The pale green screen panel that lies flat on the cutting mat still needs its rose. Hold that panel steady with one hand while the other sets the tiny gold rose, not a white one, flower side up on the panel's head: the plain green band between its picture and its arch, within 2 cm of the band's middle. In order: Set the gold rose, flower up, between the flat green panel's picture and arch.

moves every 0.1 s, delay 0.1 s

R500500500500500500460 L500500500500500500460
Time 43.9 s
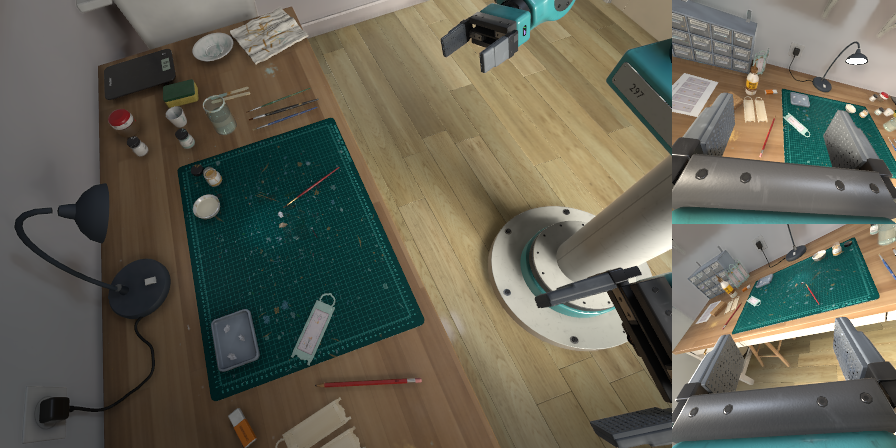C563 R550616392417517446452529583094 L543583256404519478475487596094

R496501498500498500460 L497503500500500499460
R491502495499496500460 L492506501501501497460
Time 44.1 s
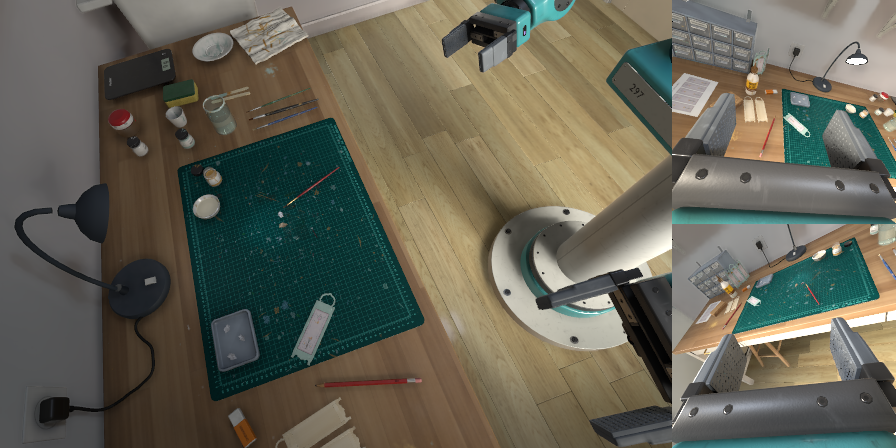C563 R550616392418517446452529583083 L543583256404519478475487596087

R482505489499492500460 L484513501503501495460
R472507483499487500460 L477520502504501493460
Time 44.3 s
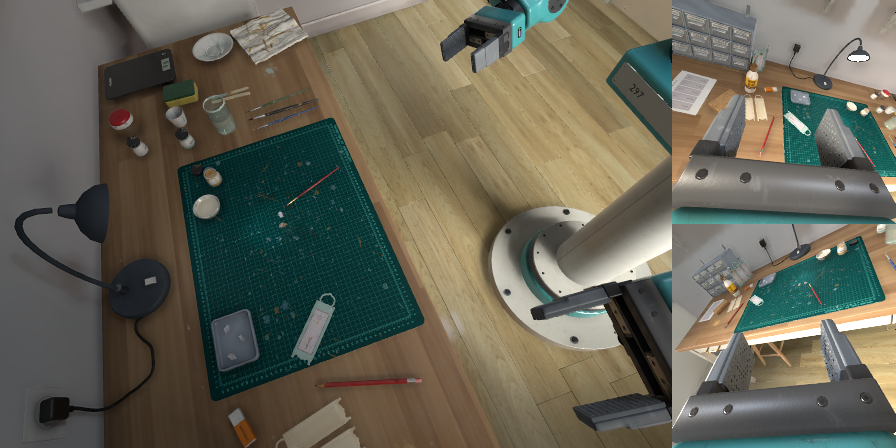C563 R547617391420516442448529580065 L540585257405522479476487596069

R464509478500484500463 L471525502505502491460
R460510475502483499500 L467528503507503489460
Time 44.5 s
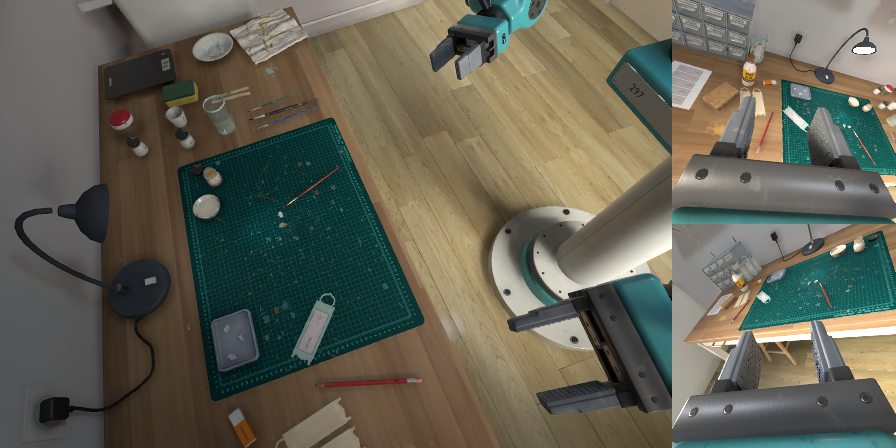C563 R540619387427515434440530574047 L535590257406528481476485596051

R458511473504484498500 L465530503507503489460
R458512474506485497500 L466530503507502490463
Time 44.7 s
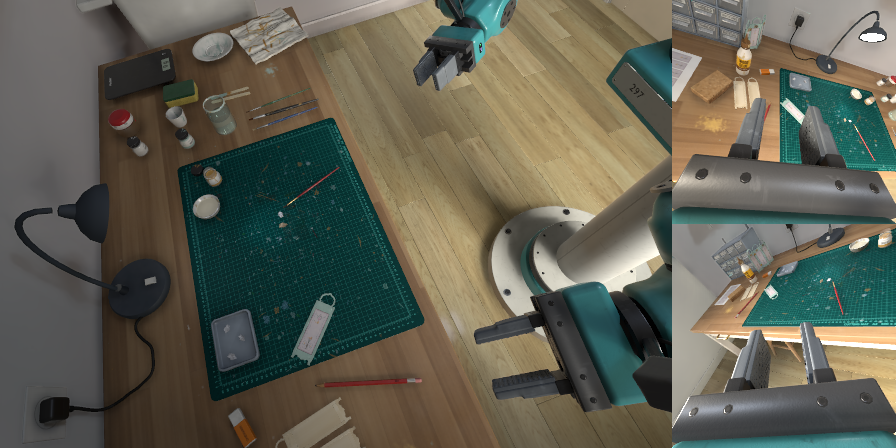C563 R531621381436517425431529566029 L527596258409537485477482596033

R458512474508487496500 L466531502507502490500
R457512473510489496500 L465531503508503490500
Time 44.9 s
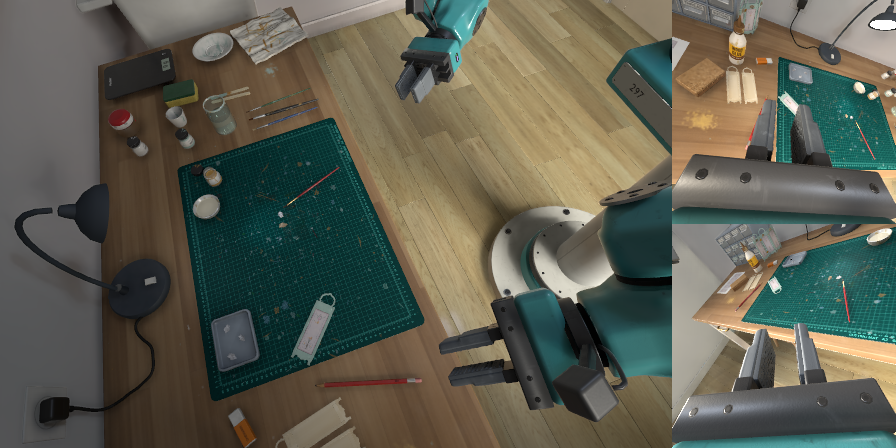C563 R522624376445522419424528559024 L520603259411545488476479595015

R459512473511492497500 L467530503508503490500
R458513472512494497500 L466531503508502490500
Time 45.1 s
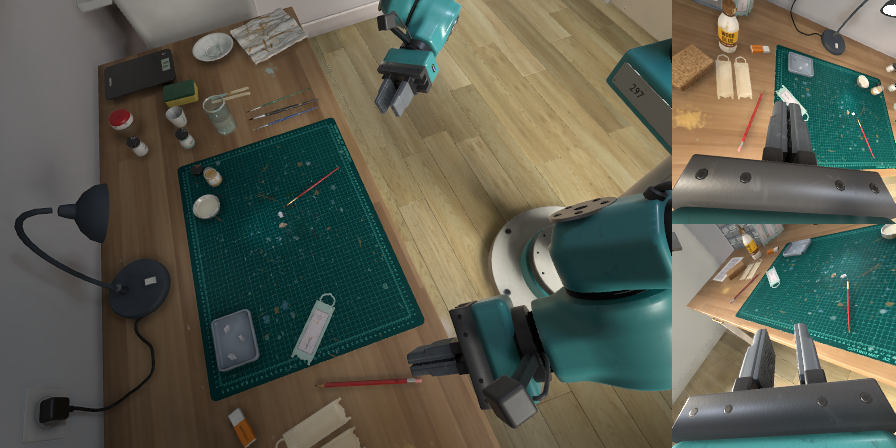C563 R512627370452530417421526555024 L512609260415552493477475594000

R459513472512496497500 L466531503508502491500
R459514473512498497500 L467532504508503492500
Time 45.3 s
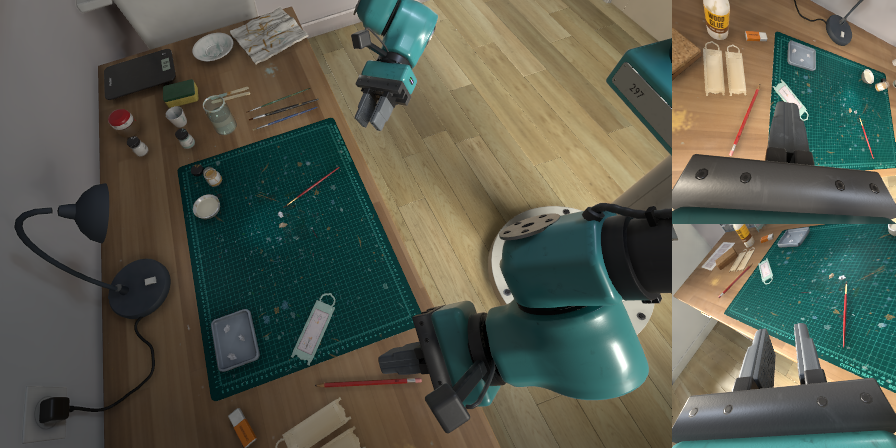C563 R503630364457538418419523553024 L504616261419558497476472593000

R459515474513501497500 L467532504508503493500
R459516473513503498500 L467532503508503493500
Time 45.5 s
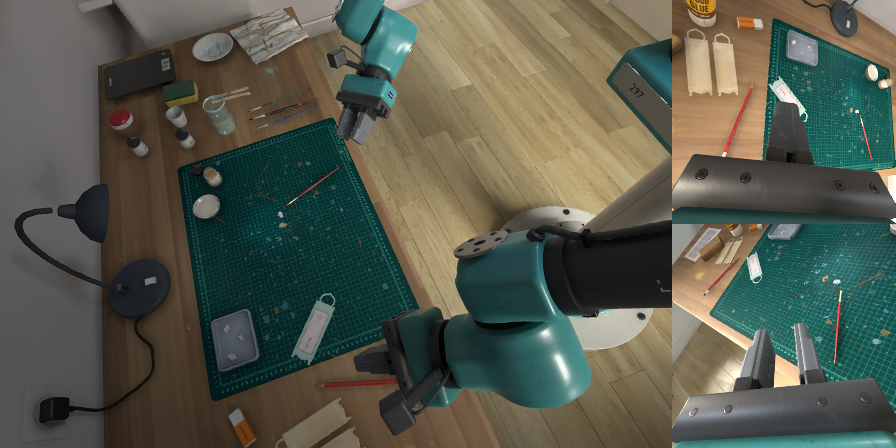C563 R494633359459547422418520554024 L497624262423563503476467592000

R461517473512505500500 L468531503508503494500
R461518474511507501500 L468532504508503494500
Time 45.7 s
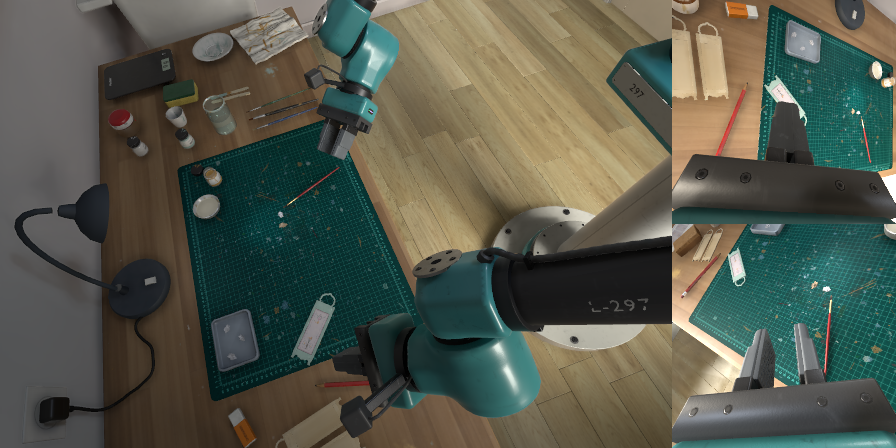C563 R485637353458554427420516558024 L490631262426567508476463590000

R463519475510508501500 L469531505508503495500
R466520477508509502500 L472530505508503496500
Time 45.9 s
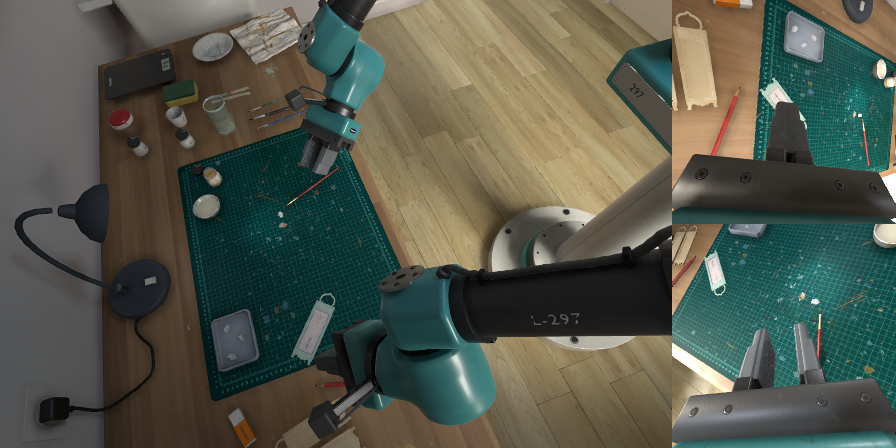C563 R476641347454560434423510563024 L483638264430570514477459588000

R471520480507509503500 L475527504507503497500
R476520484505508502500 L480524504506503498500
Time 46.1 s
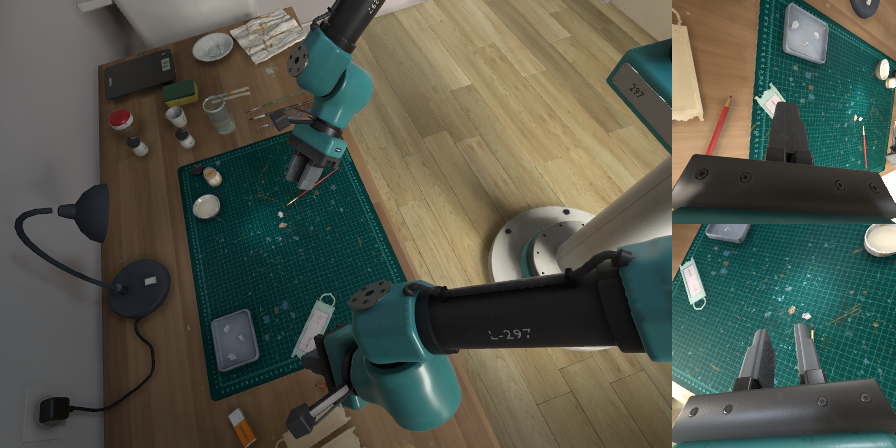C563 R469645343449563441427505568024 L477644265432571520477454586000

R484516488503506502500 L486518503504502499500
R491513492502504501500 L491512502502501500500
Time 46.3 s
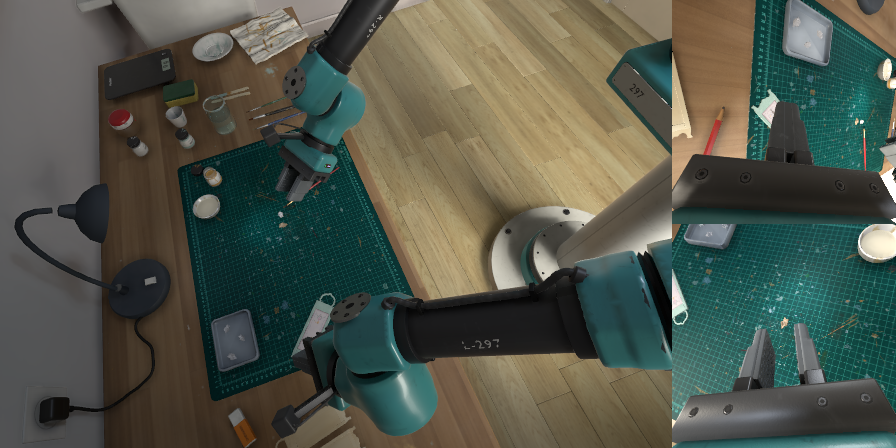C563 R464649339445564446431502572024 L474649266434571524478451585000

R497508497 L495506501501501500500
R499504499501501500500
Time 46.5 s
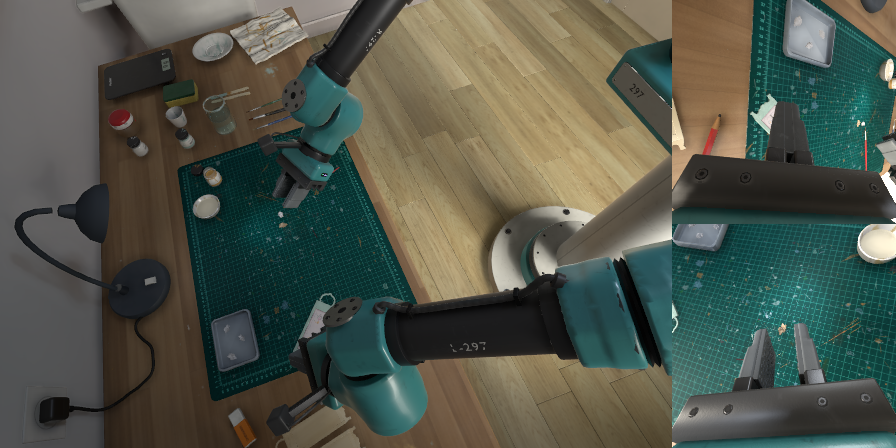C563 R462651338444564448432501574024 L472651266434571525479450584000

hold
hold
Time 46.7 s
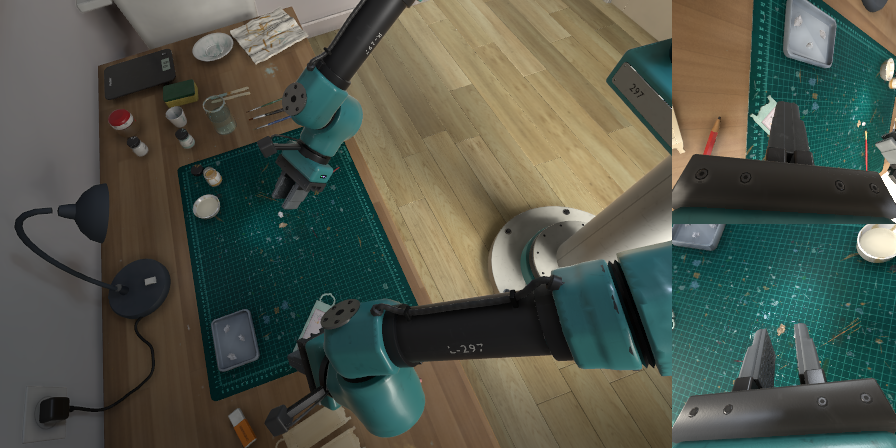C563 R462651338443564448433500574024 L472652266434571526479450584000

hold
hold
R497504494 L496505503
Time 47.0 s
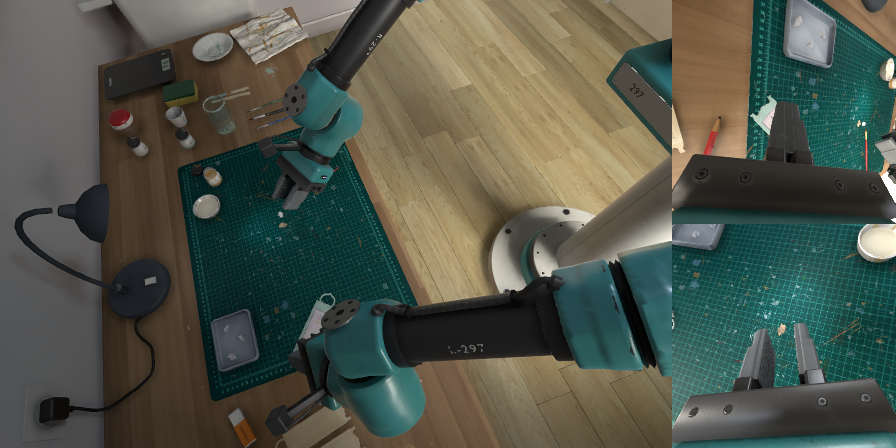C563 R462652338443564449433500574024 L472652266434571526479450584000

R493509487500501500500 L492510505
R489515483500502500500 L491515505
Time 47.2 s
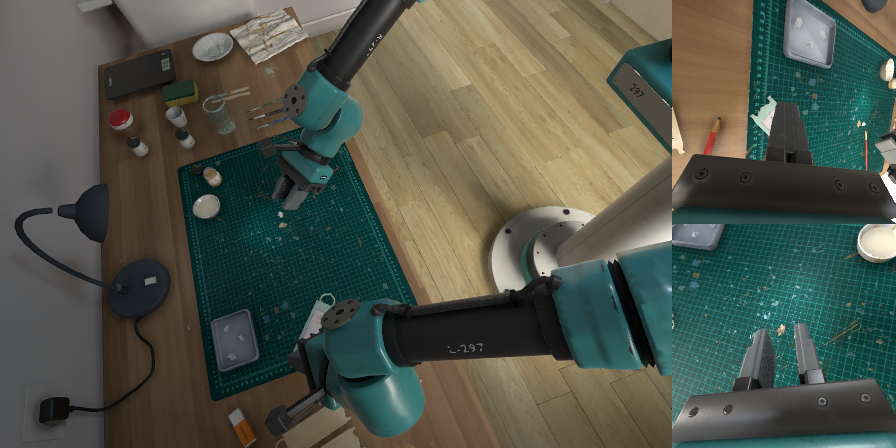C563 R461652337443564449433500574024 L471652266434571526479450584000

R488517484500503500497 L491515503
R491516489500502500496 L494514503
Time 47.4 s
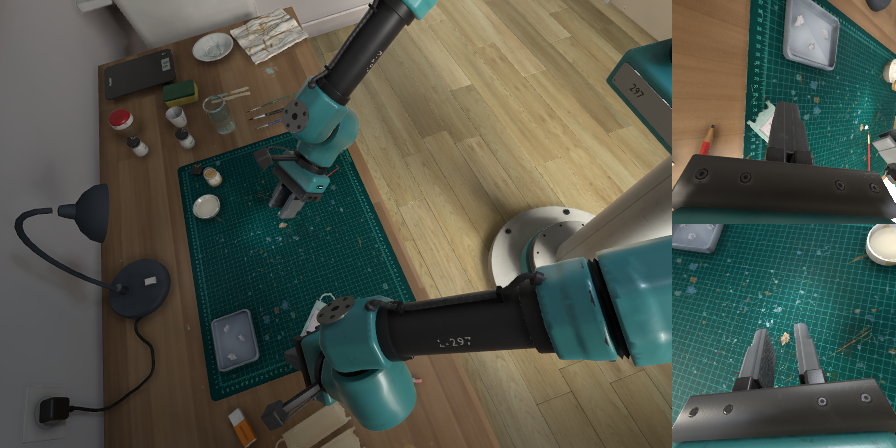C563 R459655333443564449434500575024 L469655268434571526479450584000

R495512494500501500497 L497511502
R498507498 L499507500
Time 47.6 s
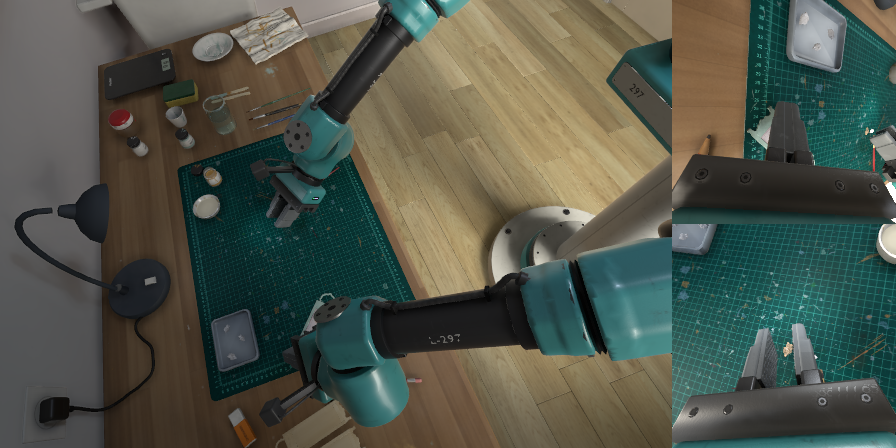C563 R457659331442565450435500576020 L468659268434571526479450584000

R499504499500500501497 L500506500
hold
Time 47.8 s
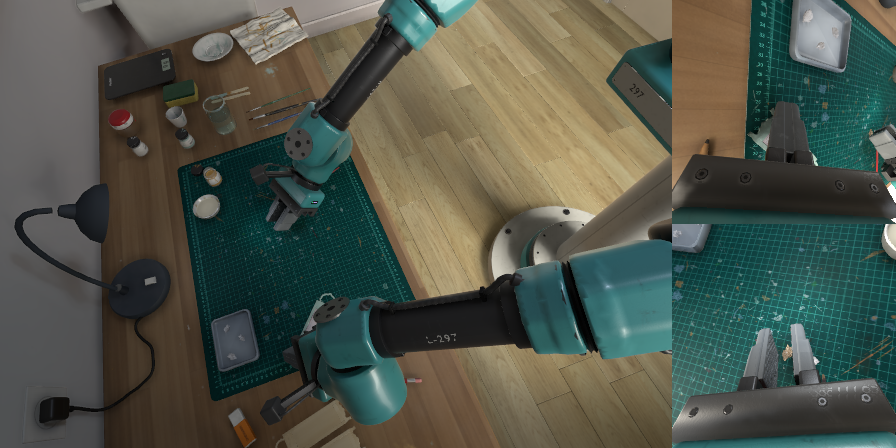C563 R457661330442565450435500576018 L467660268434571526479450584000

R500502500500500500497 L500502500
hold
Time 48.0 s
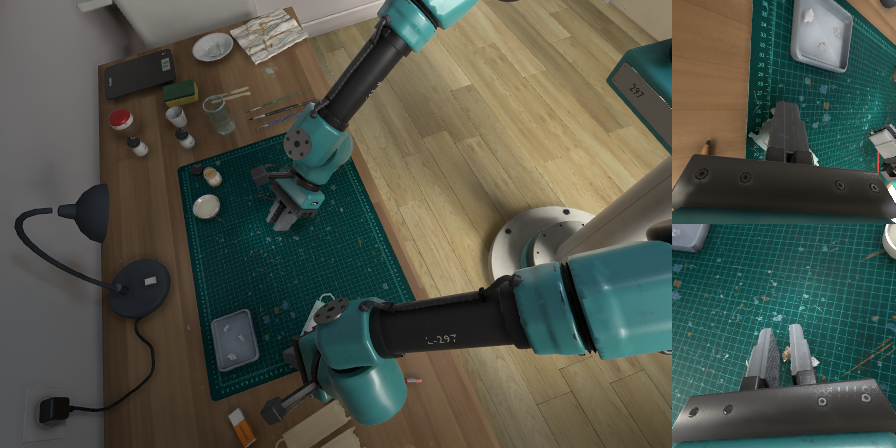C563 R456661330442564450435500576015 L467661268434571526479450584000

R500501500500500500497
hold
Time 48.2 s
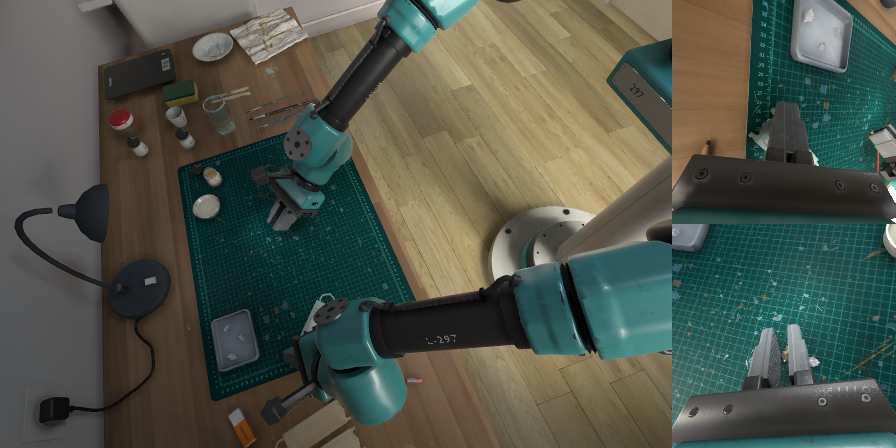C563 R456662330442564450435500576012 L467661268434571526479450584000

hold
R501493498
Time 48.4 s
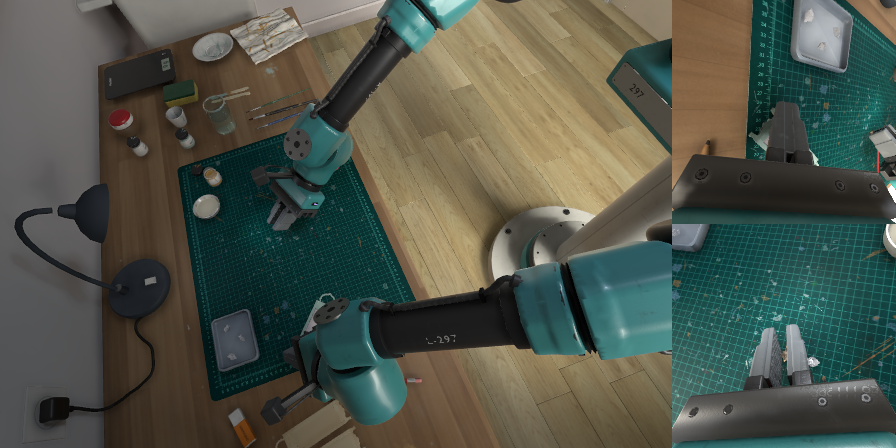C563 R456662330442564450435500576010 L467661268434571526479450584000

R504486493500499500500
R510482481500497500500
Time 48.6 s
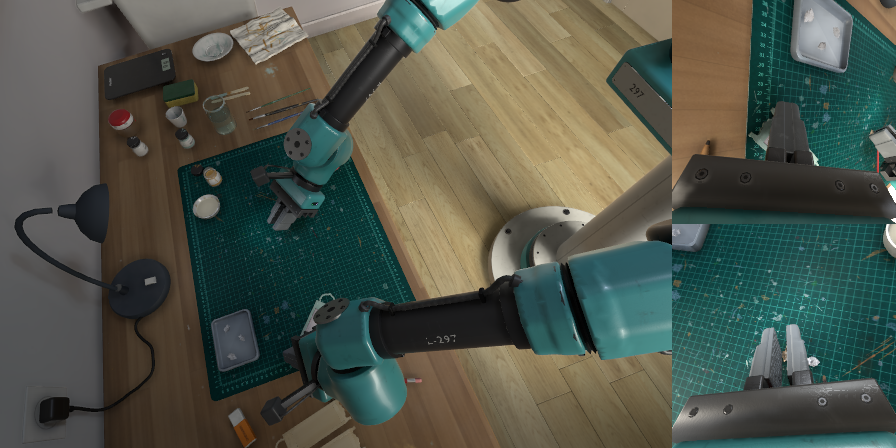C563 R457661330442564450435500576010 L467661268434571526479450584000

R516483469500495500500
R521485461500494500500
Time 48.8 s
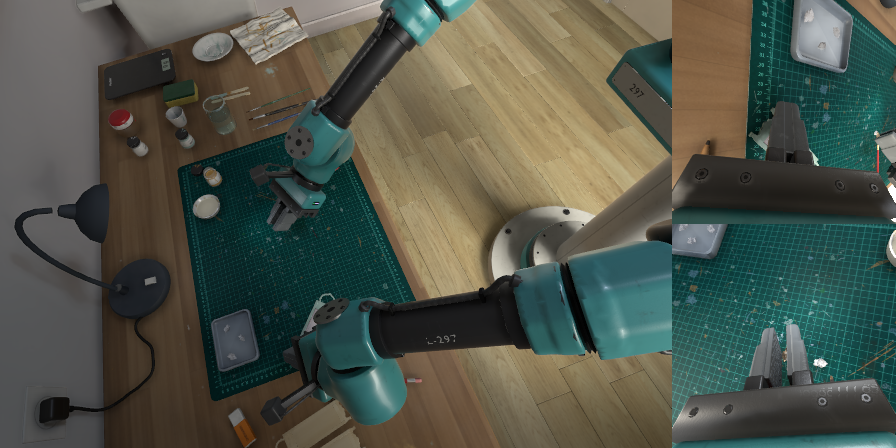C563 R458657326443564449434500575010 L467661268434571526479450584000

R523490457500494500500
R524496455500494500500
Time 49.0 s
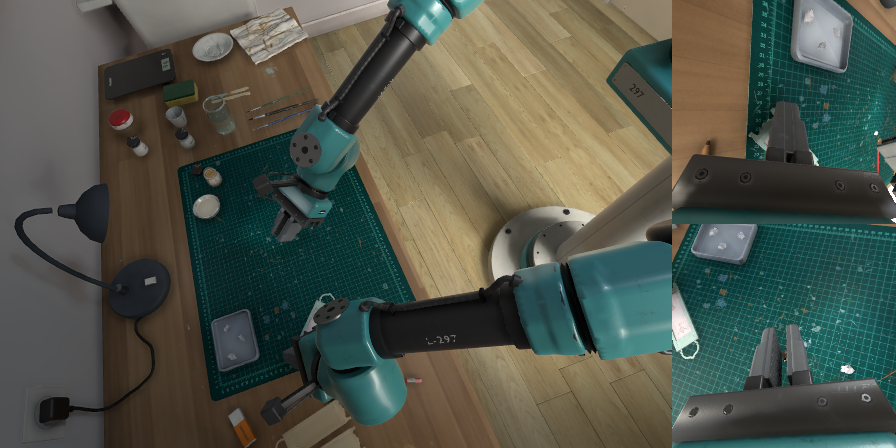C563 R463653318445564447430500572010 L467661268434571526479450584000

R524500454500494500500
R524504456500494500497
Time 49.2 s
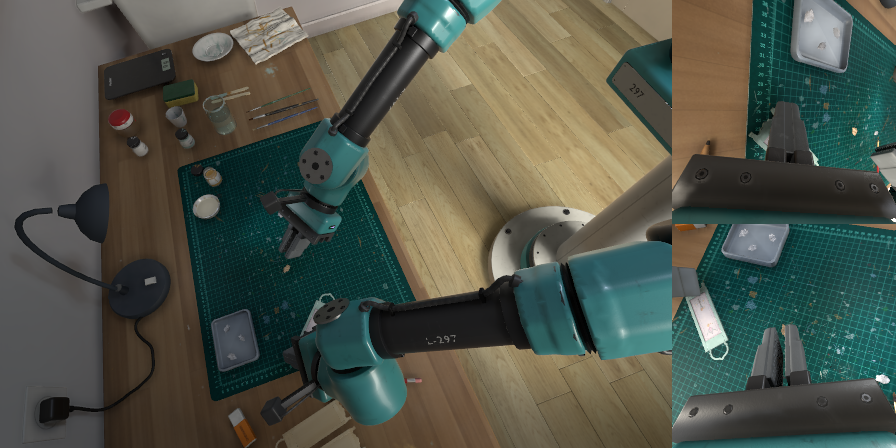C563 R468652308447564444427500569007 L467661268434571526479450584000

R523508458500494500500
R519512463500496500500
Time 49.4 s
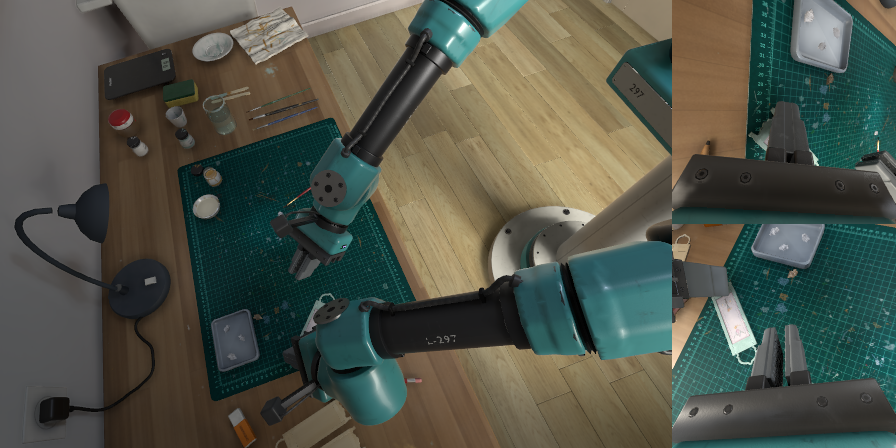C563 R473653299450564442424500565007 L467661268434571526479450584000

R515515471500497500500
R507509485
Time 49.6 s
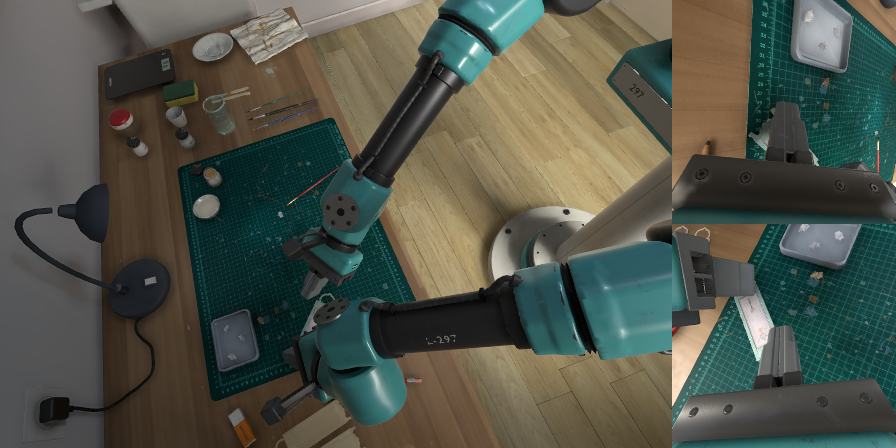C563 R477655290452564441422500563000 L467661268434571526479450584000

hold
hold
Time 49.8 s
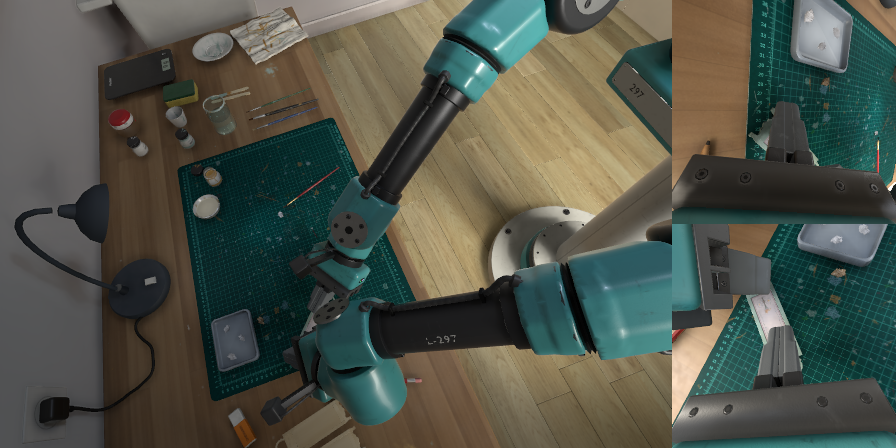C563 R479658286452564440421499562000 L467661268434571526479450584000

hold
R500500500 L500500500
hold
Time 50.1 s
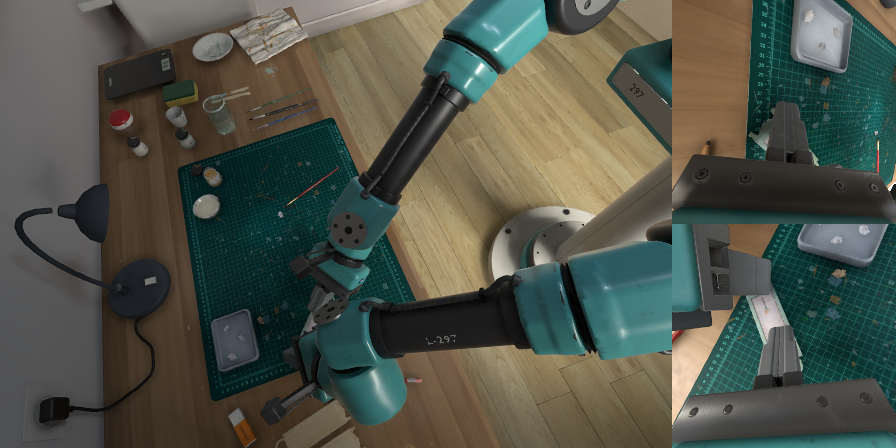C563 R479658286452564440421500562000 L467661268434571526479450584000

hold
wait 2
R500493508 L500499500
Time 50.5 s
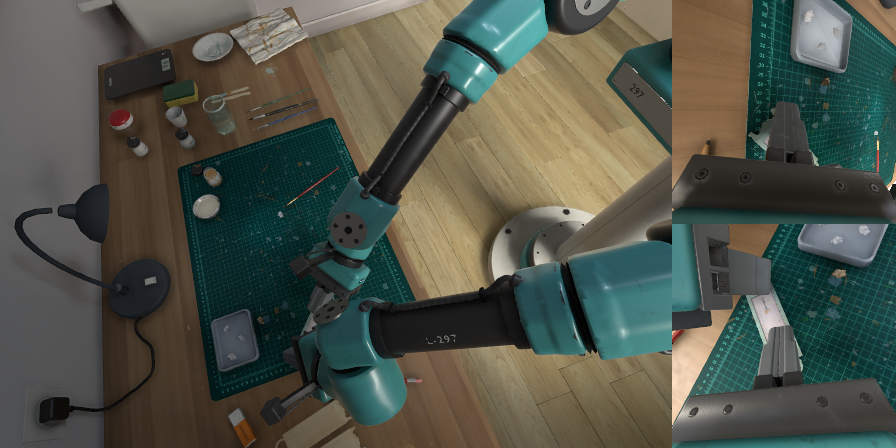C563 R479658286452564440421500562000 L467660268434571526479450584000

R499485518501500499523 L500497500
R494482533 L500493501
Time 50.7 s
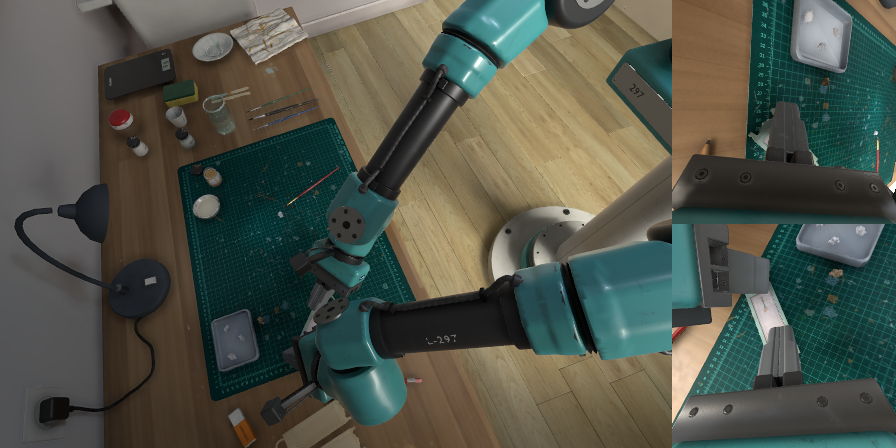C563 R479656289452564440421499562000 L467660268434571526479450584000

R489485544501501498500 L499491501499501502524
R484488552500503498500 L497488503495505505500
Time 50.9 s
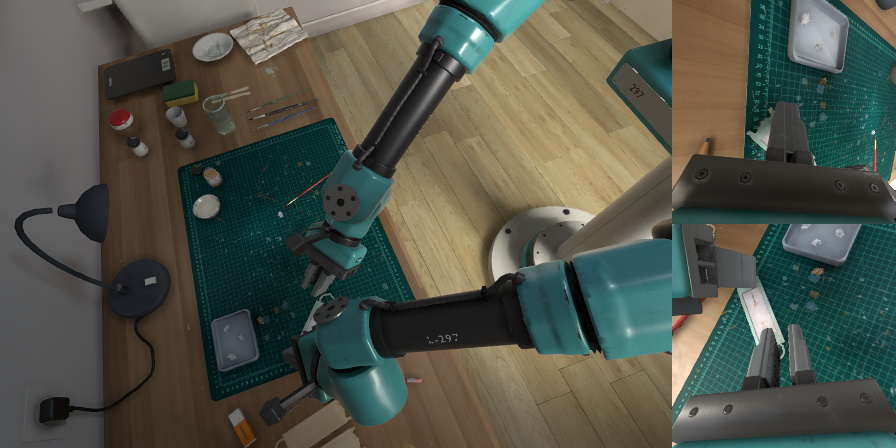C563 R477652297453565441422500562018 L467658269434571526480450584000

R483491551500503499500 L496488504492508507500
R481494552500503500500 L495487507490509509500
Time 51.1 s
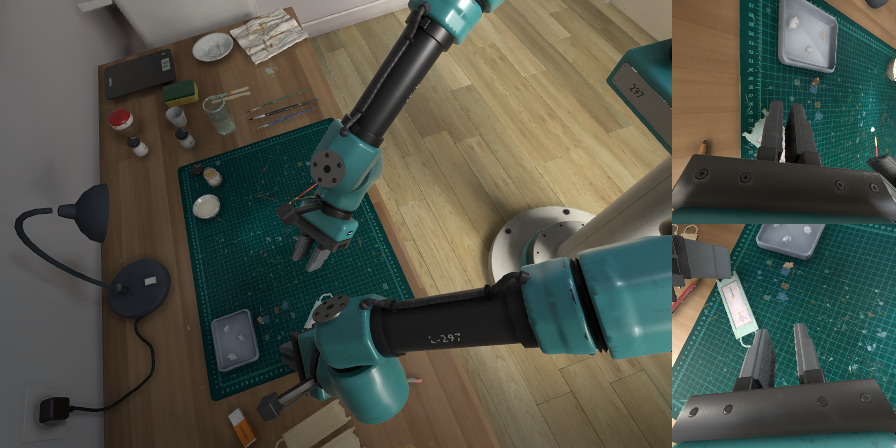C563 R474649308452566442423501564023 L467656269432569526486453587012

R480495551500504500500 L494490508489510510500
R481497550500504500500 L492492509489509510500
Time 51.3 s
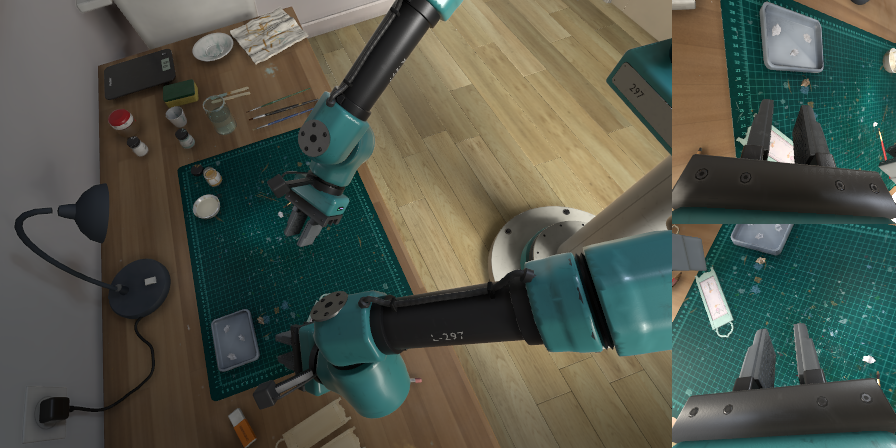C563 R470648319451566443425501566023 L465653271429565525495460591024

R481497550500504500500 L491495510488508509500
R481498547500504501500 L491497511487508509500
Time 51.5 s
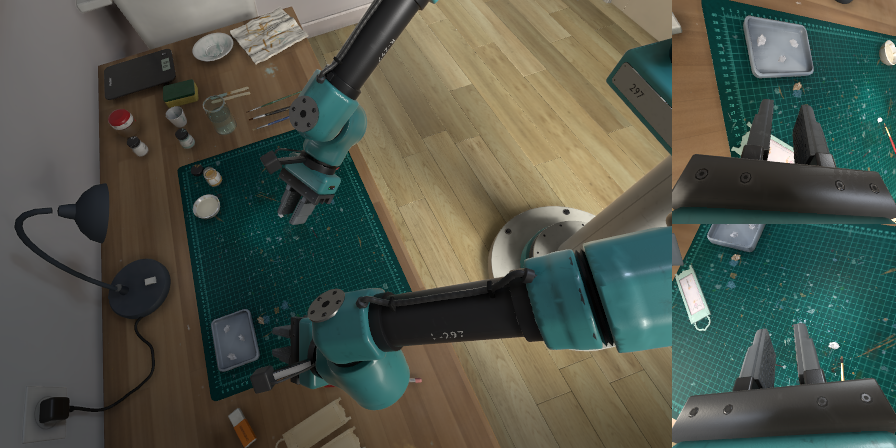C563 R466647330449566444427501568023 L464652273426562525504467594024

R483498541500504501500 L491500511488508509500
R488499530500503501500 L491501509488507508500
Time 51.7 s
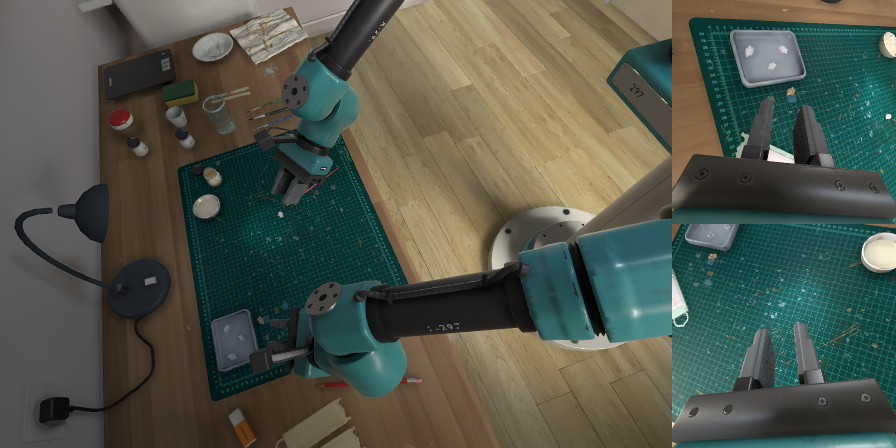C563 R462647340447565446429500570023 L462651275423559524512477597024

R492499520 L492501509488506507500
R496500509 L493501508490505506500
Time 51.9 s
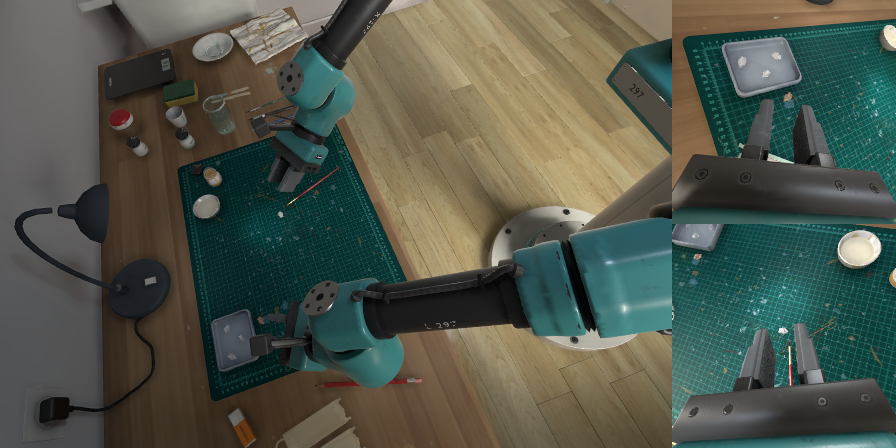C563 R460647346445565447430500571023 L460652277421557522518487597024

L495501507492504505500
R500500500 L496501505494503504500
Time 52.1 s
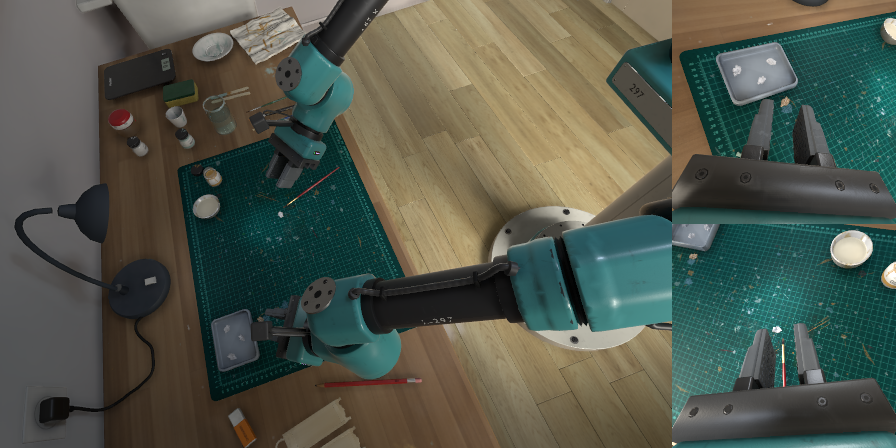C563 R459647347445565447430500571023 L459652279419555521522495597024

L497501503496501502500
L499501501498500501500
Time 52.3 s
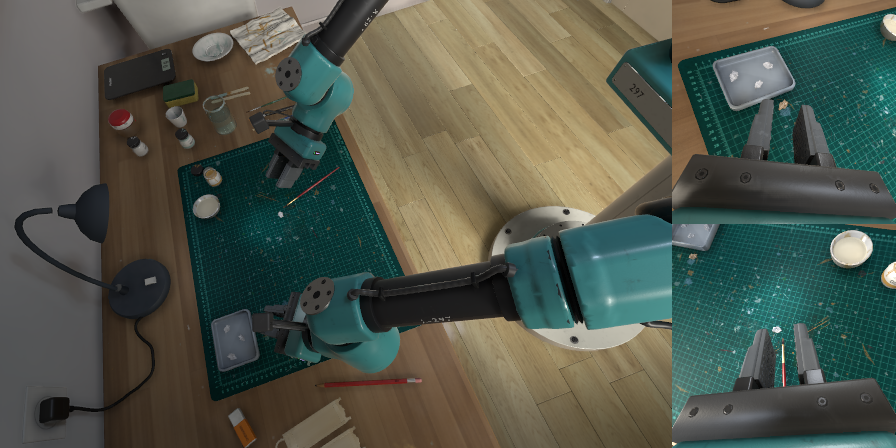C563 R459647347445565447430500571023 L458652280418553521524499597024

hold
hold
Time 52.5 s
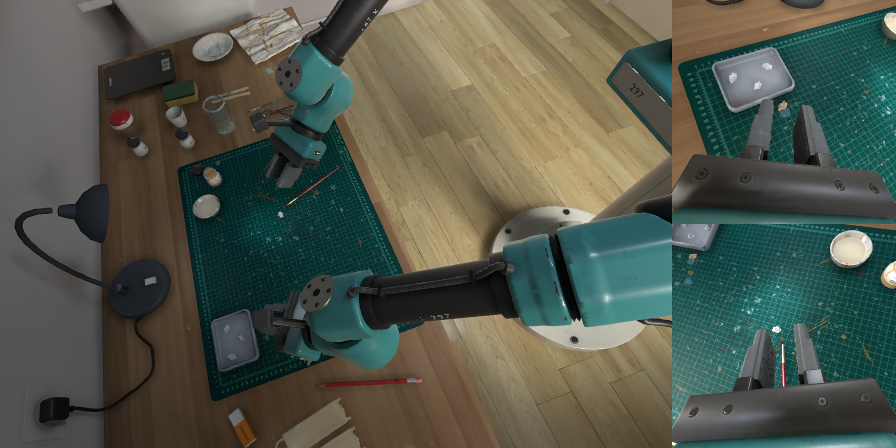C563 R459647347445565447430500571023 L458652280418553520524500597024

hold
L496504502500500500496
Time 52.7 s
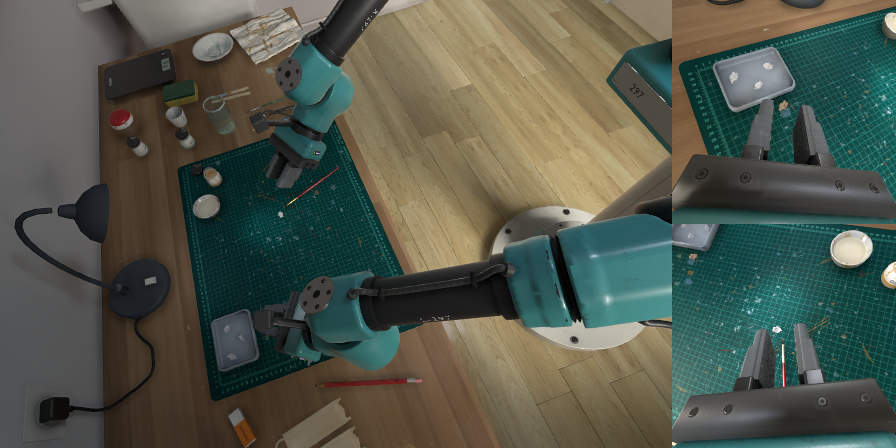C563 R459647347445565447430500571023 L458652280418553520524500597024

L492509504
L489513506
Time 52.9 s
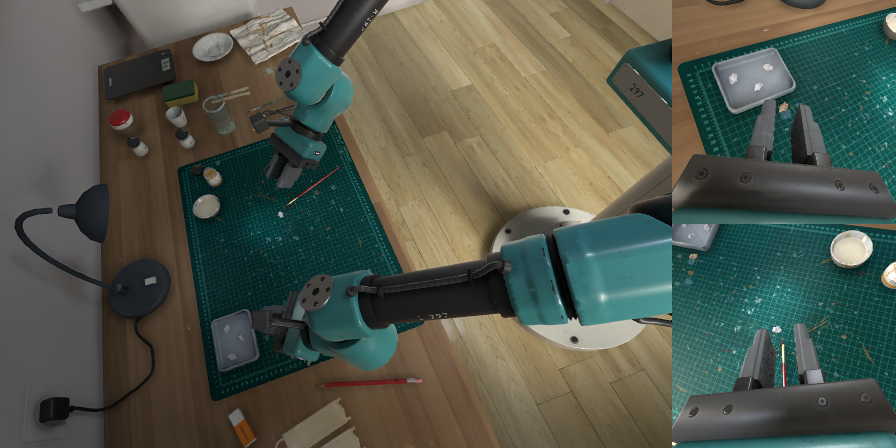C563 R459647347445565447430500571023 L457654281418553520524500597020

L487513504
L487512504
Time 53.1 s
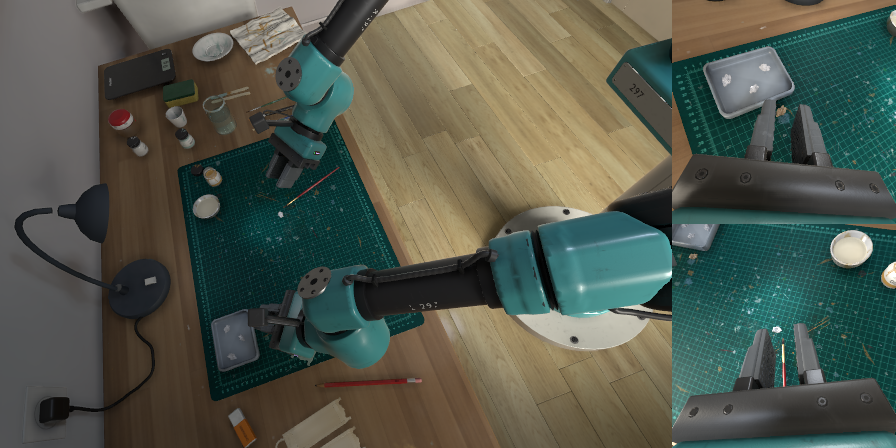C563 R459647347445565447430500572023 L454656282418553520524500597020

L488509503
L490505503
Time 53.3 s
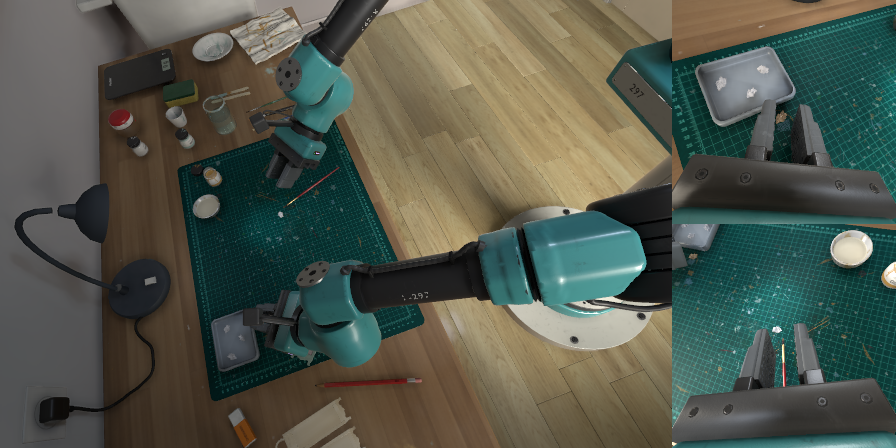C563 R459647347445565447430500572023 L451659283418553520524500597020

L492503502
L494501501
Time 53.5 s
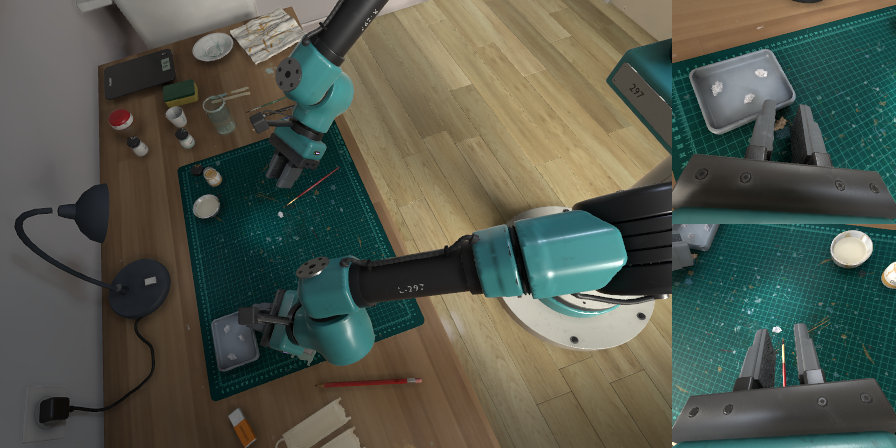C563 R459647347445565447430500572023 L449660284418553520524500597020

L495501501
hold
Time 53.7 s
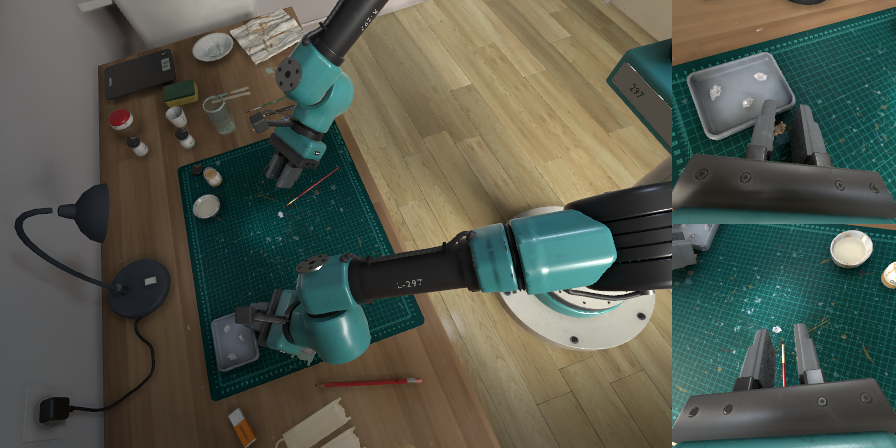C563 R459647347445565447430500572023 L448660284418553520524500597020

hold
hold
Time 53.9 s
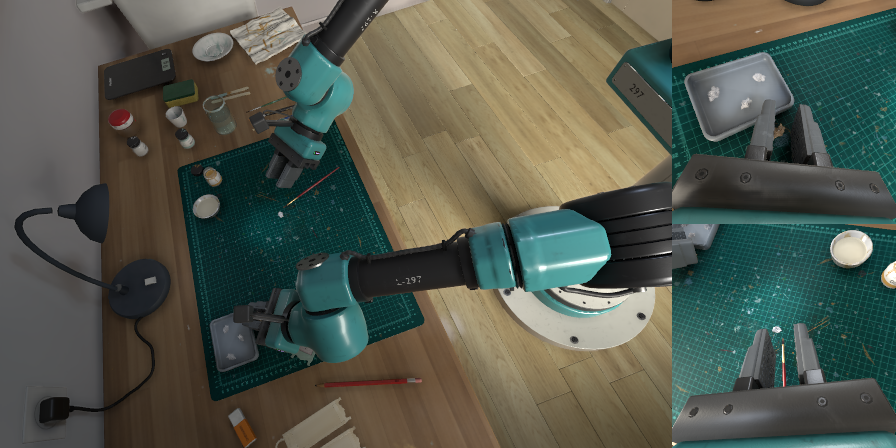C563 R459647347445565447430500571023 L448660284418553520524500597020

hold
L500501500500500500497
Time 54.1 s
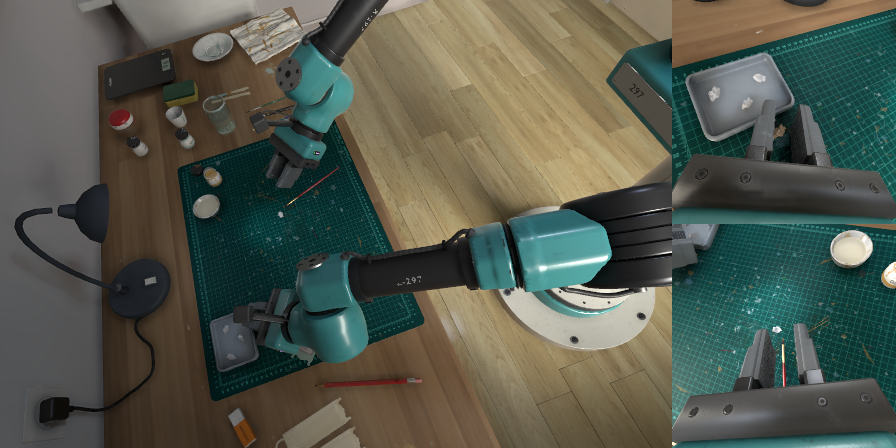C563 R459647347445565447430500571023 L448660284418553520524500597020

L500501500500500500496
L500502500
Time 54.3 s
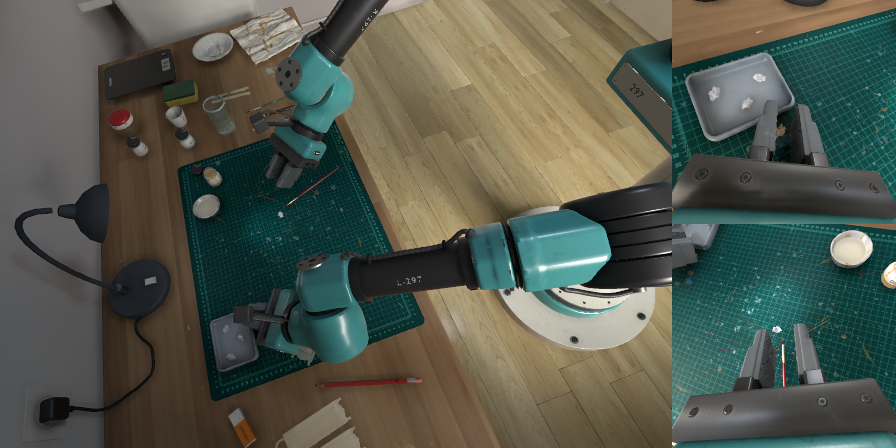C563 R459647347445565447430500571023 L448660284418553520524500597016

L500502500500500500497
hold
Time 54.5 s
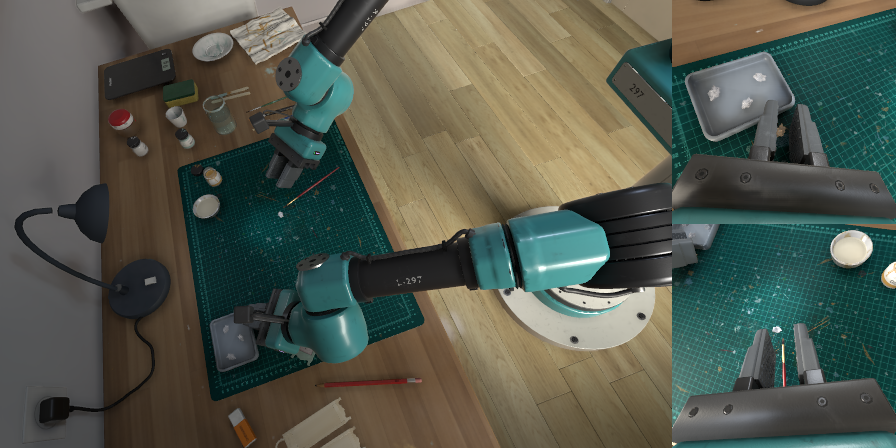C563 R459647347445565447430500571023 L448661284418553520524500597013

L500500500500500500497
hold
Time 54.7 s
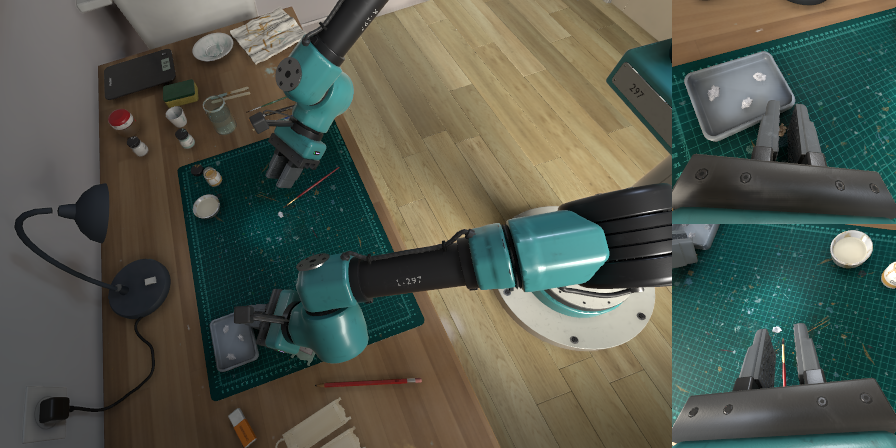C563 R459647347445565447430500571023 L448661284418553520524500597011

L500500500500500500497
hold
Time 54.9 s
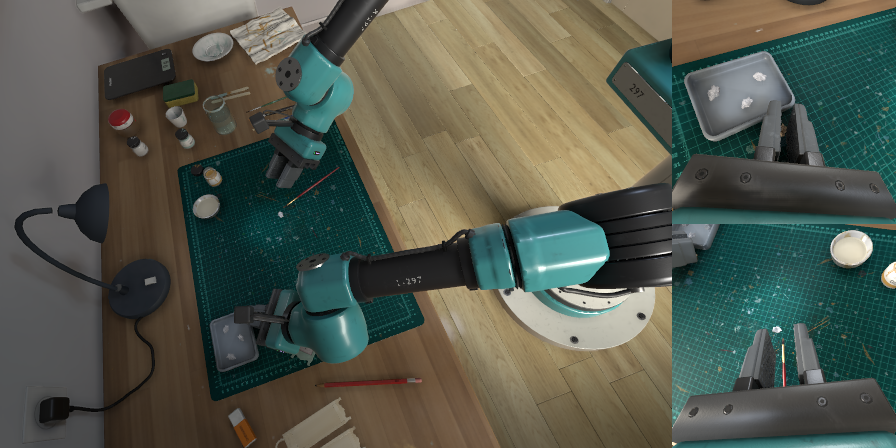C563 R459647347445565447430500571023 L448661284418553520524500597010

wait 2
L501499500500501499500
L503498501501501498500
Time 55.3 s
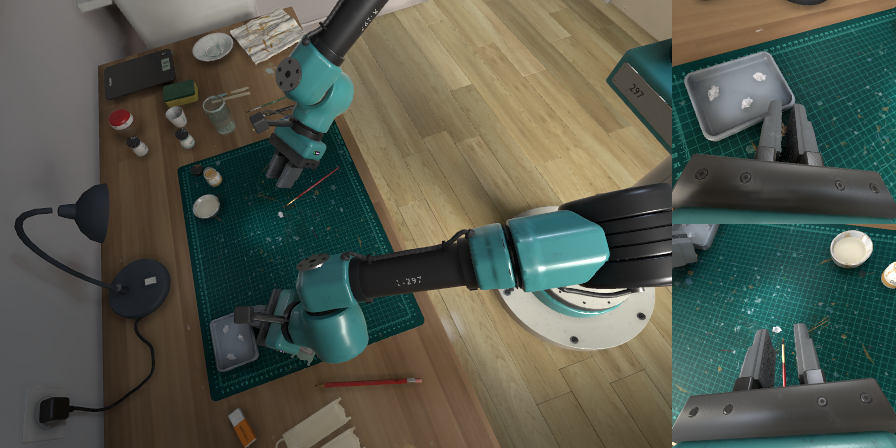C563 R459647347445565447430500571023 L448661284418553520524500597010

L504497502502498499500
L506496504504495500500
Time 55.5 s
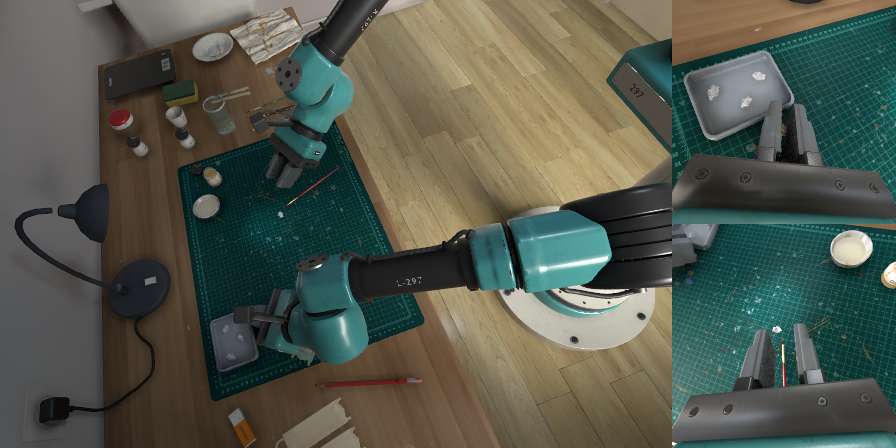C563 R459647347445565447430500571023 L448660284419554521524499597010

L509496507505493501500
L510496509504491501500
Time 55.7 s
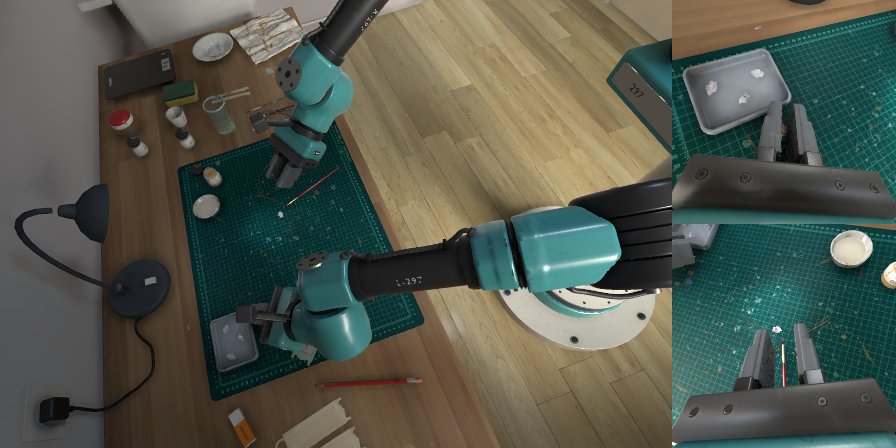C563 R459647347445565447430500571023 L450659285418553519521497598010

L510497511503488501500
L511497512503487501500
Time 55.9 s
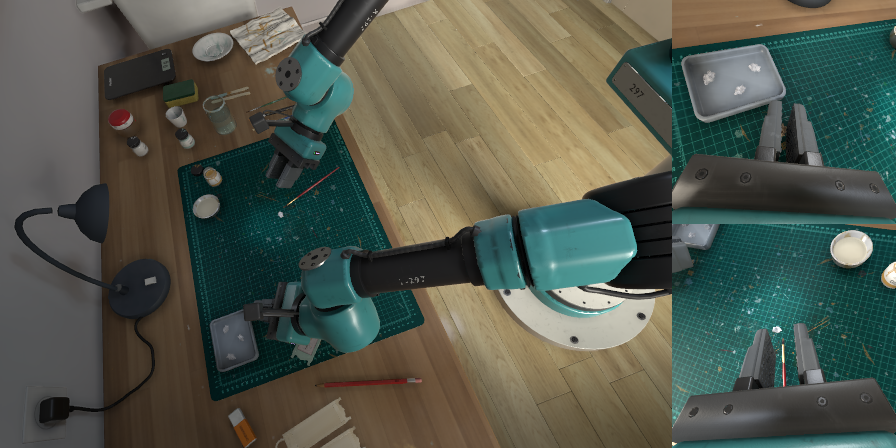C563 R459647347445565447430500571023 L452659287416552515514494599010

L511498513502486501500
L511499512500485501500
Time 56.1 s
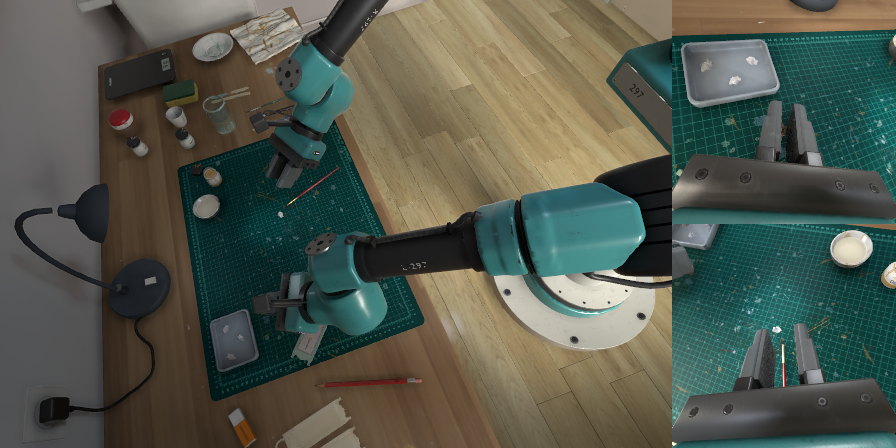C563 R459647347445565447430500571023 L454658289414551508504492600010

L511500513499484500500
L510500512499483500500
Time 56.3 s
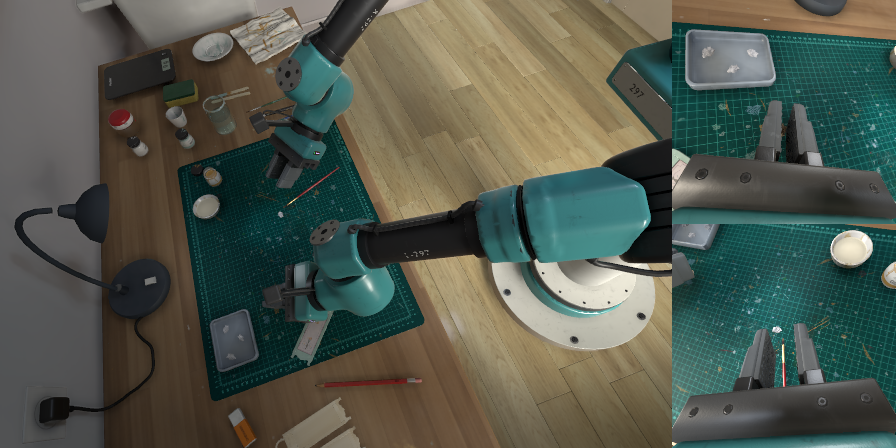C563 R459647347445565447430500571023 L456658292413550498493491599010

L510500513498483499500
L510500513498483498500
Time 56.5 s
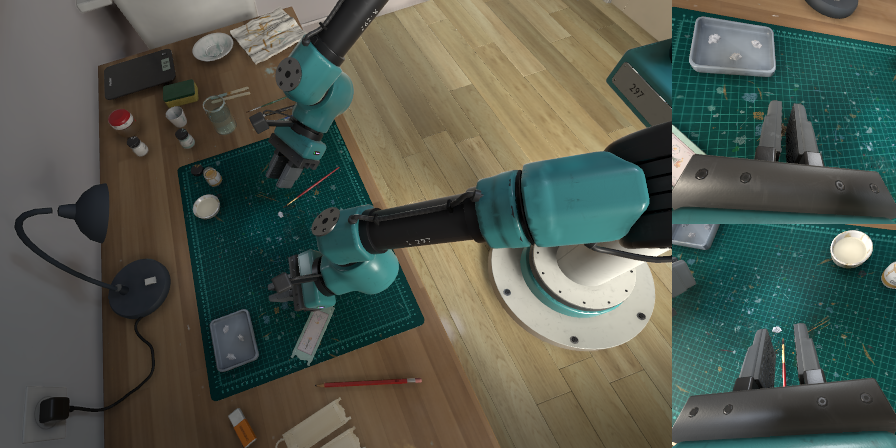C563 R459647347445565447430500571023 L459658294414550487480492598010

L510501512498483498500
L509502513498483498500
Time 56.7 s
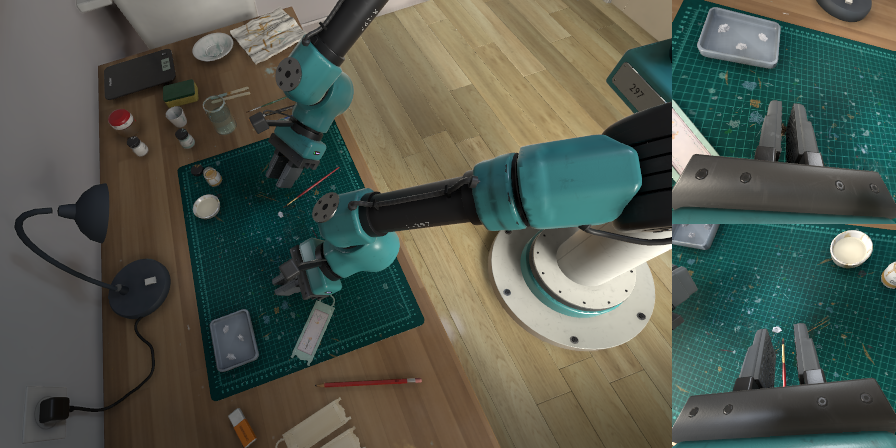C563 R459647347445565447430500571023 L461658297418551475468494594010

L509503512498483497500
L508503511499484497500
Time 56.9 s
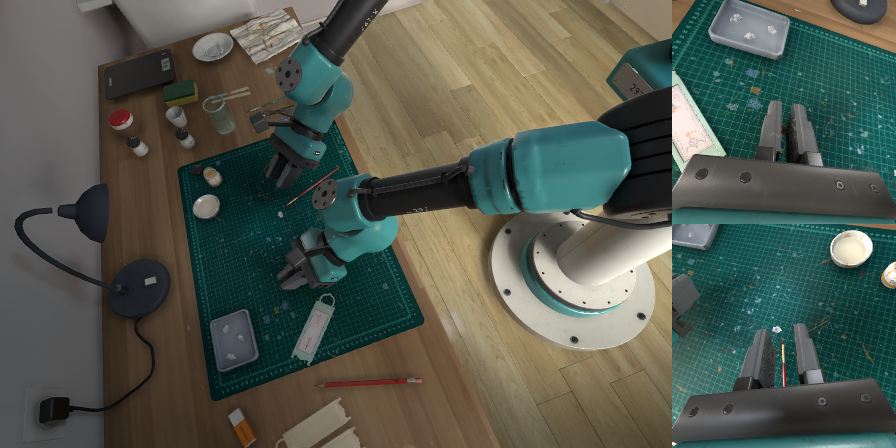C563 R459647347445565447430500571023 L463658300422552464456496590010

L507503509499486497500
L505504508500489498500
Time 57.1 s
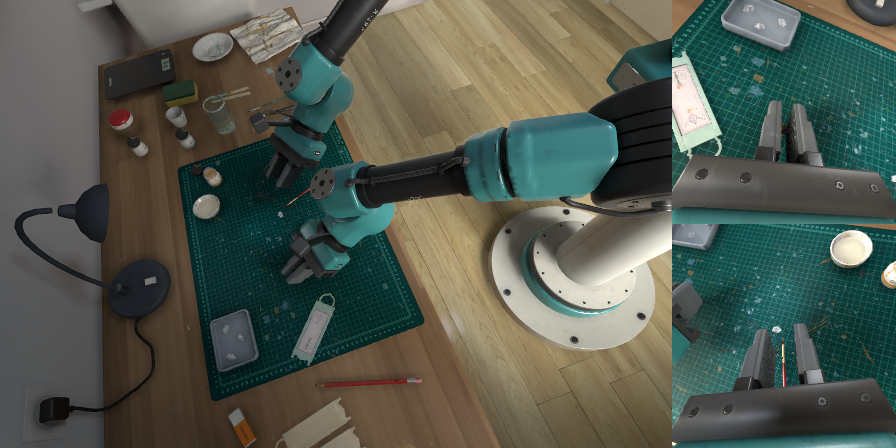C563 R459647347445565447430500572023 L465659302429553454445498584010

L503503504500494499500
L501503501
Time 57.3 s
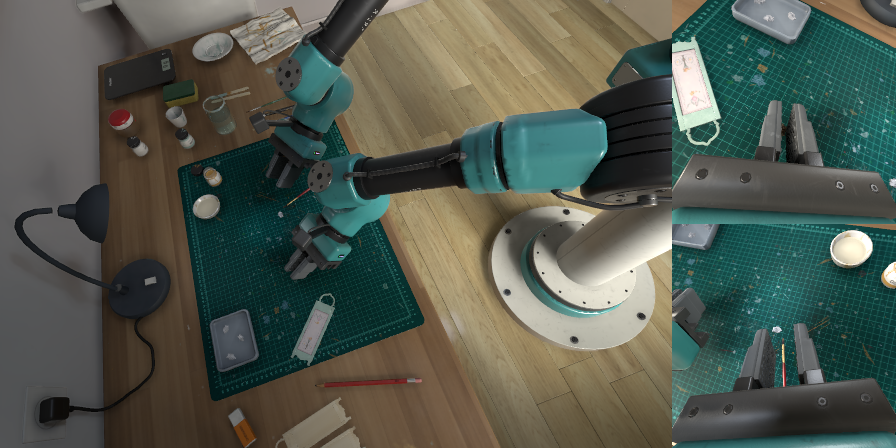C563 R459647347445565447430500572023 L466659304434554448438500579010

L500502501
L500503501
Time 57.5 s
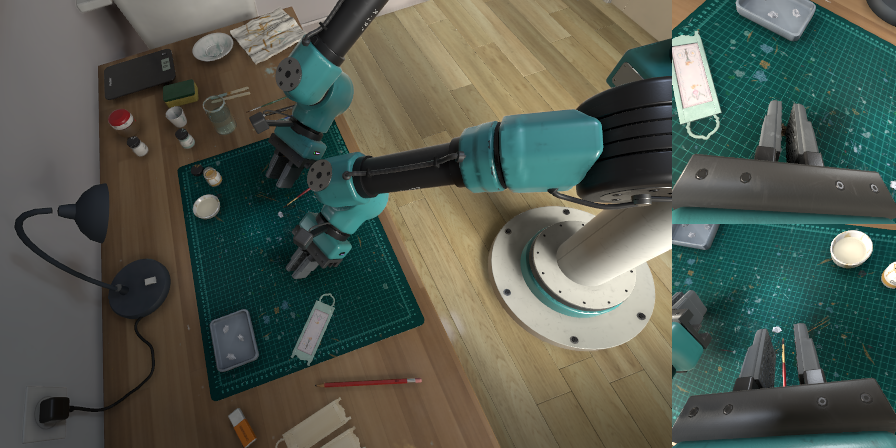C563 R459647347445565447430500571023 L467660304435554447437500577010

hold
hold
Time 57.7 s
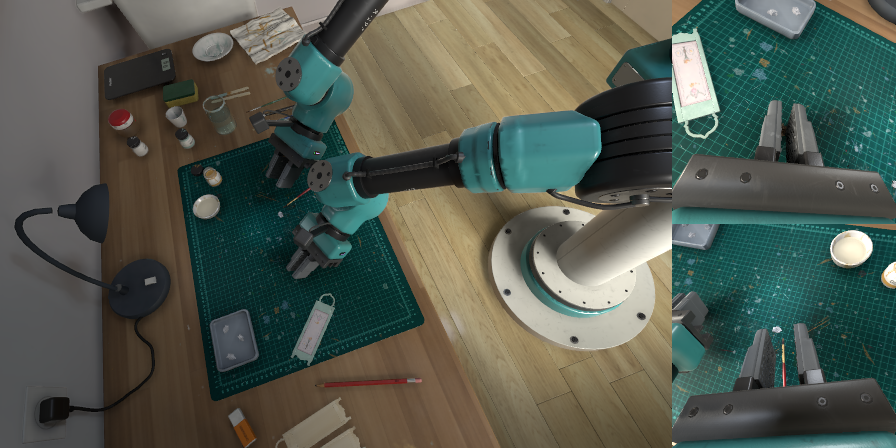C563 R459647347445565447430500571023 L467660305435554447437500577010

L500501499500500500513
hold
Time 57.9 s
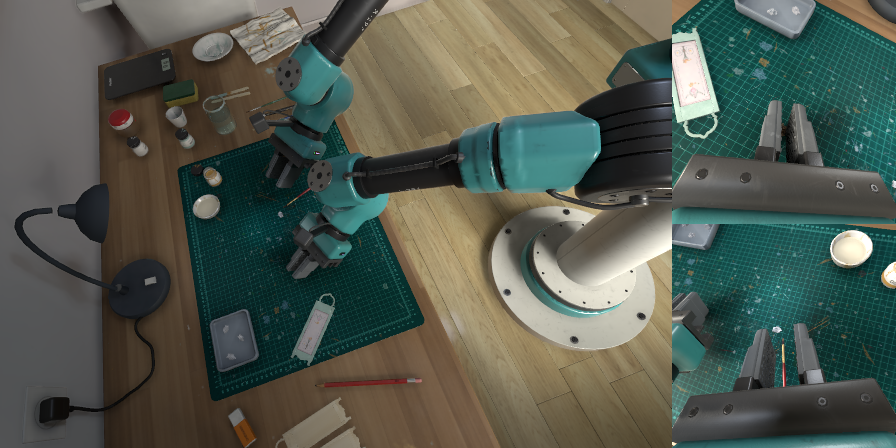C563 R459647347445565447430500571023 L467660305435554447437500577010

hold
hold
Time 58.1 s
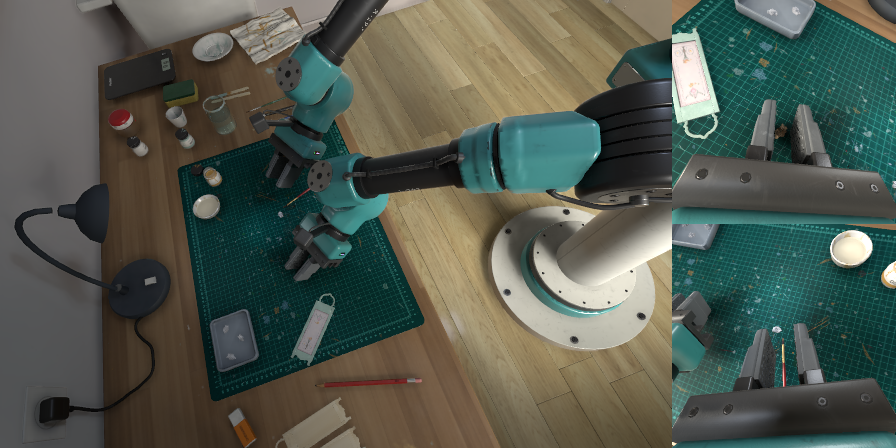C563 R459647347445565447430500571023 L467660304435554447437500577023

L500500500
L500495499
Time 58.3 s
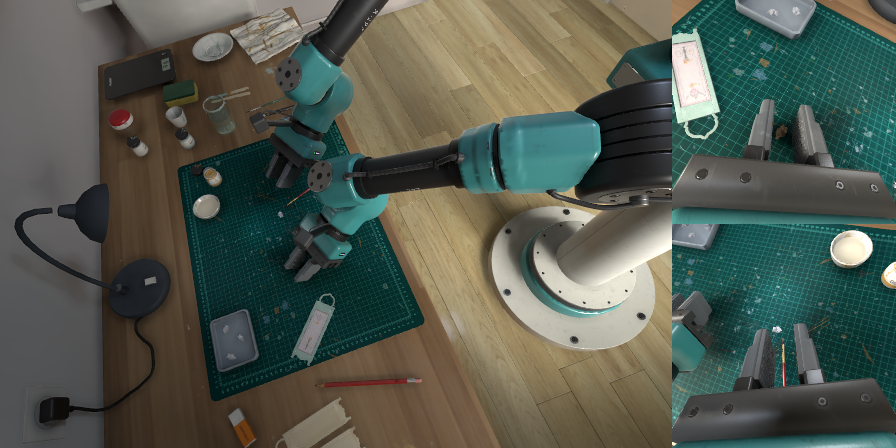C563 R459647347445565447430500571023 L467660304435554447437500577023

L501489497501501500500
R503500497499502500500 L502485491503507501500
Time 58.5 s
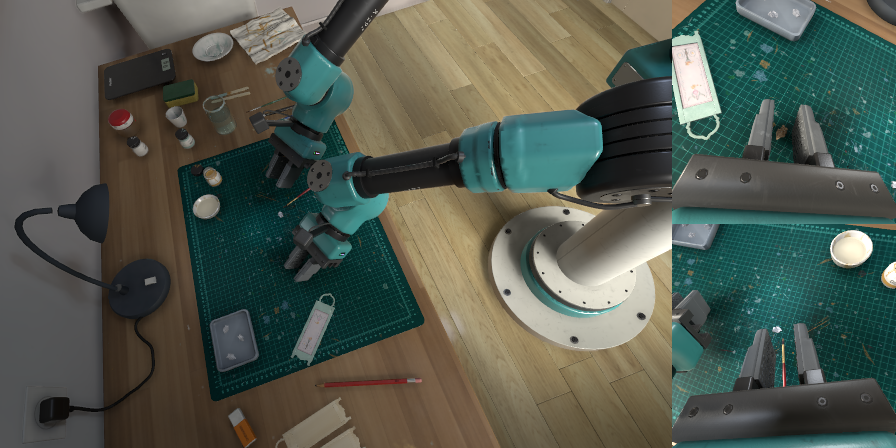C563 R459647347445565447430500571023 L467659304435554447437500578023

R506500492499504499500 L503483484506512503500
R510501486500506499500 L504485479509514504500
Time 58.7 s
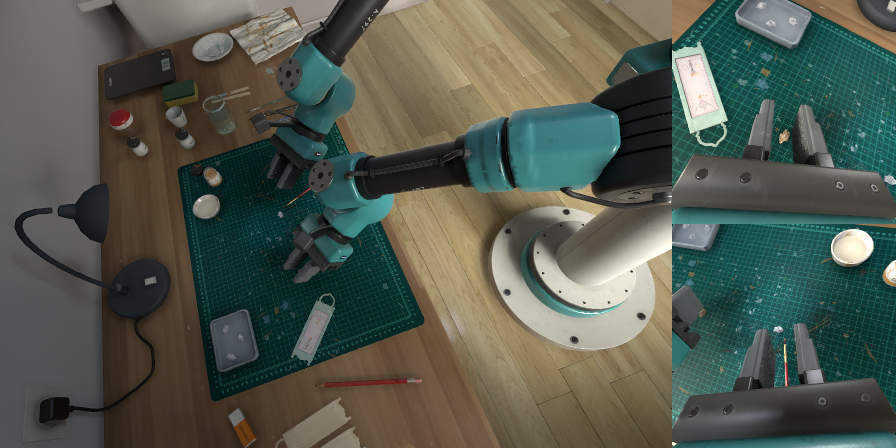C563 R460647346444564447432501573023 L467656302431555453442497582023

R513501480500507498500 L505488478511514504478
R516502475500509498500 L505491476513513503500
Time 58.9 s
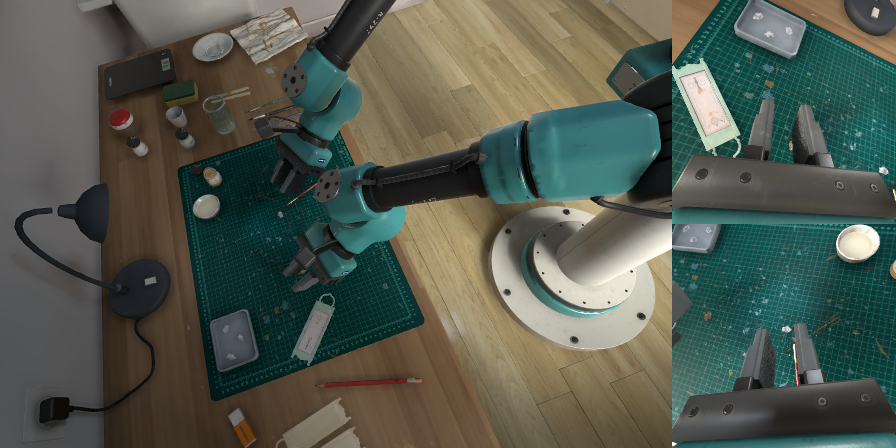C563 R463647343443565450435501576023 L468653297425556465451489587022

R517503473500510498500 L505493475514513502500
R516504473501511498500 L506495475514512501500
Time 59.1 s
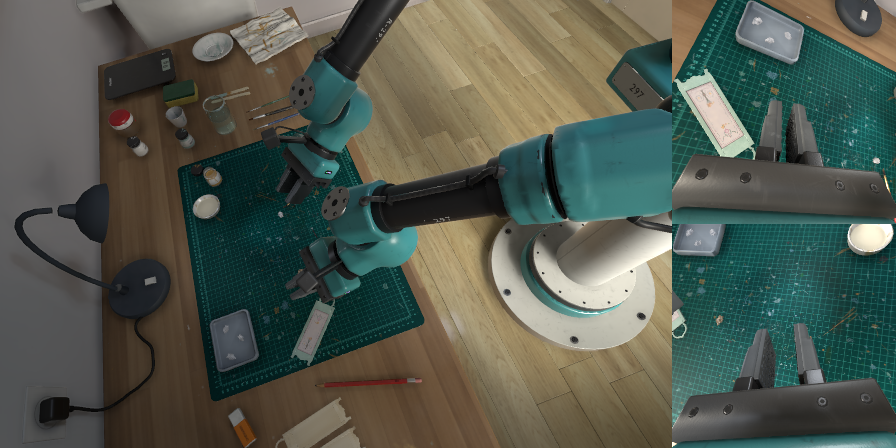C563 R466647337440566454441502581023 L469651292421557478460479589005

R515504472501511498500 L506495475513511499500
R513504474500510499500 L504497477511509498500
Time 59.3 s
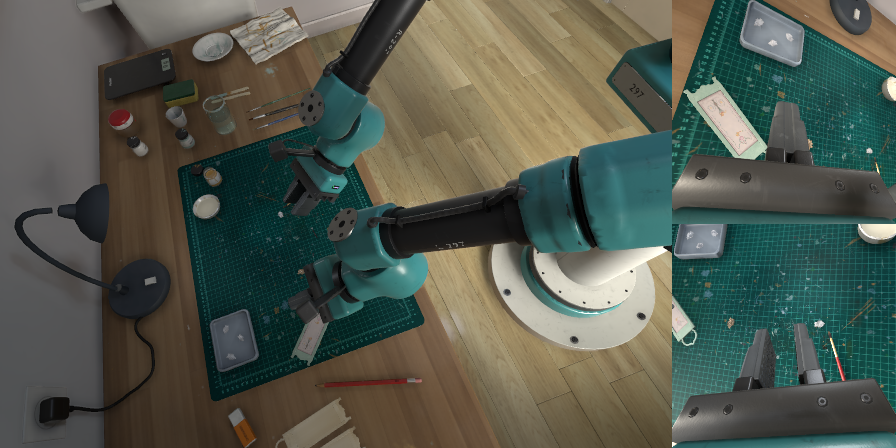C563 R469648331438567460448502585023 L470650287419559491468470590000

R511504477501509500500 L503498480510507498500
R510504478501508500500 L503498481509507497500
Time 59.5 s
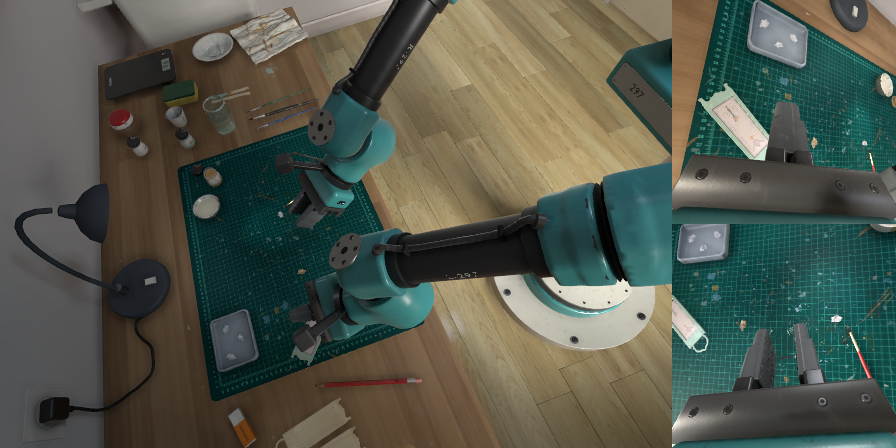C563 R472649326435568465454502589023 L471649282420560501473463589000

R510505475501509500500 L503500477509508495500
R509506473501511501500 L503502476509508493500
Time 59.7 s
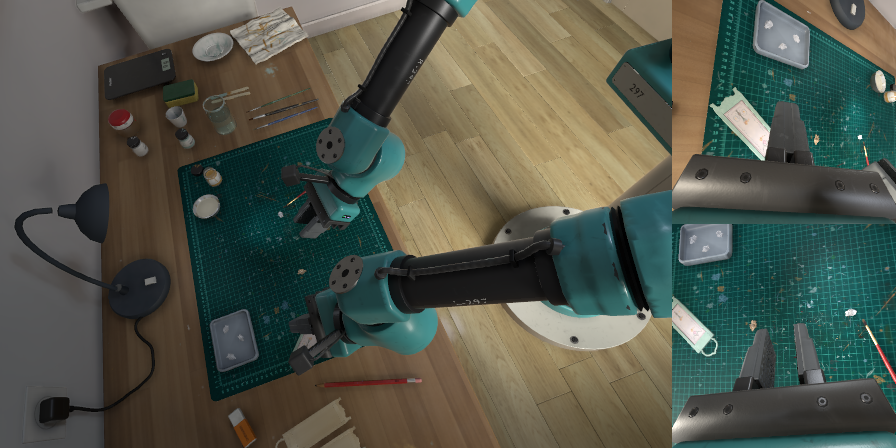C563 R474650321433568470460502592023 L472649277422562510477457588000

R509506473500510501500 L502503475509507491500
R507505478500508501500 L502505477507505492500
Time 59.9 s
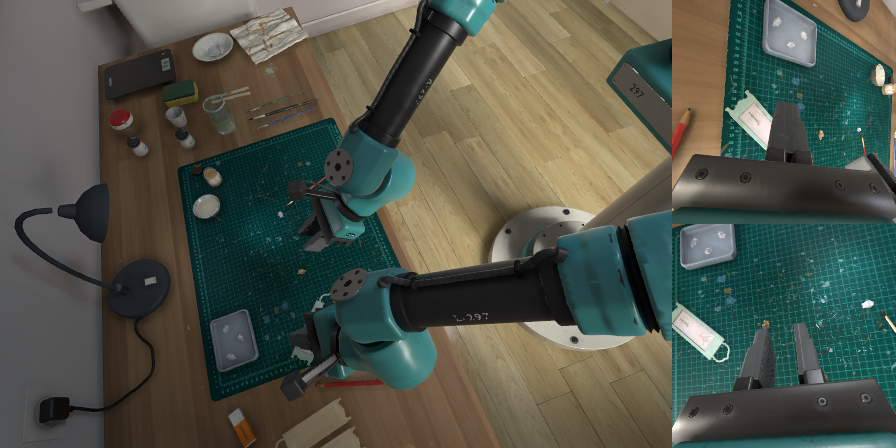C563 R476651315430568476468500595023 L472649271427565519480453586000

R504504485500506501500 L500507486504504493500
R503502491500504501500 L499507491502502495500
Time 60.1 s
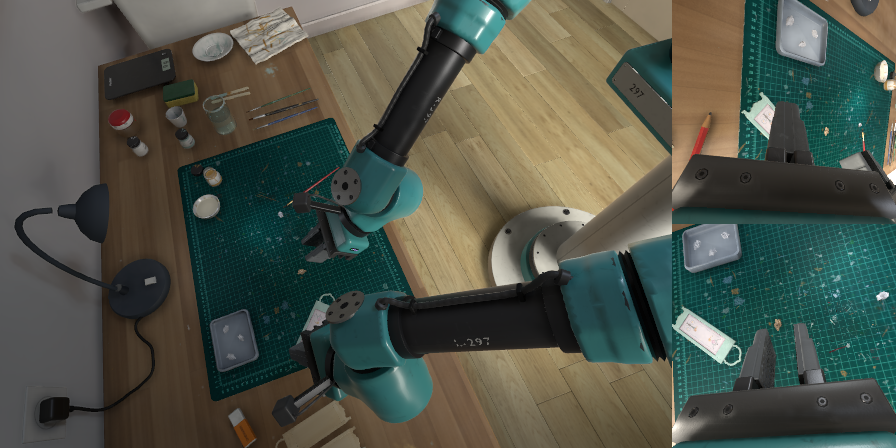C563 R477652310429567480473500596023 L472651267432569524480450584000

R501501497
hold
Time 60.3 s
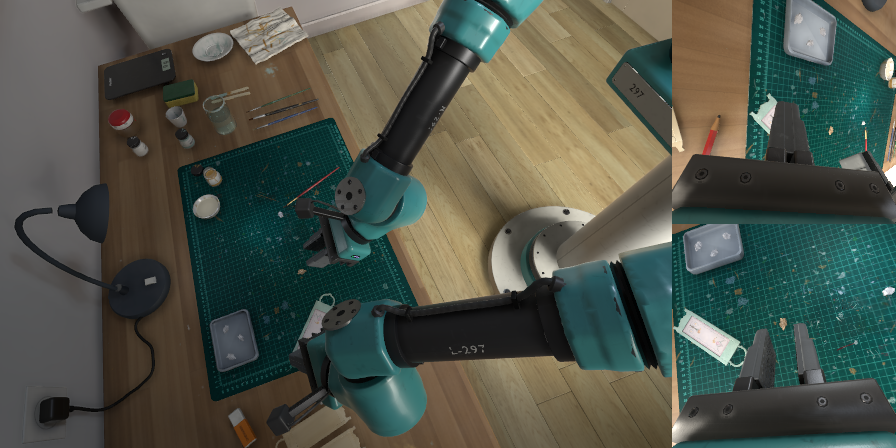C563 R477653309428567482476500597023 L472652266434571526479450584000

hold
hold
R492503497 L496504502
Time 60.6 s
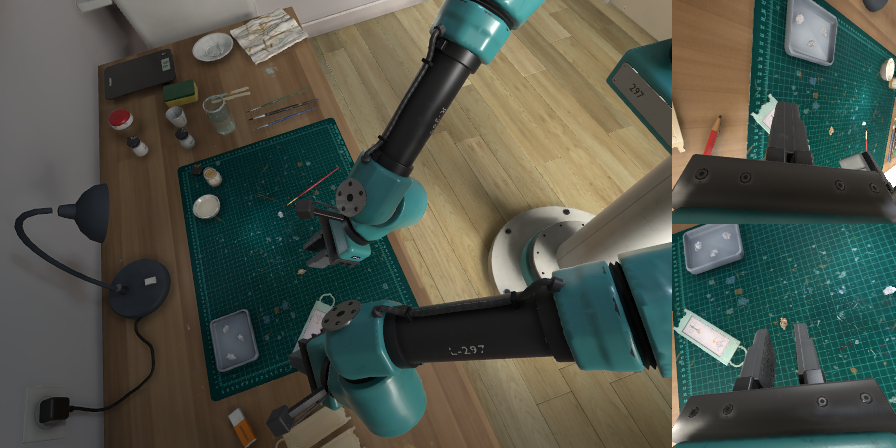C563 R477653309428567482475500597023 L472652266434571526479450584000

R484507493501500499500 L492509504
R479513493 L490515505
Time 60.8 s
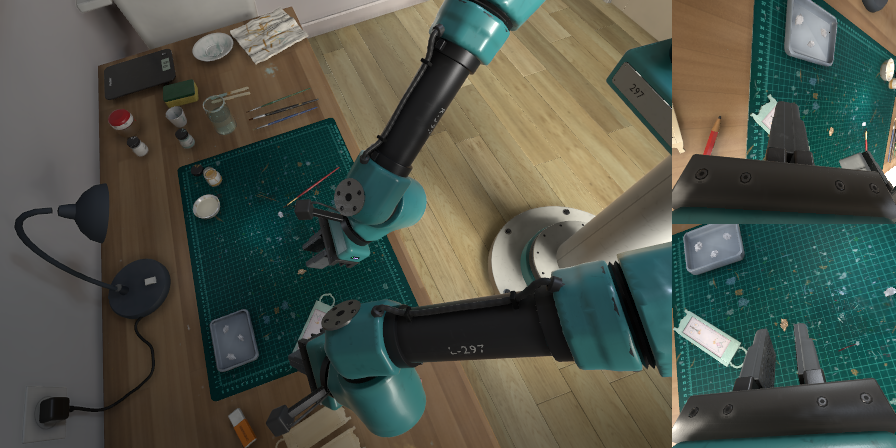C563 R476653308428567482475500597023 L471652266434571526479450584000

R479515493500499500497 L490515504
R484515495499499500496 L494514503
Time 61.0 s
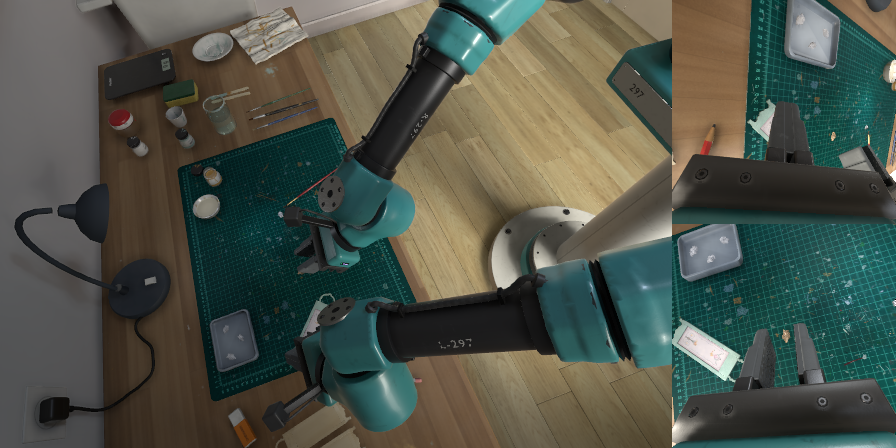C563 R471656307428567483476499597023 L469655267434571526479450584000

R491511497499500501500 L497510501
R496507499500500501497 L498507500
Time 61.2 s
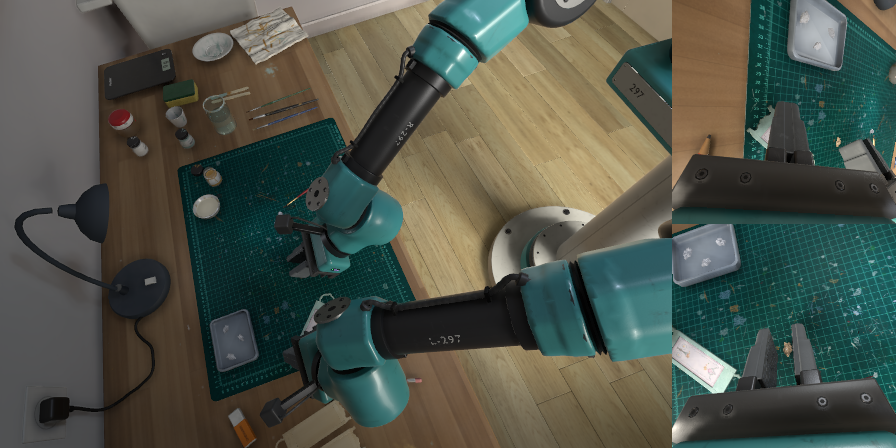C563 R468659306429567482475500597019 L468659268434571526479450584000

R499504499 L499506500
R500502500500500500497
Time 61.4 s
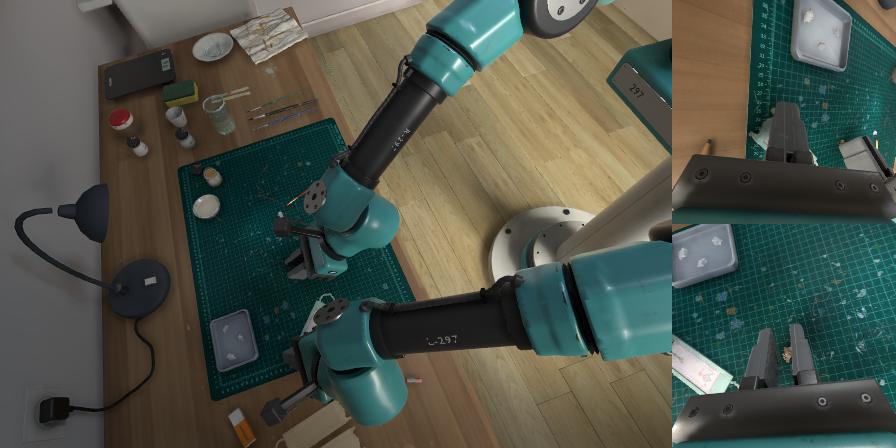C563 R467661305428567482475500597016 L467660268434571526479450584000

hold
R500501500500500500497
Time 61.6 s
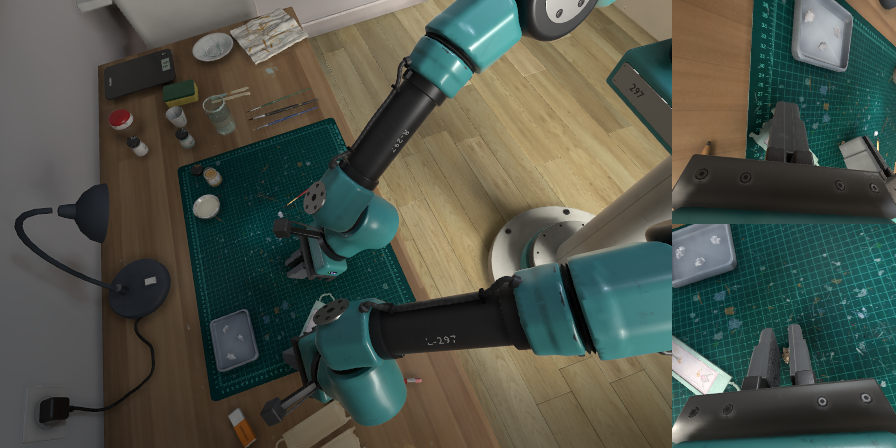C563 R467661306428567482475500597013 L467661268434571526479450584000

hold
R500501500500500500497
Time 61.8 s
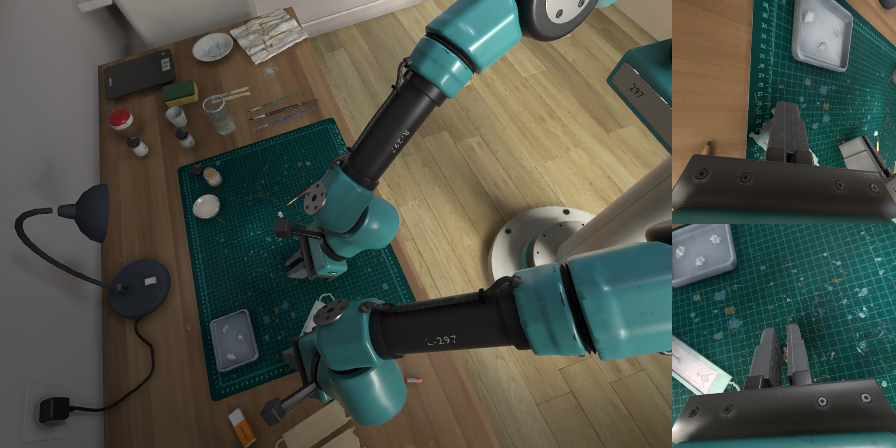C563 R467661305428567482475500597010 L467661268434571526479450584000

hold
R500500500500500500497
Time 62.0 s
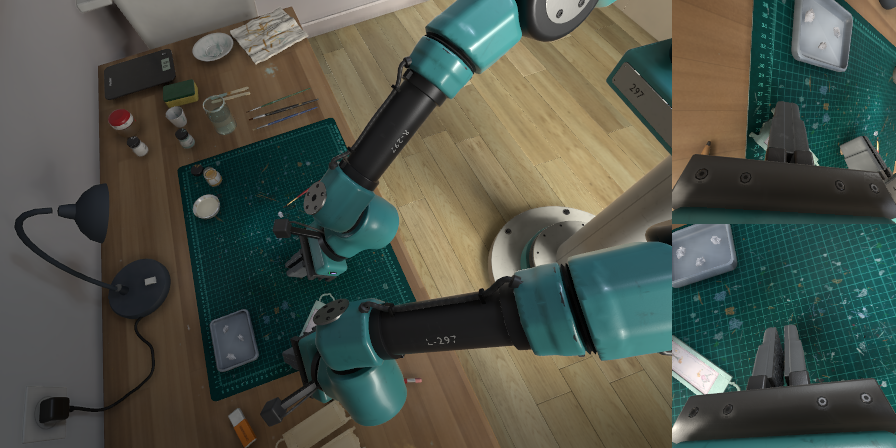C563 R467662305428567482475500597004 L467661268434571526479450584000

hold
R500500500500500500526
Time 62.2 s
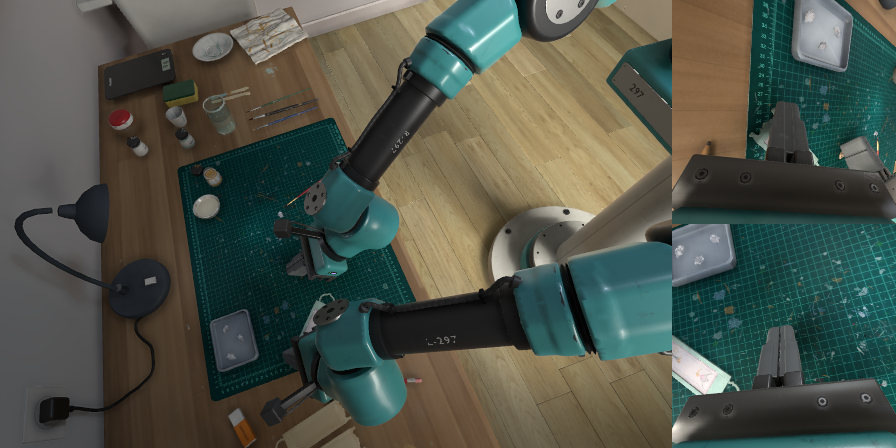C563 R467662305428567482475500597000 L467661268434571526479450584000

hold
hold
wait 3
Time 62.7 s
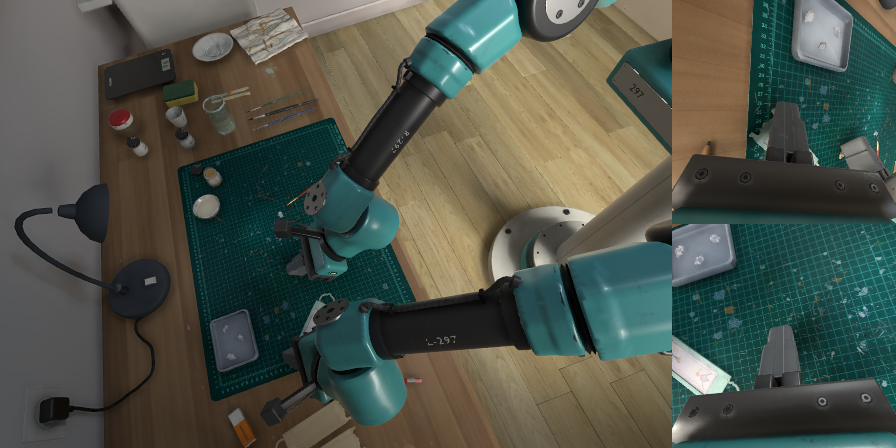C563 R467662305428567482475500597000 L467661268434571526479450584000

hold
hold
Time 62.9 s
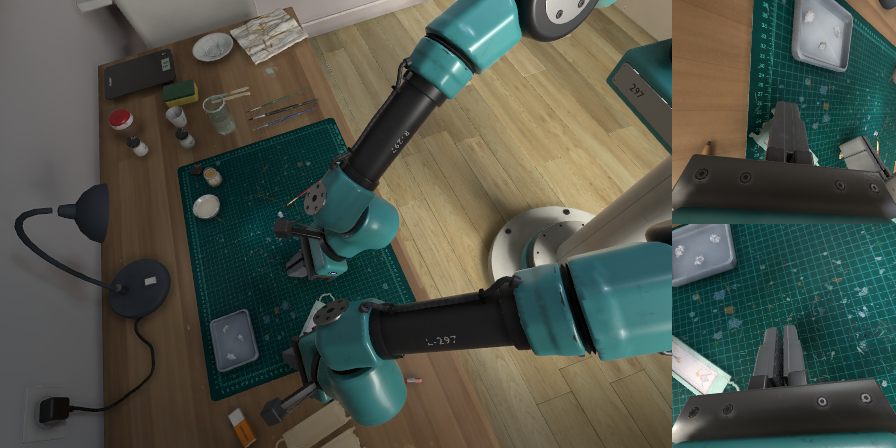C563 R467662305428567482475500597009 L467661268434571526479450584000

hold
hold
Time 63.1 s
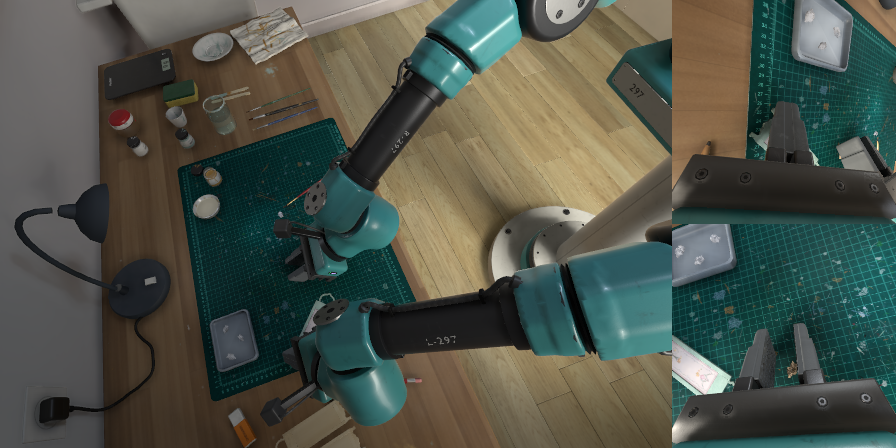C563 R467662305428567482475500597026 L467661268434571526479450584000

R502497501500501499500
R507493502500503498500
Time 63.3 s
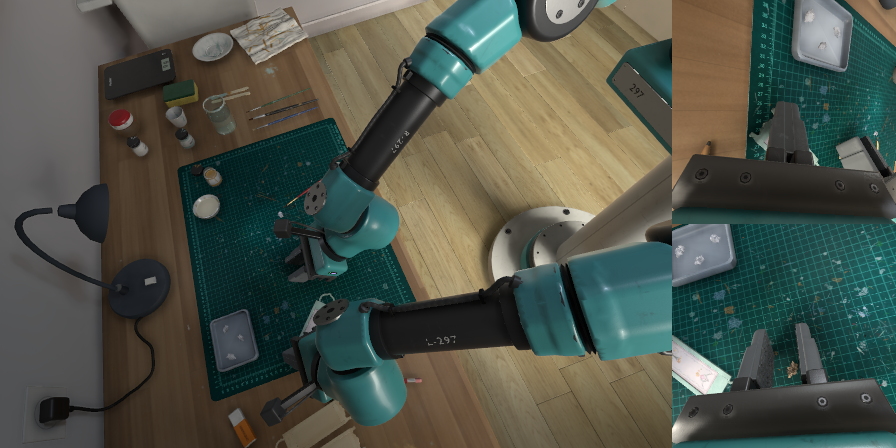C563 R467662305428567482475500597026 L467661268434571526479450584000

R512492503500505497500
R515496503501505497500
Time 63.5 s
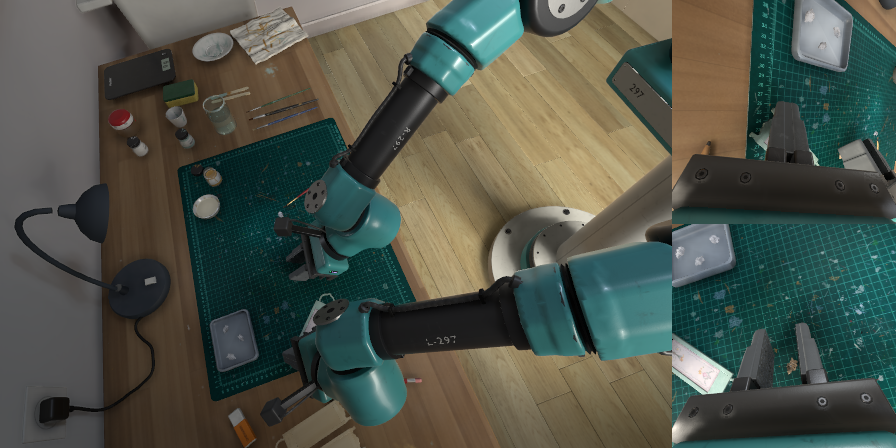C563 R468660306429568483477500597026 L467661268434571526479450584000

R512498503501503497500
hold
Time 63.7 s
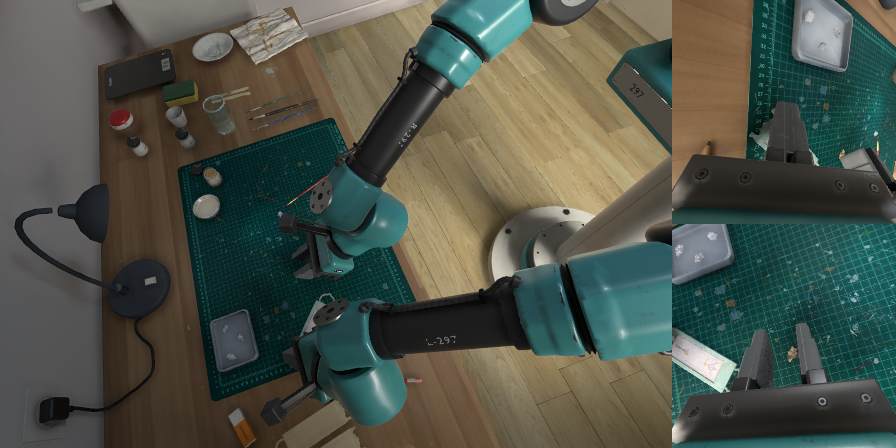C563 R471659307429570486481500598026 L467661268434571526479450584000

hold
hold
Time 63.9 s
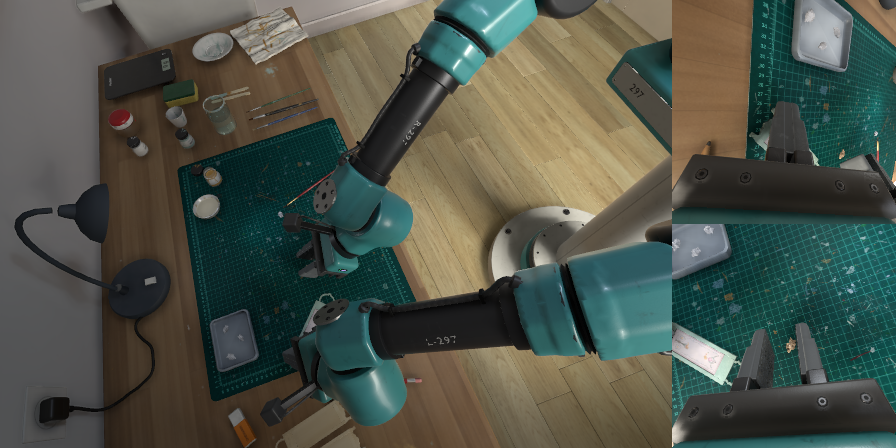C563 R473659307430571487482500598026 L467661268434571526479450584000

hold
R496502502500507500496
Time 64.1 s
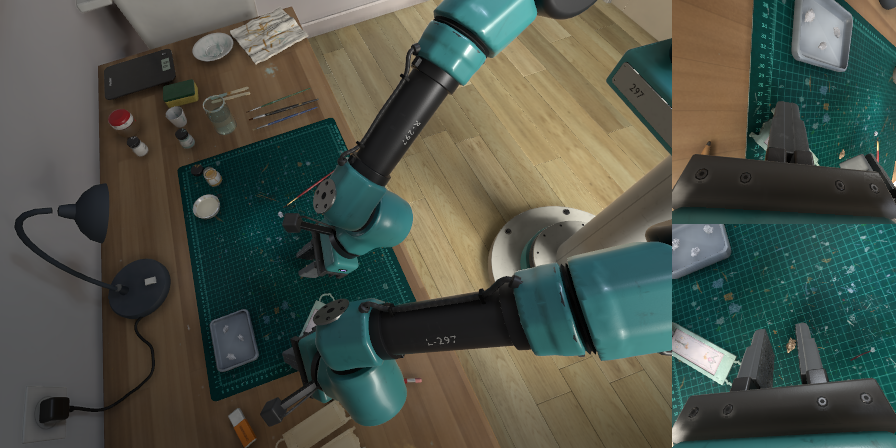C563 R473659307431571487482500598026 L467661268434571526479450584000

R493504503500513500500
R495506502500512500500
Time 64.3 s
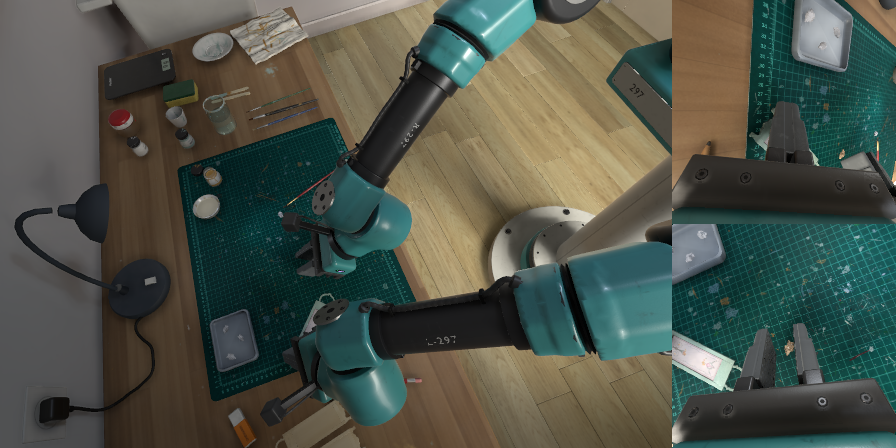C563 R472659307430571492489500599022 L467661268434571526479450584000

R496506502500509500500
R498506501500505500500
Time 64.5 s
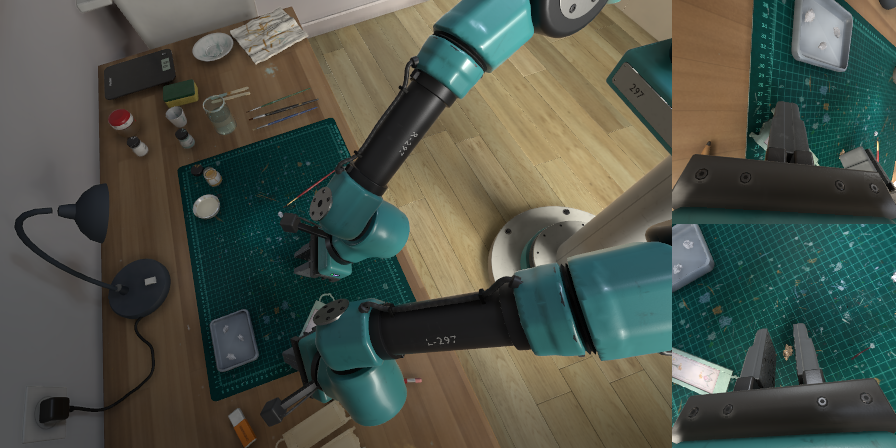C563 R471661308429571498497500600022 L467661268434571526479450584000

R499504500
R500502500
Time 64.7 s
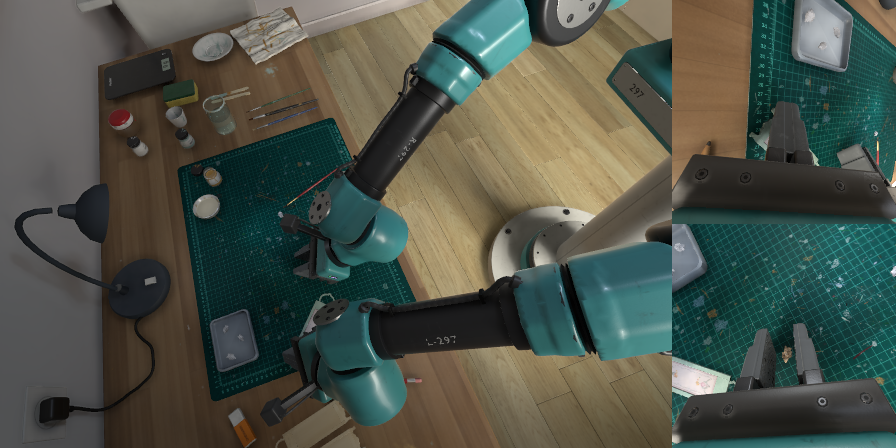C563 R470662308429571500500500600022 L467661268434571526479450584000

hold
hold
R500501500500500500497
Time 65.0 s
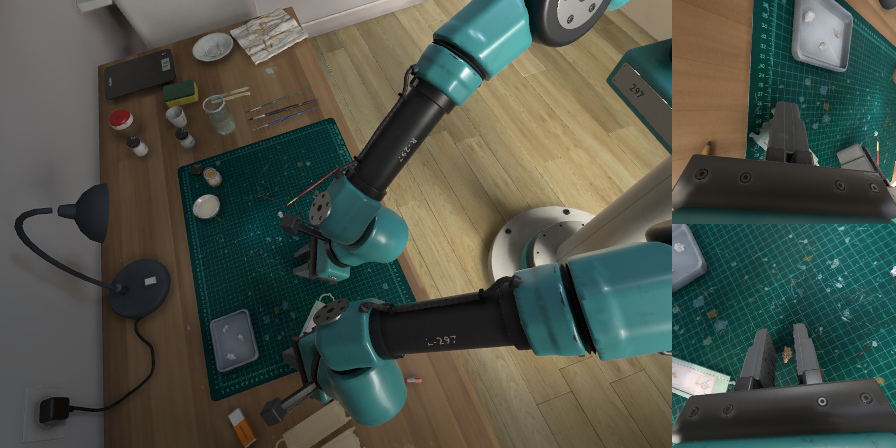C563 R470662308429571500500500600022 L467661268434571526479450584000

hold
R500501500500500500497
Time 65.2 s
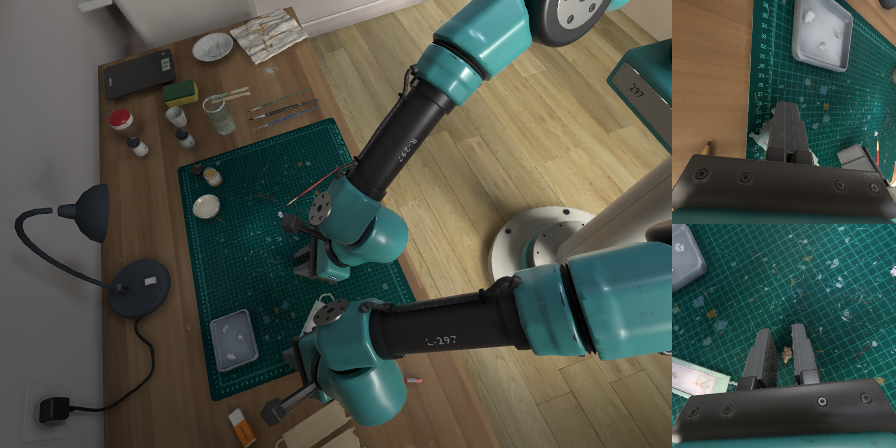C563 R470662308429571500500500600019 L467661268434571526479450584000

hold
R500501500500500500497
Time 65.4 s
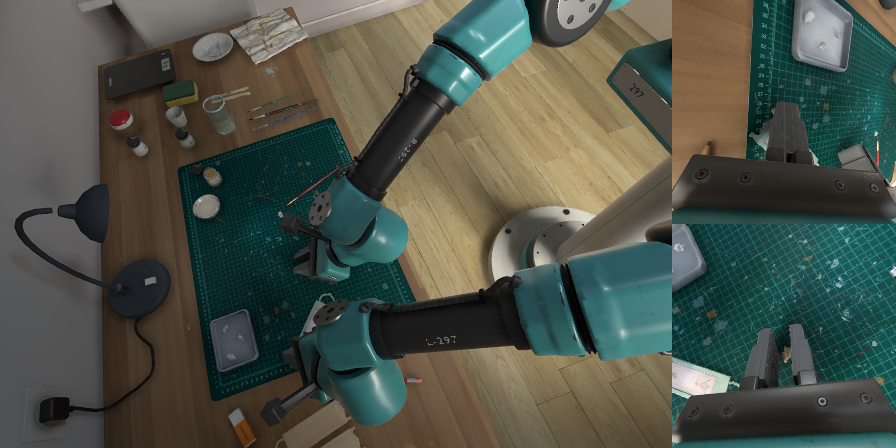C563 R470662308429571500500500600016 L467661268434571526479450584000

hold
R500501500500499500497
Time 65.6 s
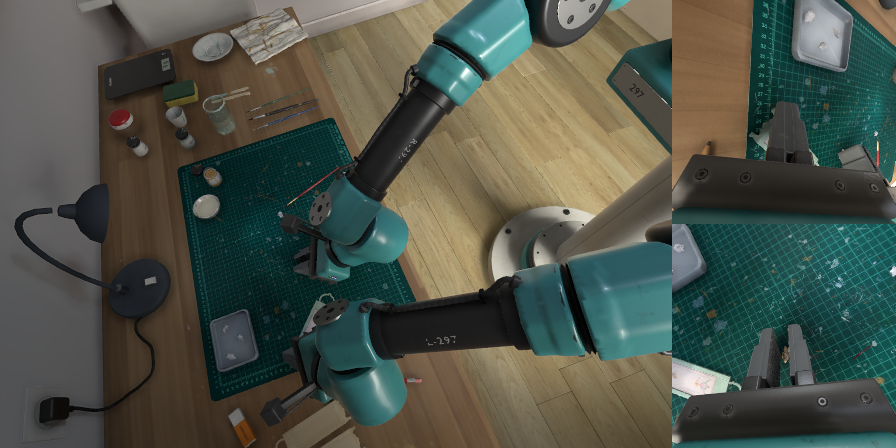C563 R470662308429571500500500600013 L467661268434571526479450584000

hold
R500501500500500500497
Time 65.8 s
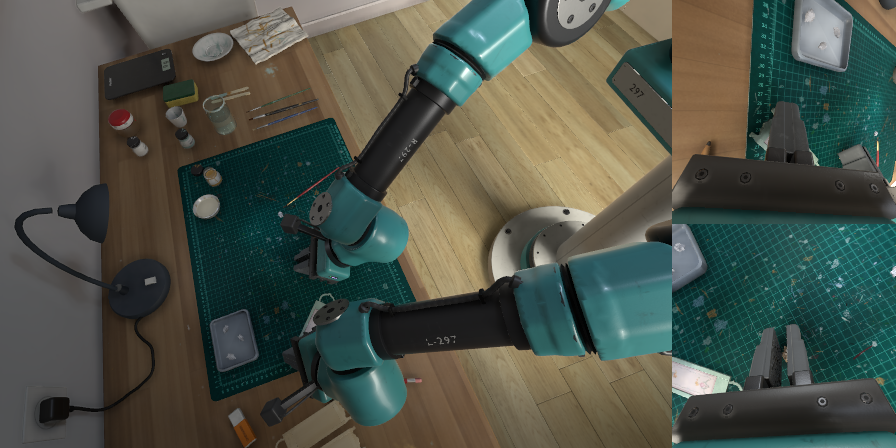C563 R470662308429571500499500600010 L467661268434571526479450584000

hold
hold
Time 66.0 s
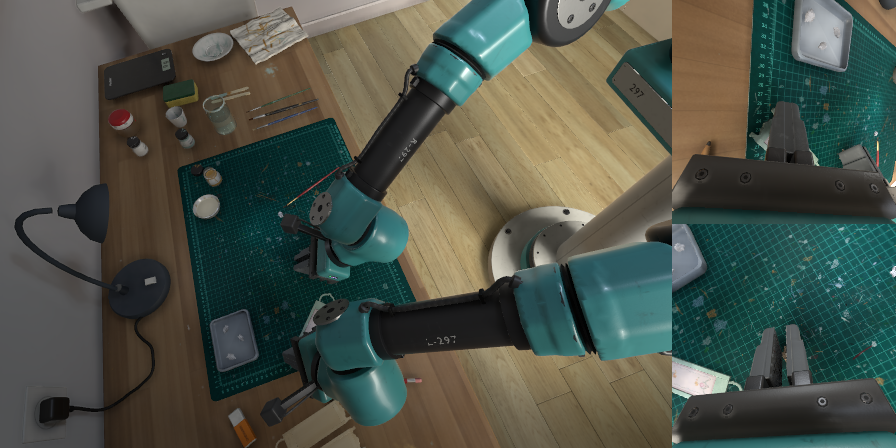C563 R470662308429570500500500600009 L467661268434571526479450584000

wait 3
R500499499500499500500
R501497498499497501500
R502494494499492502500
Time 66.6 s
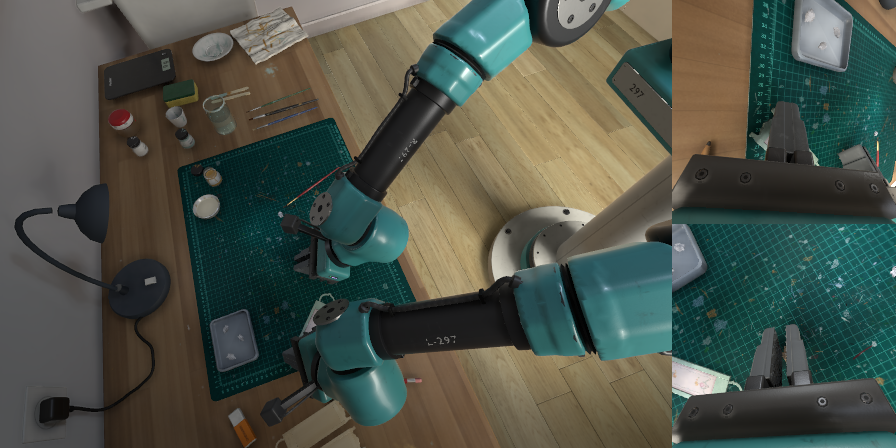C563 R470662308429571500499499600009 L467661268434571526479450584000

R503493490499488503500
R505493487499485504500
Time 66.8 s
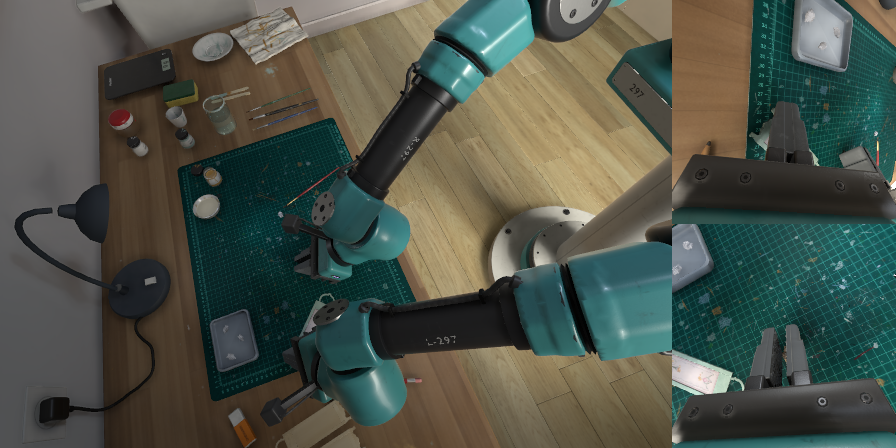C563 R471661307428569495494500600009 L467661268434571526479450584000

R506495485499482504500
R506496484499481503500
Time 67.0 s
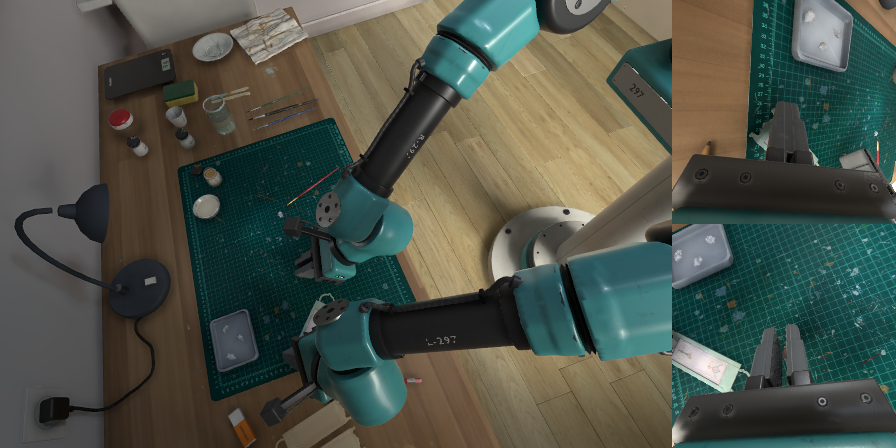C563 R472659304427567487483501599009 L467661268434571526479450584000

R506498485498482502500
R507498484498482502500
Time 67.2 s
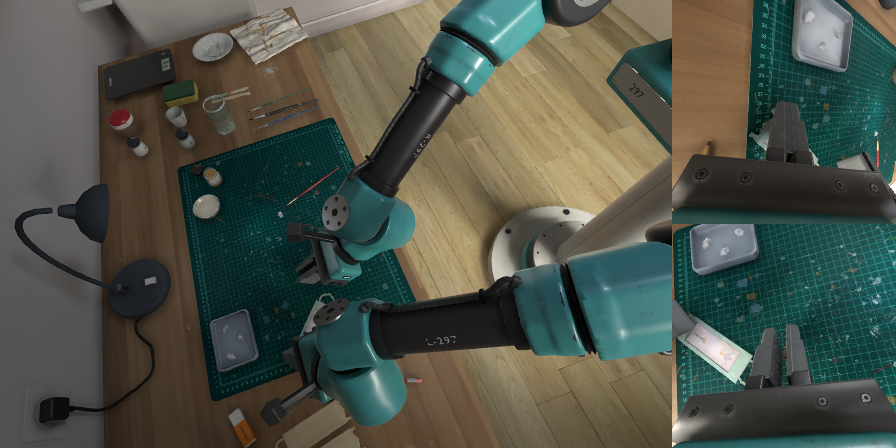C563 R473658301428565476469501595009 L467661268434571526479450584000

R507499483499482502500
R507500483500482501500
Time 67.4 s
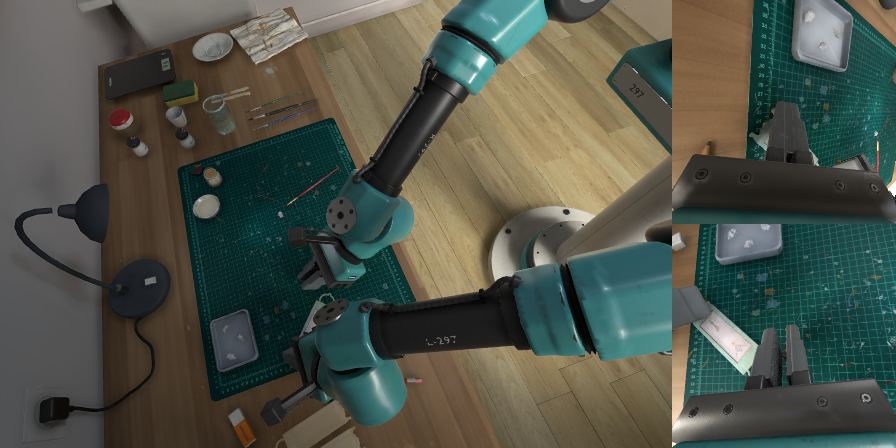C563 R475658297431564465456502590009 L467661268434571526479450584000

R507501484500482500500
R506502484501482500500
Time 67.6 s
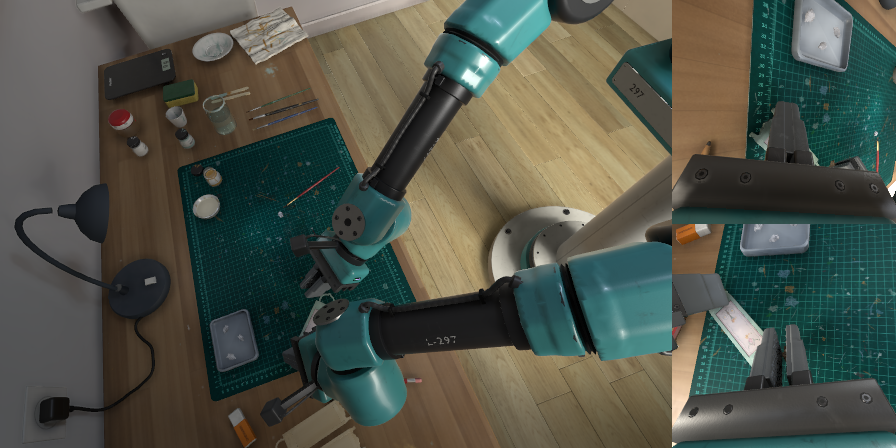C563 R476658294436563456444502583009 L467661268434571526479450584000

R506503485502483500500
R506504487502486499500
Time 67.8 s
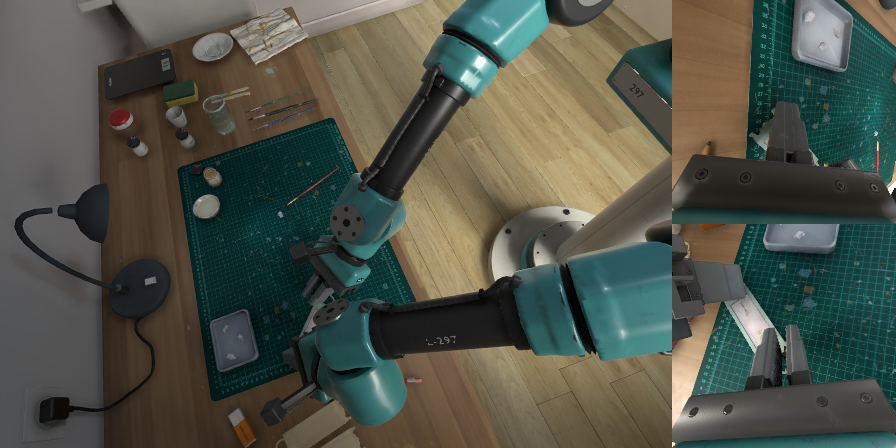C563 R477658290443563448434501575009 L467661268434571526479450584000

R504503489502489499500
R502504493502493500500
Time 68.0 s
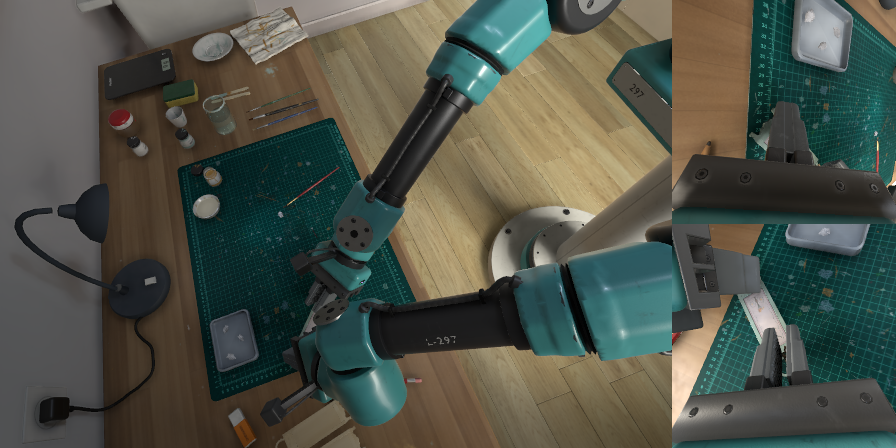C563 R479659287450565443425501567009 L467661268434571526479450584000

R501504496
R500503499500499500500
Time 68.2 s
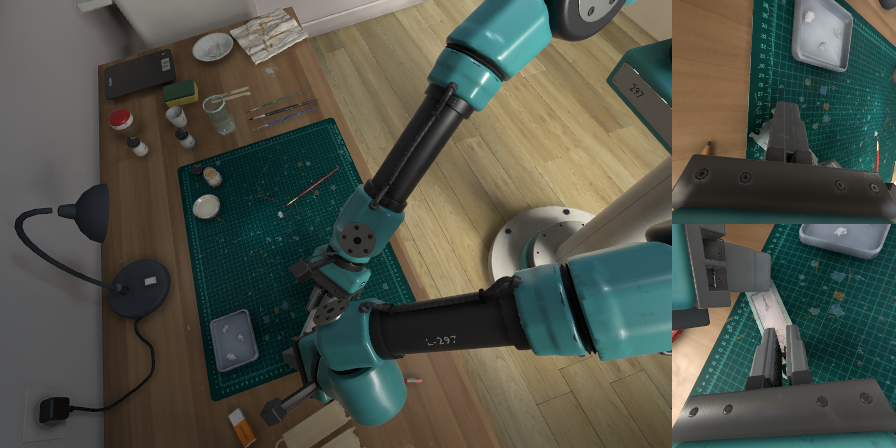C563 R479660286453566441422500562009 L467661268434571526479450584000

R500502500
hold
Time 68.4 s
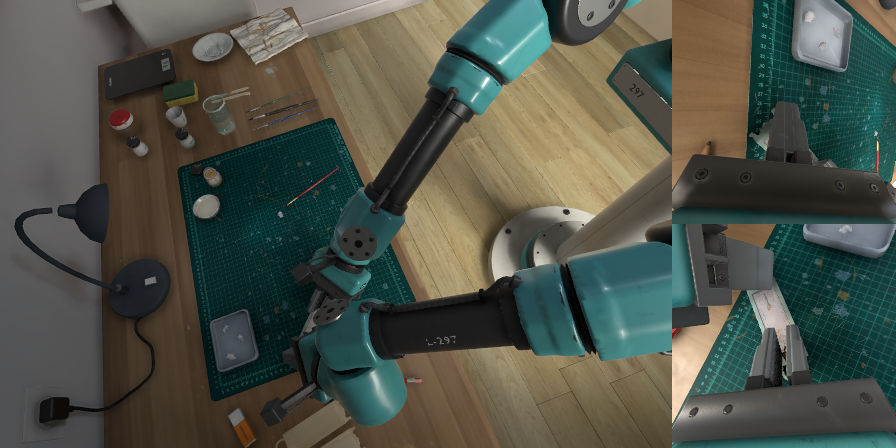C563 R480661285454566441421500561009 L467661268434571526479450584000

R500501500
hold
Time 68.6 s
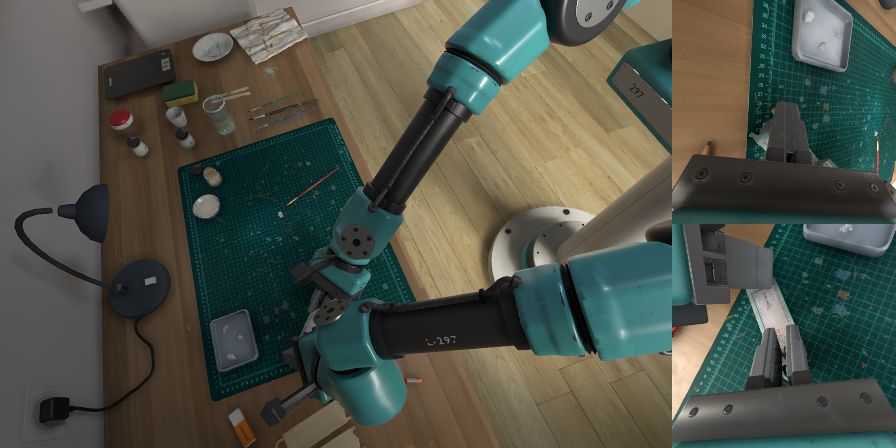C563 R480661285454566440421500561009 L467661268434571526479450584000

hold
R500501500500500500513
hold
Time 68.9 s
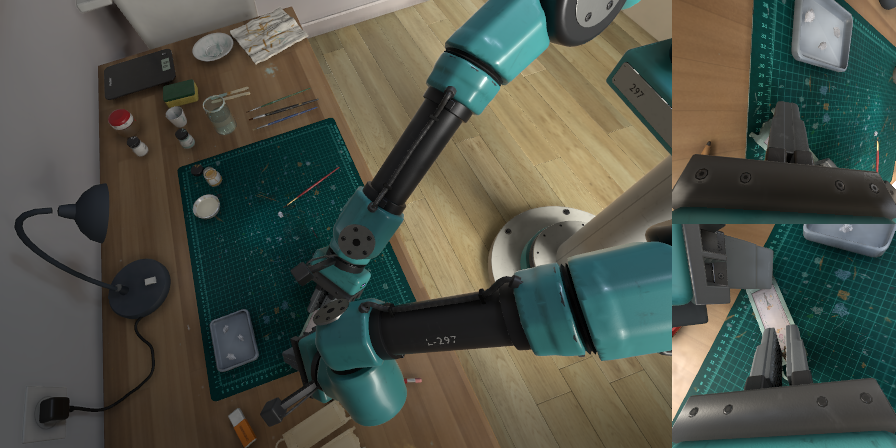C563 R480661285454566440421500561009 L467661268434571526479450584000

hold
hold
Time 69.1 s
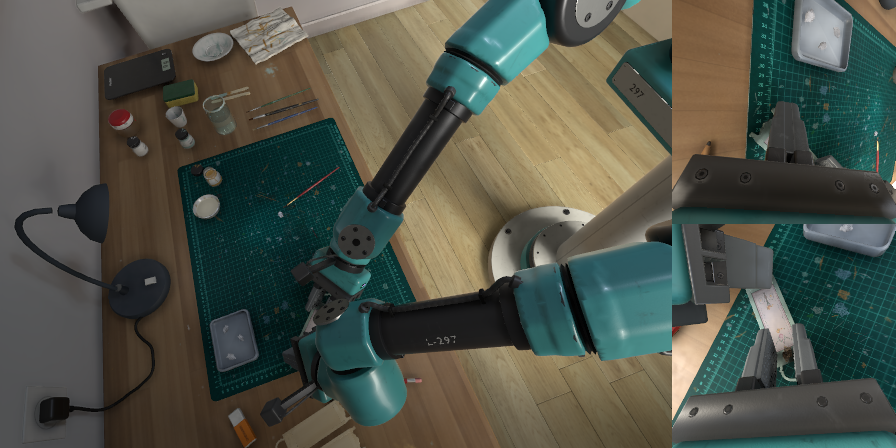C563 R480661285454566440421500561022 L467661268434571526479450584000

R500497500
R500493500500500501500
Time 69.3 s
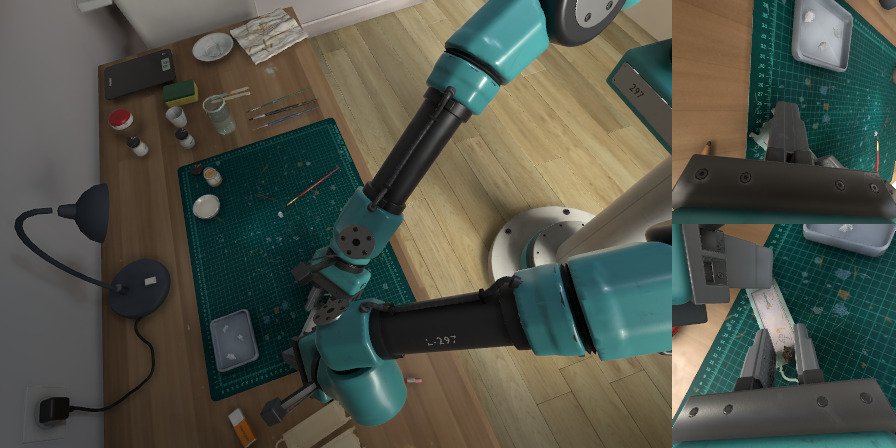C563 R480661285454566440421500561022 L467661268434571526479450584000

R502485503 L501498500
R505478507499499501500 L502492500500501501500
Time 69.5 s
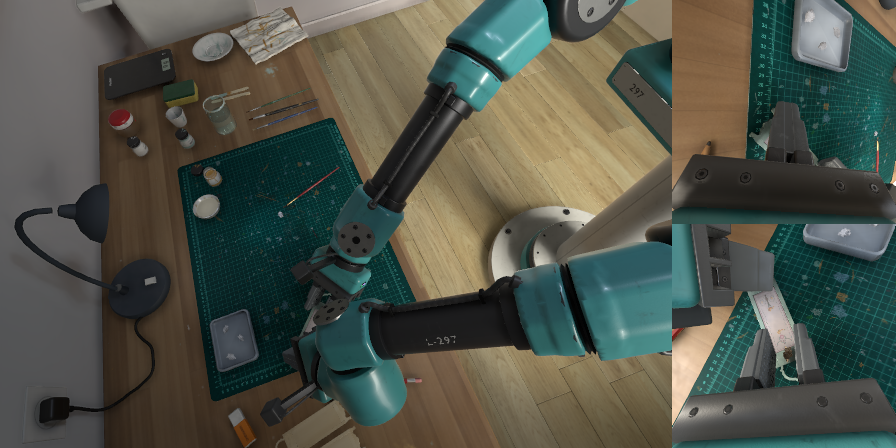C563 R480659285453565440421499561022 L467661268434571526479450584000

R509474512499499501540 L504481497499501501540
R512474518500499500540 L509472493499501501540
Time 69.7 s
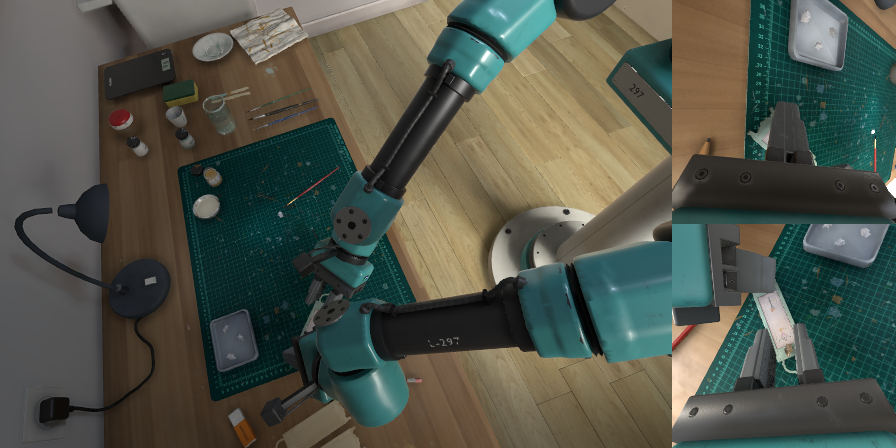C563 R481654287453564440421499561022 L468658268434570526480450584000

R516475522500500499540 L515467489500500500540
R517479525500500499540 L522469485500500499540
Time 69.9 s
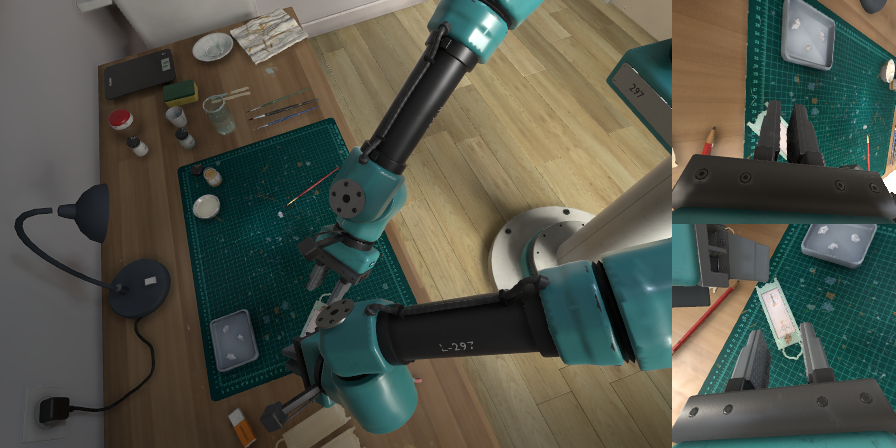C563 R484648291453564440421499561038 L470651266433570526481450585016

R515484523501500499540 L523474485500500499540
R512489517501500499540 L519482487501499499540
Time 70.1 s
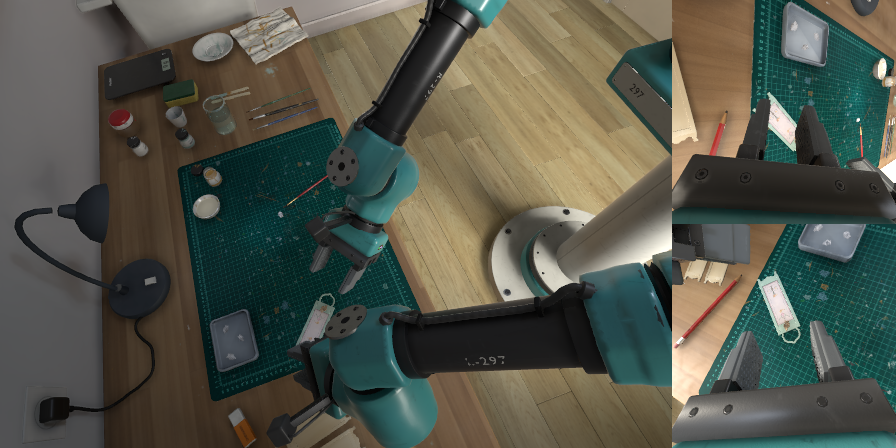C563 R488643297453565440421499561056 L475645263434570526480450585034

R508494511500500499533 L512491491501499499540
R504498506500500499500 L505496496500500499540
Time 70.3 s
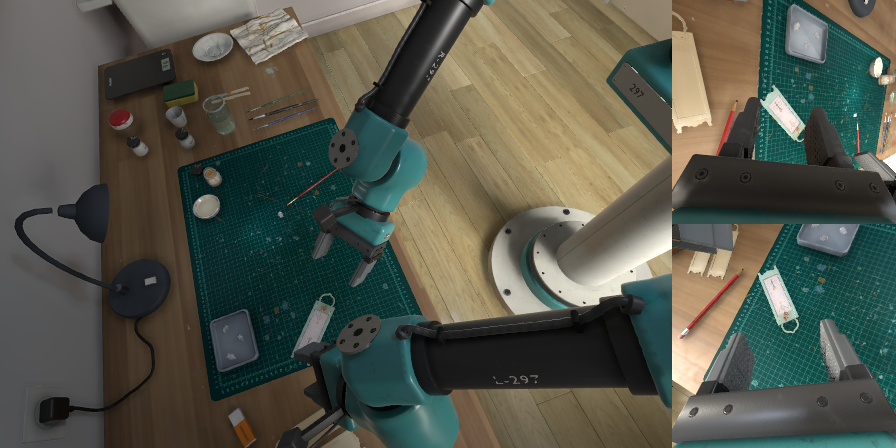C563 R490641300453565440421499561074 L479642260434570526479450584052

L502500500500501500538
L500500500500500500500
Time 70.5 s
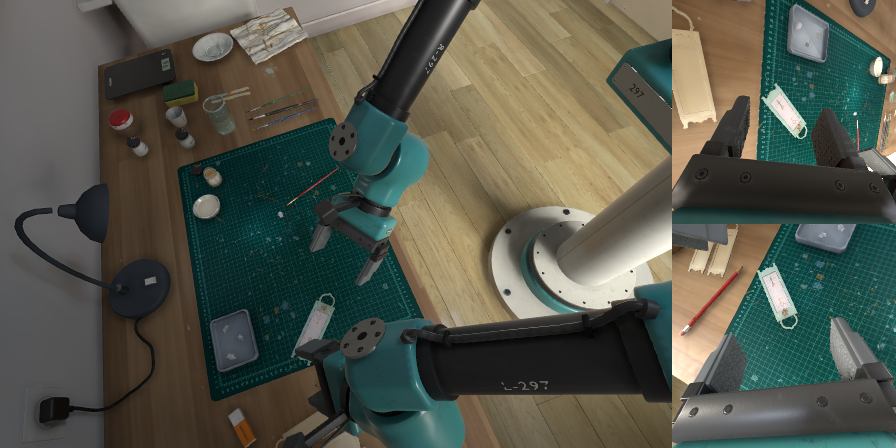C563 R491641300454566440421500561092 L479641260434571526479450584070

hold
hold
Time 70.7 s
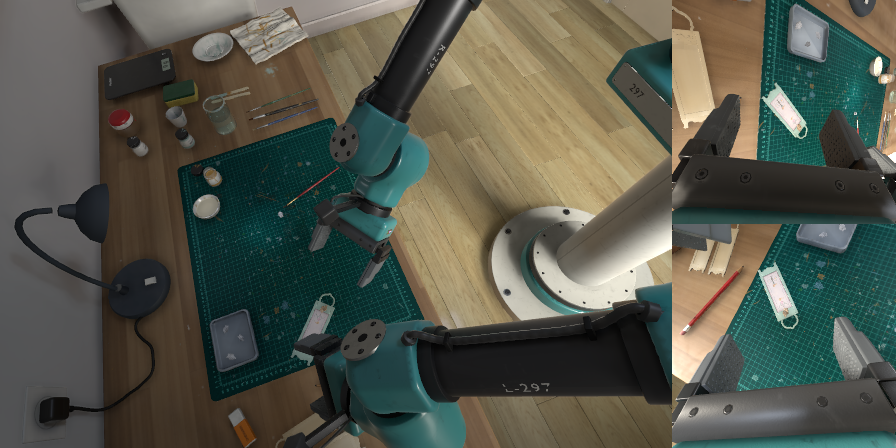C563 R491641300454566440421500561094 L479641259434571526479450584088

hold
hold
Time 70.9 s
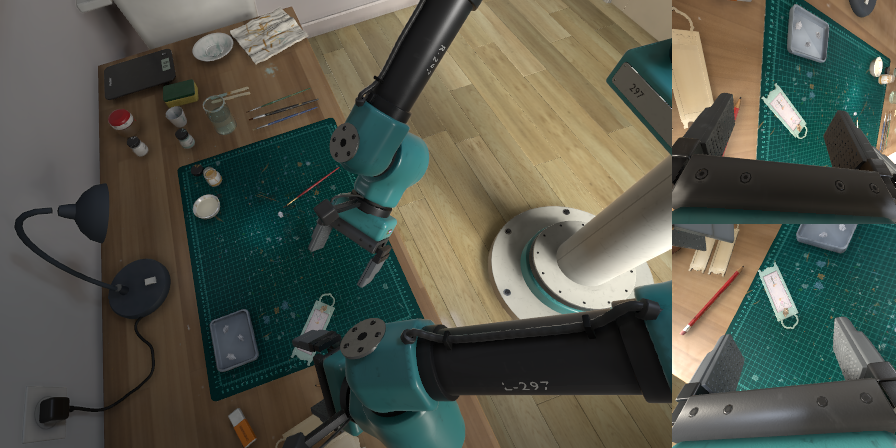C563 R491641300454566440421500561094 L479641259434571526479450584094

hold
hold
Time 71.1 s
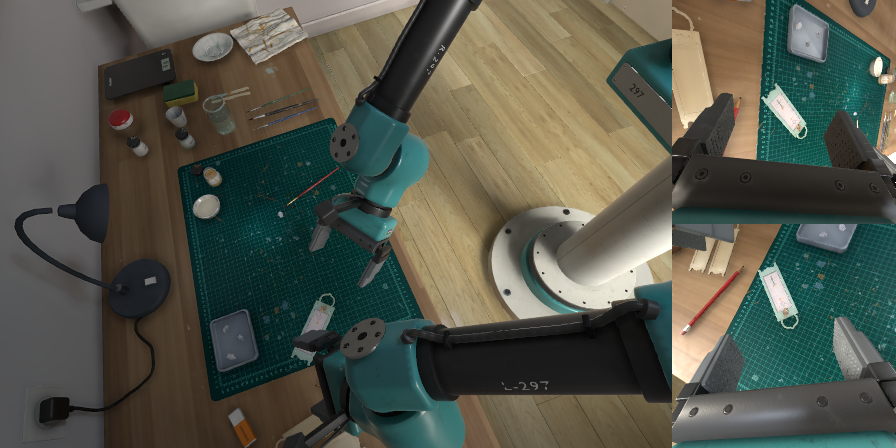C563 R491641300454566440421500561094 L479641259434571526479450584094

hold
hold
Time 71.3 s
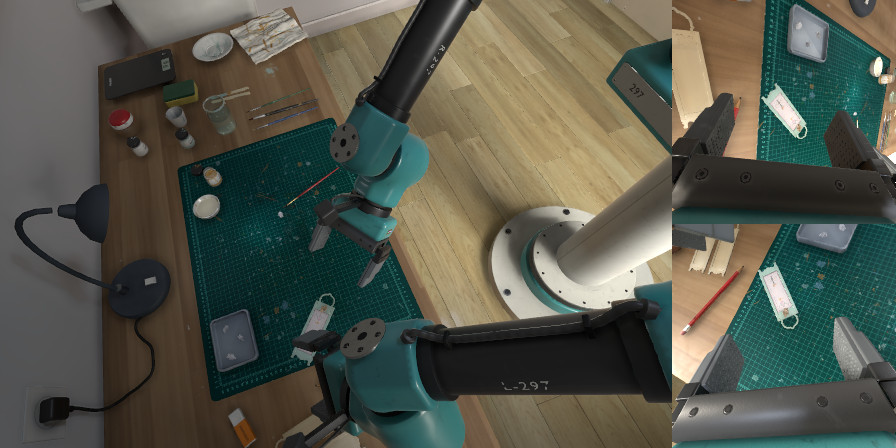C563 R491641300454566440421500561094 L479641259434571526479450584094

hold
hold
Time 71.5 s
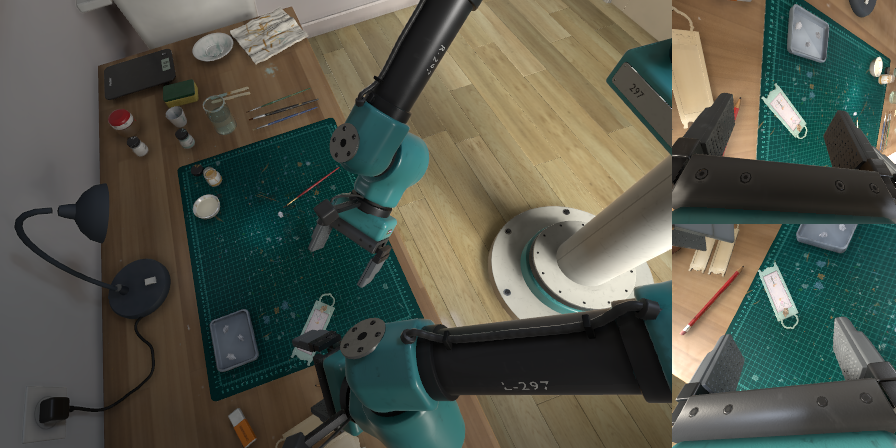C563 R491641300454566440421500561094 L479641259434571526479450584094

done
